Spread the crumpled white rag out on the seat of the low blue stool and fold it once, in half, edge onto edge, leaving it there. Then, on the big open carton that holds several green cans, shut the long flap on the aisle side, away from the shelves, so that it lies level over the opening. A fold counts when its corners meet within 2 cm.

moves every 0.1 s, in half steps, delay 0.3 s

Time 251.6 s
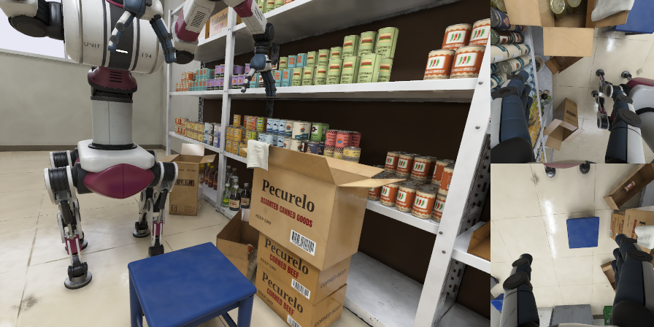C512 R427465429500600500582500557126t500425645i523574647m500574647r477574647e357401391 L511476529500600500418500443126t500576645i523426647m500426647r477426647e466400465

hold
Li500498499r500498499
Li500490495r500490495
Li500486493r500486493
Li500480489r500480489
Li500485491r500485491
Li500487491r500487491
Li500491493r500491493
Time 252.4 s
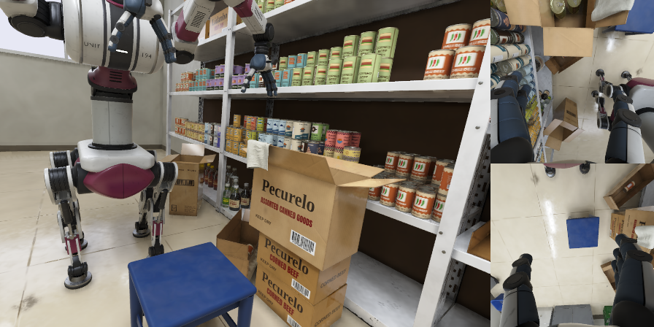C512 R427465429500600500582500557126t500425645i523574647m500574647r477574647e357401391 L511476529500600500418500443126t500576645i523416642m500426647r477416642e466400465

hold
Li500497497r500497497
Ri500503499r500503499
Ri500511495r500511495
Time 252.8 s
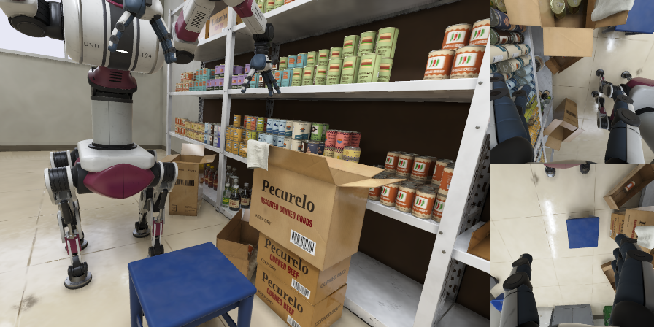C512 R427465429500600500582500557126t500425645i523574647m500574647r477574647e357401391 L511476529500600500418500443126t500576645i523399631m500426647r477399631e466400465

Ri500517491r500517491 Li500497497r500497497
Ri500521487r500521487 Li500497497r500497498
Ri500517489r500517489 Li500497497
Ri500511492r500511492
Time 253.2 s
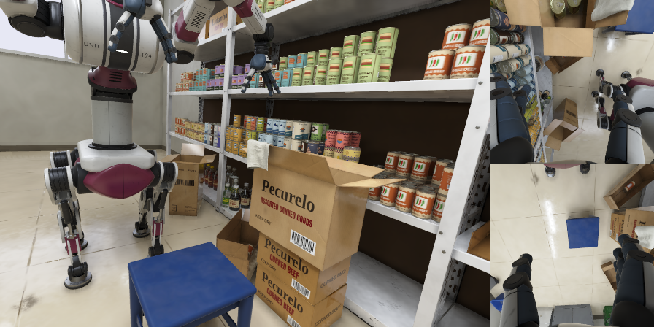C512 R427465429500600500582500557126t500425645i523580644m500574647r477580644e357401391 L511476529500600500418500443126t500576645i523400632m500426647r477400632e466400465

Ri500507494r500507494 Li500497498
Ri500504496r500504496
Rt500501500m500499500 Lt500499500i500497497m500501500
R498508496506506497500t500509500m500491500 L501506492496508500500t500491500m500509500
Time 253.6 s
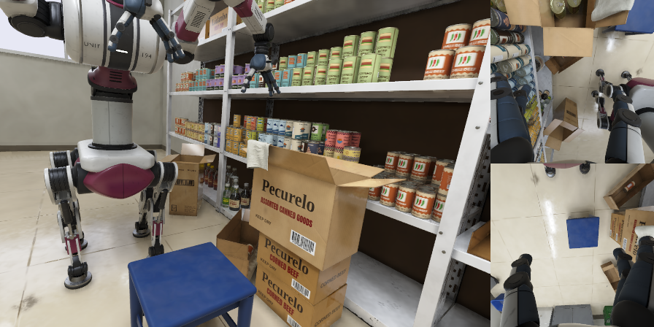C512 R427465429500600500582500557126t500424645i523599632m500574647r477599632e357401391 L511476529500600500418500443126t500576645i523401632m500426647r477398630e466400465

R495520491513516494500t500512500m500488500 L506514481490520501500t500488500m500512500
R492534485523526491500t500511500m500489500 L508524467484532502500t500489500m500511500
R490544481531532490500t500509499m500490499 L511532456478542505500t500491499m500511499
R487550479535538488500t500507499m500489499 L512536452476548505500t500493500m500511500e526502517
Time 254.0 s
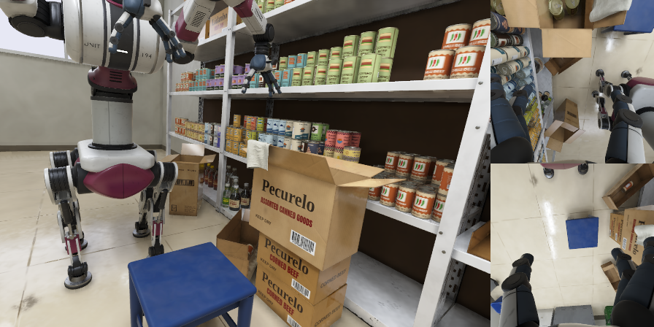C512 R426466429501600503584497554121t500429646i523602629m500568647r477602629e356402391 L511477528500600498415499447121t500571646i523398629m500432647r477398629e466400466

R487552477535540486500t500506500m500489500 L514536450474548503500t500494500m500511500e531524506
R487552477535538486500t500507500m500488500 L514538450474548503500t500494500m500512500e533524510
R487552479535538488500t500507500m500487500 L514538452474548503500t500493499m500512500e533508520
R485552480535540488500t500508500m500488500 L512538452474548503500t500492499m500512500e533506524
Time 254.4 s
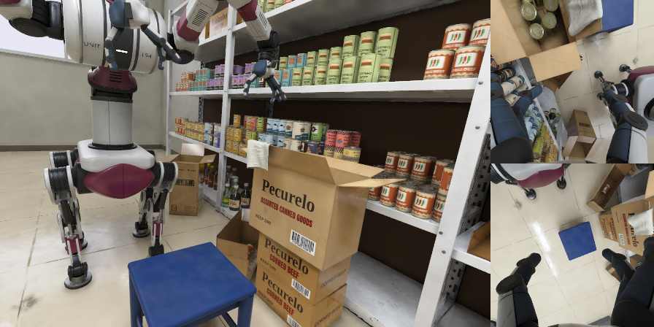C512 R424475425512597523594481529096t500440645i523602629m500554646r477602629e346411383 L513483518494599484403490476096t500560645i523398629m500446647r477398629e470398469

R485554480535540488500t500509500m500488500 L512538450474548503500t500492499m500511500e535512524
R485552480535538486500t500509500m500488500 L514538450474548503500t500491500m500505500e535516522
R486554482535538486500t500509500m500488500 L514538452474548503500t500491500m500505500
R485554480535538486500t500509500m500488500 L514536452474548503500t500490500
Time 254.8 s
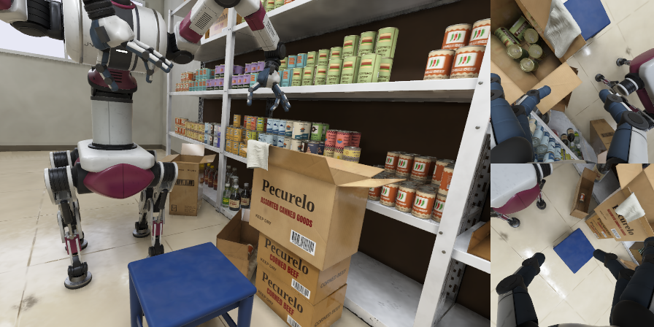C512 R422486421530586540595469495075t500447645i523602629m500540647r477602629e330425378 L516491507483594470402486514075t500552645i523397629m500460647r477398629e476401472

R485554480537540486500t500509500m500488500 L515536454474548503500t500491500
R488554481537540486500t500511500m500495500e433570516 L515536456474548503500t500499500m500503500e534534518
R488554483535538488500t500511500m500495500e438568520 L513534458474548503500t500494499i500503503m500513497r500503502e534540516
R486554484535538488500t500512500m500496500 L513538458478542503500t500496500i500499500m500500499r500499500e533536520
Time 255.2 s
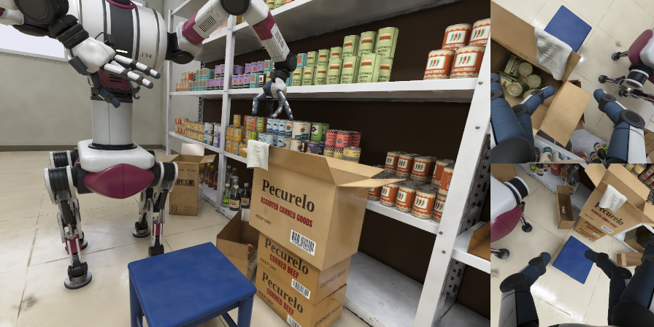C512 R420497417551571549585465461051t500457645i523602629m500526647r477602629e315439377 L519499497468587462414489549060t500543645i523397629m500465647r477398629e484405477

R486552484535540486500t500513500 L517542458484532502500t500494499i500501501m500505499r500500501e528534519
R488552481535540486500t500513500 L521552455490518501500t500497500i500499499m500494501r500498498e523544509
R488554481535538488500t500504499m500493498 L523564453e518556500
R488556483535538488500t500510496i500498502m500483493r500498502 L523564457m500495501e514556498
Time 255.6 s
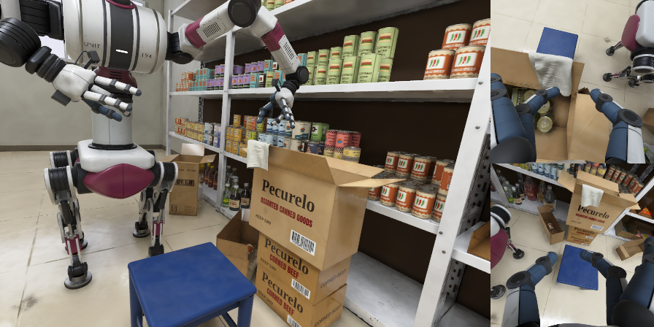C512 R417508414571552547567472431033t500469645i523602629m500519647r477602629e302453381 L521507488452579461435498576049t500538645i523398629m500471645r477399630e491413481

R486554486535540486500t500504499i500500501m500497499r500500501 L520556465e512550501
R486546488531536488500t500509497i500499502m500493497r500499502 L513538478r500498498
R491538489525528491500t500500502i500501500m500510504r500501500
R495522495515516492500 Lr500498498
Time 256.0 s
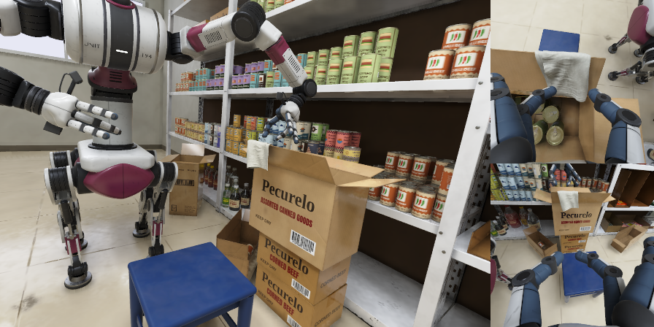C512 R415519410587534536542488410012t500479644i523602629m500509643r477602629e292468389 L526519479450578462439499579051t500535644i523399631m500467646r477401633e495423482

R498512500506508497500
Lr500498498
R500500502500500500500 L502502500
hold
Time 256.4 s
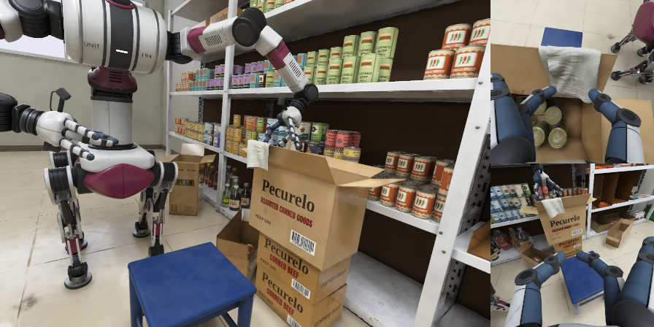C512 R413525407594524525526500403017t500481645i523602630m500516646r477602630e285482399 L527522477450578462439500579051t500535644i523399631m500466646r477403634e496428482

hold
hold
Le513480525
Le522462548
Le526456561
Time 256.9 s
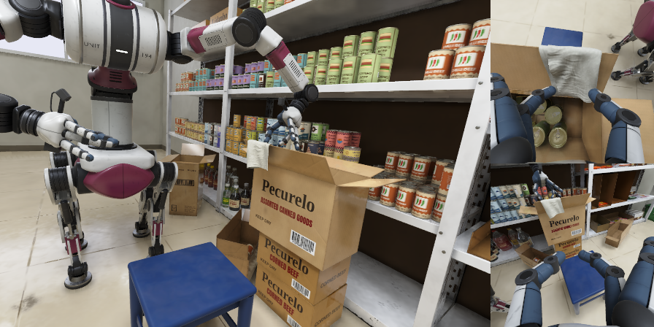C512 R414525408594524524525500403019t500480645i523602629m500517647r477602629e285482400 L527523477450578462439500579051t500535644i523399631m500466646r477404635e496428482

L500498500e526464563
Le524470566
Le524478568
Le520482568
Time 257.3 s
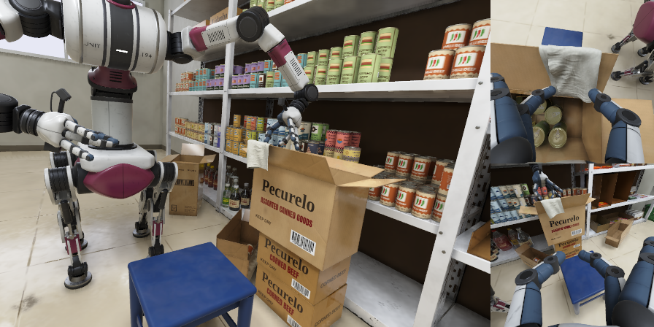C512 R414525408594524524525500403019t500480645i523602629m500517647r477602629e285482400 L527523477450578462439500579051t500535644i523399631m500466646r477404635e500422490

L500500500e518488568
Le518496568
Le516502567
Le514506565
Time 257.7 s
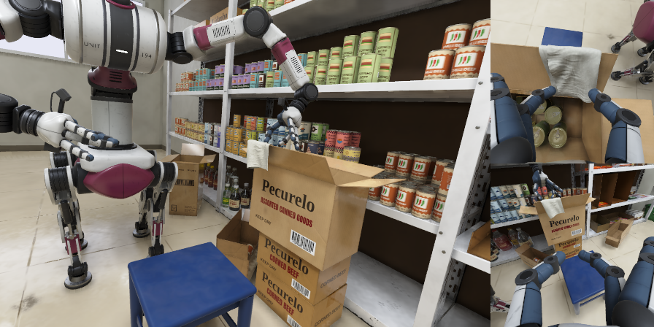C512 R414525408594524524525500403019t500480645i523602629m500517647r477602629e285482400 L527523477450578462439500579051t500535644i523399631m500466646r477405635e505417504

Le512510563
Le512518563
Le509520559
Le507524560
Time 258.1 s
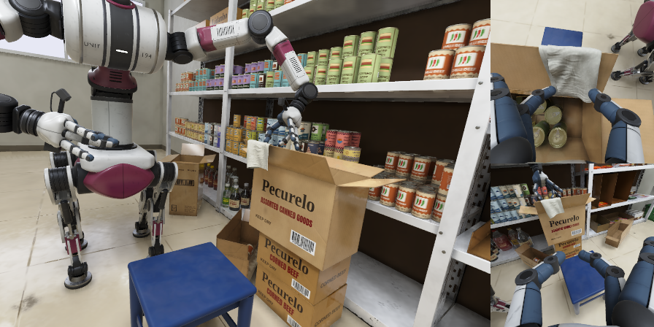C512 R414525408594524524525500403019t500480645i523602629m500517647r477602629e285482400 L527523477450578462439500579051t500535644i523399631m500466646r477405635e508417518

Le505528560
Le504532554
Le502532548
Le501536544
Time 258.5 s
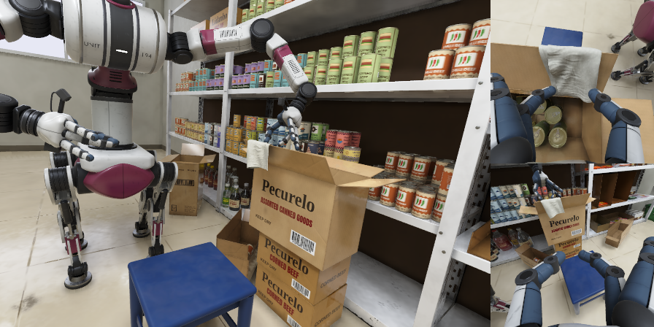C512 R414525408594524524525500403019t500480645i523602629m500517647r477602629e285482400 L527523477450578462439500579051t500535644i523399631m500466646r477405635e510421531

Le499538542
Le498536536
Le498536532
Le497536529
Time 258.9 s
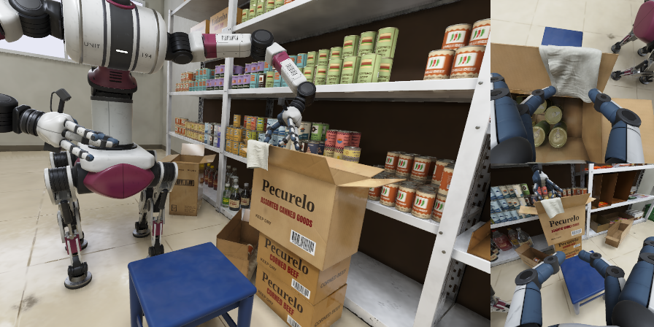C512 R414525408594524524525500403019t500480645i523602629m500517647r477602629e285482400 L527523477450578462439500579051t500535644i523399631m500466646r477405635e511428541

Le497534525
L496504497t500495500m500505500r500493494e498526514
L489516489e500518500
L484524484m500505500
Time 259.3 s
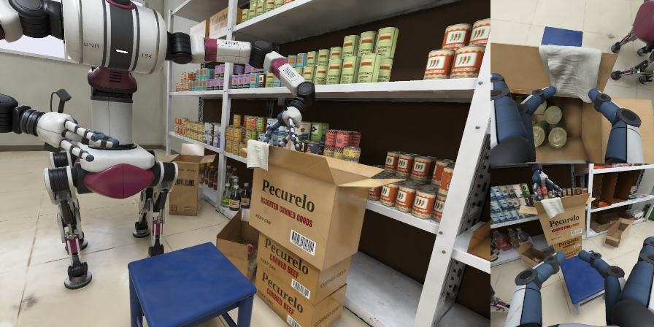C512 R414525408594524524525500403019t500480645i523602629m500517647r477602629e285482400 L527523477450578462439500579051t500535644i523399631m500466646r477405635e510435548

L482528482t500496500m500505500
L482528482500502500500t500496500m500505500
L482524482t500496500m500505500
L486518486t500496500m500505500
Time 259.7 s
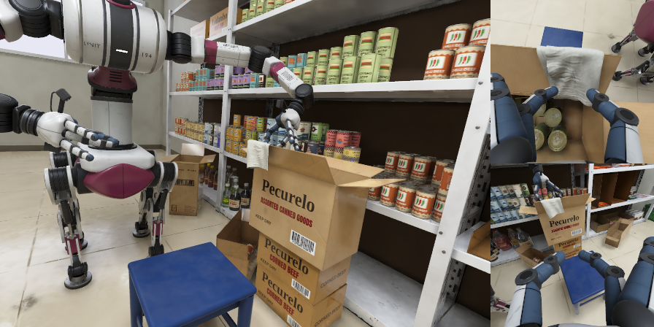C512 R414525408594524524525500403019t500480645i523602629m500517647r477602629e285482400 L525525475450578462439500579044t500532645i523399631m500470647r477400632e510439549

L493508493t500496500m500505500
Lt500496500m500505500
Lt500496500m500505500
Lt500496500m500505500
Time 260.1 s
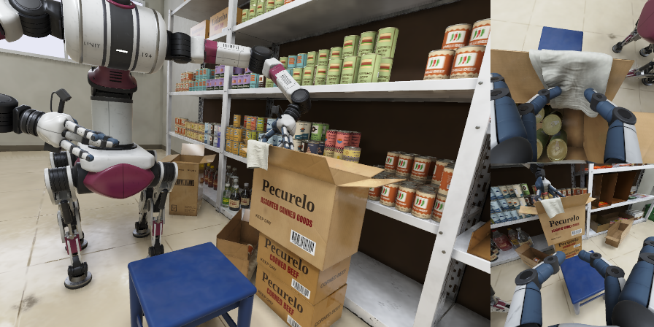C512 R414525408594524524525500403019t500480645i523602629m500517647r477602629e285482400 L522531471450578462440500580034t500528645i523399631m500476647r477400631e511441546

Lt500496500m500505500
Lt500496500m500505500
Lt500496500m500505500
Lt500496500m500505500
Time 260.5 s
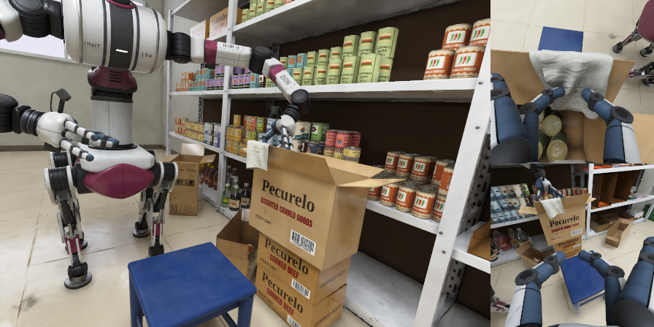C512 R414525408594524524525500403019t500480645i523602629m500517647r477602629e285482400 L522531471450578462439500580024t500523645i523399631m500482647r477400631e511441546

Lt500496500m500505500
Lt500496500m500505500
Lt500496501m500505500
Lt500496501m500505500
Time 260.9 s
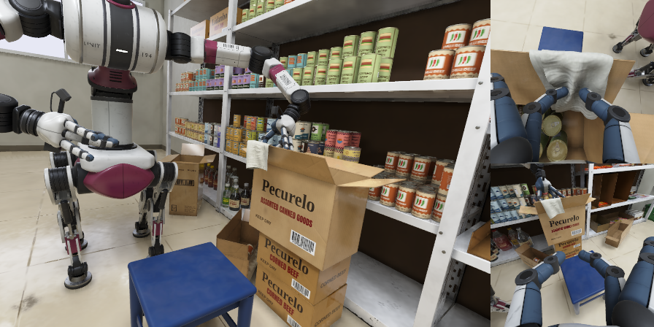C512 R414525408594524524525500403019t500480645i523602629m500517647r477602629e285482400 L522531471450578462439500580014t500519644i523399631m500487647r477400631e511441546

Lt500496500m500505500
Lt500494500m500506500
Lt500494500m500506500
Lt500494500
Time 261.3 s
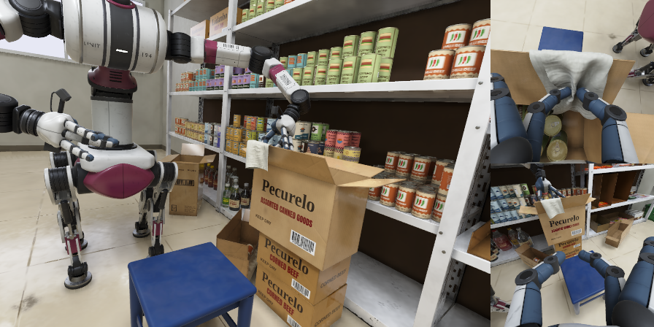C512 R414525408594524524525500403019t500480645i523602629m500517647r477602629e285482400 L522531471450578462439500580005t500515645i523399631m500492647r477399631e511441546

Lt500493499m500505499
L502488500t500491496i500499499m500513494
L508466497t500481491i500502501m500528484r500501501
L512444497t500473484i500505504m500540471r500504503
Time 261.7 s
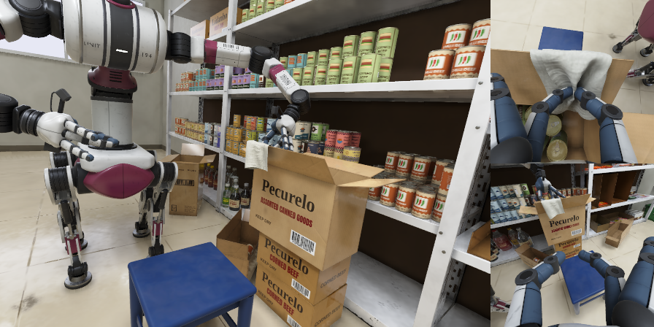C512 R414525408594524524525500403019t500480645i523602629m500517647r477602629e285482400 L522531471450578462439500580000t500512646i523399631m500495648r477399631e511441546

L514434496t500470482i500506505m500543467r500507505
L513430494i500505504r500507505
L511428493i500504503m500543468r500507505
L502430486502496498500r500507504
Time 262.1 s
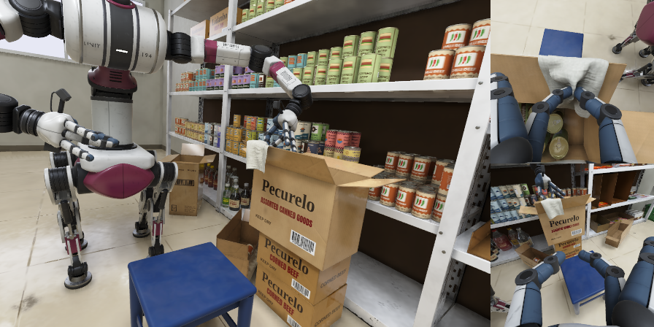C512 R414525408594524524525500403019t500480645i523602629m500517647r477602629e285482400 L523524471450578462439500579000t500511646i523403634m500495648r477401632e510438547

L491434477505486493500i500503502r500507504
L471446461512472484500r500507504
L449460446519454476500r500507504e489476529
L432472436520444469500i500501501r500507504
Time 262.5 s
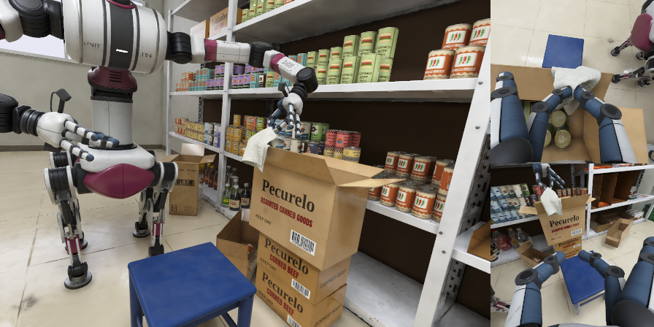C512 R414525408594524524525500403019t500480645i523602629m500517647r477602629e285482400 L525509469451579462438500579000t500511646i523409639m500495648r477410639e510434550

L428482434520442467500r500506503e501458476
L426490436520442469500e508460437
L424502437520436480500e511468410
L422512437517426490500e508470378
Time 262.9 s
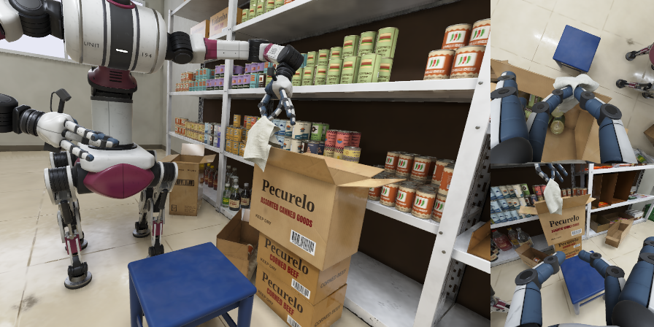C512 R414525408594524524525500403019t500480645i523602629m500517647r477602629e285482400 L516501459476589461419503558000t500511646i523411640m500495648r477418643e508428555

L420520441516418500500i500499499r500501500e499472361
L419534445515412508500
L419542447514410514500t500471483
L420542453512410515500
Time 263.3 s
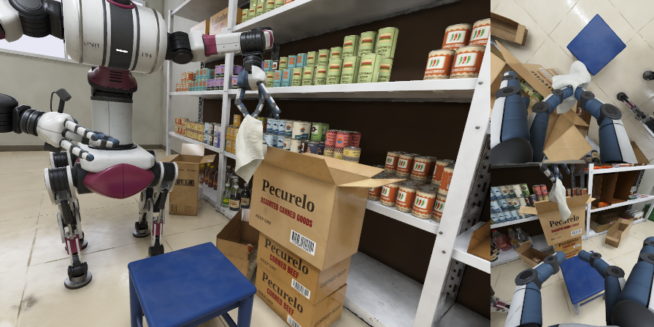C512 R414525408594524524525500403019t500480645i523602629m500517647r477602629e285482400 L501500445507596472402512517000t500511646i523413641m500495648r477421645e510420536

L439534465507432511500
L467520480503460508500e489512457
L483508490499476506500e498512486
L485508492497480506500
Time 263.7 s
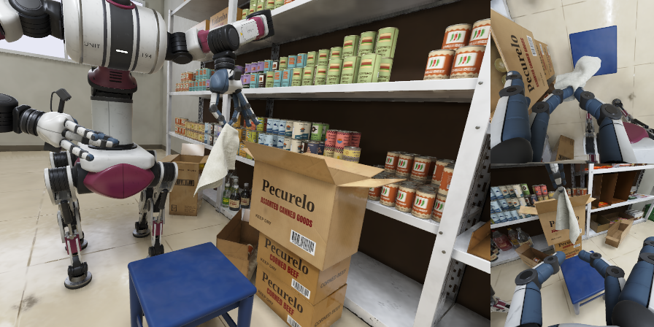C512 R414525408594524524525500403019t500480645i523602629m500517647r477602629e285482400 L484508435512599489410506456000t500511646i523416643m500495648r477423645e506417507

L485510490497482506500
L485510492499482506500
L485508492498482504500
L465516490501486508500e462450452
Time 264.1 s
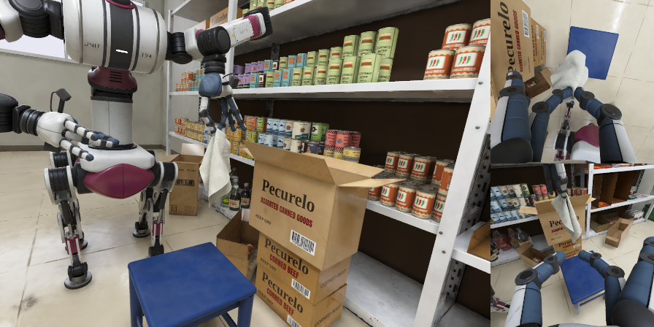C512 R413525408594524524525500403019t500480645i523602629m500517647r477602629e285482400 L478512432509599493423503437000t500511646i523416643m500495648r477422645e504419500

L469516492501484508500e405372415
L480510486497468506500e354344395
L483512480491452509500e353392403
L471520473490446513500e382450420
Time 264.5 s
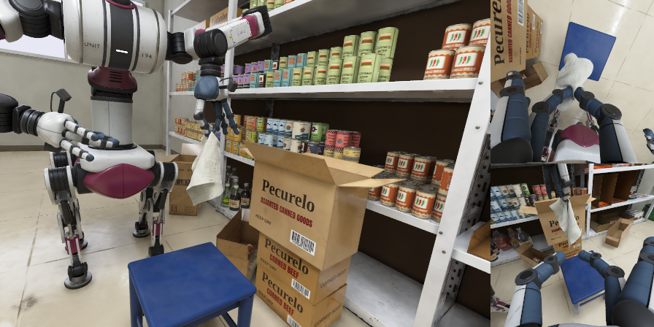C512 R414525408594524524525500403019t500480645i523602629m500517647r477602629e285482400 L473515430505600493431499428000t500511646i523416643m500495648r477422645e501416495

L450530470490438517500e405486429
L437536465488428522500e414504436
L440534467488430520500e436514451
L452528473490442515500e456516465
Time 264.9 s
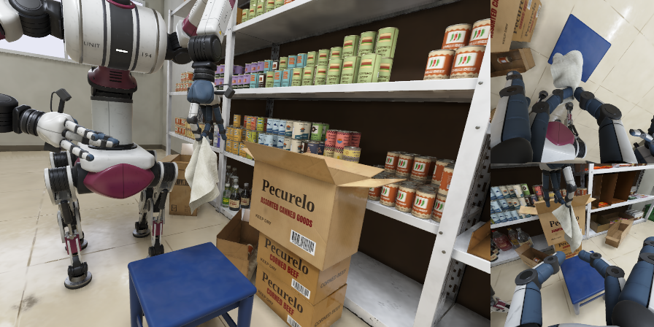C512 R414525408594524524525500403019t500480645i523602629m500517647r477602629e285482400 L467518426500599490455491411000t500510646i523416643m500495648r477422645e473394475

L470518485493464511500e482514482
R500500500 Le493506493
hold
hold
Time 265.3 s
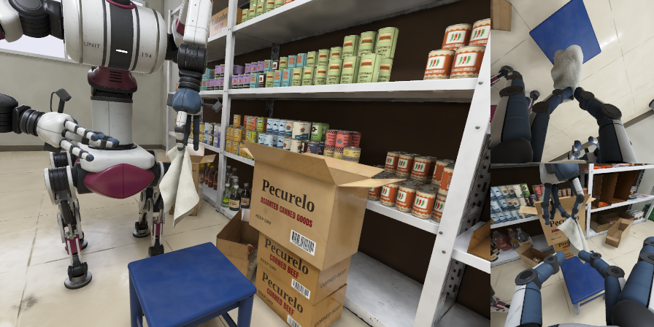C512 R414525408594524524525500403019t500480645i523602629m500517647r477602629e285482400 L456525419495598481503481402000t500510646i523416643m500495648r477422645e458396464

hold
L498500500
hold
L498500500
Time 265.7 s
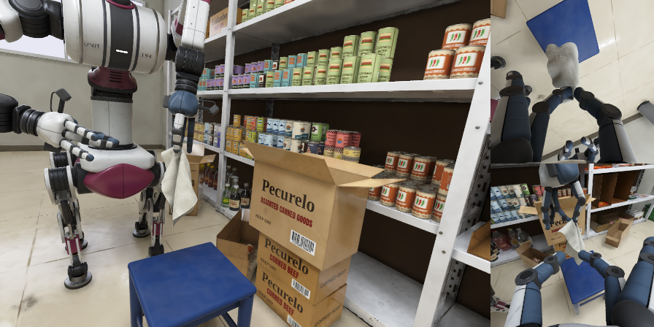C512 R414525408594524524525500403019t500480645i523602629m500517647r477602629e285482400 L454526418494598479509479403000t500510646i523416643m500495648r477422645e457396463

L498500500
hold
hold
hold
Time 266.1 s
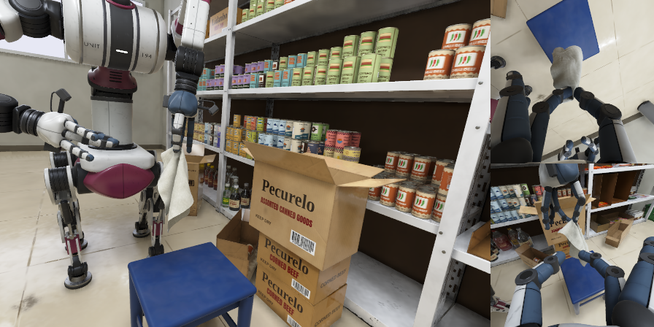C512 R414525408594524524525500403019t500480645i523602629m500517647r477602629e285482400 L454526418494598479509479403000t500510646i523416643m500495648r477422645e457396463

hold
hold
hold
hold
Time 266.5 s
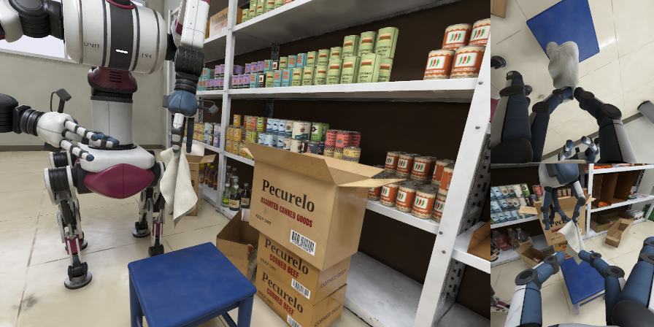C512 R414525408594524524525500403019t500480645i523602629m500517647r477602629e285482400 L454526418494598479509479403000t500510646i523416643m500495648r477422645e457396463

hold
hold
hold
hold
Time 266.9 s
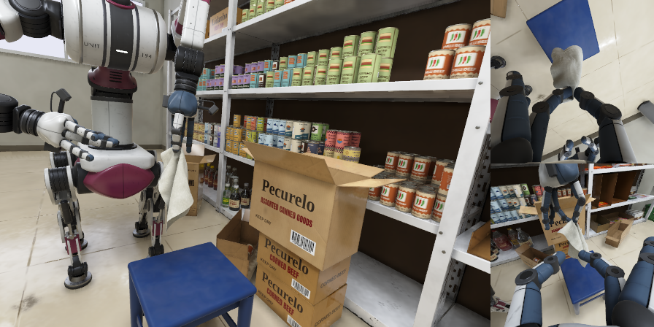C512 R414525408594524524525500403019t500480645i523602629m500517647r477602629e285482400 L454526418494598479509479403000t500510646i523416643m500495648r477422645e457396463

hold
hold
hold
hold
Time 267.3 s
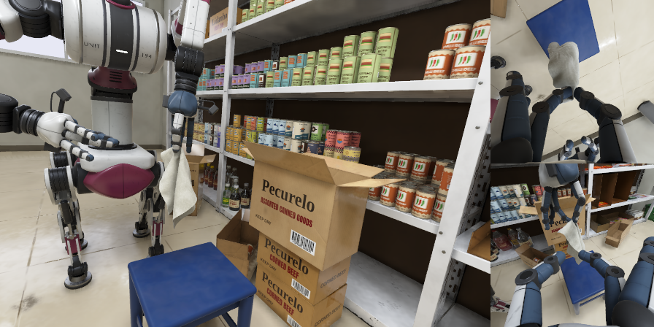C512 R414525408594524524525500403019t500480645i523602629m500517647r477602629e285482400 L454526418494598479509479403000t500510646i523416643m500495648r477422645e457396463

hold
hold
hold
hold
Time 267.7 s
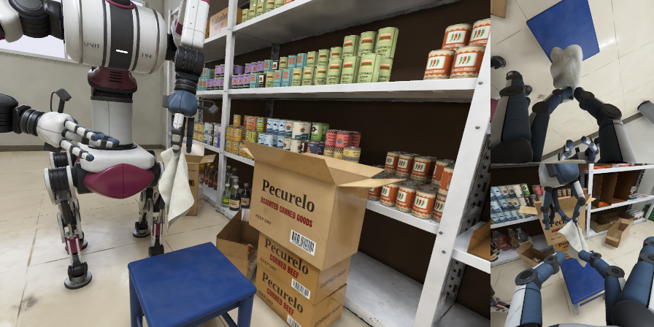C512 R414525408594524524525500403019t500480645i523602629m500517647r477602629e285482400 L454526418494598479509479403000t500510646i523416643m500495648r477422645e457396463

hold
hold
hold
hold
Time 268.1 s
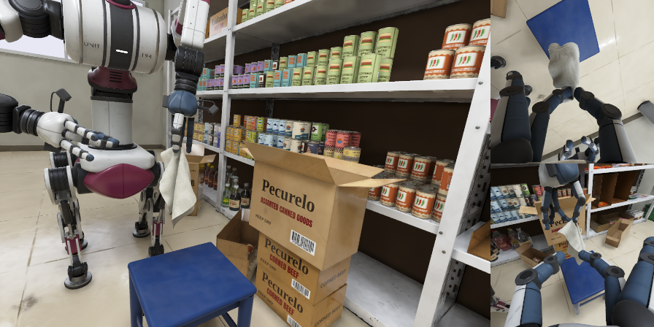C512 R414525408594524524525500403019t500480645i523602629m500517647r477602629e285482400 L454526418494598479509479403000t500510646i523416643m500495648r477422645e457396463

hold
hold
hold
hold
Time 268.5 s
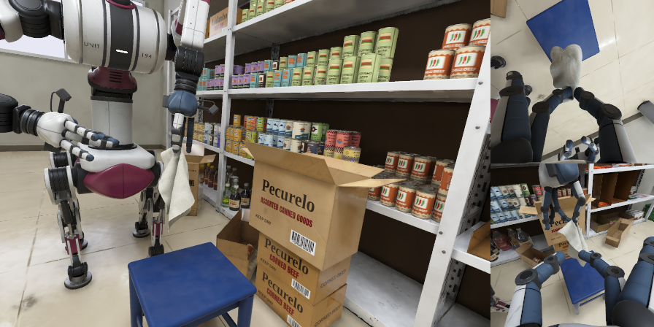C512 R414525408594524524525500403019t500480645i523602629m500517647r477602629e285482400 L454526418494598479509479403000t500510646i523416643m500495648r477422645e457396463

hold
hold
hold
hold
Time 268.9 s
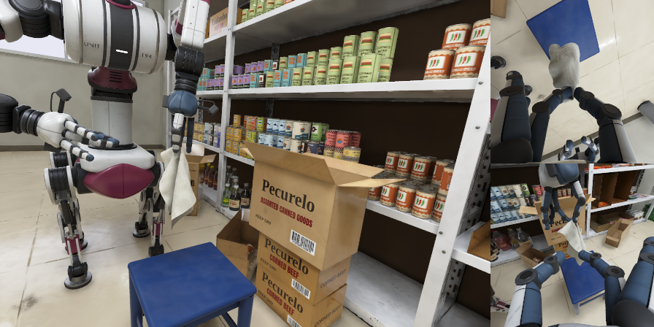C512 R414525408594524524525500403019t500480645i523602629m500517647r477602629e285482400 L454526418494598479509479403000t500510646i523416643m500495648r477422645e457396463

hold
hold
hold
hold
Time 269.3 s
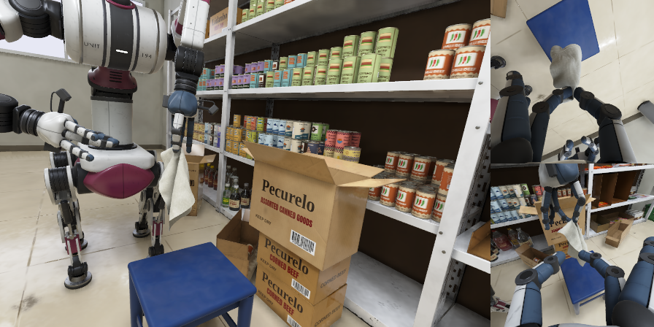C512 R414525408594524524525500403019t500480645i523602629m500517647r477602629e285482400 L454526418494598479509479403000t500510646i523416643m500495648r477422645e457396463

hold
hold
hold
hold
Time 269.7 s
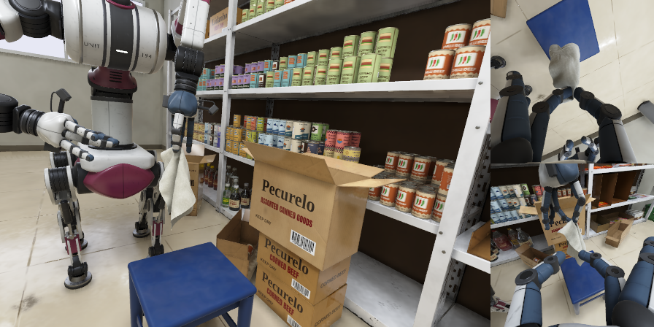C512 R414525408594524524525500403019t500480645i523602629m500517647r477602629e285482400 L454526418494598479509479403000t500510646i523416643m500495648r477422645e457396463

hold
hold
hold
hold
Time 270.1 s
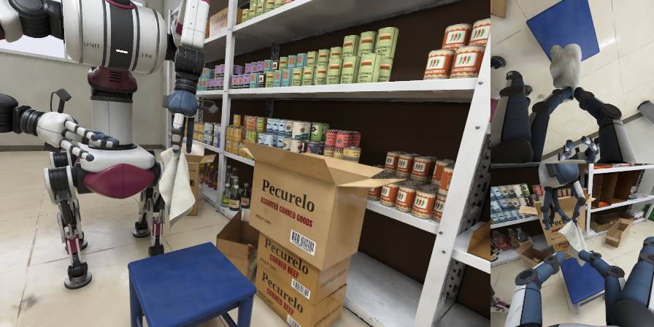C512 R414525408594524524525500403019t500480645i523602629m500517647r477602629e285482400 L454526418494598479509479403000t500510646i523416643m500495648r477422645e457396463

hold
hold
hold
hold
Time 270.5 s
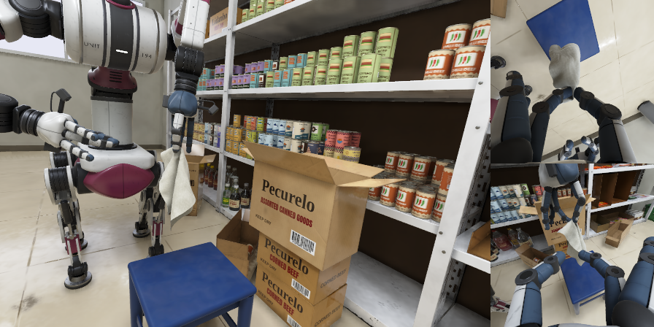C512 R414525408594524524525500403019t500480645i523602629m500517647r477602629e285482400 L454526418494598479509479403000t500510646i523416643m500495648r477422645e457396463

hold
hold
hold
hold
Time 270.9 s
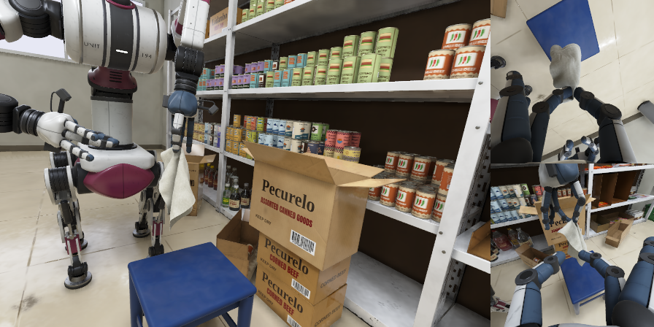C512 R414525408594524524525500403019t500480645i523602629m500517647r477602629e285482400 L454526418494598479509479403000t500510646i523416643m500495648r477422645e457396463

hold
hold
hold
hold
hold
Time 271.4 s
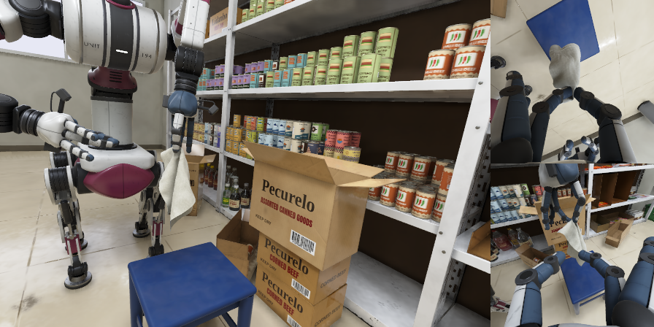C512 R414525408594524524525500403019t500480645i523602629m500517647r477602629e285482400 L454526418494598479509479403000t500510646i523416643m500495648r477422645e457396463

hold
hold
hold
hold
R508502499494500497500 L500500500501484506500
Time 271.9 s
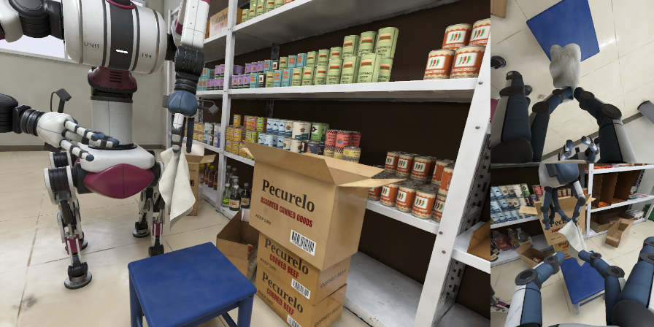C512 R414525408594524524525500403019t500480645i523602629m500517647r477602629e285482400 L454526418494598479509479403000t500510646i523416643m500495648r477422645e457396463

R516502498485500494500 L500500500501468510500
R524504499477500491500 L500500500502452514500
R532504500473500489500 L500500500502444516500
R536504500468500488500 L500500500502440518500
R538506497466500486500 L500500500502440520500
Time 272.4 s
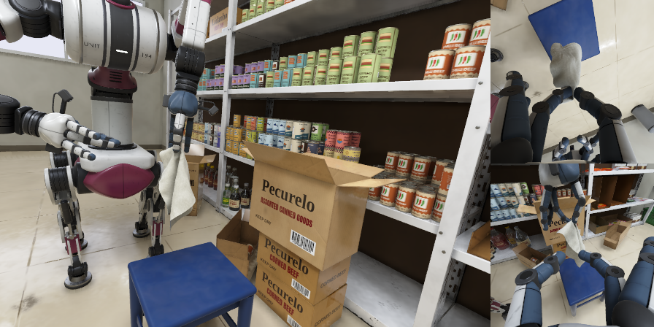C512 R415525407594523523525495403019t500480645i523602629m500517647r477602629e286484401 L454526418493597479520480404000t500510646i523416643m500495648r477422645e458396463

R538506497466500486500 L500500500504440520500
R540506499466500486500 L502500502504440520500
R540506499464502486500 L502500500502438518500
R538506497464502486500 L500500500502438518500
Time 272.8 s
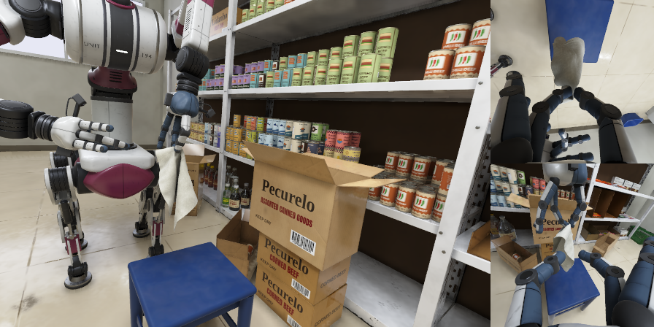C512 R422526407596520519524471407019t500480645i523602629m500517647r477602629e291491403 L454526418490597476560487421000t500510646i523416643m500495648r477422645e459396464

R534506498468500486500 L498500500504440518500
R532504498472500487500 L500500500504442518500
R526504499479500490500 L500500500502452516500
R518502500483500494500 L500500502501464512500
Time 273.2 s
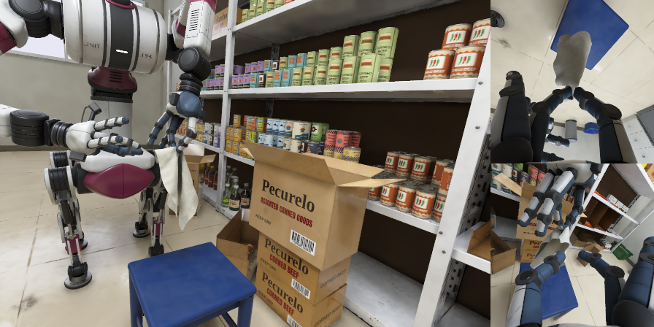C512 R431527406598514514519446418019t500480645i523602629m500517647r477602629e297500409 L454526418488596473589499455000t500510645i523416643m500495648r477422645e460396464

R508502499 L500500502501480506500
hold
hold
hold
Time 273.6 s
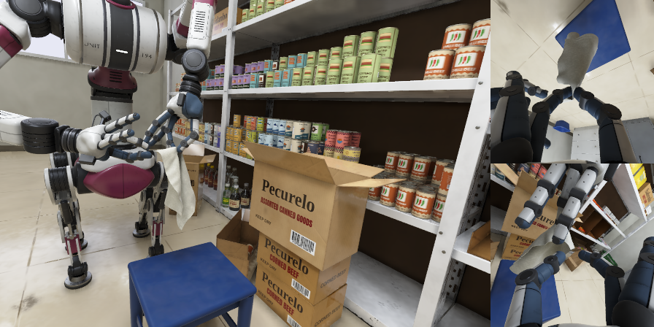C512 R436528406599509513515432428019t500480645i523602629m500517647r477602629e302506414 L454526418487595471599510489000t500510645i523416643m500495648r477422645e461397465

R500500500
hold
hold
L502500500
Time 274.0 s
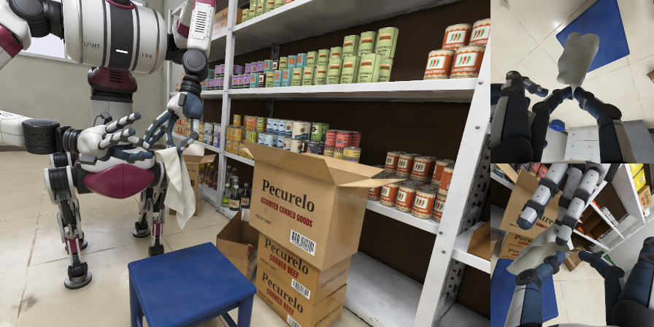C512 R437528406599509513515431429019t500480645i523602629m500517647r477602629e303507414 L454526418487595471599511492000t500510645i523416643m500495648r477422645e462397465

hold
hold
hold
hold
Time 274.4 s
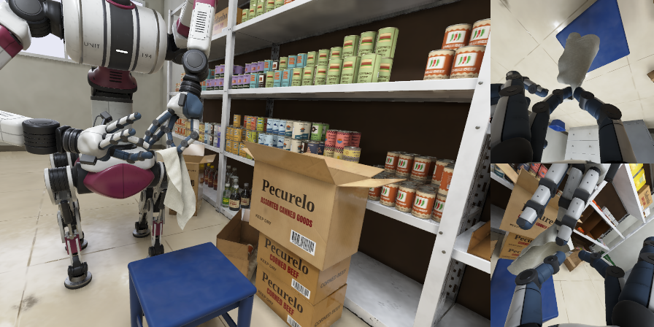C512 R437528406599509513515431429019t500480645i523602629m500517647r477602629e303507414 L454526418487595471599511492000t500510645i523416643m500495648r477422645e462397465

hold
hold
hold
hold
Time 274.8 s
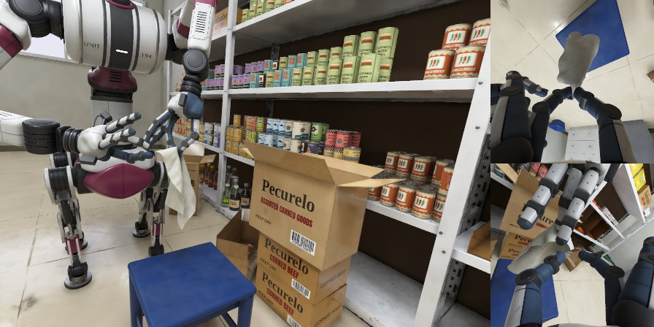C512 R437528406599509513515431429019t500480645i523602629m500517647r477602629e303507414 L454526418487595471599511492000t500510645i523416643m500495648r477422645e462397465

hold
hold
hold
hold
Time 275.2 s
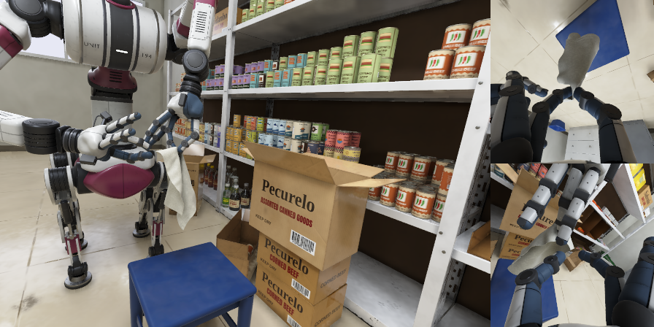C512 R437528406599509513515431429019t500480645i523602629m500517647r477602629e303507414 L454526418487595471599511492000t500510645i523416643m500495648r477422645e462397465

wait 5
R511498505
R521498508
R527500509
R529500507
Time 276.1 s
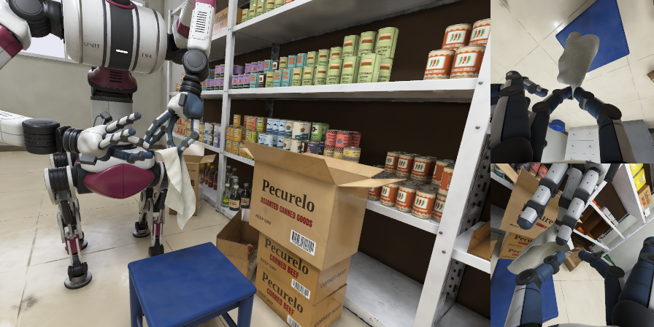C512 R437528406599509513515431429019t500480645i523602629m500517647r477602629e303507414 L454526418487595471599511492000t500510645i523416643m500495648r477422645e462397465

R529500507
R525500503
R514502502
hold
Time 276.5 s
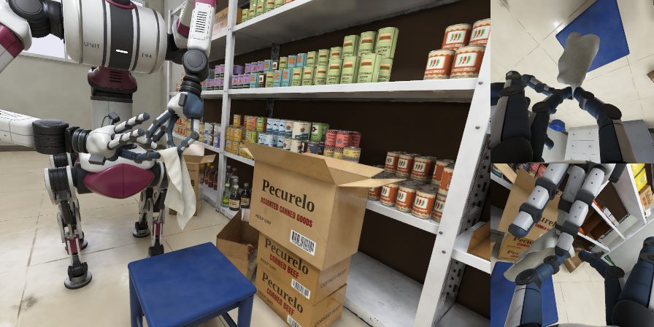C512 R442528408599509513515431429019t500480645i523602629m500517647r477602629e307507413 L454526418487595471599511492000t500510645i523415643m500495648r477422645e462397465

hold
hold
hold
Rt500506500m500495500
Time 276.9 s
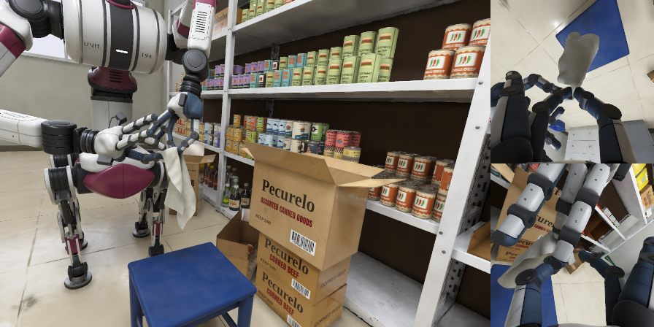C512 R445528408599509513515431429019t500480645i523602629m500517647r477602629e310508412 L454526418487595471599511492000t500510645i523415643m500495648r477422645e462397465

hold
Rt500506500m500495500
Rt500506500m500495500
Rt500506500m500495500
Rt500506500m500495500
Rt500506500m500494500
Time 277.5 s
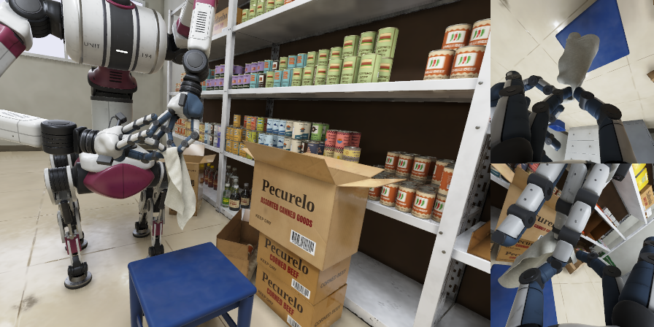C512 R445528408599509513515431429009t500485645i523602629m500513647r477602629e310508412 L454526418487595471599511492000t500510645i523415643m500495648r477422645e462397465

Rt500506500m500494500
Rt500507499m500494499
Rt500507499m500492499
Rt500511495i500499501m500484493r500499501
Rt500521488i500495504m500469482r500495504
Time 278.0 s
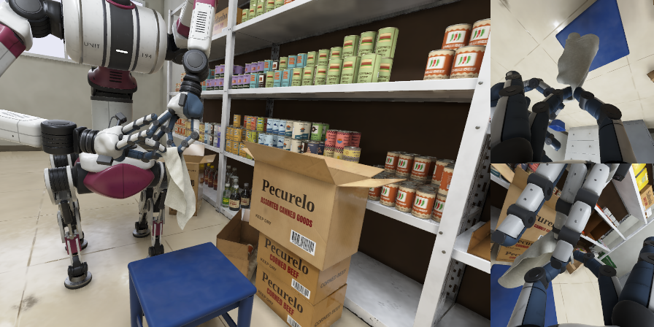C512 R445528408599509513515431429000t500491646i523602629m500508648r477602629e310508412 L454526418487595471599511492000t500510645i523415643m500495648r477422645e462397465

Rt500531481i500494505m500458469r500494505
Rt500531481i500494505m500457469r500494505
Ri500494505r500494505
Ri500494505r500494505
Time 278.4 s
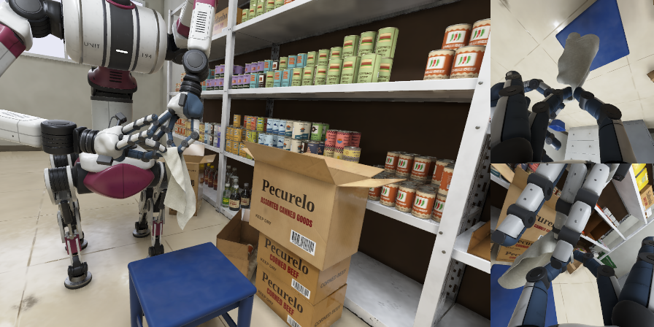C512 R445528408599509513515431429000t500492647i523600632m500508648r477600632e310508412 L454526418487595471599511492000t500510645i523415643m500495648r477422645e462397465

Rt500530481i500493505r500493505
hold
hold
Rt500527483i500497502m500456468r500497502
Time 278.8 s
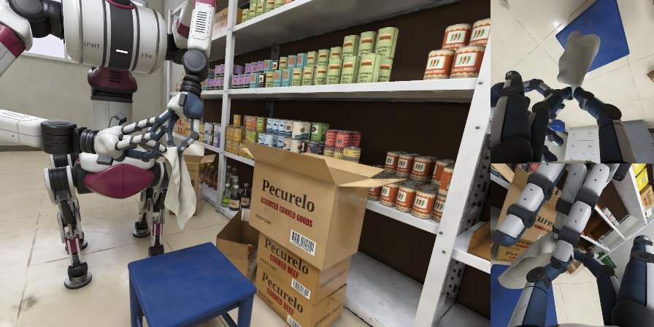C512 R445528408599509513515431429000t500493646i523593637m500508649r477593637e310508412 L454526418487595471599511492000t500510645i523415643m500495648r477422645e462397465

Ri500496502r500496502
hold
hold
Ri500497502r500497502
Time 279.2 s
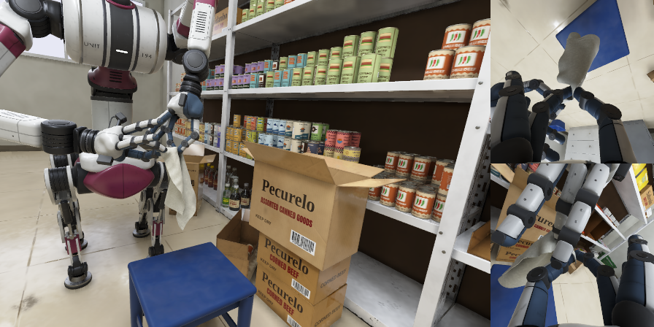C512 R445528408599509513515431429000t500495645i523588640m500509649r477588640e310508412 L454526418487595471599511492000t500510645i523415643m500495648r477422645e462397465

Ri500496502r500496502
hold
Ri500499500r500499500
Ri500498501r500498501
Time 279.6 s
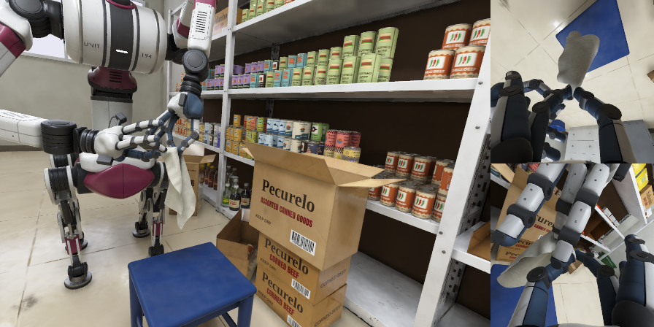C512 R445528408599509513515431429000t500496645i523584643m500509649r477584643e310508412 L454526418487595471599511492000t500510645i523415643m500495648r477422645e462397465

Ri500498501r500498501
Ri500497501r500497501
hold
hold
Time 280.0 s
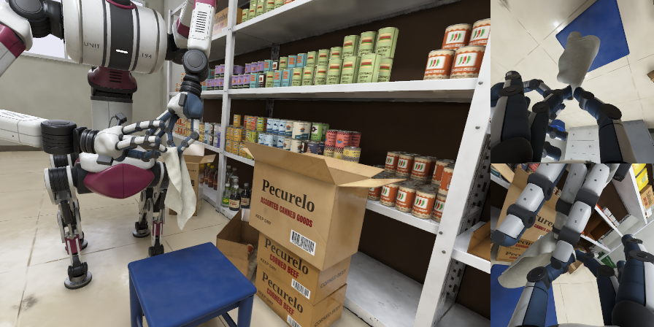C512 R445528408599509513515431429000t500496645i523580644m500509649r477580644e310508412 L454526418487595471599511492000t500510645i523415643m500495648r477422645e462397465

Ri500499500r500499500
hold
hold
hold
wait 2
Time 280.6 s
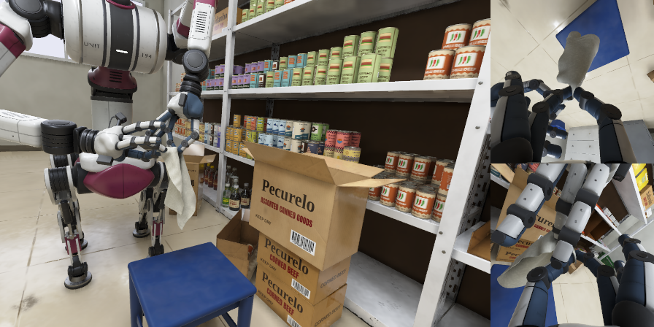C512 R445528408599509513515431429000t500496644i523577645m500509649r477577645e310508412 L454526418487595471599511492000t500510645i523415643m500495648r477422645e462397465

hold
hold
hold
hold
hold
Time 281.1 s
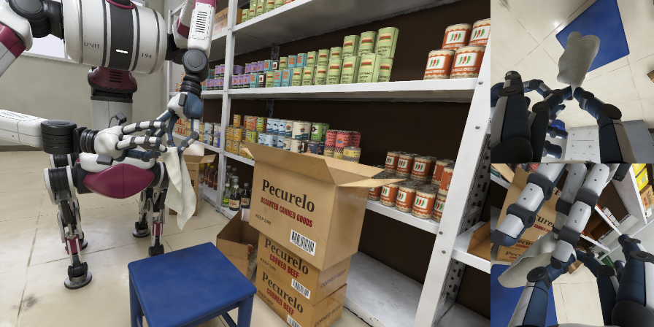C512 R445528408599509513515431429000t500496644i523577645m500509649r477577645e310508412 L454526418487595471599511492000t500510645i523415643m500495648r477422645e462397465

hold
hold
hold
hold
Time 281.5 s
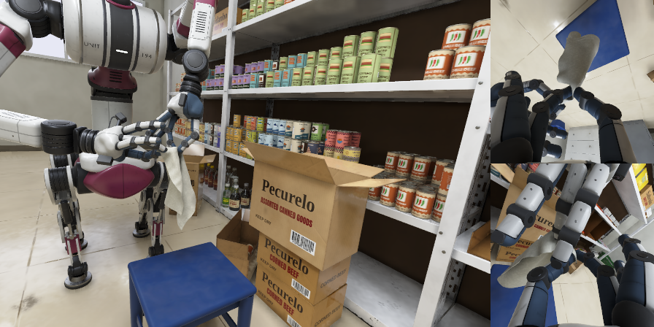C512 R445528408599509513515431429000t500496644i523577645m500509649r477577645e310508412 L454526418487595471599511492000t500510645i523415642m500495648r477422645e462397465

hold
hold
hold
hold
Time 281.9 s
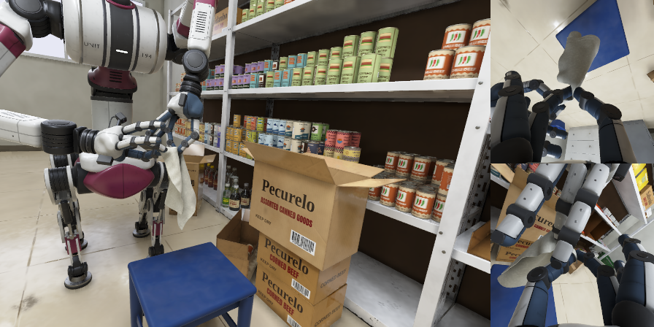C512 R445528408599509513515431429000t500497644i523577645m500509649r477577645e310508412 L454526418487595471599511492000t500510645i523415642m500495648r477422645e462397465

hold
Rm500455467
hold
hold
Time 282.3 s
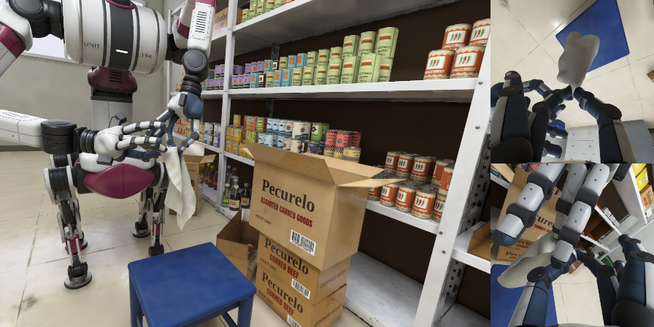C512 R445528408599509513515431429000t500497644i523577645m500509649r477577645e310508412 L454526418487595471599511492000t500510645i523415642m500495648r477422645e462397465

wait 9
Lt500473484i500496497m500541469r500499500
Lt500483490i500492494m500528481r500492497
Lt500500497i500486489m500503494r500486492
Lt500512499i500486490m500486498r500482488
Lt500514500m500483499r500484489
Lt500514501i500494495m500483501
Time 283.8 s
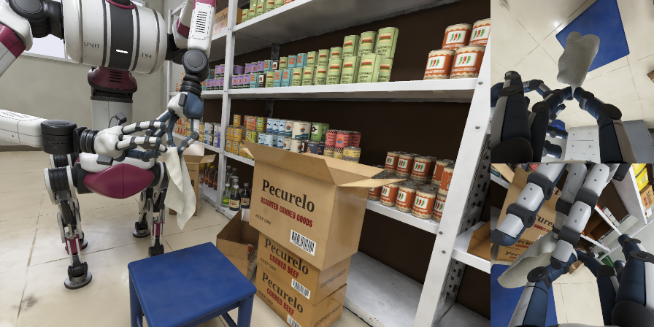C512 R445528408599509513515431429000t500498643i523577645m500510649r477577645e310508412 L454526418487595471599511492000t500510645i523414642m500495648r477420644e462397465

Lt500507501i500496497m500492501r500493495
Lt500502500i500496496m500498500
Li500494494m500501500
Lt500499500i500496496
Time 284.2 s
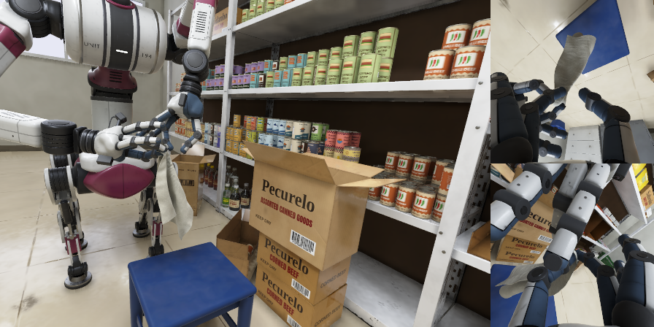C512 R445528408599509513515431429000t500498643i523577645m500510649r477577645e310508412 L454526418487595471599511492023t500521644i523402634m500480646r477400632e462397465

Lr500499499
Le481496492
Li500493494
L504498502e475494491
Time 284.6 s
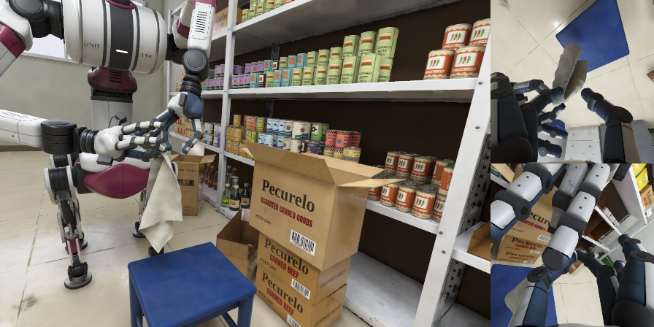C512 R445528408599509513515431429000t500498643i523577645m500510649r477577645e310508412 L454526418487595471599511492027t500523645i523402633m500479646r477398630e462397465

L522490513i500496496
R500500498502502500500 L539480525r500498498
R496498498514512502500 L551474536
R492500501527522503500 L555476540502504500500
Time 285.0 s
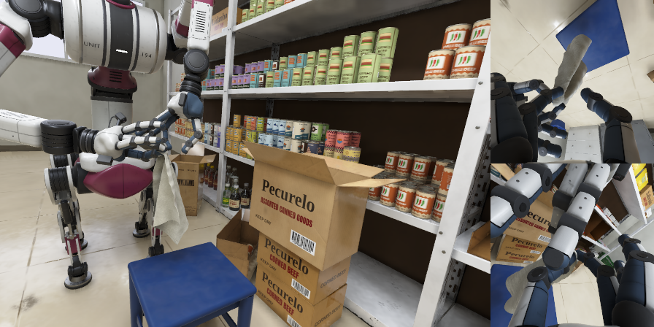C512 R445528408599509513515431429000t500498643i523577645m500510649r477577645e310508412 L454526419487595471599511492026t500523645i523399630m500479646r477399630e458396464

R488500499539532505500 L548484532503518496500
R488496499547536508500 L539492525505538489500
R488494497552538512500 L530498518506562483500
R486496498552538516500 L524500513510582481500
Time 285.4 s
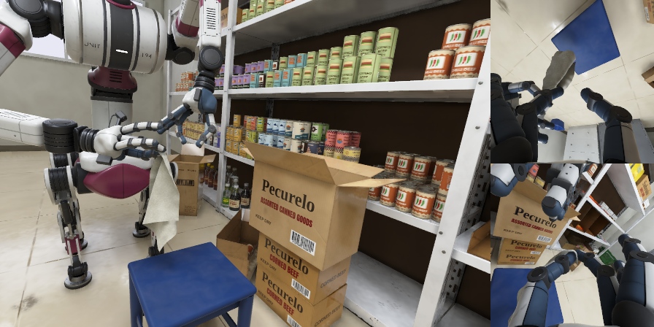C512 R444528408599509506510439422000t500498643i523577645m500510649r477577645e309508413 L464521425487595471599511491026t500523645i523398629m500479646r477399631e459391468

R486496498551536520500 L518502512512590478500
R485494496549534526500e507484475 L517504510511590476500e469510480
R485494494548532532500e527466454 L517506510511590476500
R485494496545528539500e539456443 L515508510512592478500
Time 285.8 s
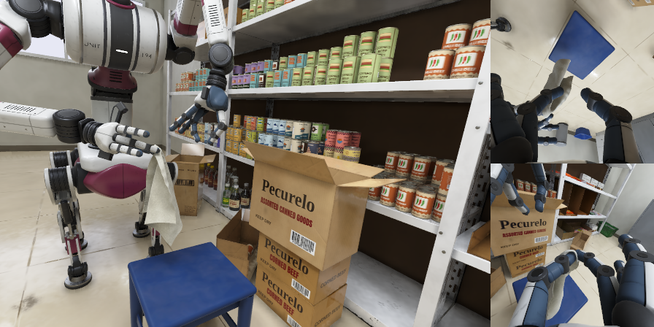C512 R442527407597519484490471405000t500498643i523577645m500510649r477577645e307505410 L471520430487597481588502452026t500523645i523398629m500479646r477399631e454391465

R483492490540524546500e551450441 L513510508510592479500
R485492494536518552500e562452448 L509512507510590479500e487506492
R487492492529510557500e575448451 L505514505509590477500e493506495
R489494491521504560500e582450458 L502518502507590477500e498506496
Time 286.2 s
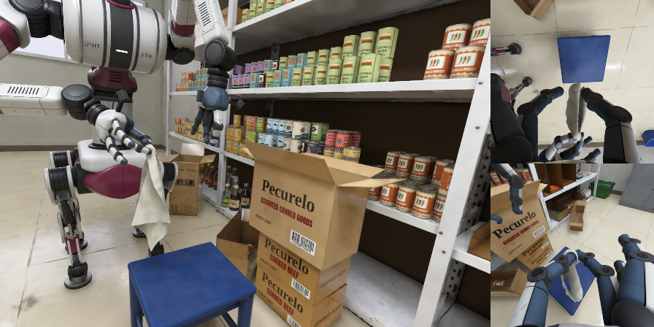C512 R438527406584547474470500405000t500498643i523577645m500510650r477577645e312498401 L475521432495600495538498408026t500523645i523398629m500479646r477399631e448394461

R493494493514500551500 L500522500502588480500e502506496
R498494496509496539500 L498524500492588485500
R500496496505498522500 L494526501481588490500
L492528499471588493500
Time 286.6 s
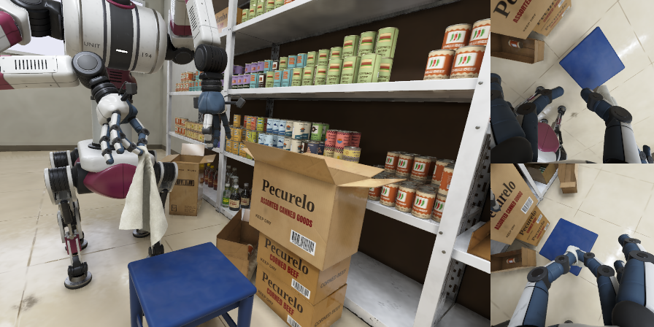C512 R434526404557580481460506409000t500498643i523577645m500510650r477577645e326489392 L477524433510599500473503404026t500523645i523398629m500479646r477399631e447395460

L487530495468588498500
L485534494466588498500e605538534
L483538490466588500500e607554537
R500500500 L480540488468588500500e610564547
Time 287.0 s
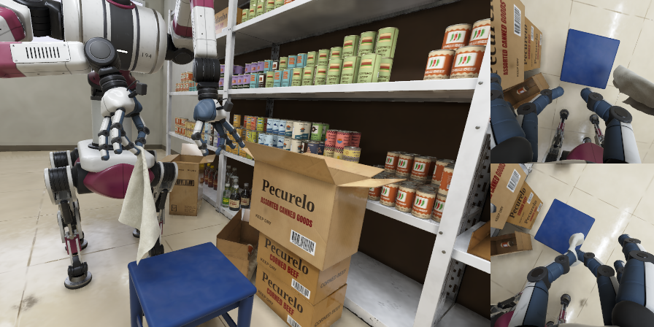C512 R433526404542589485461503408000t500498643i523577645m500510650r477577645e334484389 L476529433513597480420499440026t500523645i523398629m500479646r477399631e456396462

L480542486468588500500e614578561
L482540486468586500500e612590573
L486536486469578498500e593588571
L492534487473568497500e541568525
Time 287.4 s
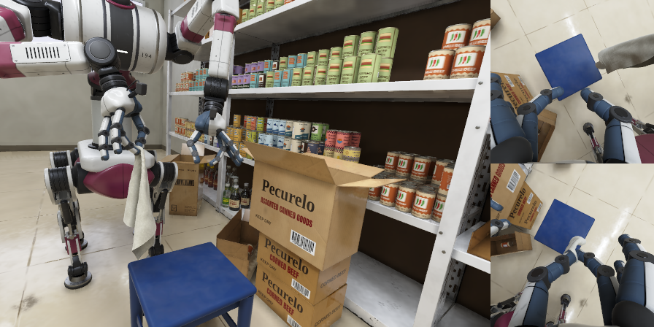C512 R433526404542589485460503408000t500498643i523577645m500510650r477577645e334484389 L471537430492589455400492502026t500523645i523398629m500479646r477399631e477407470

L493530489476560499500e496548480
L489528491480556498500e477540462
L491522495486542500500e482532470
L496512498494520499500
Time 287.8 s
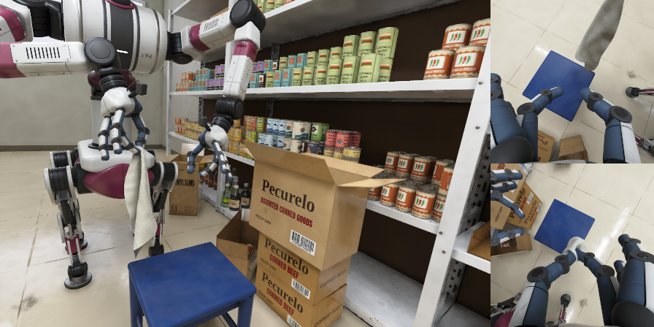C512 R433526404542589485460503408000t500498643i523577645m500510650r477577645e334485389 L467544427465578449418500557026t500523645i523398629m500479646r477399631e494423481

hold
hold
hold
hold
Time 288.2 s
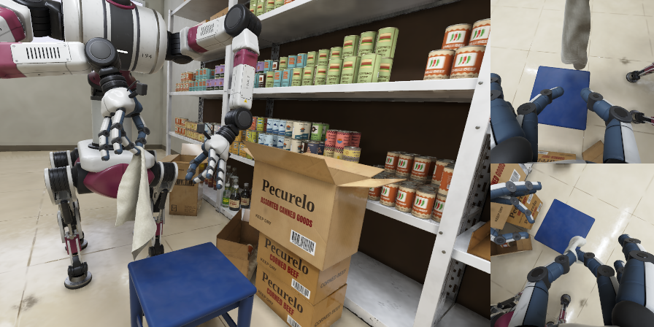C512 R433526404542589485460503408000t500498643i523577645m500510650r477577645e334485389 L465549426450574454438507578026t500523645i523398629m500479646r477399631e491429475

hold
hold
R500502502e504476485 L500504500500500502500e484500482
R502514504500498502500e516410448 L498516502502500502500e446506438
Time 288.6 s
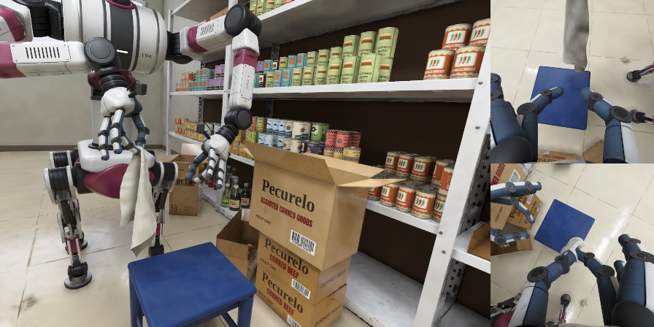C512 R433526404542589485460503408000t500498643i523577645m500510650r477577645e334485389 L465548426451574454438508578026t500523645i523398629m500479646r477399631e491429475

R500520502e534356427 L498522502e423512415
R498516496e545340440 L502514498e429514426
R498500496e543362469 L503500496498500498500e450506456
Re523418489 Le476500481
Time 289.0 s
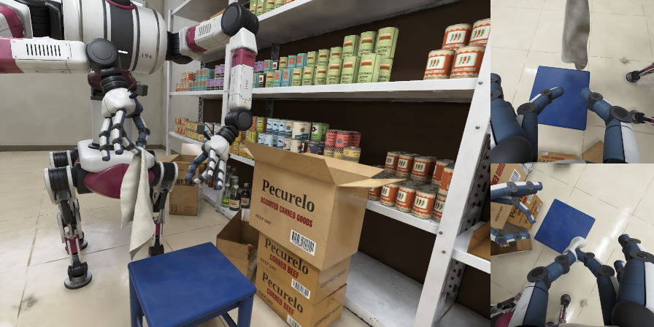C512 R434527405542589485461503408000t500498643i523577645m500510650r477577645e335477385 L464550426450573454438507578026t500523645i523398629m500479646r477399631e486430469

R498496498
hold
R502500500500500500500
L500498500
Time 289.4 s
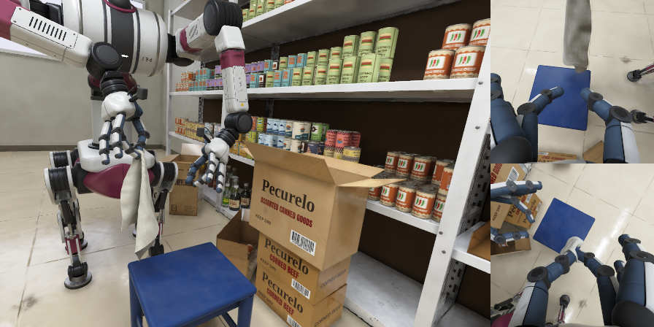C512 R433528404542589485461502408000t500498643i523577645m500510650r477577645e343451377 L465551425451574454438508578026t500523645i523398629m500479646r477399631e475431459

hold
R500502500
hold
hold
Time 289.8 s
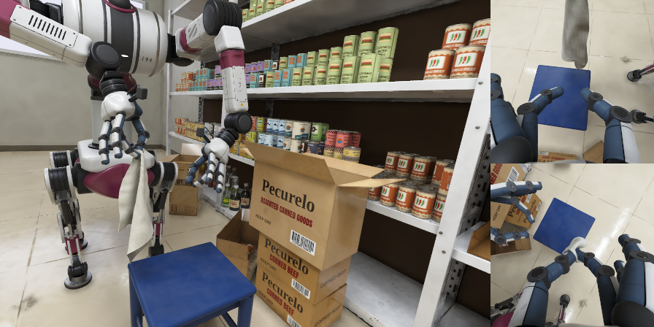C512 R433528404542590485461503408000t500498643i523577645m500510650r477577645e343451377 L465551426451574454438508578026t500523645i523398629m500479646r477399631e475431459

hold
hold
hold
hold
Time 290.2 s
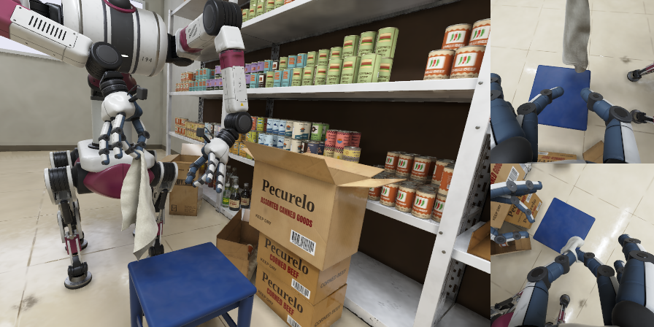C512 R433528404542590485461503408000t500498643i523577645m500510650r477577645e343451377 L465551425451574454438507578026t500523645i523398629m500479646r477399631e475431459

hold
hold
hold
hold
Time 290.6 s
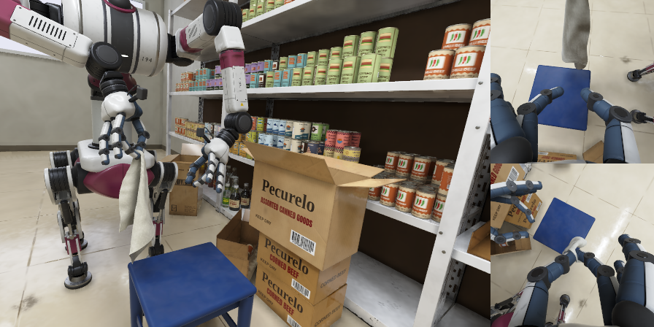C512 R433529404542590485461503408000t500498643i523577645m500510650r477577645e343451377 L465551425451574454438507578026t500523645i523398629m500479646r477399631e475431459

hold
hold
hold
hold
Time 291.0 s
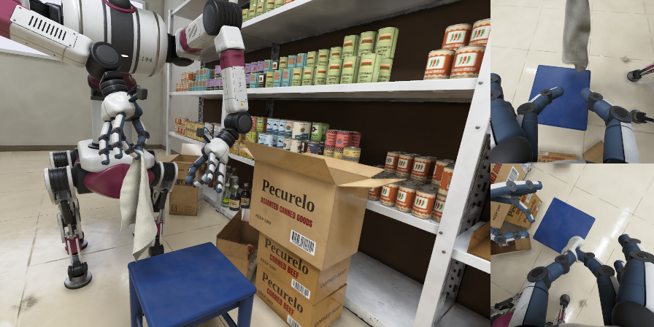C512 R433529404542590485461503408000t500498643i523577645m500510650r477577645e343451377 L465551425451574454438507578026t500523645i523398629m500479646r477399631e475431459

hold
hold
hold
hold
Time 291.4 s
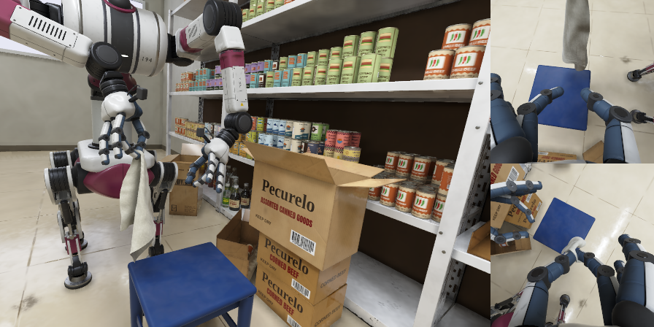C512 R433529404542590485461503408000t500498643i523577645m500510650r477577645e343451377 L465551425451574454438507578026t500523645i523398629m500479646r477399631e475431459

hold
hold
hold
hold
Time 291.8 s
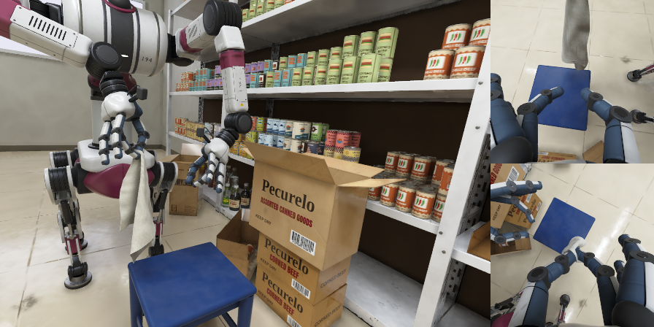C512 R433529404542590485461503408000t500498643i523577645m500510650r477577645e343451377 L465551425451574454438507578026t500523645i523398629m500479646r477399631e475431459

hold
hold
hold
hold
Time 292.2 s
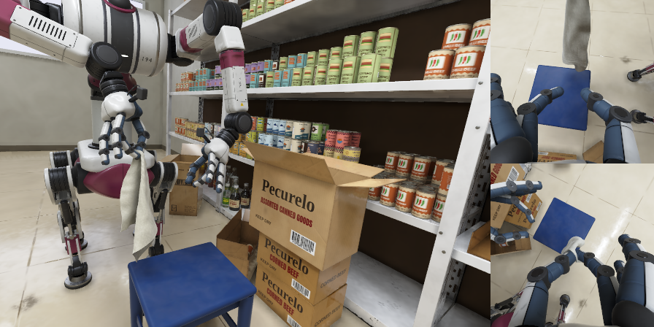C512 R433529404542590485461503408000t500498643i523577645m500510650r477577645e343451377 L465551425451574454438507578026t500523645i523398629m500479646r477399631e475431459

hold
hold
hold
hold
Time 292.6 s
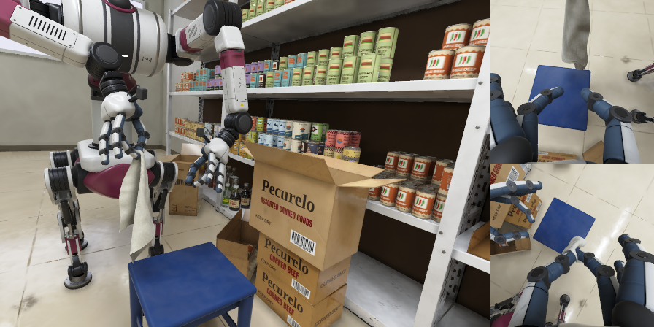C512 R433529404542590485461503408000t500498643i523577645m500510650r477577645e343451377 L465551425451574454438507578026t500523645i523398629m500479646r477399631e475431459

hold
hold
hold
hold
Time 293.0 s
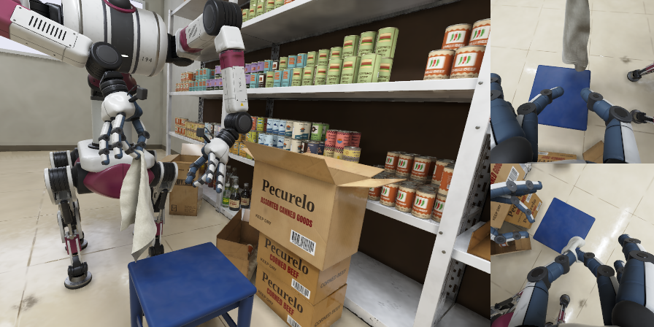C512 R433529404542590485461503408000t500498643i523577645m500510650r477577645e343451377 L465551425451574454438507578026t500523645i523398629m500479646r477399631e475431459

hold
hold
hold
hold
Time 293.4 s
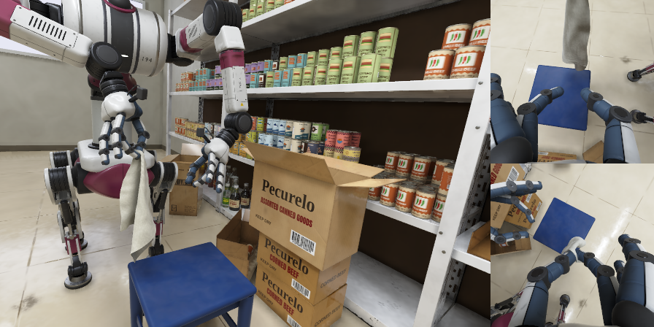C512 R433529404542590485461503408000t500498643i523577645m500510650r477577645e343451377 L465551425451574454438507578026t500523645i523398629m500479646r477399631e475431459

hold
hold
hold
hold
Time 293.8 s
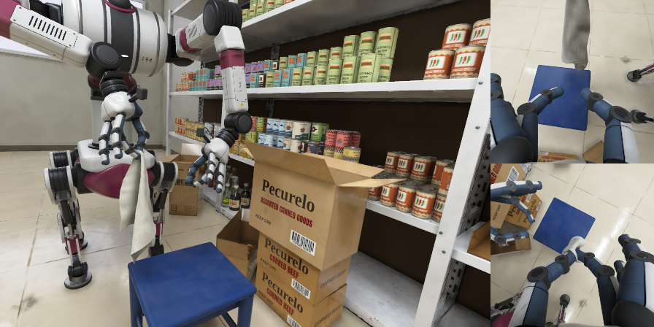C512 R433529404542590485461503408000t500498643i523577645m500510650r477577645e343451377 L465551425451574454438507578026t500523645i523398629m500479646r477399631e475431459

hold
hold
hold
hold
hold
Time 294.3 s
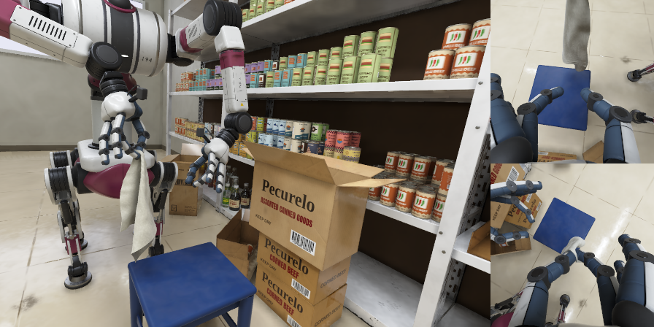C512 R433529404542590485461503408000t500498643i523577645m500510650r477577645e343451377 L465551425451574454438507578026t500523645i523398629m500479646r477399631e475431459

hold
L486508498496486500500t500496500m500504500r500498498
L471516495494468499500m500505500
L457526495492452499500t500495500
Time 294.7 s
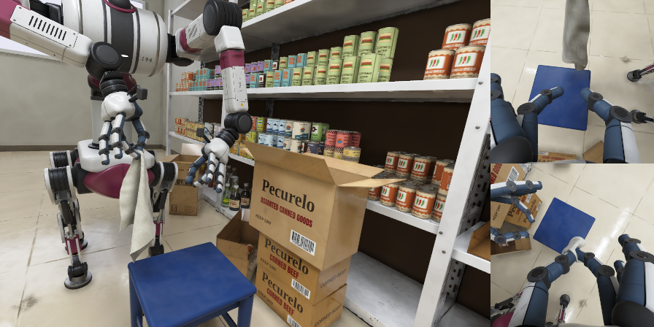C512 R433529404542590485461503408000t500498643i523577645m500510650r477577645e343451377 L465551425451574454438507578026t500523645i523398629m500479646r477399631e475431459

L447530494492444499500m500504499r500498498e493534491
L443534495490440499500t500492497i500503503m500513495r500501500e471548475
L445534495490438499500t500498499i500500501m500504499r500498498e456560469
L445534495490436499500t500494498i500503503m500508497r500499499
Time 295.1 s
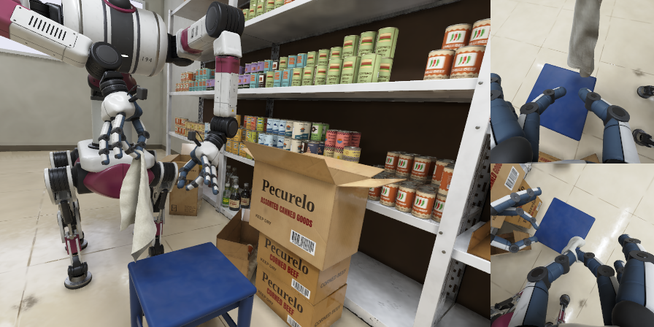C512 R433529404542590485461503408000t500498643i523577645m500510650r477577645e343451377 L458555424464571439420511559018t500519645i523398629m500483646r477400631e477433460

L445534493490436497500t500502502i500499499m500494503r500496496
L444534491490436497500
L446532490490438499500i500496496r500497498
L455526491492450499500
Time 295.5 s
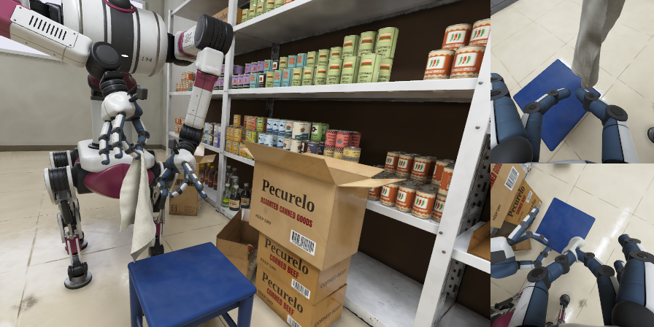C512 R433528404542590485461503408000t500498643i523577645m500510650r477577645e343451377 L447562422495566425403514518005t500514643i523400631m500491644r477402633e470445455

L467520494494462499500t500501500r500496496
L482510498496480498500i500497498r500497497e488534503
hold
L500500500500498500500i500497497
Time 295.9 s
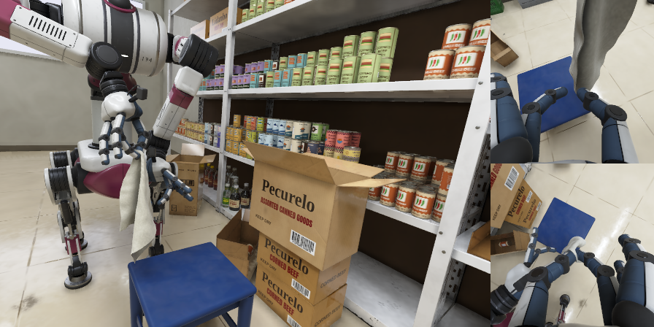C512 R433528404542590485461503408000t500498643i523577645m500510650r477577645e343451377 L438568421526562426403515479014t500516645i523400632m500485647r477400632e460461452

hold
Li500499499
hold
L505504493
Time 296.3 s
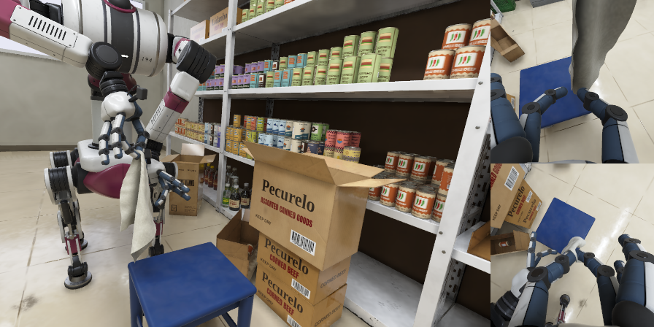C512 R433528404542590485461503408000t500498643i523577645m500510650r477577645e343451377 L436569421531561427405515472014t500517645i523398629m500485647r477398629e458465452

L512512486
L514518480
L512518478
L512516478
L510516481
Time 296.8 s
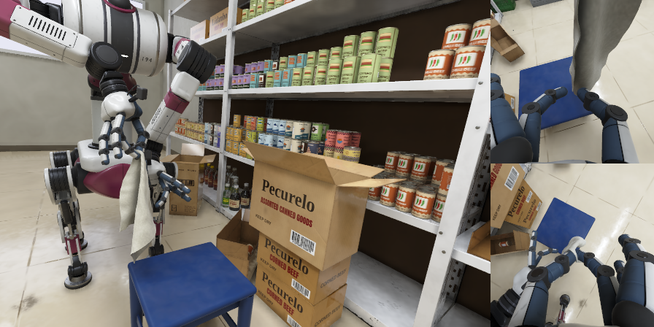C512 R433528404542590485461503408000t500498643i523577645m500510650r477577645e343451377 L437570419531561427405515472014t500517645i523397629m500485647r477398629e458466452

L508512485
L503506494
hold
hold
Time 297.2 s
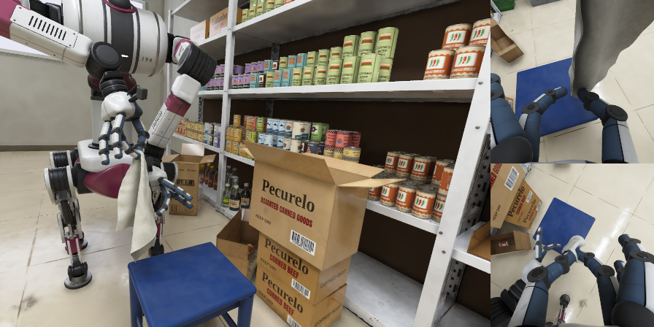C512 R433528404542590485461503408000t500498643i523577645m500510650r477577645e343451377 L439573415531561427405515472014t500517645i523397629m500485647r477398629e458468453

hold
hold
hold
hold
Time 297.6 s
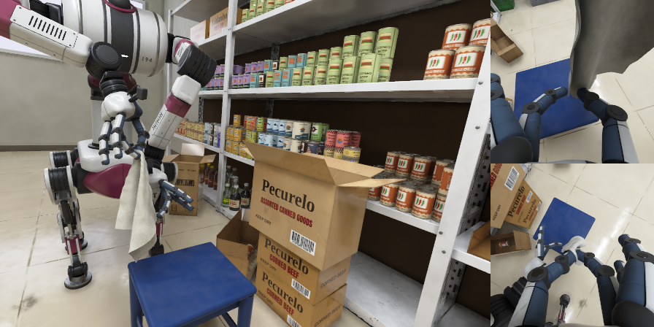C512 R433528404542590485461503408000t500498643i523577645m500510650r477577645e343451377 L440574414531561427405515472014t500517645i523397629m500485647r477398629e458468453

hold
hold
hold
hold
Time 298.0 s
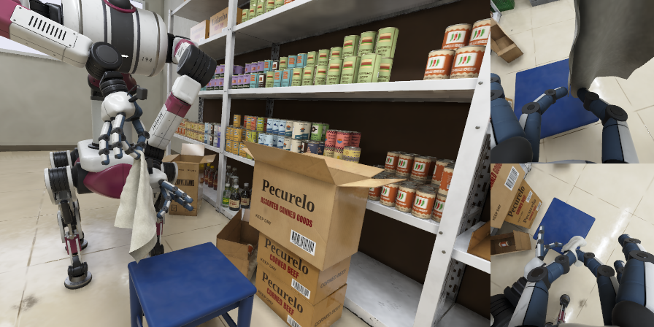C512 R433529404542590485461503408000t500498643i523577645m500510650r477577645e343451377 L440574414531561427405515472014t500517645i523397629m500485647r477398629e458468453

hold
hold
hold
hold
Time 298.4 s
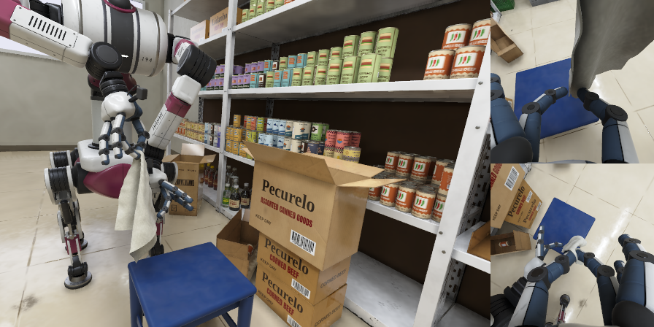C512 R433529404542590485461503408000t500498643i523577645m500510650r477577645e343451377 L440574414531561427405515472014t500517645i523397629m500485647r477398629e458468453

hold
hold
hold
hold
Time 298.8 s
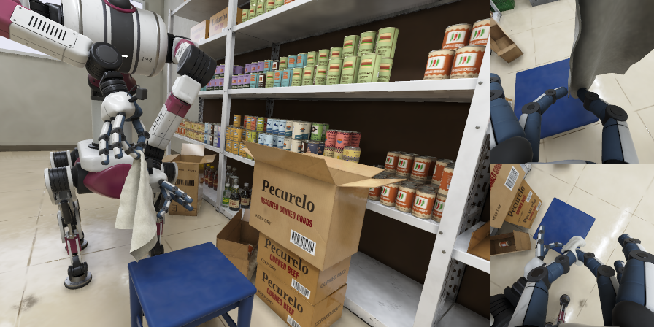C512 R433529404542590485461503408000t500498643i523577645m500510650r477577645e343451377 L440574414531561427405515472014t500517645i523397629m500485647r477398629e458468453

hold
hold
hold
hold
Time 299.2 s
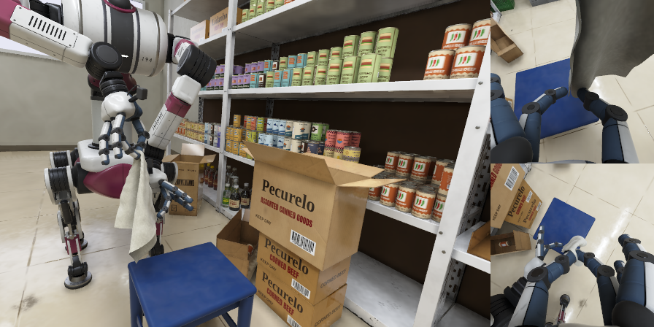C512 R433529404542590485461503408000t500498643i523577645m500510650r477577645e343451377 L440574414531561427405515472014t500517645i523397629m500485647r477398629e458468453

hold
hold
hold
hold
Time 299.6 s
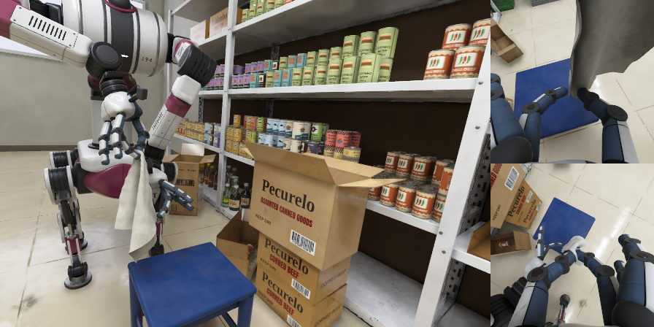C512 R433529404542590485461503408000t500498643i523577645m500510650r477577645e343451377 L440574414531561427405515472014t500517645i523397629m500485647r477398629e458468453

hold
L506500501
L510498503
L515498504
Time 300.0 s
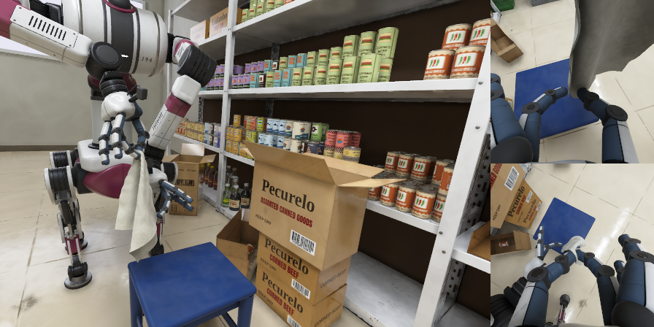C512 R433529404542590485461503408000t500498643i523577645m500510650r477577645e343451377 L440574414531561427405515472014t500517645i523397629m500485647r477398629e458468453

L513498505
L512498503
L510500501
L512500499
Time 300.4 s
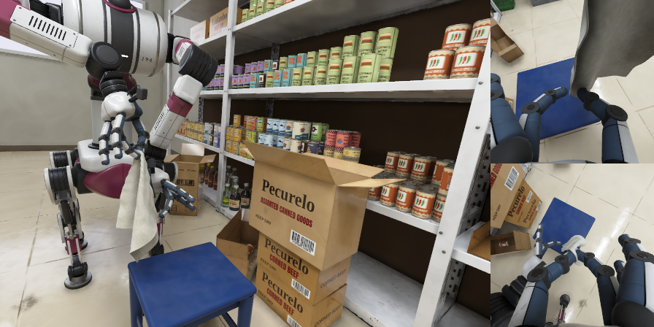C512 R433529404542590485461503408000t500498643i523577645m500510650r477577645e343451377 L442574415531561427405515472014t500517645i523397629m500485647r477398629e459467454

L510502499
L508500499
hold
L500500500
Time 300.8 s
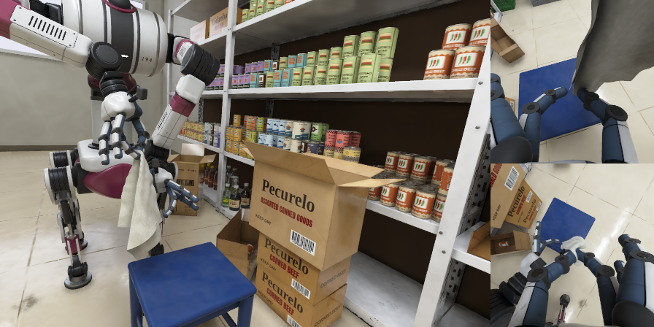C512 R433529404542590485461503408000t500498643i523577645m500510650r477577645e343451377 L444574415531561427405515472014t500517645i523397629m500485647r477398629e461467454

hold
hold
hold
hold
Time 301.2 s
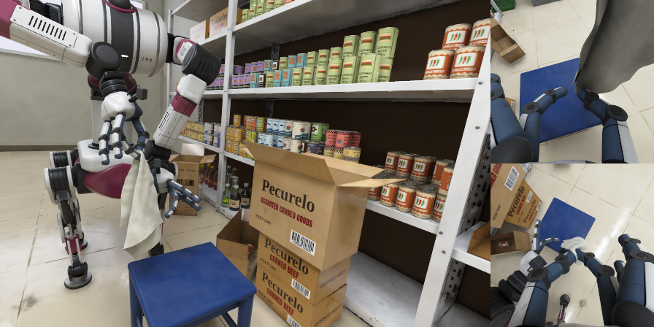C512 R433529404542590485461503408000t500498643i523577645m500510650r477577645e343451377 L445574415531561427405515472014t500517645i523397629m500485647r477398629e461467454

hold
hold
hold
hold
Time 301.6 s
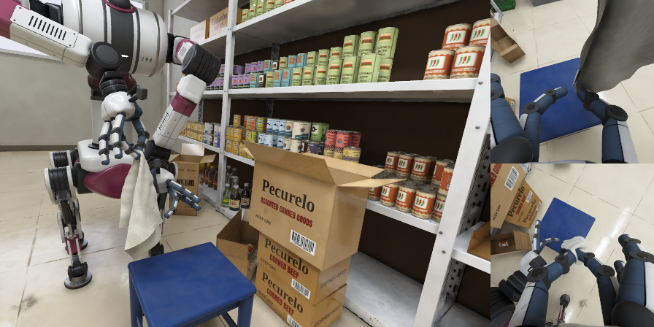C512 R433529404542590485461503408000t500498643i523577645m500510650r477577645e343451377 L445574415531561427405515472014t500517645i523397629m500485647r477398629e461467454

hold
hold
hold
hold
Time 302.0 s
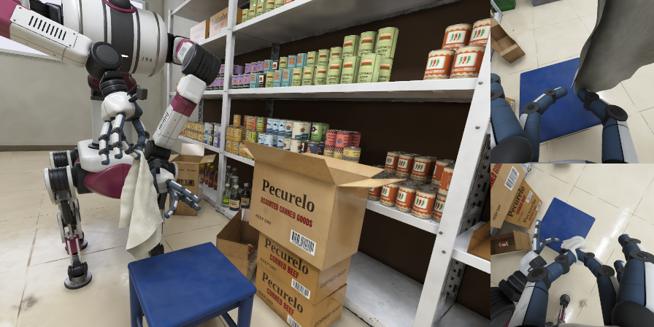C512 R433529404542590485461503408000t500498643i523577645m500510650r477577645e343451377 L445574415531561427405515472014t500517645i523397629m500485647r477398629e461467454

hold
hold
hold
hold
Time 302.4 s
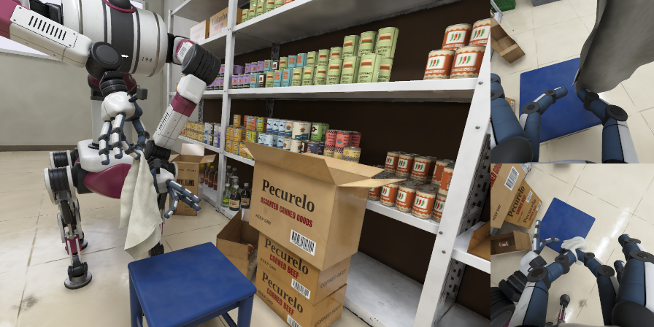C512 R433529404542590485461503408000t500498643i523577645m500510650r477577645e343451377 L445574415531561427405515472014t500517645i523397629m500485647r477398629e461467454

L492500499
L486500498
L481502496
L479502496
L479502496
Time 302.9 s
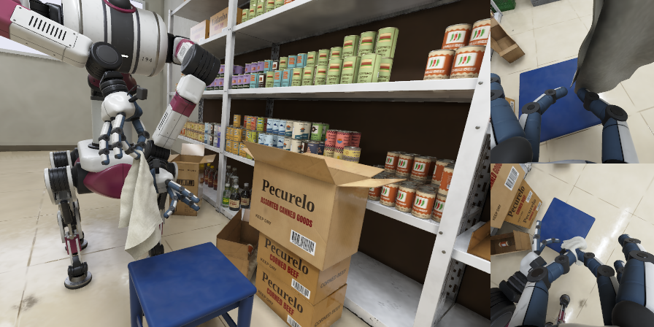C512 R433529404542590485461503408000t500498643i523577645m500510650r477577645e343451377 L444574415531561427405515472014t500517645i523397629m500485647r477398629e461467454

L481502496
L485502496
L485504496
L485504496
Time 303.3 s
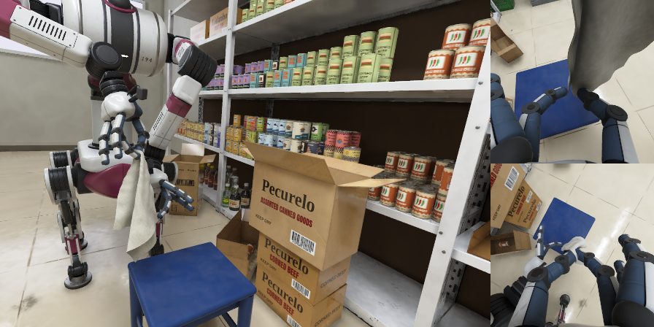C512 R433529404542590485461503408000t500498643i523577645m500510650r477577645e343451377 L440574414531561427405515472014t500517645i523397629m500485647r477398629e459468453

L486504498
L492502497
hold
hold
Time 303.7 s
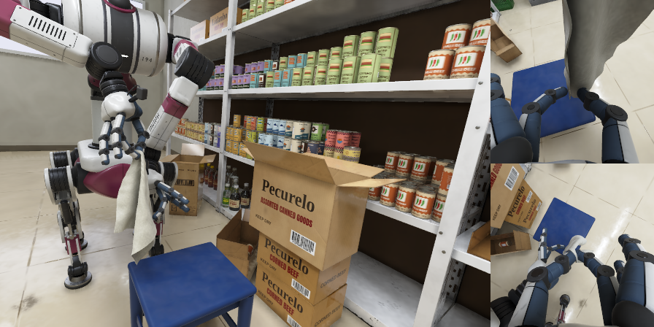C512 R433529404542590485461503408000t500498643i523577645m500510650r477577645e343451377 L437575413531561427405515472014t500517645i523397629m500485647r477398629e457469453

hold
hold
hold
hold
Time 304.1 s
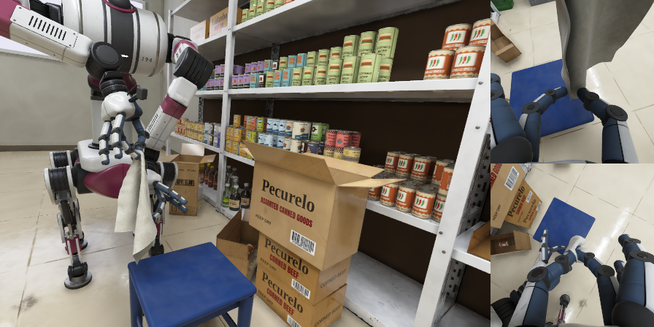C512 R433529404542590485461503408000t500498643i523577645m500510650r477577645e343451377 L436575413531561427405515472014t500517645i523397629m500485647r477398629e456470453

hold
hold
hold
hold
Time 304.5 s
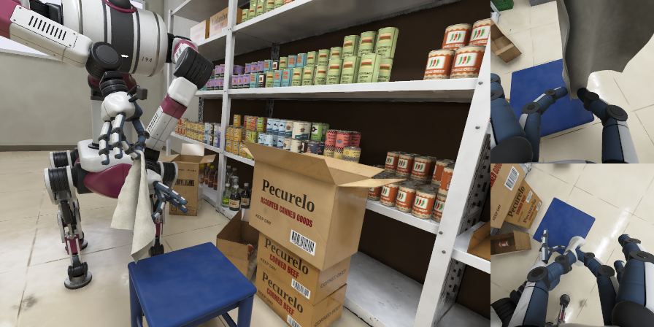C512 R433529404542590485461503408000t500498643i523577645m500510650r477577645e343451377 L436575413531561427405515472014t500517645i523397629m500485647r477398629e456470453

hold
hold
hold
hold
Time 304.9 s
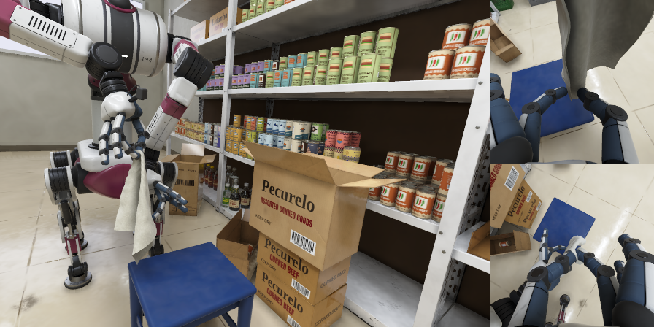C512 R433529404542590485461503408000t500498643i523577645m500510650r477577645e343451377 L436575413531561427405515472014t500517645i523397629m500485647r477398629e456470453

hold
hold
hold
hold
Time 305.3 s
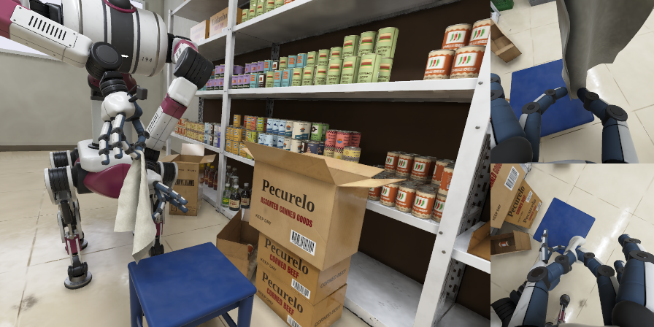C512 R433529404542590485461503408000t500498643i523577645m500510650r477577645e343451377 L436575413531561427405515472014t500517645i523397629m500485647r477398629e456470453

hold
hold
hold
hold
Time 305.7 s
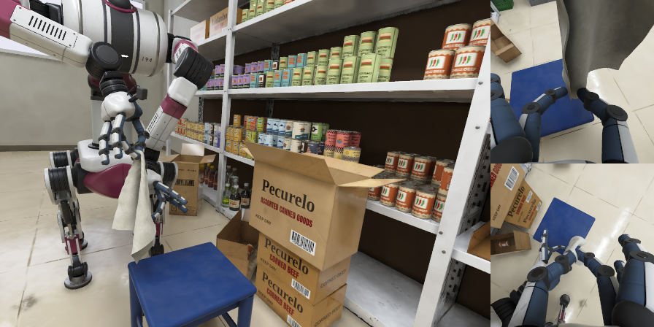C512 R433529404542590485461503408000t500498643i523577645m500510650r477577645e343451377 L436575413531561427405515472014t500517645i523397629m500485647r477398629e456470453

hold
hold
hold
hold
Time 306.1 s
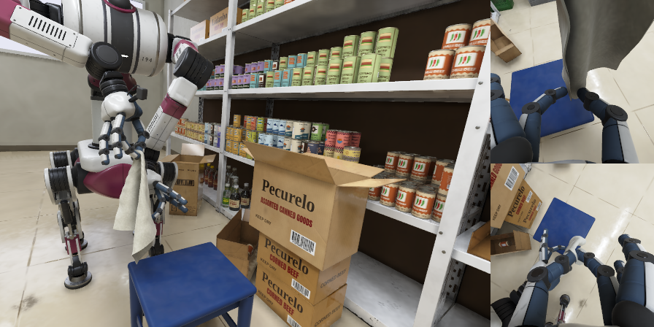C512 R433529404542590485461503408000t500498643i523577645m500510650r477577645e343451377 L436575413531561427405515472014t500517645i523397629m500485647r477398629e456470453

hold
hold
L500498504500508500500
L503496506500518500500
L505494507500528500500
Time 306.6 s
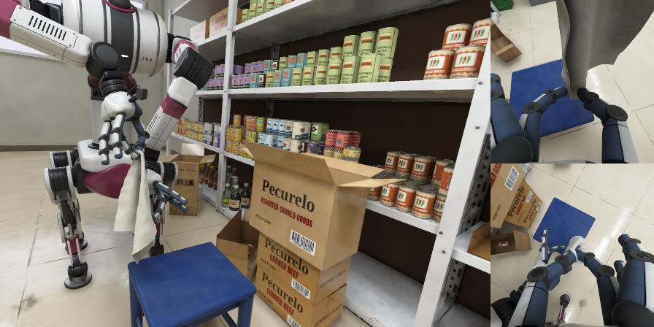C512 R433529404542590485461503408000t500498643i523577645m500510650r477577645e343451377 L436575413531561427405515472014t500517645i523397629m500485647r477398629e456470453

L505494507500532500500
L507496507500534500500
L509496505500536500500
L510496501500536500500e516478500
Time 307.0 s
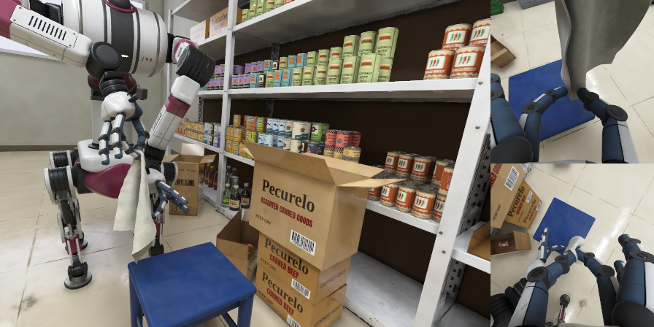C512 R433529404542590485461503408000t500498643i523577645m500510650r477577645e343451377 L436575414522561424403515483014t500517645i523397629m500485647r477398629e458468453

L512496497500534500500e514478500
L510498497500528500500
L508498497500520500500
hold
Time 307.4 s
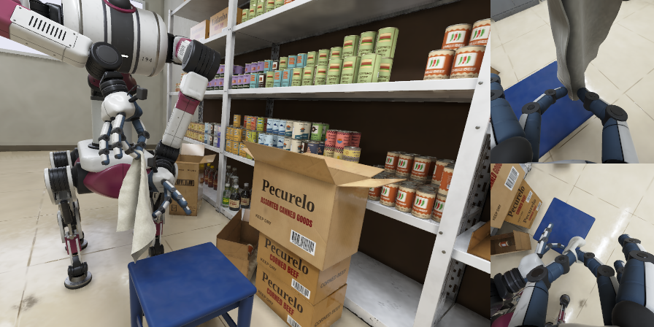C512 R433529404542590485461503408000t500498643i523577645m500510650r477577645e343451377 L438574414503561421402515509014t500517645i523397629m500485647r477398629e462463453

L502500498500504500500
hold
hold
hold
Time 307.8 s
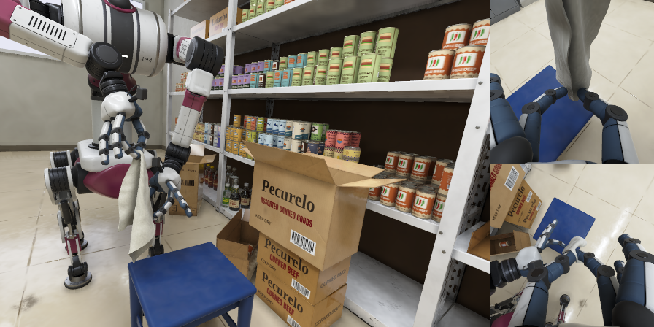C512 R433529404542590485461503408000t500498643i523577645m500510650r477577645e343451377 L439573414491561421404516523014t500517645i523397629m500485647r477398629e464461454

hold
hold
hold
hold
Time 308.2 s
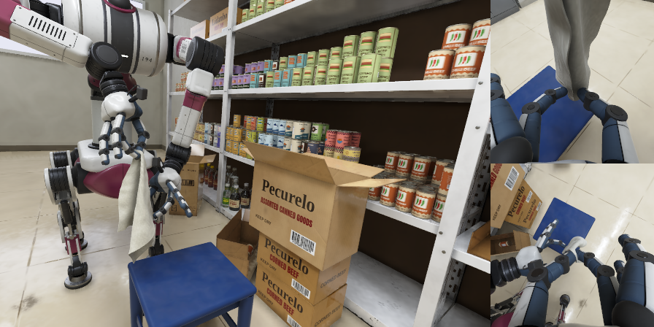C512 R433529404542590485461503408000t500498643i523577645m500510650r477577645e343451377 L439573414490561421404516524014t500517645i523397629m500485647r477398629e464461454

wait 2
L498500502t500495500m500505500
L494502503
L492502501t500495500m500505500
L492500501t500495500m500505500
Lt500495500m500505500
L498500500t500495500m500506500
Lt500495500m500506500
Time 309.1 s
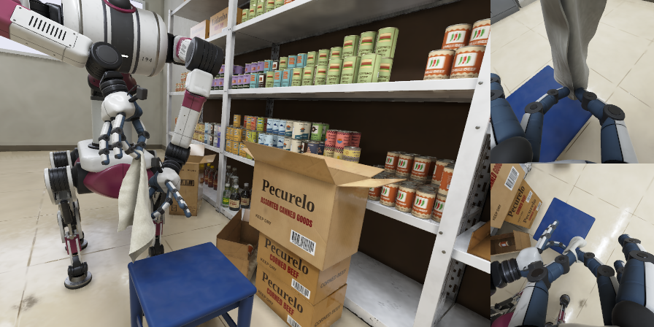C512 R433529404542590485461503408000t500498643i523577645m500510650r477577645e343451377 L438574414490561421404516524006t500513645i523397629m500489647r477398629e463461454

Lt500494499m500507499
Lt500493499m500508499
Lt500488494i500502502m500518491r500502502
Lt500478488i500506505m500533480r500505505
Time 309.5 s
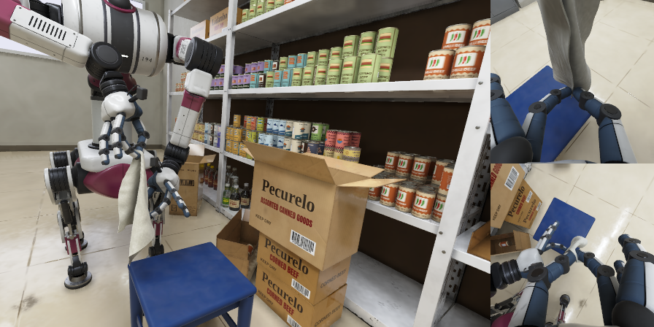C512 R433529404542590485461503408000t500498643i523577645m500510650r477577645e343451377 L437573414490561421404516524000t500510646i523397629m500492648r477398629e463461453

Lt500470481m500543467r500506505
Li500506505m500543468r500506505
Li500506505r500506505
Li500506505r500507505
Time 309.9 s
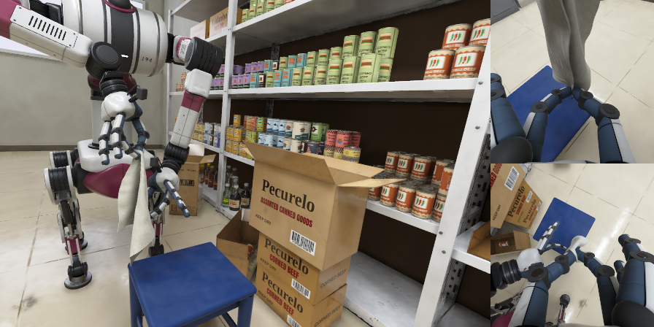C512 R433529404542590485461503408000t500498643i523577645m500510650r477577645e343451377 L437573414490561421404516524000t500509646i523399631m500493648r477399631e463461453

Li500507505r500507505
Li500506504
Lt500472483r500505503
Li500504502
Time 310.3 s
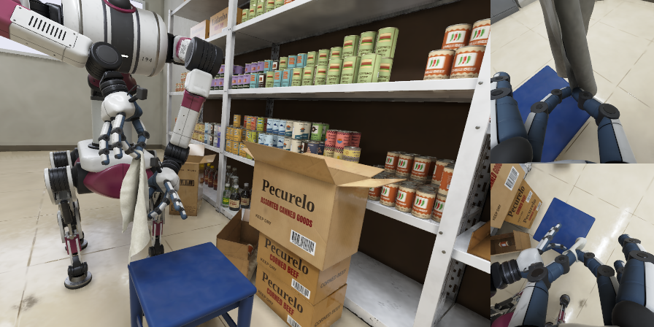C512 R433529404542590485461503408000t500498643i523577645m500510650r477577645e343451377 L437573414490561421404515524000t500508645i523406636m500493648r477407637e463461453

Li500504502r500503502
Li500504502r500504502
Li500504502
L500502502i500504502r500502501
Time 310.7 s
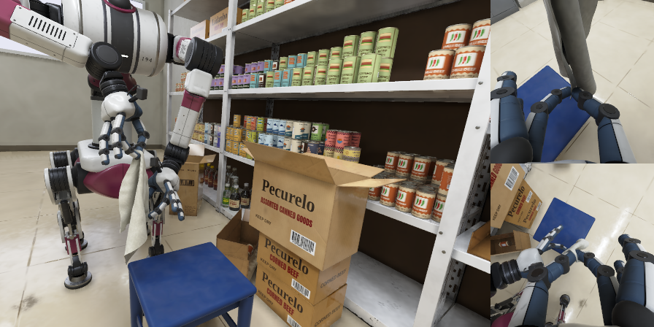C512 R433529404542590485461503408000t500498643i523577645m500510650r477577645e343451377 L437573414490561421404516524000t500507645i523412641m500493648r477413641e463461453

Li500504502r500502501
Li500504502r500502501
hold
hold
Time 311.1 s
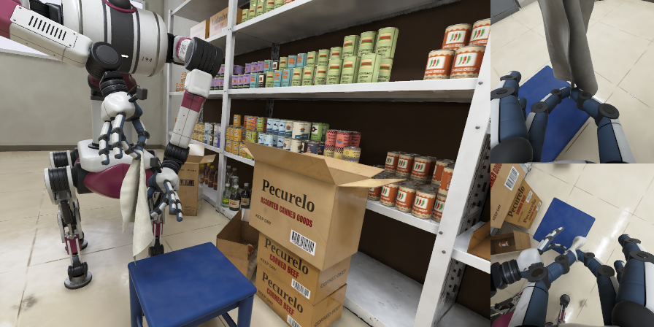C512 R433529404542590485461503408000t500498643i523577645m500510650r477577645e343451377 L437574414490561421404516524000t500506644i523417643m500493649r477417643e463461453

Lr500502501
Li500501500
hold
Li500501500
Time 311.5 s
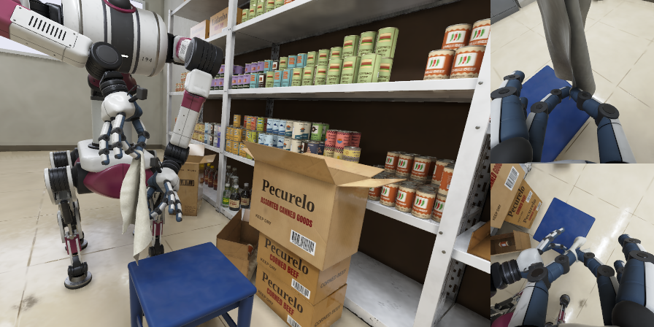C512 R433529404542590485461503408000t500498643i523577645m500510650r477577645e343451377 L437574414490561421404516524000t500505644i523421645m500492649r477419644e463461453

hold
hold
hold
hold
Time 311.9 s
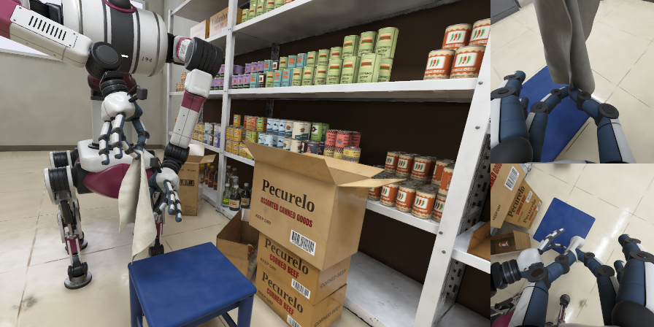C512 R433529404542590485461503408000t500498643i523577645m500510650r477577645e343451377 L437574414490561421404516524000t500504644i523422645m500492649r477420645e463461453

Lt500477486m500545466
hold
hold
hold
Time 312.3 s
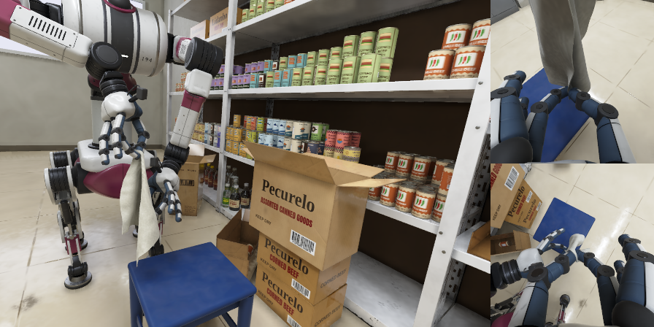C512 R433529404542590485461503408000t500498643i523577645m500510650r477577645e343451377 L437574414490561421404516524000t500503643i523422645m500491650r477420645e463461453

hold
hold
hold
hold
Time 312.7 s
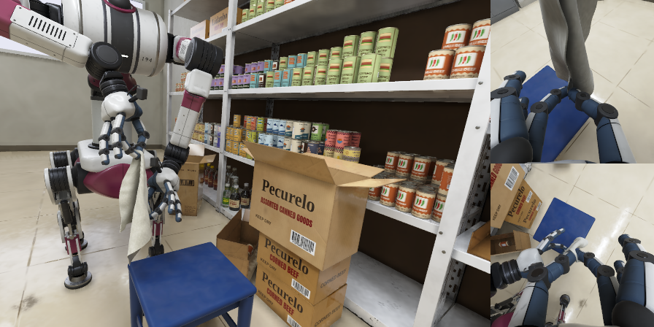C512 R433529404542590485461503408000t500498643i523577645m500510650r477577645e343451377 L437574414490561421404516524000t500502643i523422645m500491650r477420645e463461453

hold
hold
hold
hold
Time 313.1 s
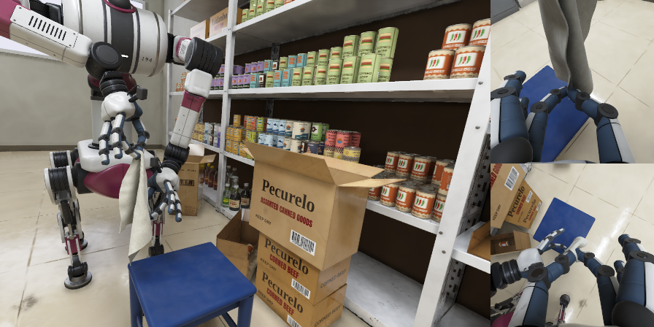C512 R433529404542590485461503408000t500498643i523577645m500510650r477577645e343451377 L437574414490561421404516524000t500502643i523422645m500491650r477420645e463461453

hold
R508500485492494501500 L524490495503502494500
R518500470484486504500 L549480488506504485500
R527500460479478507500 L571474483508508479500
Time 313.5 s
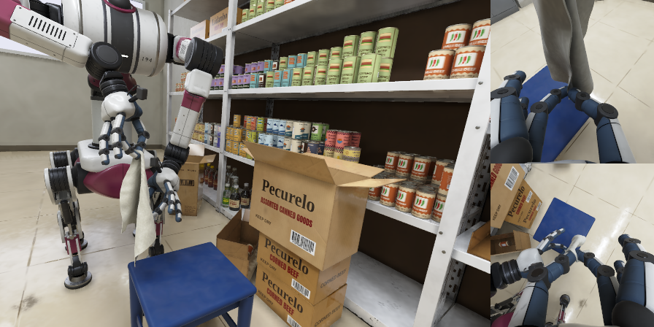C512 R433529404542590485461503408000t500498643i523577645m500510650r477577645e343451377 L437574414490561421404516524000t500502643i523422645m500491650r477420645e463461453

R529502454475476507500 L578472482507508475500
R528506452473474507500 L582468480507508473500
R528512452472474505500 L580468480509508475500e493448493
R528516452472474505500 L582466480509508475500
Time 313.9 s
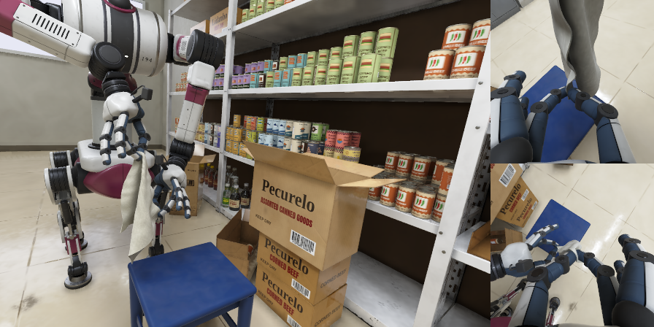C512 R437529399541589480470493405000t500498643i523577645m500510650r477577645e346448377 L446570412493564424407523528000t500502643i523422645m500491650r477420645e464455453

R529522454473476507500 L580466478509508475500
R531528456473476507500 L580466476509508473500
R533534458472474505500 L580466474509510473500
R535538457472474505500 L577466473509510473500
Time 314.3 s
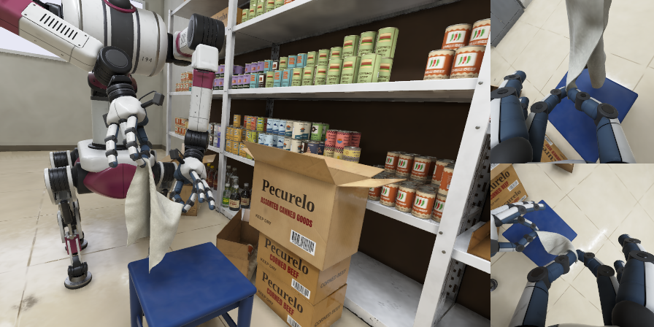C512 R443531388542586471489473404000t500498643i523577645m500510650r477577645e352446379 L464564408501569427414538535000t500502643i523422645m500491650r477420645e464444452

R539542457471474508500e538528518 L579466470509508473500
R545546458469472508500 L577470467509508471500
R548548460470472506500 L574472463509510471500e498490500
R544542466472474505500 L565478468507508473500e504496502
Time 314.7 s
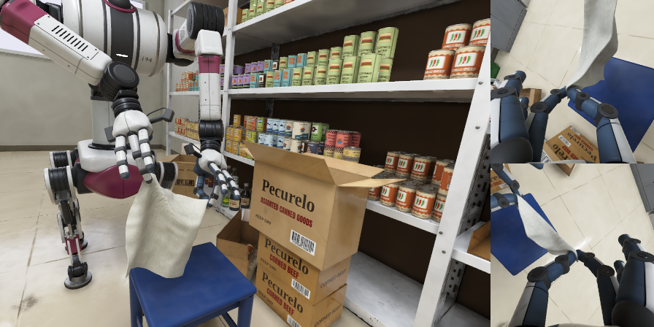C512 R450538379544582462508455411000t500498643i523577645m500510650r477577645e360448381 L480556403510572431426551543000t500502643i523422645m500491650r477420645e463436451

R537534473478480505500 L551482476506506479500e498500500
R522520485488488503500 L528492485505504487500e494502497
R507506495
hold
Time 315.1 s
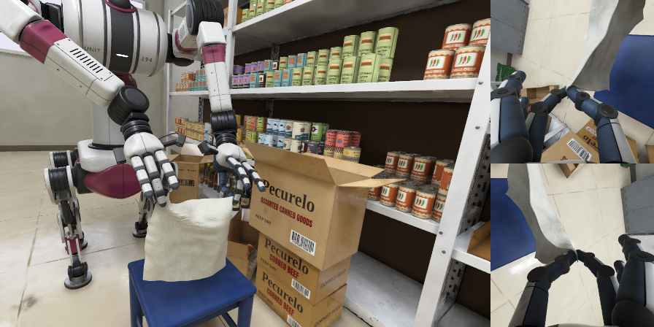C512 R459547370548575455527438426000t500498643i523577645m500510650r477577645e369455387 L496551396520573435441562551000t500502642i523422645m500491650r477420645e463433451

hold
hold
hold
L500500500
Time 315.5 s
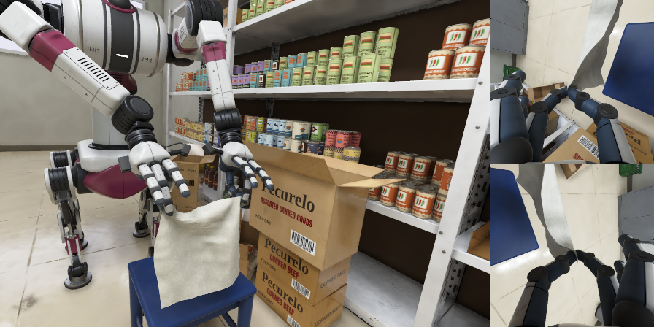C512 R462550368549574453532435431000t500498643i523577645m500510650r477577645e372457389 L500550394523573436445564554000t500502642i523422645m500491650r477420645e462434451

hold
hold
hold
hold
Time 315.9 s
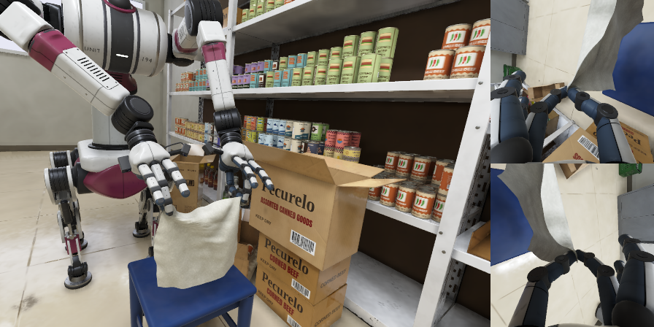C512 R462550368549574453532435431000t500498643i523577645m500510650r477577645e372457388 L500550394523573436445564554000t500502642i523422645m500491650r477420645e462434451

hold
hold
hold
hold
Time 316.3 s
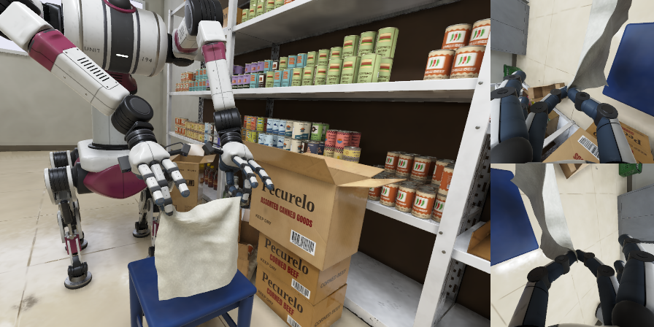C512 R462550368549574453532435431000t500498643i523577645m500510650r477577645e372457388 L500550394523573436445564554000t500502642i523422645m500491650r477420645e462434451

hold
hold
hold
hold
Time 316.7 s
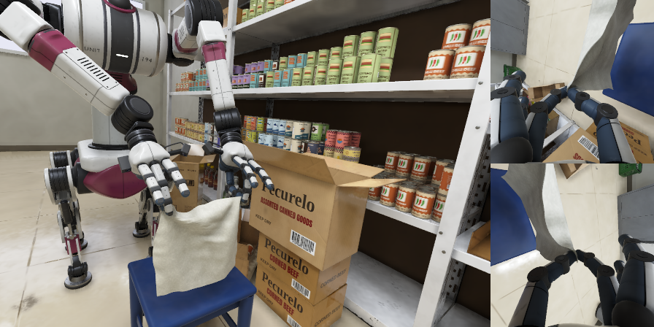C512 R462550368549574453532435431000t500498643i523577645m500510650r477577645e372457388 L500550394523573436445564554000t500502642i523422645m500491650r477420645e462434451

hold
hold
hold
hold
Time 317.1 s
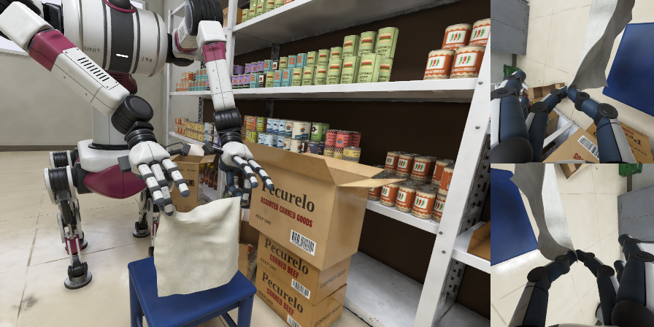C512 R462550368549574453532435431000t500498643i523577645m500510650r477577645e372457388 L500550394523573436445564554000t500502642i523422645m500491650r477420645e462434451

hold
hold
hold
hold
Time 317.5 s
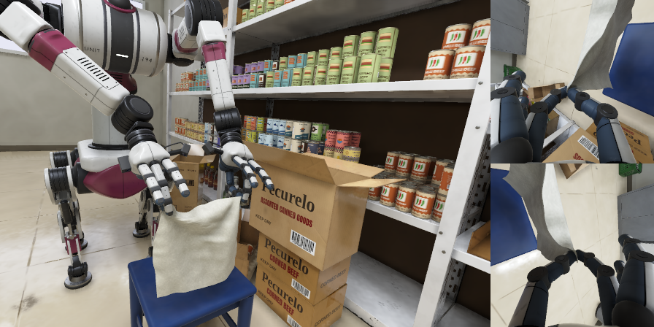C512 R462550368549574453532435431000t500498643i523577645m500510650r477577645e372457388 L500550394523573436445564554000t500502642i523422645m500491650r477420645e462434451

hold
hold
hold
hold
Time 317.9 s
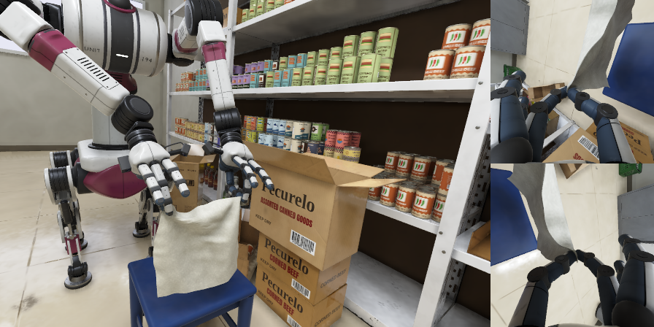C512 R462550368549574453532435431000t500498643i523577645m500510650r477577645e372457388 L500550394523573436445564554000t500502642i523422645m500491650r477420645e462434451

hold
hold
hold
R489522511 L494518515
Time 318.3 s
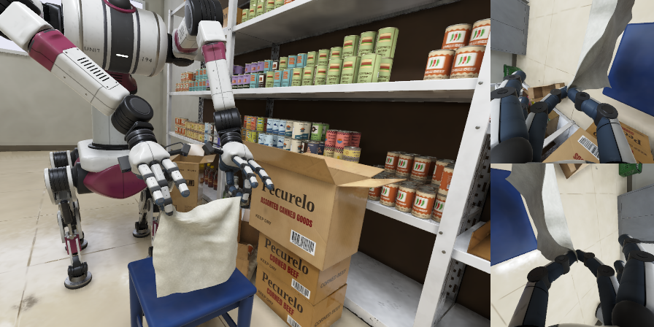C512 R462550368549574453532435431000t500498643i523577645m500510650r477577645e372457388 L500550394523573436445564554000t500502642i523422645m500491650r477420645e462434451

R479542525 L483538530
R470556538 L475552541e504534500
R467556544 L472550548e508532503
R462552553 L465548557
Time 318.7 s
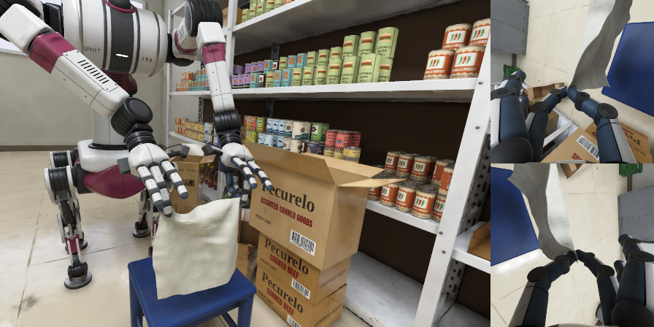C512 R461552370549574453532435431000t500498643i523577645m500510650r477577645e372458389 L499552396523573436445564553000t500502642i523422645m500491650r477420645e462434451

R461548557 L457548560502500502500e502530500
R461546557502500502500 L457546562e511530505
R461546559 L459546561502500502500e509534505
R461548559502498504500 L459548559504502502500
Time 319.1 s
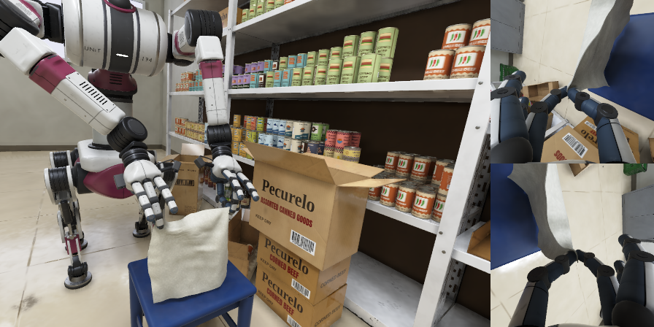C512 R454563380549574453532435431000t500498643i523577645m500510650r477577645e369466390 L492562407523573436445564554000t500502642i523422645m500491650r477420645e462441451

R461550559504498503500 L459552559506502501500
R464550555504498503500e490540515 L463552557504502503500
R464552555504500503500e490544517 L462552553504502503500
R464554551502500504500e492544519 L464554553504500502500
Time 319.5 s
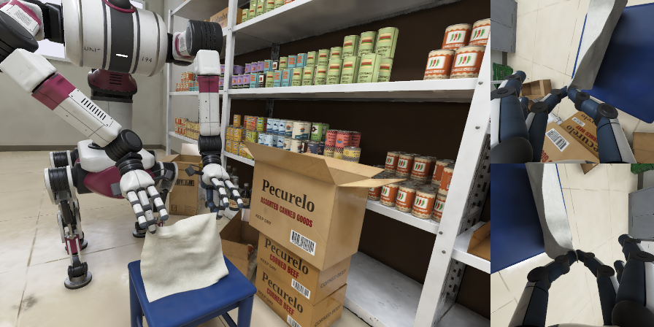C512 R445573392548575455534437430000t500498643i523577645m500510650r477577645e367474391 L483572419522575438445562556000t500502642i523422645m500491650r477420645e463448451

R466556548502498504500e494542521 L464556551504500502500
R469552544e495540523 L467554546504500502500
R473552542502500502500e495540527 L471554542
R475552539e493540529 L473554540
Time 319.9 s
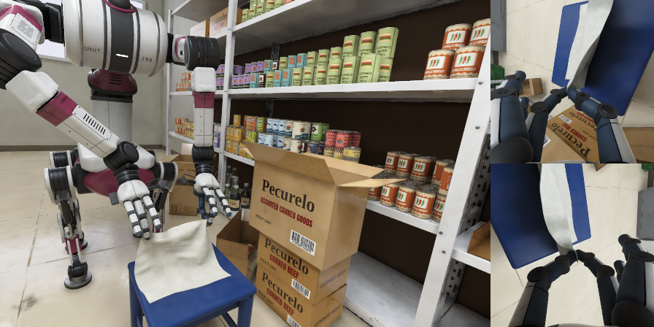C512 R437585404546578457535440428000t500498643i523577645m500510650r477577645e365482395 L475584431520577440444559558000t500502642i523422645m500491650r477420645e462459452

R478550535 L476554535
R478546533 L478550535
R480544531 L480544533
R481538528498500498500 L481538528498500498500
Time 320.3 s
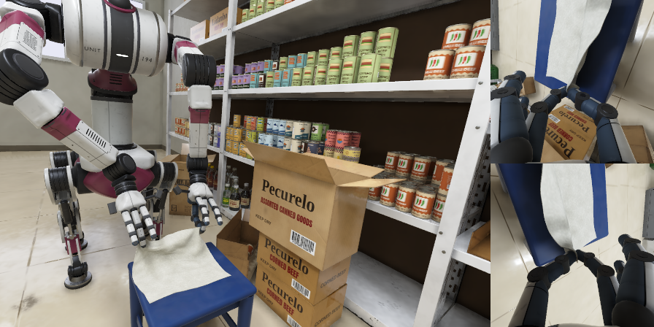C512 R432596412545579458536441428000t500498643i523577645m500510650r477577645e364491400 L469595440520578441444558559000t500502642i523422645m500490650r477420645e460471455

R481534526 L481536526496500498500
R483532524498500496500 L481532526
R485528522498500496500 L485528524498500498500
R490516513 L490518515
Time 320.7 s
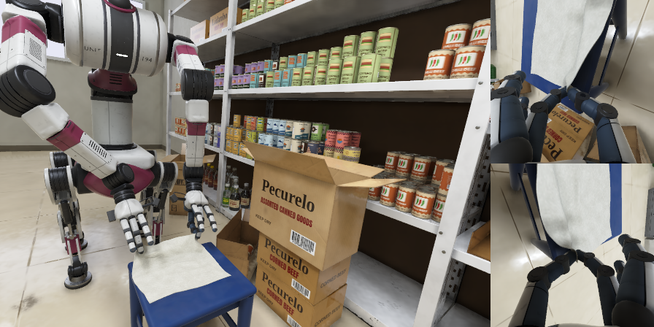C512 R428604419546578458536440428000t500498643i523577645m500510650r477577645e363498406 L465604446520578440444559558000t500502642i523422645m500490650r477420645e458481459

R497506506
hold
hold
hold
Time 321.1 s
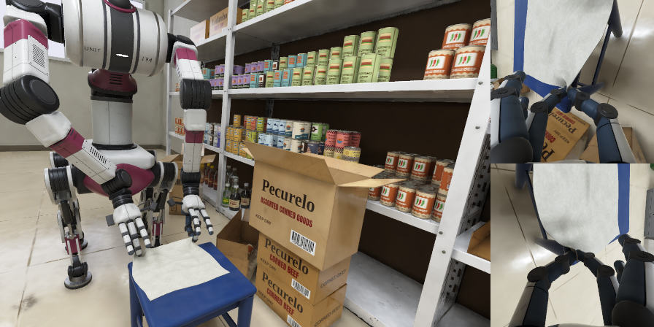C512 R425609422547577456535438429000t500498643i523577645m500510650r477577645e362503411 L462609450521576439445561557000t500502642i523422645m500490650r477420645e456489463

hold
Rt500519488i500503499m500459472r500503499 Lt500483490i500498499m500541471r500498499
Rt500501497i500512494m500481487r500512494 Lt500500498i500488494m500519486r500489494
Rt500479501i500517490m500509496r500517490 Lt500521502i500482490m500491495r500486492
Rt500476502i500518489m500519497r500518489 Lt500528503i500483490m500481497r500482487
Rt500470502i500516489m500522498r500516489 Lt500531503i500487491m500478498r500487490
Rt500482501m500516500 Lt500519501i500491493m500485500
Rt500491500m500506500 Lt500508500m500494500r500493494
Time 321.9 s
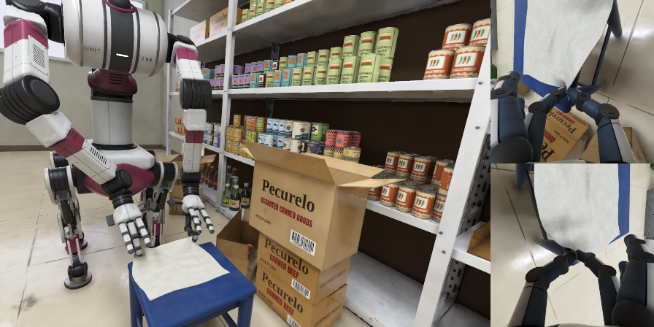C512 R425609422547577457535439429000t500495642i523587640m500510647r477587640e362503411 L462609450521577439445560557000t500504641i523412640m500489648r477411640e456488463

Rt500498500 Li500497497r500496497
Rm500499501 Lt500499500m500501500
Li500498498m500501500
Li500496497
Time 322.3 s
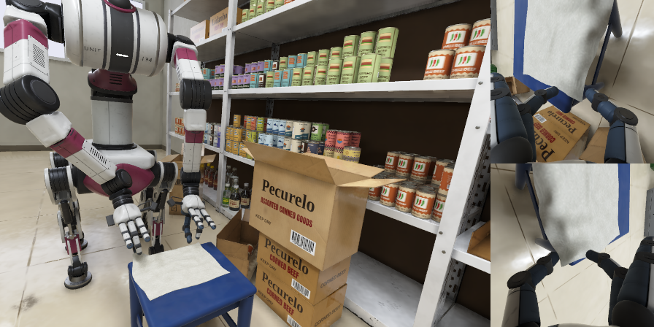C512 R425609422547577457535439429042t500469645i523601631m500530646r477601631e362503411 L462609450521577439445560557043t500531645i523399631m500470646r477399631e456488463

R500502500 L500502500
R500504500 L500504500i500498498
R500508500 L500508500
R500508500 L502508498
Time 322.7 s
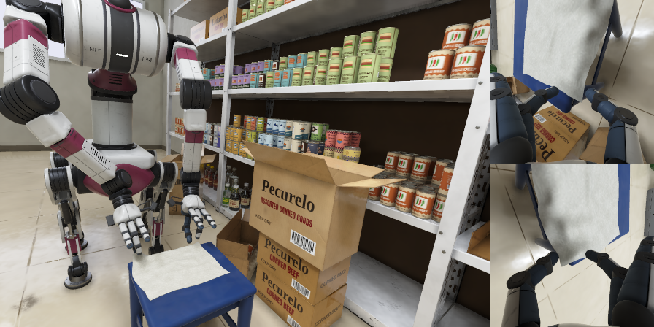C512 R425609422547577457535439429042t500469645i523601631m500529647r477601631e362503411 L462609450521577439445560557042t500531645i523400631m500471646r477398629e456488463

R500508500 L504508498
R502508496 L503508496
R503508494 L505508493
R503508496 L507508491
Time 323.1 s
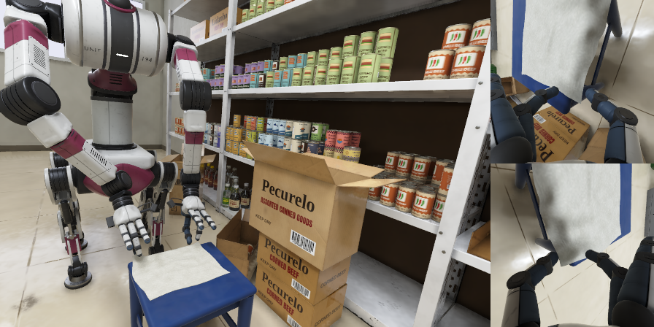C512 R425610422547577457535439429042t500469645i523601631m500529647r477601631e362504412 L462610450521576439445561557042t500531645i523398629m500471646r477397629e456490464

R503506496 L507506491
R502506496 L507506491
R502506496 L507506489
R502504496 L505504493
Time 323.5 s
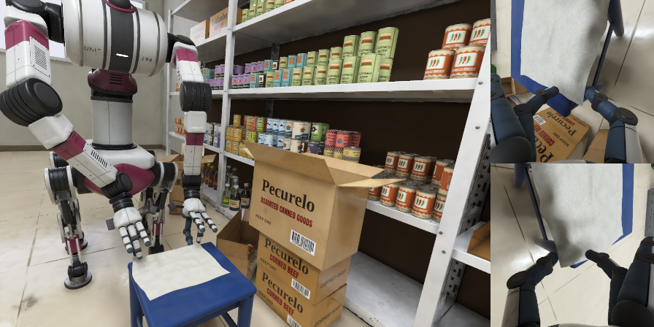C512 R426612421547577457535439429042t500469645i523601631m500529647r477601631e362505413 L463612448521577439445561557042t500531645i523398629m500471646r477397629e456491464

R502502498
hold
hold
hold
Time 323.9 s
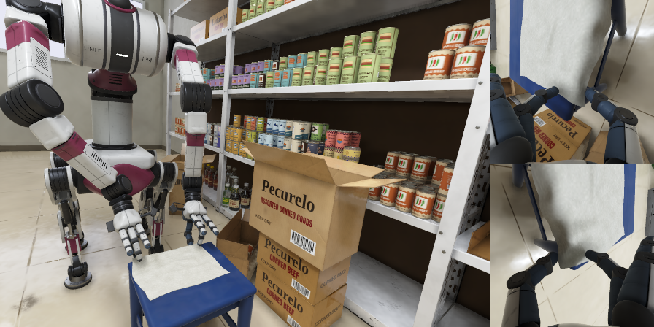C512 R426613420547577457535439429042t500469645i523601631m500529647r477601631e363505414 L465613447521577439445560557042t500531645i523398629m500471646r477397629e456491465

R500500500498502498500 L500504502494498499500
R500498500493502495500 L503508506487496495500
R500498500493502493500 L503510508485496494500
R502500500493502493500 L505506505485496494500
R502500498493502495500 L505504505489498495500
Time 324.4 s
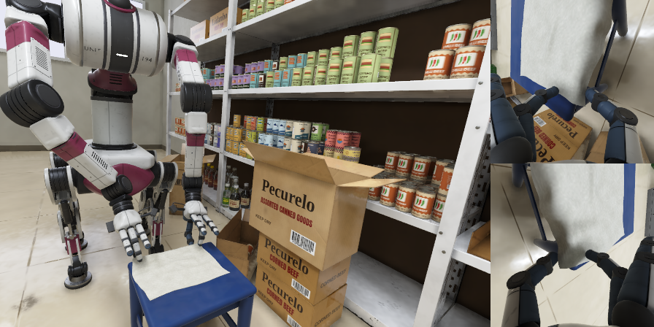C512 R426613420547576456534438429042t500469645i523601631m500529647r477601631e363505414 L465613446521576438445562556042t500531645i523398629m500471646r477397629e456492465

L508502501494498499500
R500500498498500496500 L509500495
R502500498498500496500 L509500495498500498500
hold
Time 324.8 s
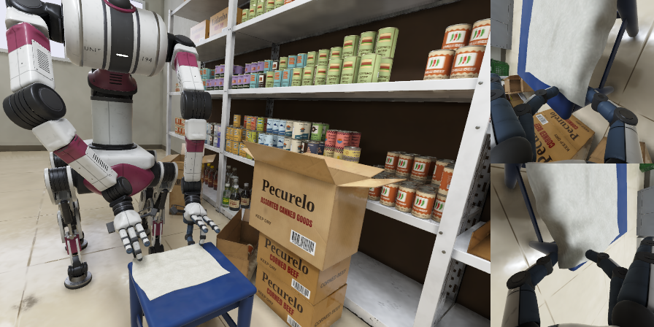C512 R427613420550572451530433432042t500469645i523601631m500529647r477601631e362507417 L466615448526568432446569548042t500531645i523398629m500471646r477397629e456498470

hold
hold
R498504502496502497500
R496508502493502493500
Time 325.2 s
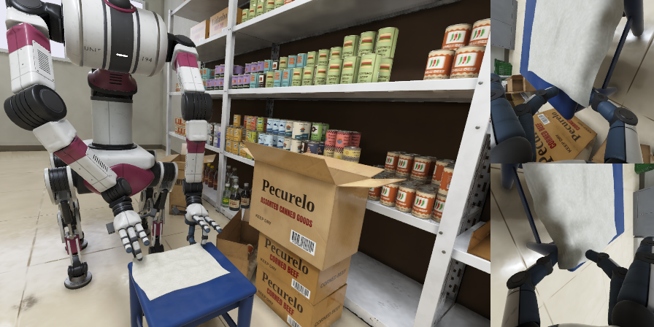C512 R427613420551570450529431433042t500469645i523601631m500529647r477601631e362508417 L468615447526567431446570547042t500531645i523398629m500471646r477397629e456498471

R497510504493502493500
R500508502495502495500
R504504498
R503502494
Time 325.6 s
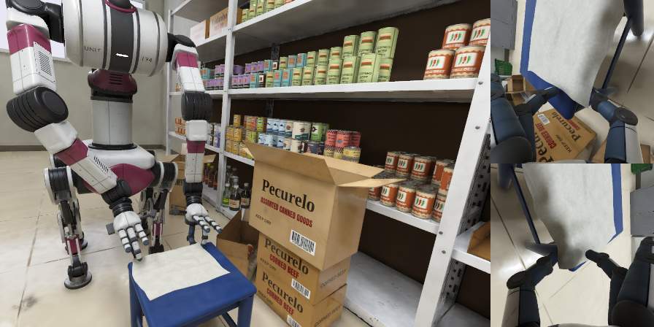C512 R426614420553567448527429435042t500469645i523601631m500529647r477601631e362509419 L468615447526567431446570547042t500531645i523398629m500471646r477397629e456498471

hold
hold
hold
R496500498t500505500m500495500 L498498502t500496500m500504500
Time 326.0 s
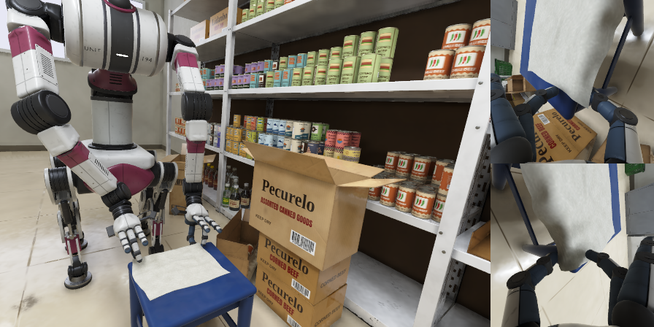C512 R427615419554565446524427436042t500469645i523601631m500529647r477601631e362511422 L468615447526567431446570547042t500531645i523398629m500471646r477397629e456498471

R492500497 L495496505
R492498497m500495500 L495494505t500496500m500504500
R494494501t500505500m500495500 L495494505t500496500m500504500
R497492504t500505500m500495500 L497496504t500496500m500504500
R497492504m500495500 L495496505t500496500m500504500
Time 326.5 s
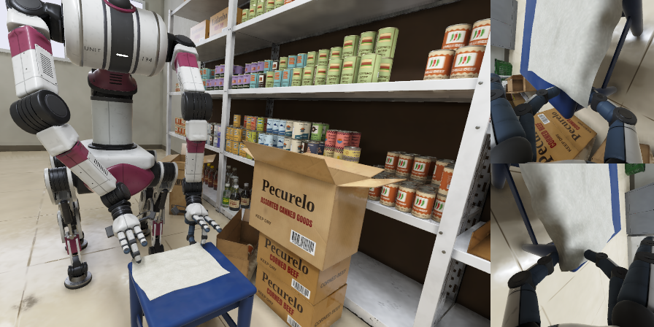C512 R426615419554565446524427436036t500472645i523601631m500526647r477601631e361511421 L467614448526567431446570547037t500529645i523398629m500473646r477397629e456498471

R497494504t500505500m500495500 L497494504t500496500m500504500
R497494504t500505500m500495500 L496494502t500496500m500504500
R497494504m500495500 L496494502t500496500m500504500
R499492506t500504500m500495500e492502497 L495494505t500496500m500504500
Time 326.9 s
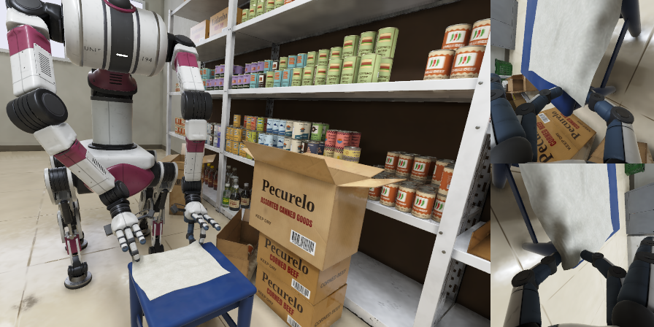C512 R425613420554565446524427436025t500477645i523601631m500520647r477601631e361510420 L466613449526567431446570547029t500524645i523398629m500478646r477397629e456497470

R499492506t500504500m500495500e492502497 L497494504t500496500m500504500
R497494506t500504500m500494500e498502496 L497496504t500496500m500504500
R497496506t500504500m500494500 L497496504t500496500m500504500
R497496506t500504500m500494500 L495496505t500496500m500504500
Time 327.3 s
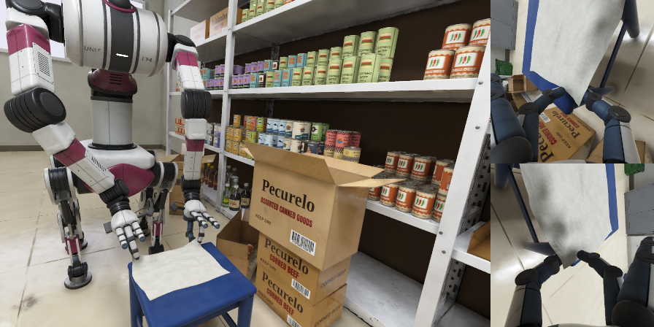C512 R424612421554565446524427436015t500481645i523601631m500515647r477601631e360510419 L465612449526567431446570547020t500520645i523398629m500482646r477397629e456496469

R497496506t500504500m500494499 L497496504t500496500m500504500
R497498506t500504500m500494499 L497498504t500496500m500504500
R497500504t500504500m500495500 Lt500496500m500504500
Rt500505500m500495500 Lt500496500m500504500
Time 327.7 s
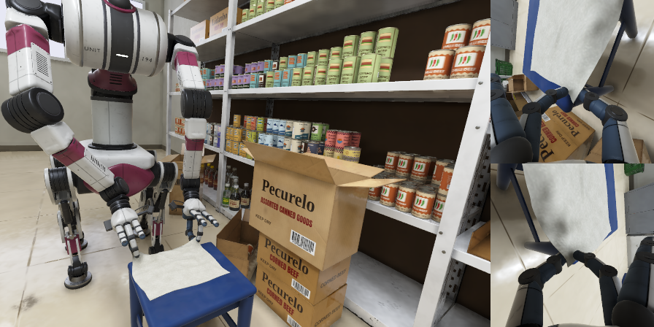C512 R424611422554565446524427436005t500486645i523601631m500508647r477601631e360510418 L464611450526567431446570547011t500516645i523398629m500487646r477397629e456496469

R500500500 Lt500496500m500504500
Rt500506500 Lt500496500m500504500
Rt500507497i500501499m500489495r500501499 Lt500496500m500504500
Rt500517492i500499501m500474485r500499501 Lt500495500m500505500
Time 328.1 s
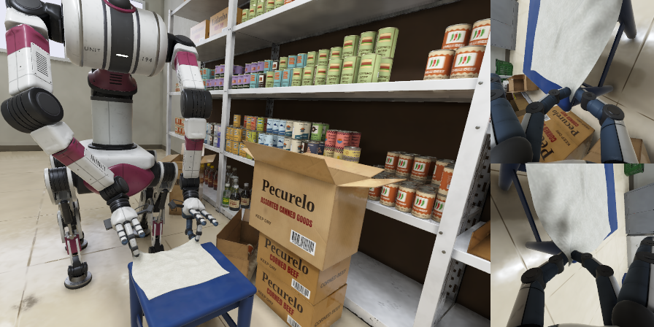C512 R423611423554565446524427436000t500488646i523601631m500505648r477601631e359510418 L464611451526567431446570547002t500511645i523398629m500492646r477397629e456496469

Rt500526484i500495504m500461472r500495504 Lt500494500m500506500
R503490496502500502500t500529482i500493506m500458468r500493506 L503488494502500502500t500498499m500503499
R510470487507500505500t500528483i500493506r500493506 L508470485505500505500t500487494i500502502m500519490r500503502
R515454478511500507500i500494505r500494505 L513452476509498507500t500477487i500506505m500534479r500506505
R521446475515502508500i500495504r500495504 L517446472511498507500t500470482m500542469r500506505e511426454
R522444469519506506500i500496503r500496503 L520444465511494511500i500506505m500542470r500506505
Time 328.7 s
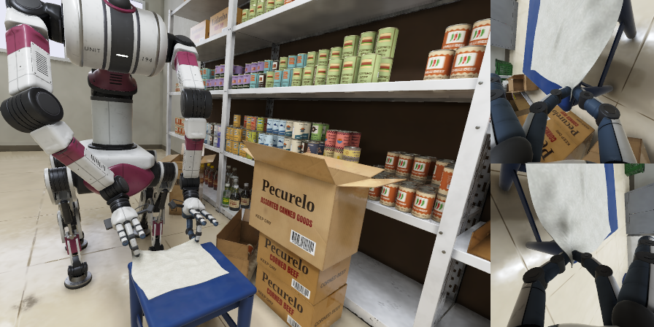C512 R424610423554566447525428436000t500490645i523597634m500505648r477597634e360509417 L464610450526567431446570547000t500510647i523398629m500492649r477397629e456495468

R528442464522512501500 L523444461510488515500t500471483i500506505r500506505
R531450458526518497500 L527450456510480519500t500472483i500506505r500507505
R533462456528524495500 L530462452508476519500i500507505r500507504
R533480454527528493500 L532478450506472519500r500507504
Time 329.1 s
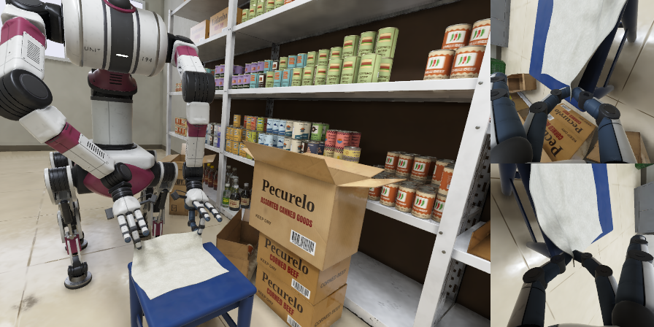C512 R427599418549573453527436428000t500491645i523590639m500505648r477590639e361499405 L467599445524573436441563551000t500508645i523403634m500493648r477404634e459481459

R535494454527532489500e491496491 L532492448504468520500r500507504
R535504454527532487500e492506501 L530504448502466520500i500502501r500507504
R533514456527534487500e499512510 L530512450500466520500i500502501r500507504
R533520460525534489500e506516517 L528520452500464520500i500503501r500506503
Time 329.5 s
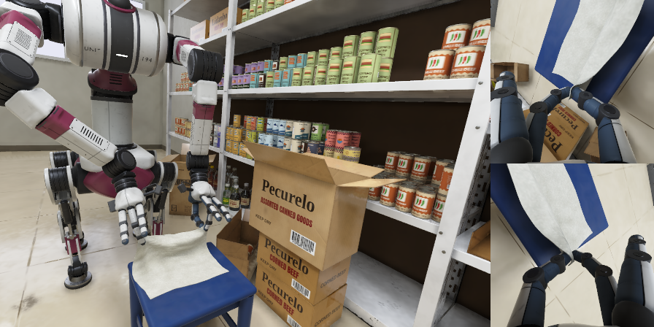C512 R434592409545580460511451414000t500490645i523589640m500505648r477589640e360491398 L474592435523580445425551543000t500508645i523410640m500493648r477412640e465466456

R532528464525534489500 L525528457500464518500i500503502
R526530467523532489500 L522530461500466514500i500504502
R521528473519530490500 L518528470497470512500i500504502
R517528478515526490500 L515528474497474510500i500502501r500501500
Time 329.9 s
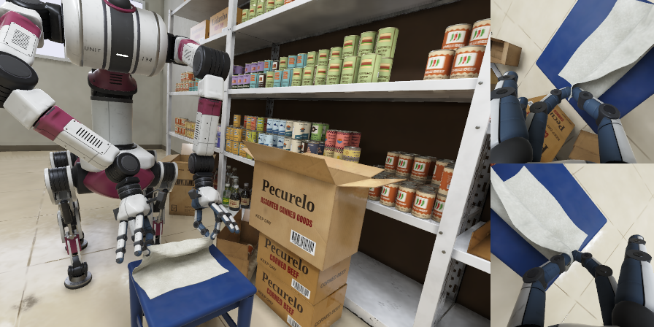C512 R441594400542583465485468406000t500490645i523589640m500505648r477589640e360493400 L480594425524584452410538522000t500508645i523414641m500493648r477420644e469466458

R516532480513522490500 L513532476497478508500i500502501
R514532480509520491500 L512534478497480506500i500503501
R512532482507518493500 L510532483497482504500i500502501
R509524489505514495500 L509522489497486504500i500502501
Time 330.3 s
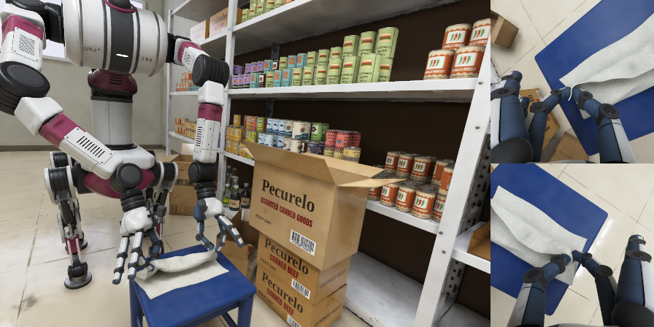C512 R446600394541585468463484408000t500490645i523589640m500505648r477589640e363498406 L484600418526586457404529501000t500508645i523418643m500493648r477422645e468472460

R503510494 L503510494i500502501
hold
L500500500i500501500
R500500500500500500500 Li500501500
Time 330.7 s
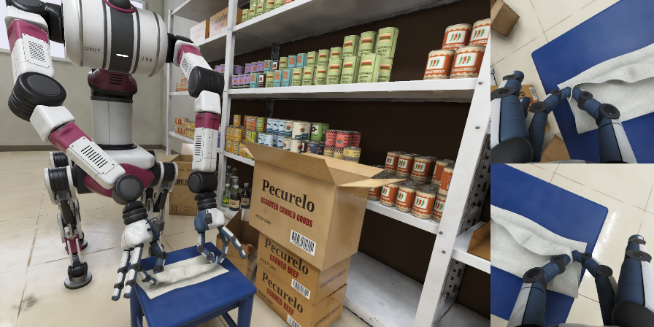C512 R449607390542585468451492413000t500490645i523589640m500505648r477589640e367502413 L486607414528587458404525487000t500508645i523420644m500493648r477422645e465480462

hold
R500500500
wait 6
Rt500524486i500501499m500462473r500501499 Lt500476485i500498499m500538474r500498499
R502500498t500512493i500504497m500480487r500504497 L502500500t500489493i500488494m500520487r500489495
Rt500496499i500508494m500504497r500508494 Lt500506499i500483490m500498497r500480488
Rt500491500i500510493m500513499r500510493 Lt500512500i500480487m500489499
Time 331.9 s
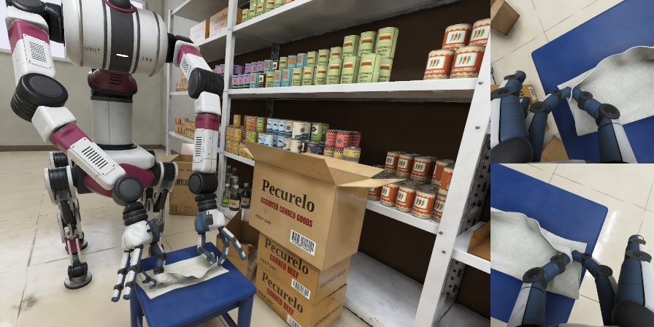C512 R449607390542585468450492414000t500490645i523589640m500505648r477589640e368502413 L486607414528586458404525487000t500508645i523422645m500493648r477422645e465481462

Rt500489500m500514499 Lt500513501i500486490m500488500r500487491
Rt500491501i500504497r500504497 Li500490493r500491493
Rt500496500i500506495m500505500r500506495 Lt500504500m500496500
Ri500505495m500501500r500505495
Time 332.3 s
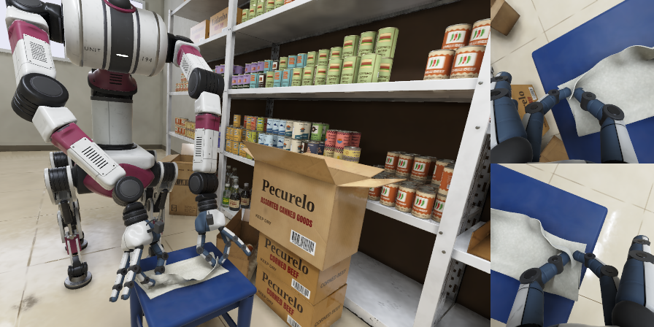C512 R449607389542585468450492414008t500486644i523595636m500511646r477595636e368502414 L487607414528586458404525487008t500514644i523404635m500488646r477405635e465481462

hold
Ri500503497r500503497 L500500498i500499499
hold
R502500498502502500500 L502500500500498500500
R504500498505508495500 L502500500498492502500
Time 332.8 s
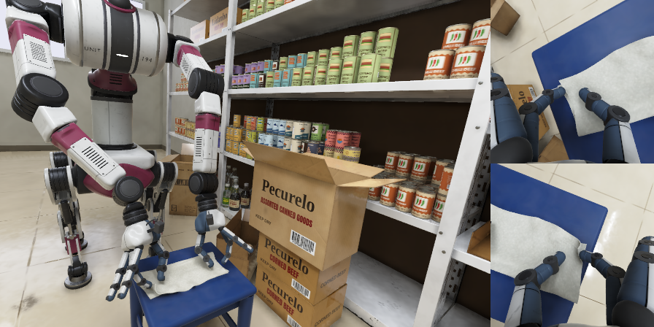C512 R449607390542585468450492414021t500480645i523599632m500519646r477599632e368502414 L487607414528586458404525487020t500520645i523398630m500482646r477398630e465481462

R506502497509516491500i500504496r500504496 L502502498493484507500
R508504497514526486500 L502502498487474512500
R512502497518536482500 L502502498484464516500
R511502495520538480500 L502502496484462518500
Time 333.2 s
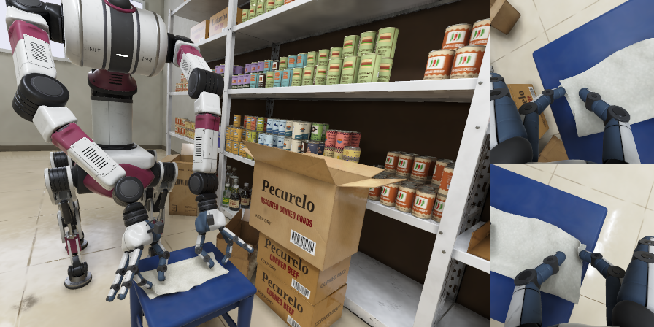C512 R449607389542585469448494415021t500480645i523600632m500519646r477600632e368502414 L487607414528586458404524484020t500520645i523399630m500482646r477398630e464481462

R509502495520536480500 L503502494486464516500
R512498486514526486500 L509498489489474511500
R517496478505512493500 L513494478495488507500
R521482473 L515484474
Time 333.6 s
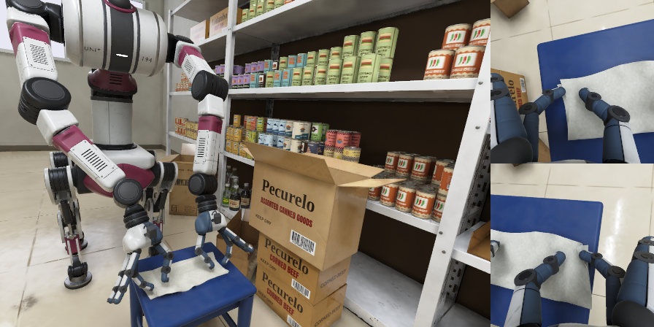C512 R451607389545584469430511429021t500480645i523600631m500519646r477600631e368504417 L487607413529585456409511461020t500520645i523399630m500482646r477398630e468483465

R512468480 L508468479
R497452490 L497450490
R484436500e435482425 L488436501
R481432506e433482431 L481434508
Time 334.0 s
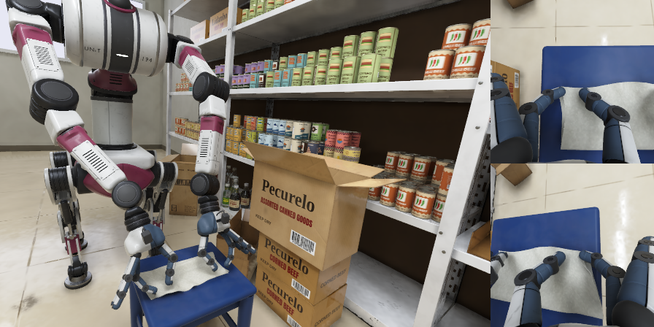C512 R455606385547583469423520439021t500480645i523600631m500519646r477600631e372504420 L490606409530585456414504450020t500520645i523399630m500482646r477398630e468483466

R481438508 L483440508
R487460508 L487460506
R494480503 L494480501
hold
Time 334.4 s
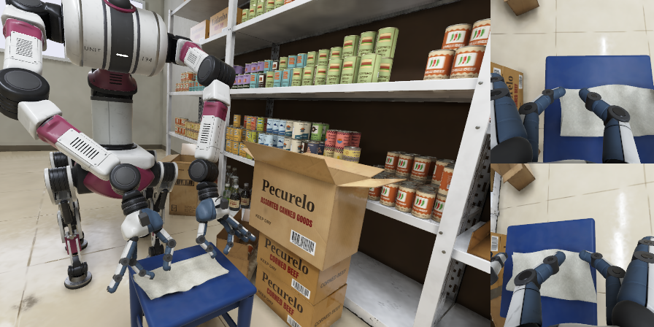C512 R453594384547582468423520439021t500480645i523600631m500519646r477600631e361500406 L488594409530585456414504450020t500520645i523399630m500482646r477398630e473470462

hold
hold
hold
Le512506513
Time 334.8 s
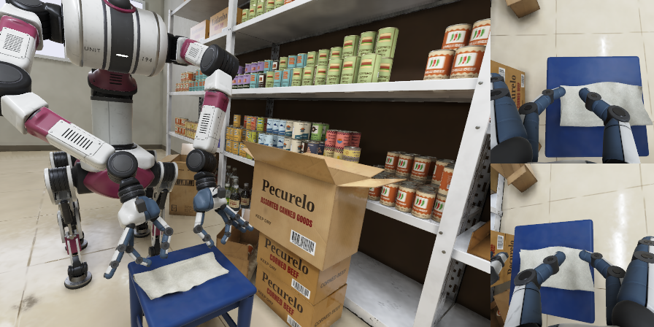C512 R451588385547583468424520439021t500480645i523600631m500519646r477600631e356498402 L486588410530585456414504450020t500520645i523399630m500482646r477398630e475464461

Le530516529
R500500500 Le541522541
Le542528545
Le540532550
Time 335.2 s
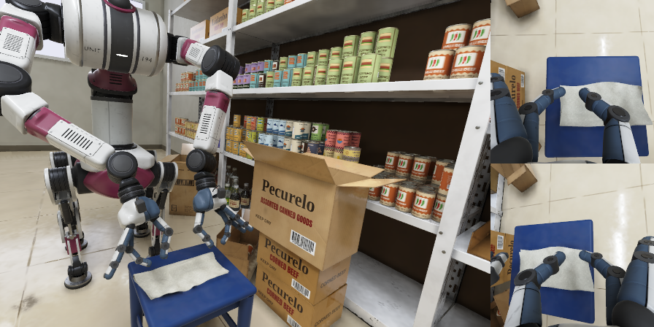C512 R451588385547583469424520439021t500480645i523600631m500519646r477600631e356498402 L486588409530585456413504450020t500520645i523399630m500482646r477398630e476464462

Le534536550
Le530538551
Le524540551
Le520544552
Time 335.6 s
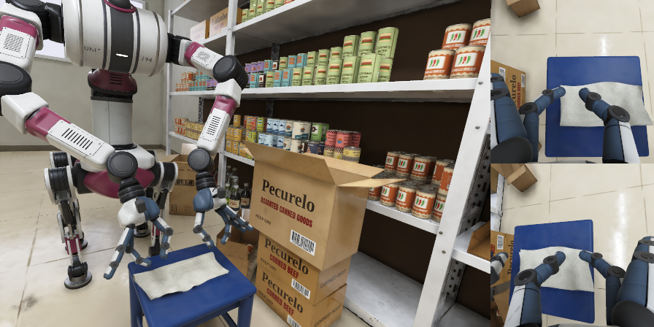C512 R451588385547583469424520439021t500480645i523600631m500519646r477600631e356498402 L486588409530585456414505450020t500520645i523399630m500482646r477398630e484470471

Le514546553
Le508548551
Le502548550
Le498548549
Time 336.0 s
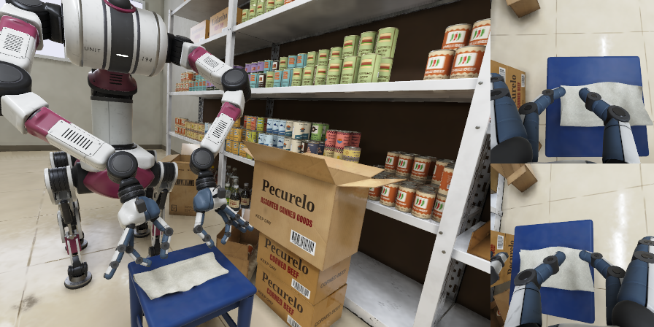C512 R451588385547583469424520439021t500480645i523600631m500519646r477600631e356498402 L486588409530585456414505450020t500520645i523399630m500482646r477398630e489478481

Le493548545
R498500500 L503494506500504502500e499532542
R494496501500498502500 L512480519505516507500e525492537
R490492501498496504500 L522464532514532514500e550448530
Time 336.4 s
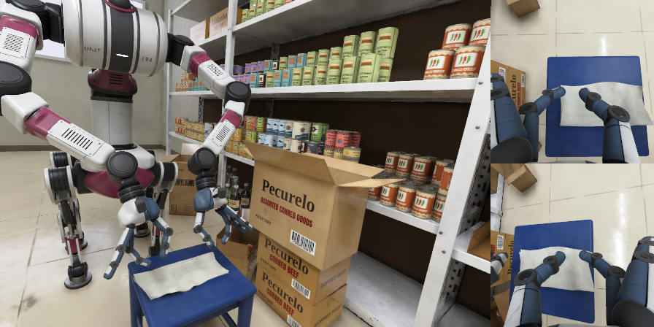C512 R451588385547583469424520439021t500480645i523600631m500519646r477600631e356498402 L486588409530585457414505450020t500520645i523399630m500482646r477398630e490487492

R486488502499494506500 L529450543522544517500
R484484502497492506500 L532440551528552517500
R480482504497490508500 L534436552534554512500
R476482505497490510500 L534438552539552507500e530424498
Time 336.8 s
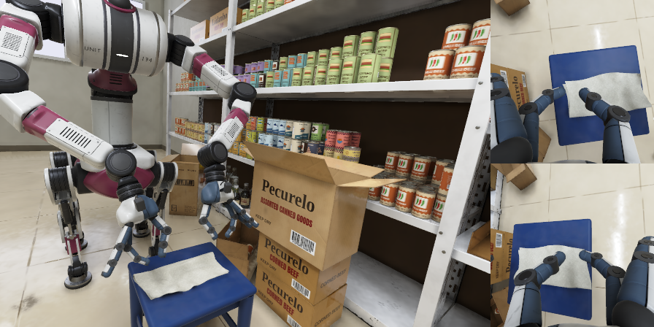C512 R449587385546583469424518437021t500480645i523600631m500519646r477600631e356497401 L489583414517589459407502464020t500520645i523399630m500482646r477398630e495486499

R476480505497488510500 L530440549542550501500
R472478505495488511500 L526444547544550495500
R472476505495488511500 L525446543545548487500
R472476505497488510500 L523450544546544480500
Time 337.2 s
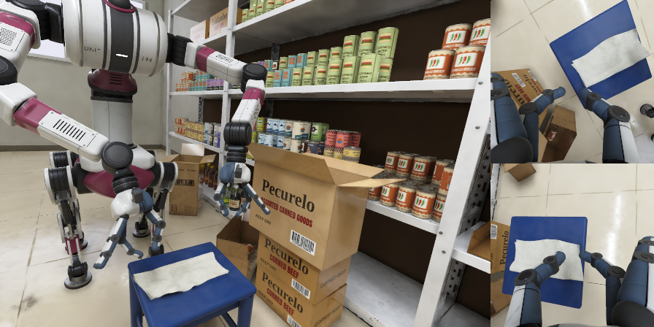C512 R445583386543585470428512432021t500480645i523600631m500519646r477600631e353494396 L495571425499598479400500501020t500520645i523399630m500482646r477398630e504468501

R474478505497488512500 L521452542547542476500
R472478505497488512500 L521452540547542474500
R474476505495486511500 L521454538545542470500
R472478503495486511500 L519456538542540467500
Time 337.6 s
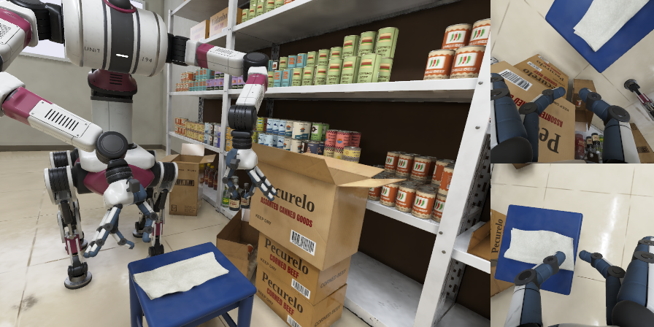C512 R439579387539588471434505425021t500480645i523600631m500519646r477600631e349489392 L501560435508599509406504534020t500520645i523399630m500482646r477398630e505459497

R474476505497488512500 L519458538540540465500
R472478505497488512500 L519460538540540463500
R474478505495488511500e486482488 L521460538538540461500
R474478505495488511500e487482490 L522458536532534466500
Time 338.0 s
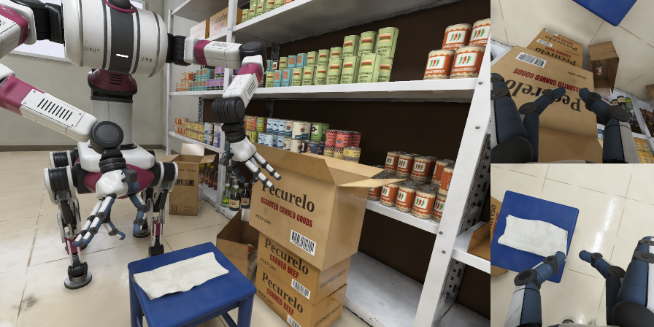C512 R433574388534590472441497419021t500480645i523600631m500519646r477600631e346484388 L505551444534589532422508562020t500520645i523399630m500482646r477398630e502451488

R472476505495488513500e489478489 L530454535519520478500
R472476505495488513500 L536448534507510491500
R472478505497488512500 L541444535497504506500
R474478505497488510500 L544444535488500516500e547448593
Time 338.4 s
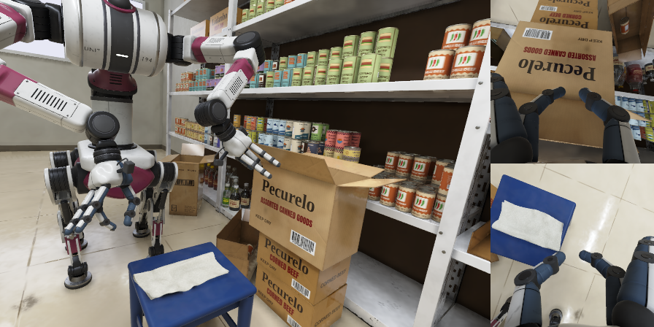C512 R428569389530591472449490415021t500480645i523600631m500519646r477600631e344479385 L510542452562568538443507582020t500520645i523399630m500482646r477398630e498447481

R474476505495488511500 L549448538484500518500
R472478505495488513500 L553458542482500520500
R472476503497488512500 L558468543480502520500r500498498
R472478505497488510500 L560484547479502523500
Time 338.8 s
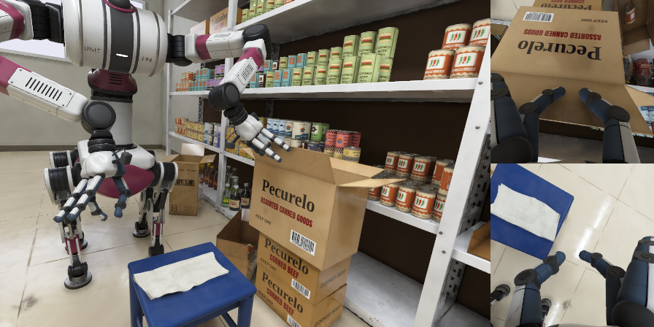C512 R422564391525593471458484411021t500480645i523600631m500519646r477600631e341474382 L519530459560573533445508583020t500520645i523399630m500482646r477398630e505436493

R474478505495488511500 L562500549477500525500
R473478507495488513500 L562516549477500527500
R474476505495488513500 L558530545475500529500
R474478505497488510500 L549540538477500527500
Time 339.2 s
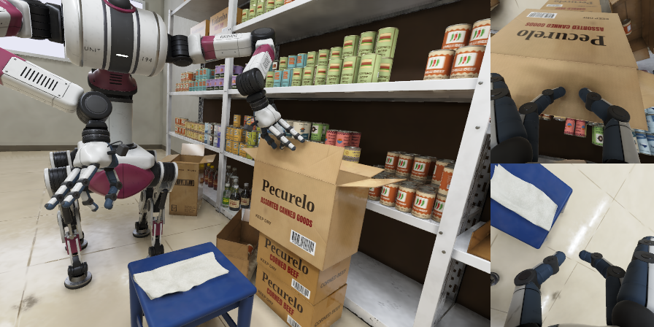C512 R416559392520594471468478408021t500480645i523600631m500519646r477600631e339469380 L531525468547586520445511583020t500520645i523399630m500482646r477398630e512430518

R476482505497488510500 L535538526482500520500
R480484504497490508500 L522532515488500514500
R484486502497494506500 L513522508491500509500t500500501
R486488502499494506500 L509518507493500507500
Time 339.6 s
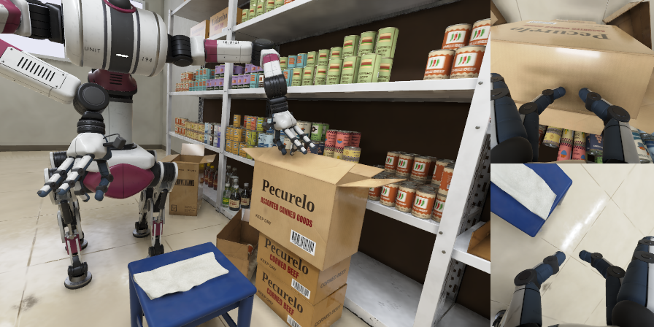C512 R410554393515594469478473406021t500480645i523600631m500519646r477600631e338465378 L541532476529596505442513581020t500520645i523399630m500482646r477399630e512434539

R490490501499494506500 L507516505493500507500
R492494501 L506514503495500507500
L504508502
R498500500
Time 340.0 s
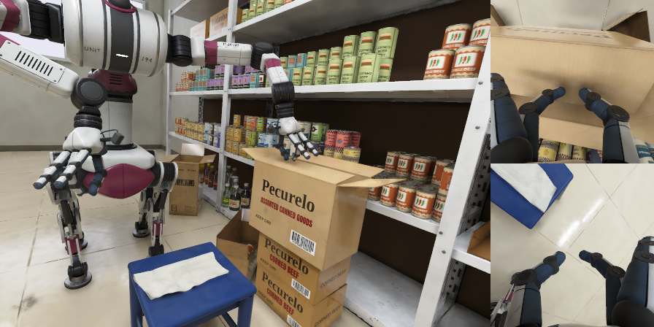C512 R407552393512594468485470406021t500480645i523600631m500519646r477600631e337462378 L544537478522598499441514580020t500520645i523399630m500482646r477399630e512437543

hold
hold
L494480497t500500499
L487456493
L474436483
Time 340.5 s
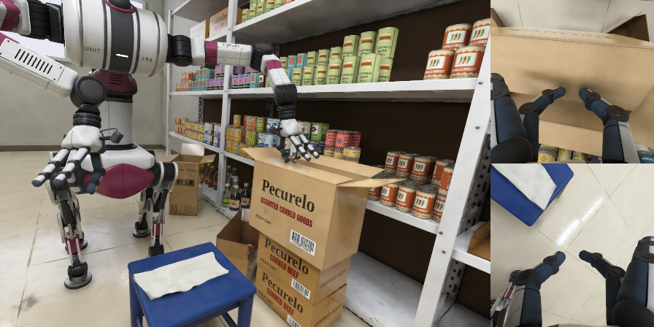C512 R406551394511594468486470406021t500480645i523600631m500519646r477600631e337461377 L545538479520598497441514580020t500520645i523399630m500482646r477399630e512438544

L460432473
L445438460
L434450454
L430456452e503482471
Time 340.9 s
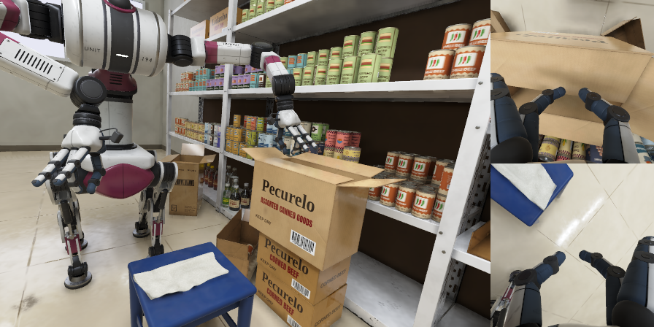C512 R406551394511594468486470406021t500480645i523600631m500519646r477600631e337461377 L541528476520598497441514580020t500519645i523399630m500482646r477399630e511436546

L432460454
L443466463
L458476471
L478488485
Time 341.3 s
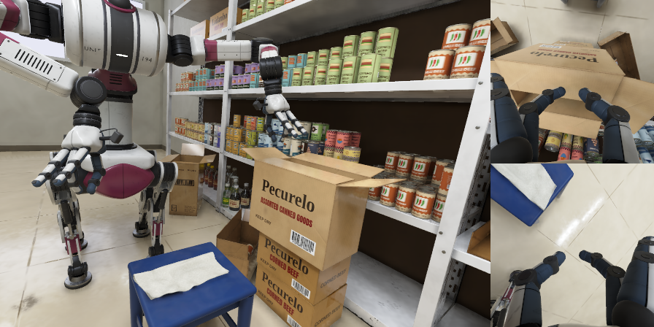C512 R406551393511594468486470406021t500480645i523600631m500519646r477600631e337461377 L527517467520598497441514580020t500519645i523399630m500482646r477399630e511431543

hold
L500500500
hold
hold
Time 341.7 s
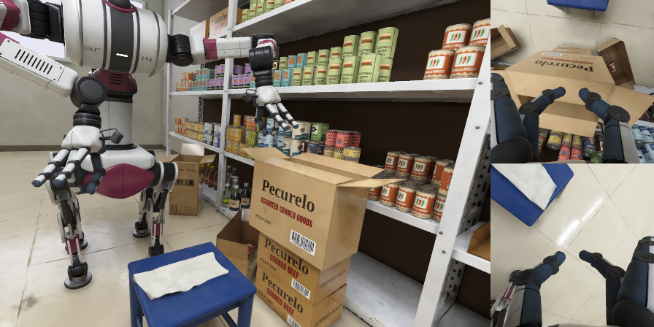C512 R406551394511594468486470406021t500480645i523600631m500519646r477600631e337461378 L520513462520598498441514580020t500519645i523399630m500482646r477399630e511428538

hold
hold
L500500500
hold
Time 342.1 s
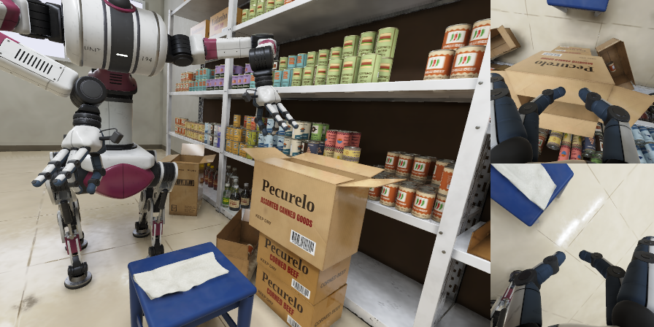C512 R406551394511594468486470406021t500480645i523600631m500519646r477600631e337460377 L520513462520598497441514580020t500519645i523399630m500482646r477399630e512428538

hold
hold
hold
hold
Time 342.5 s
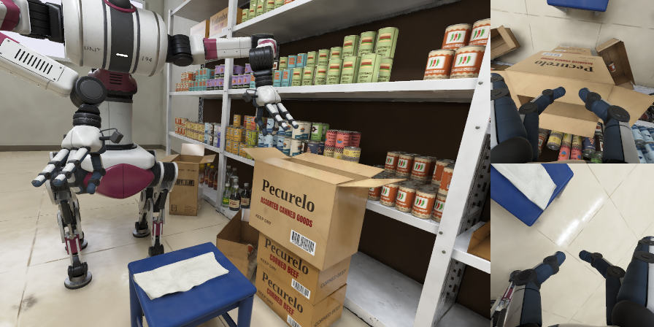C512 R406551394511594468486470406021t500480645i523600631m500519646r477600631e337460377 L520513462520598497441514580020t500519645i523399630m500482646r477399630e511428538

done
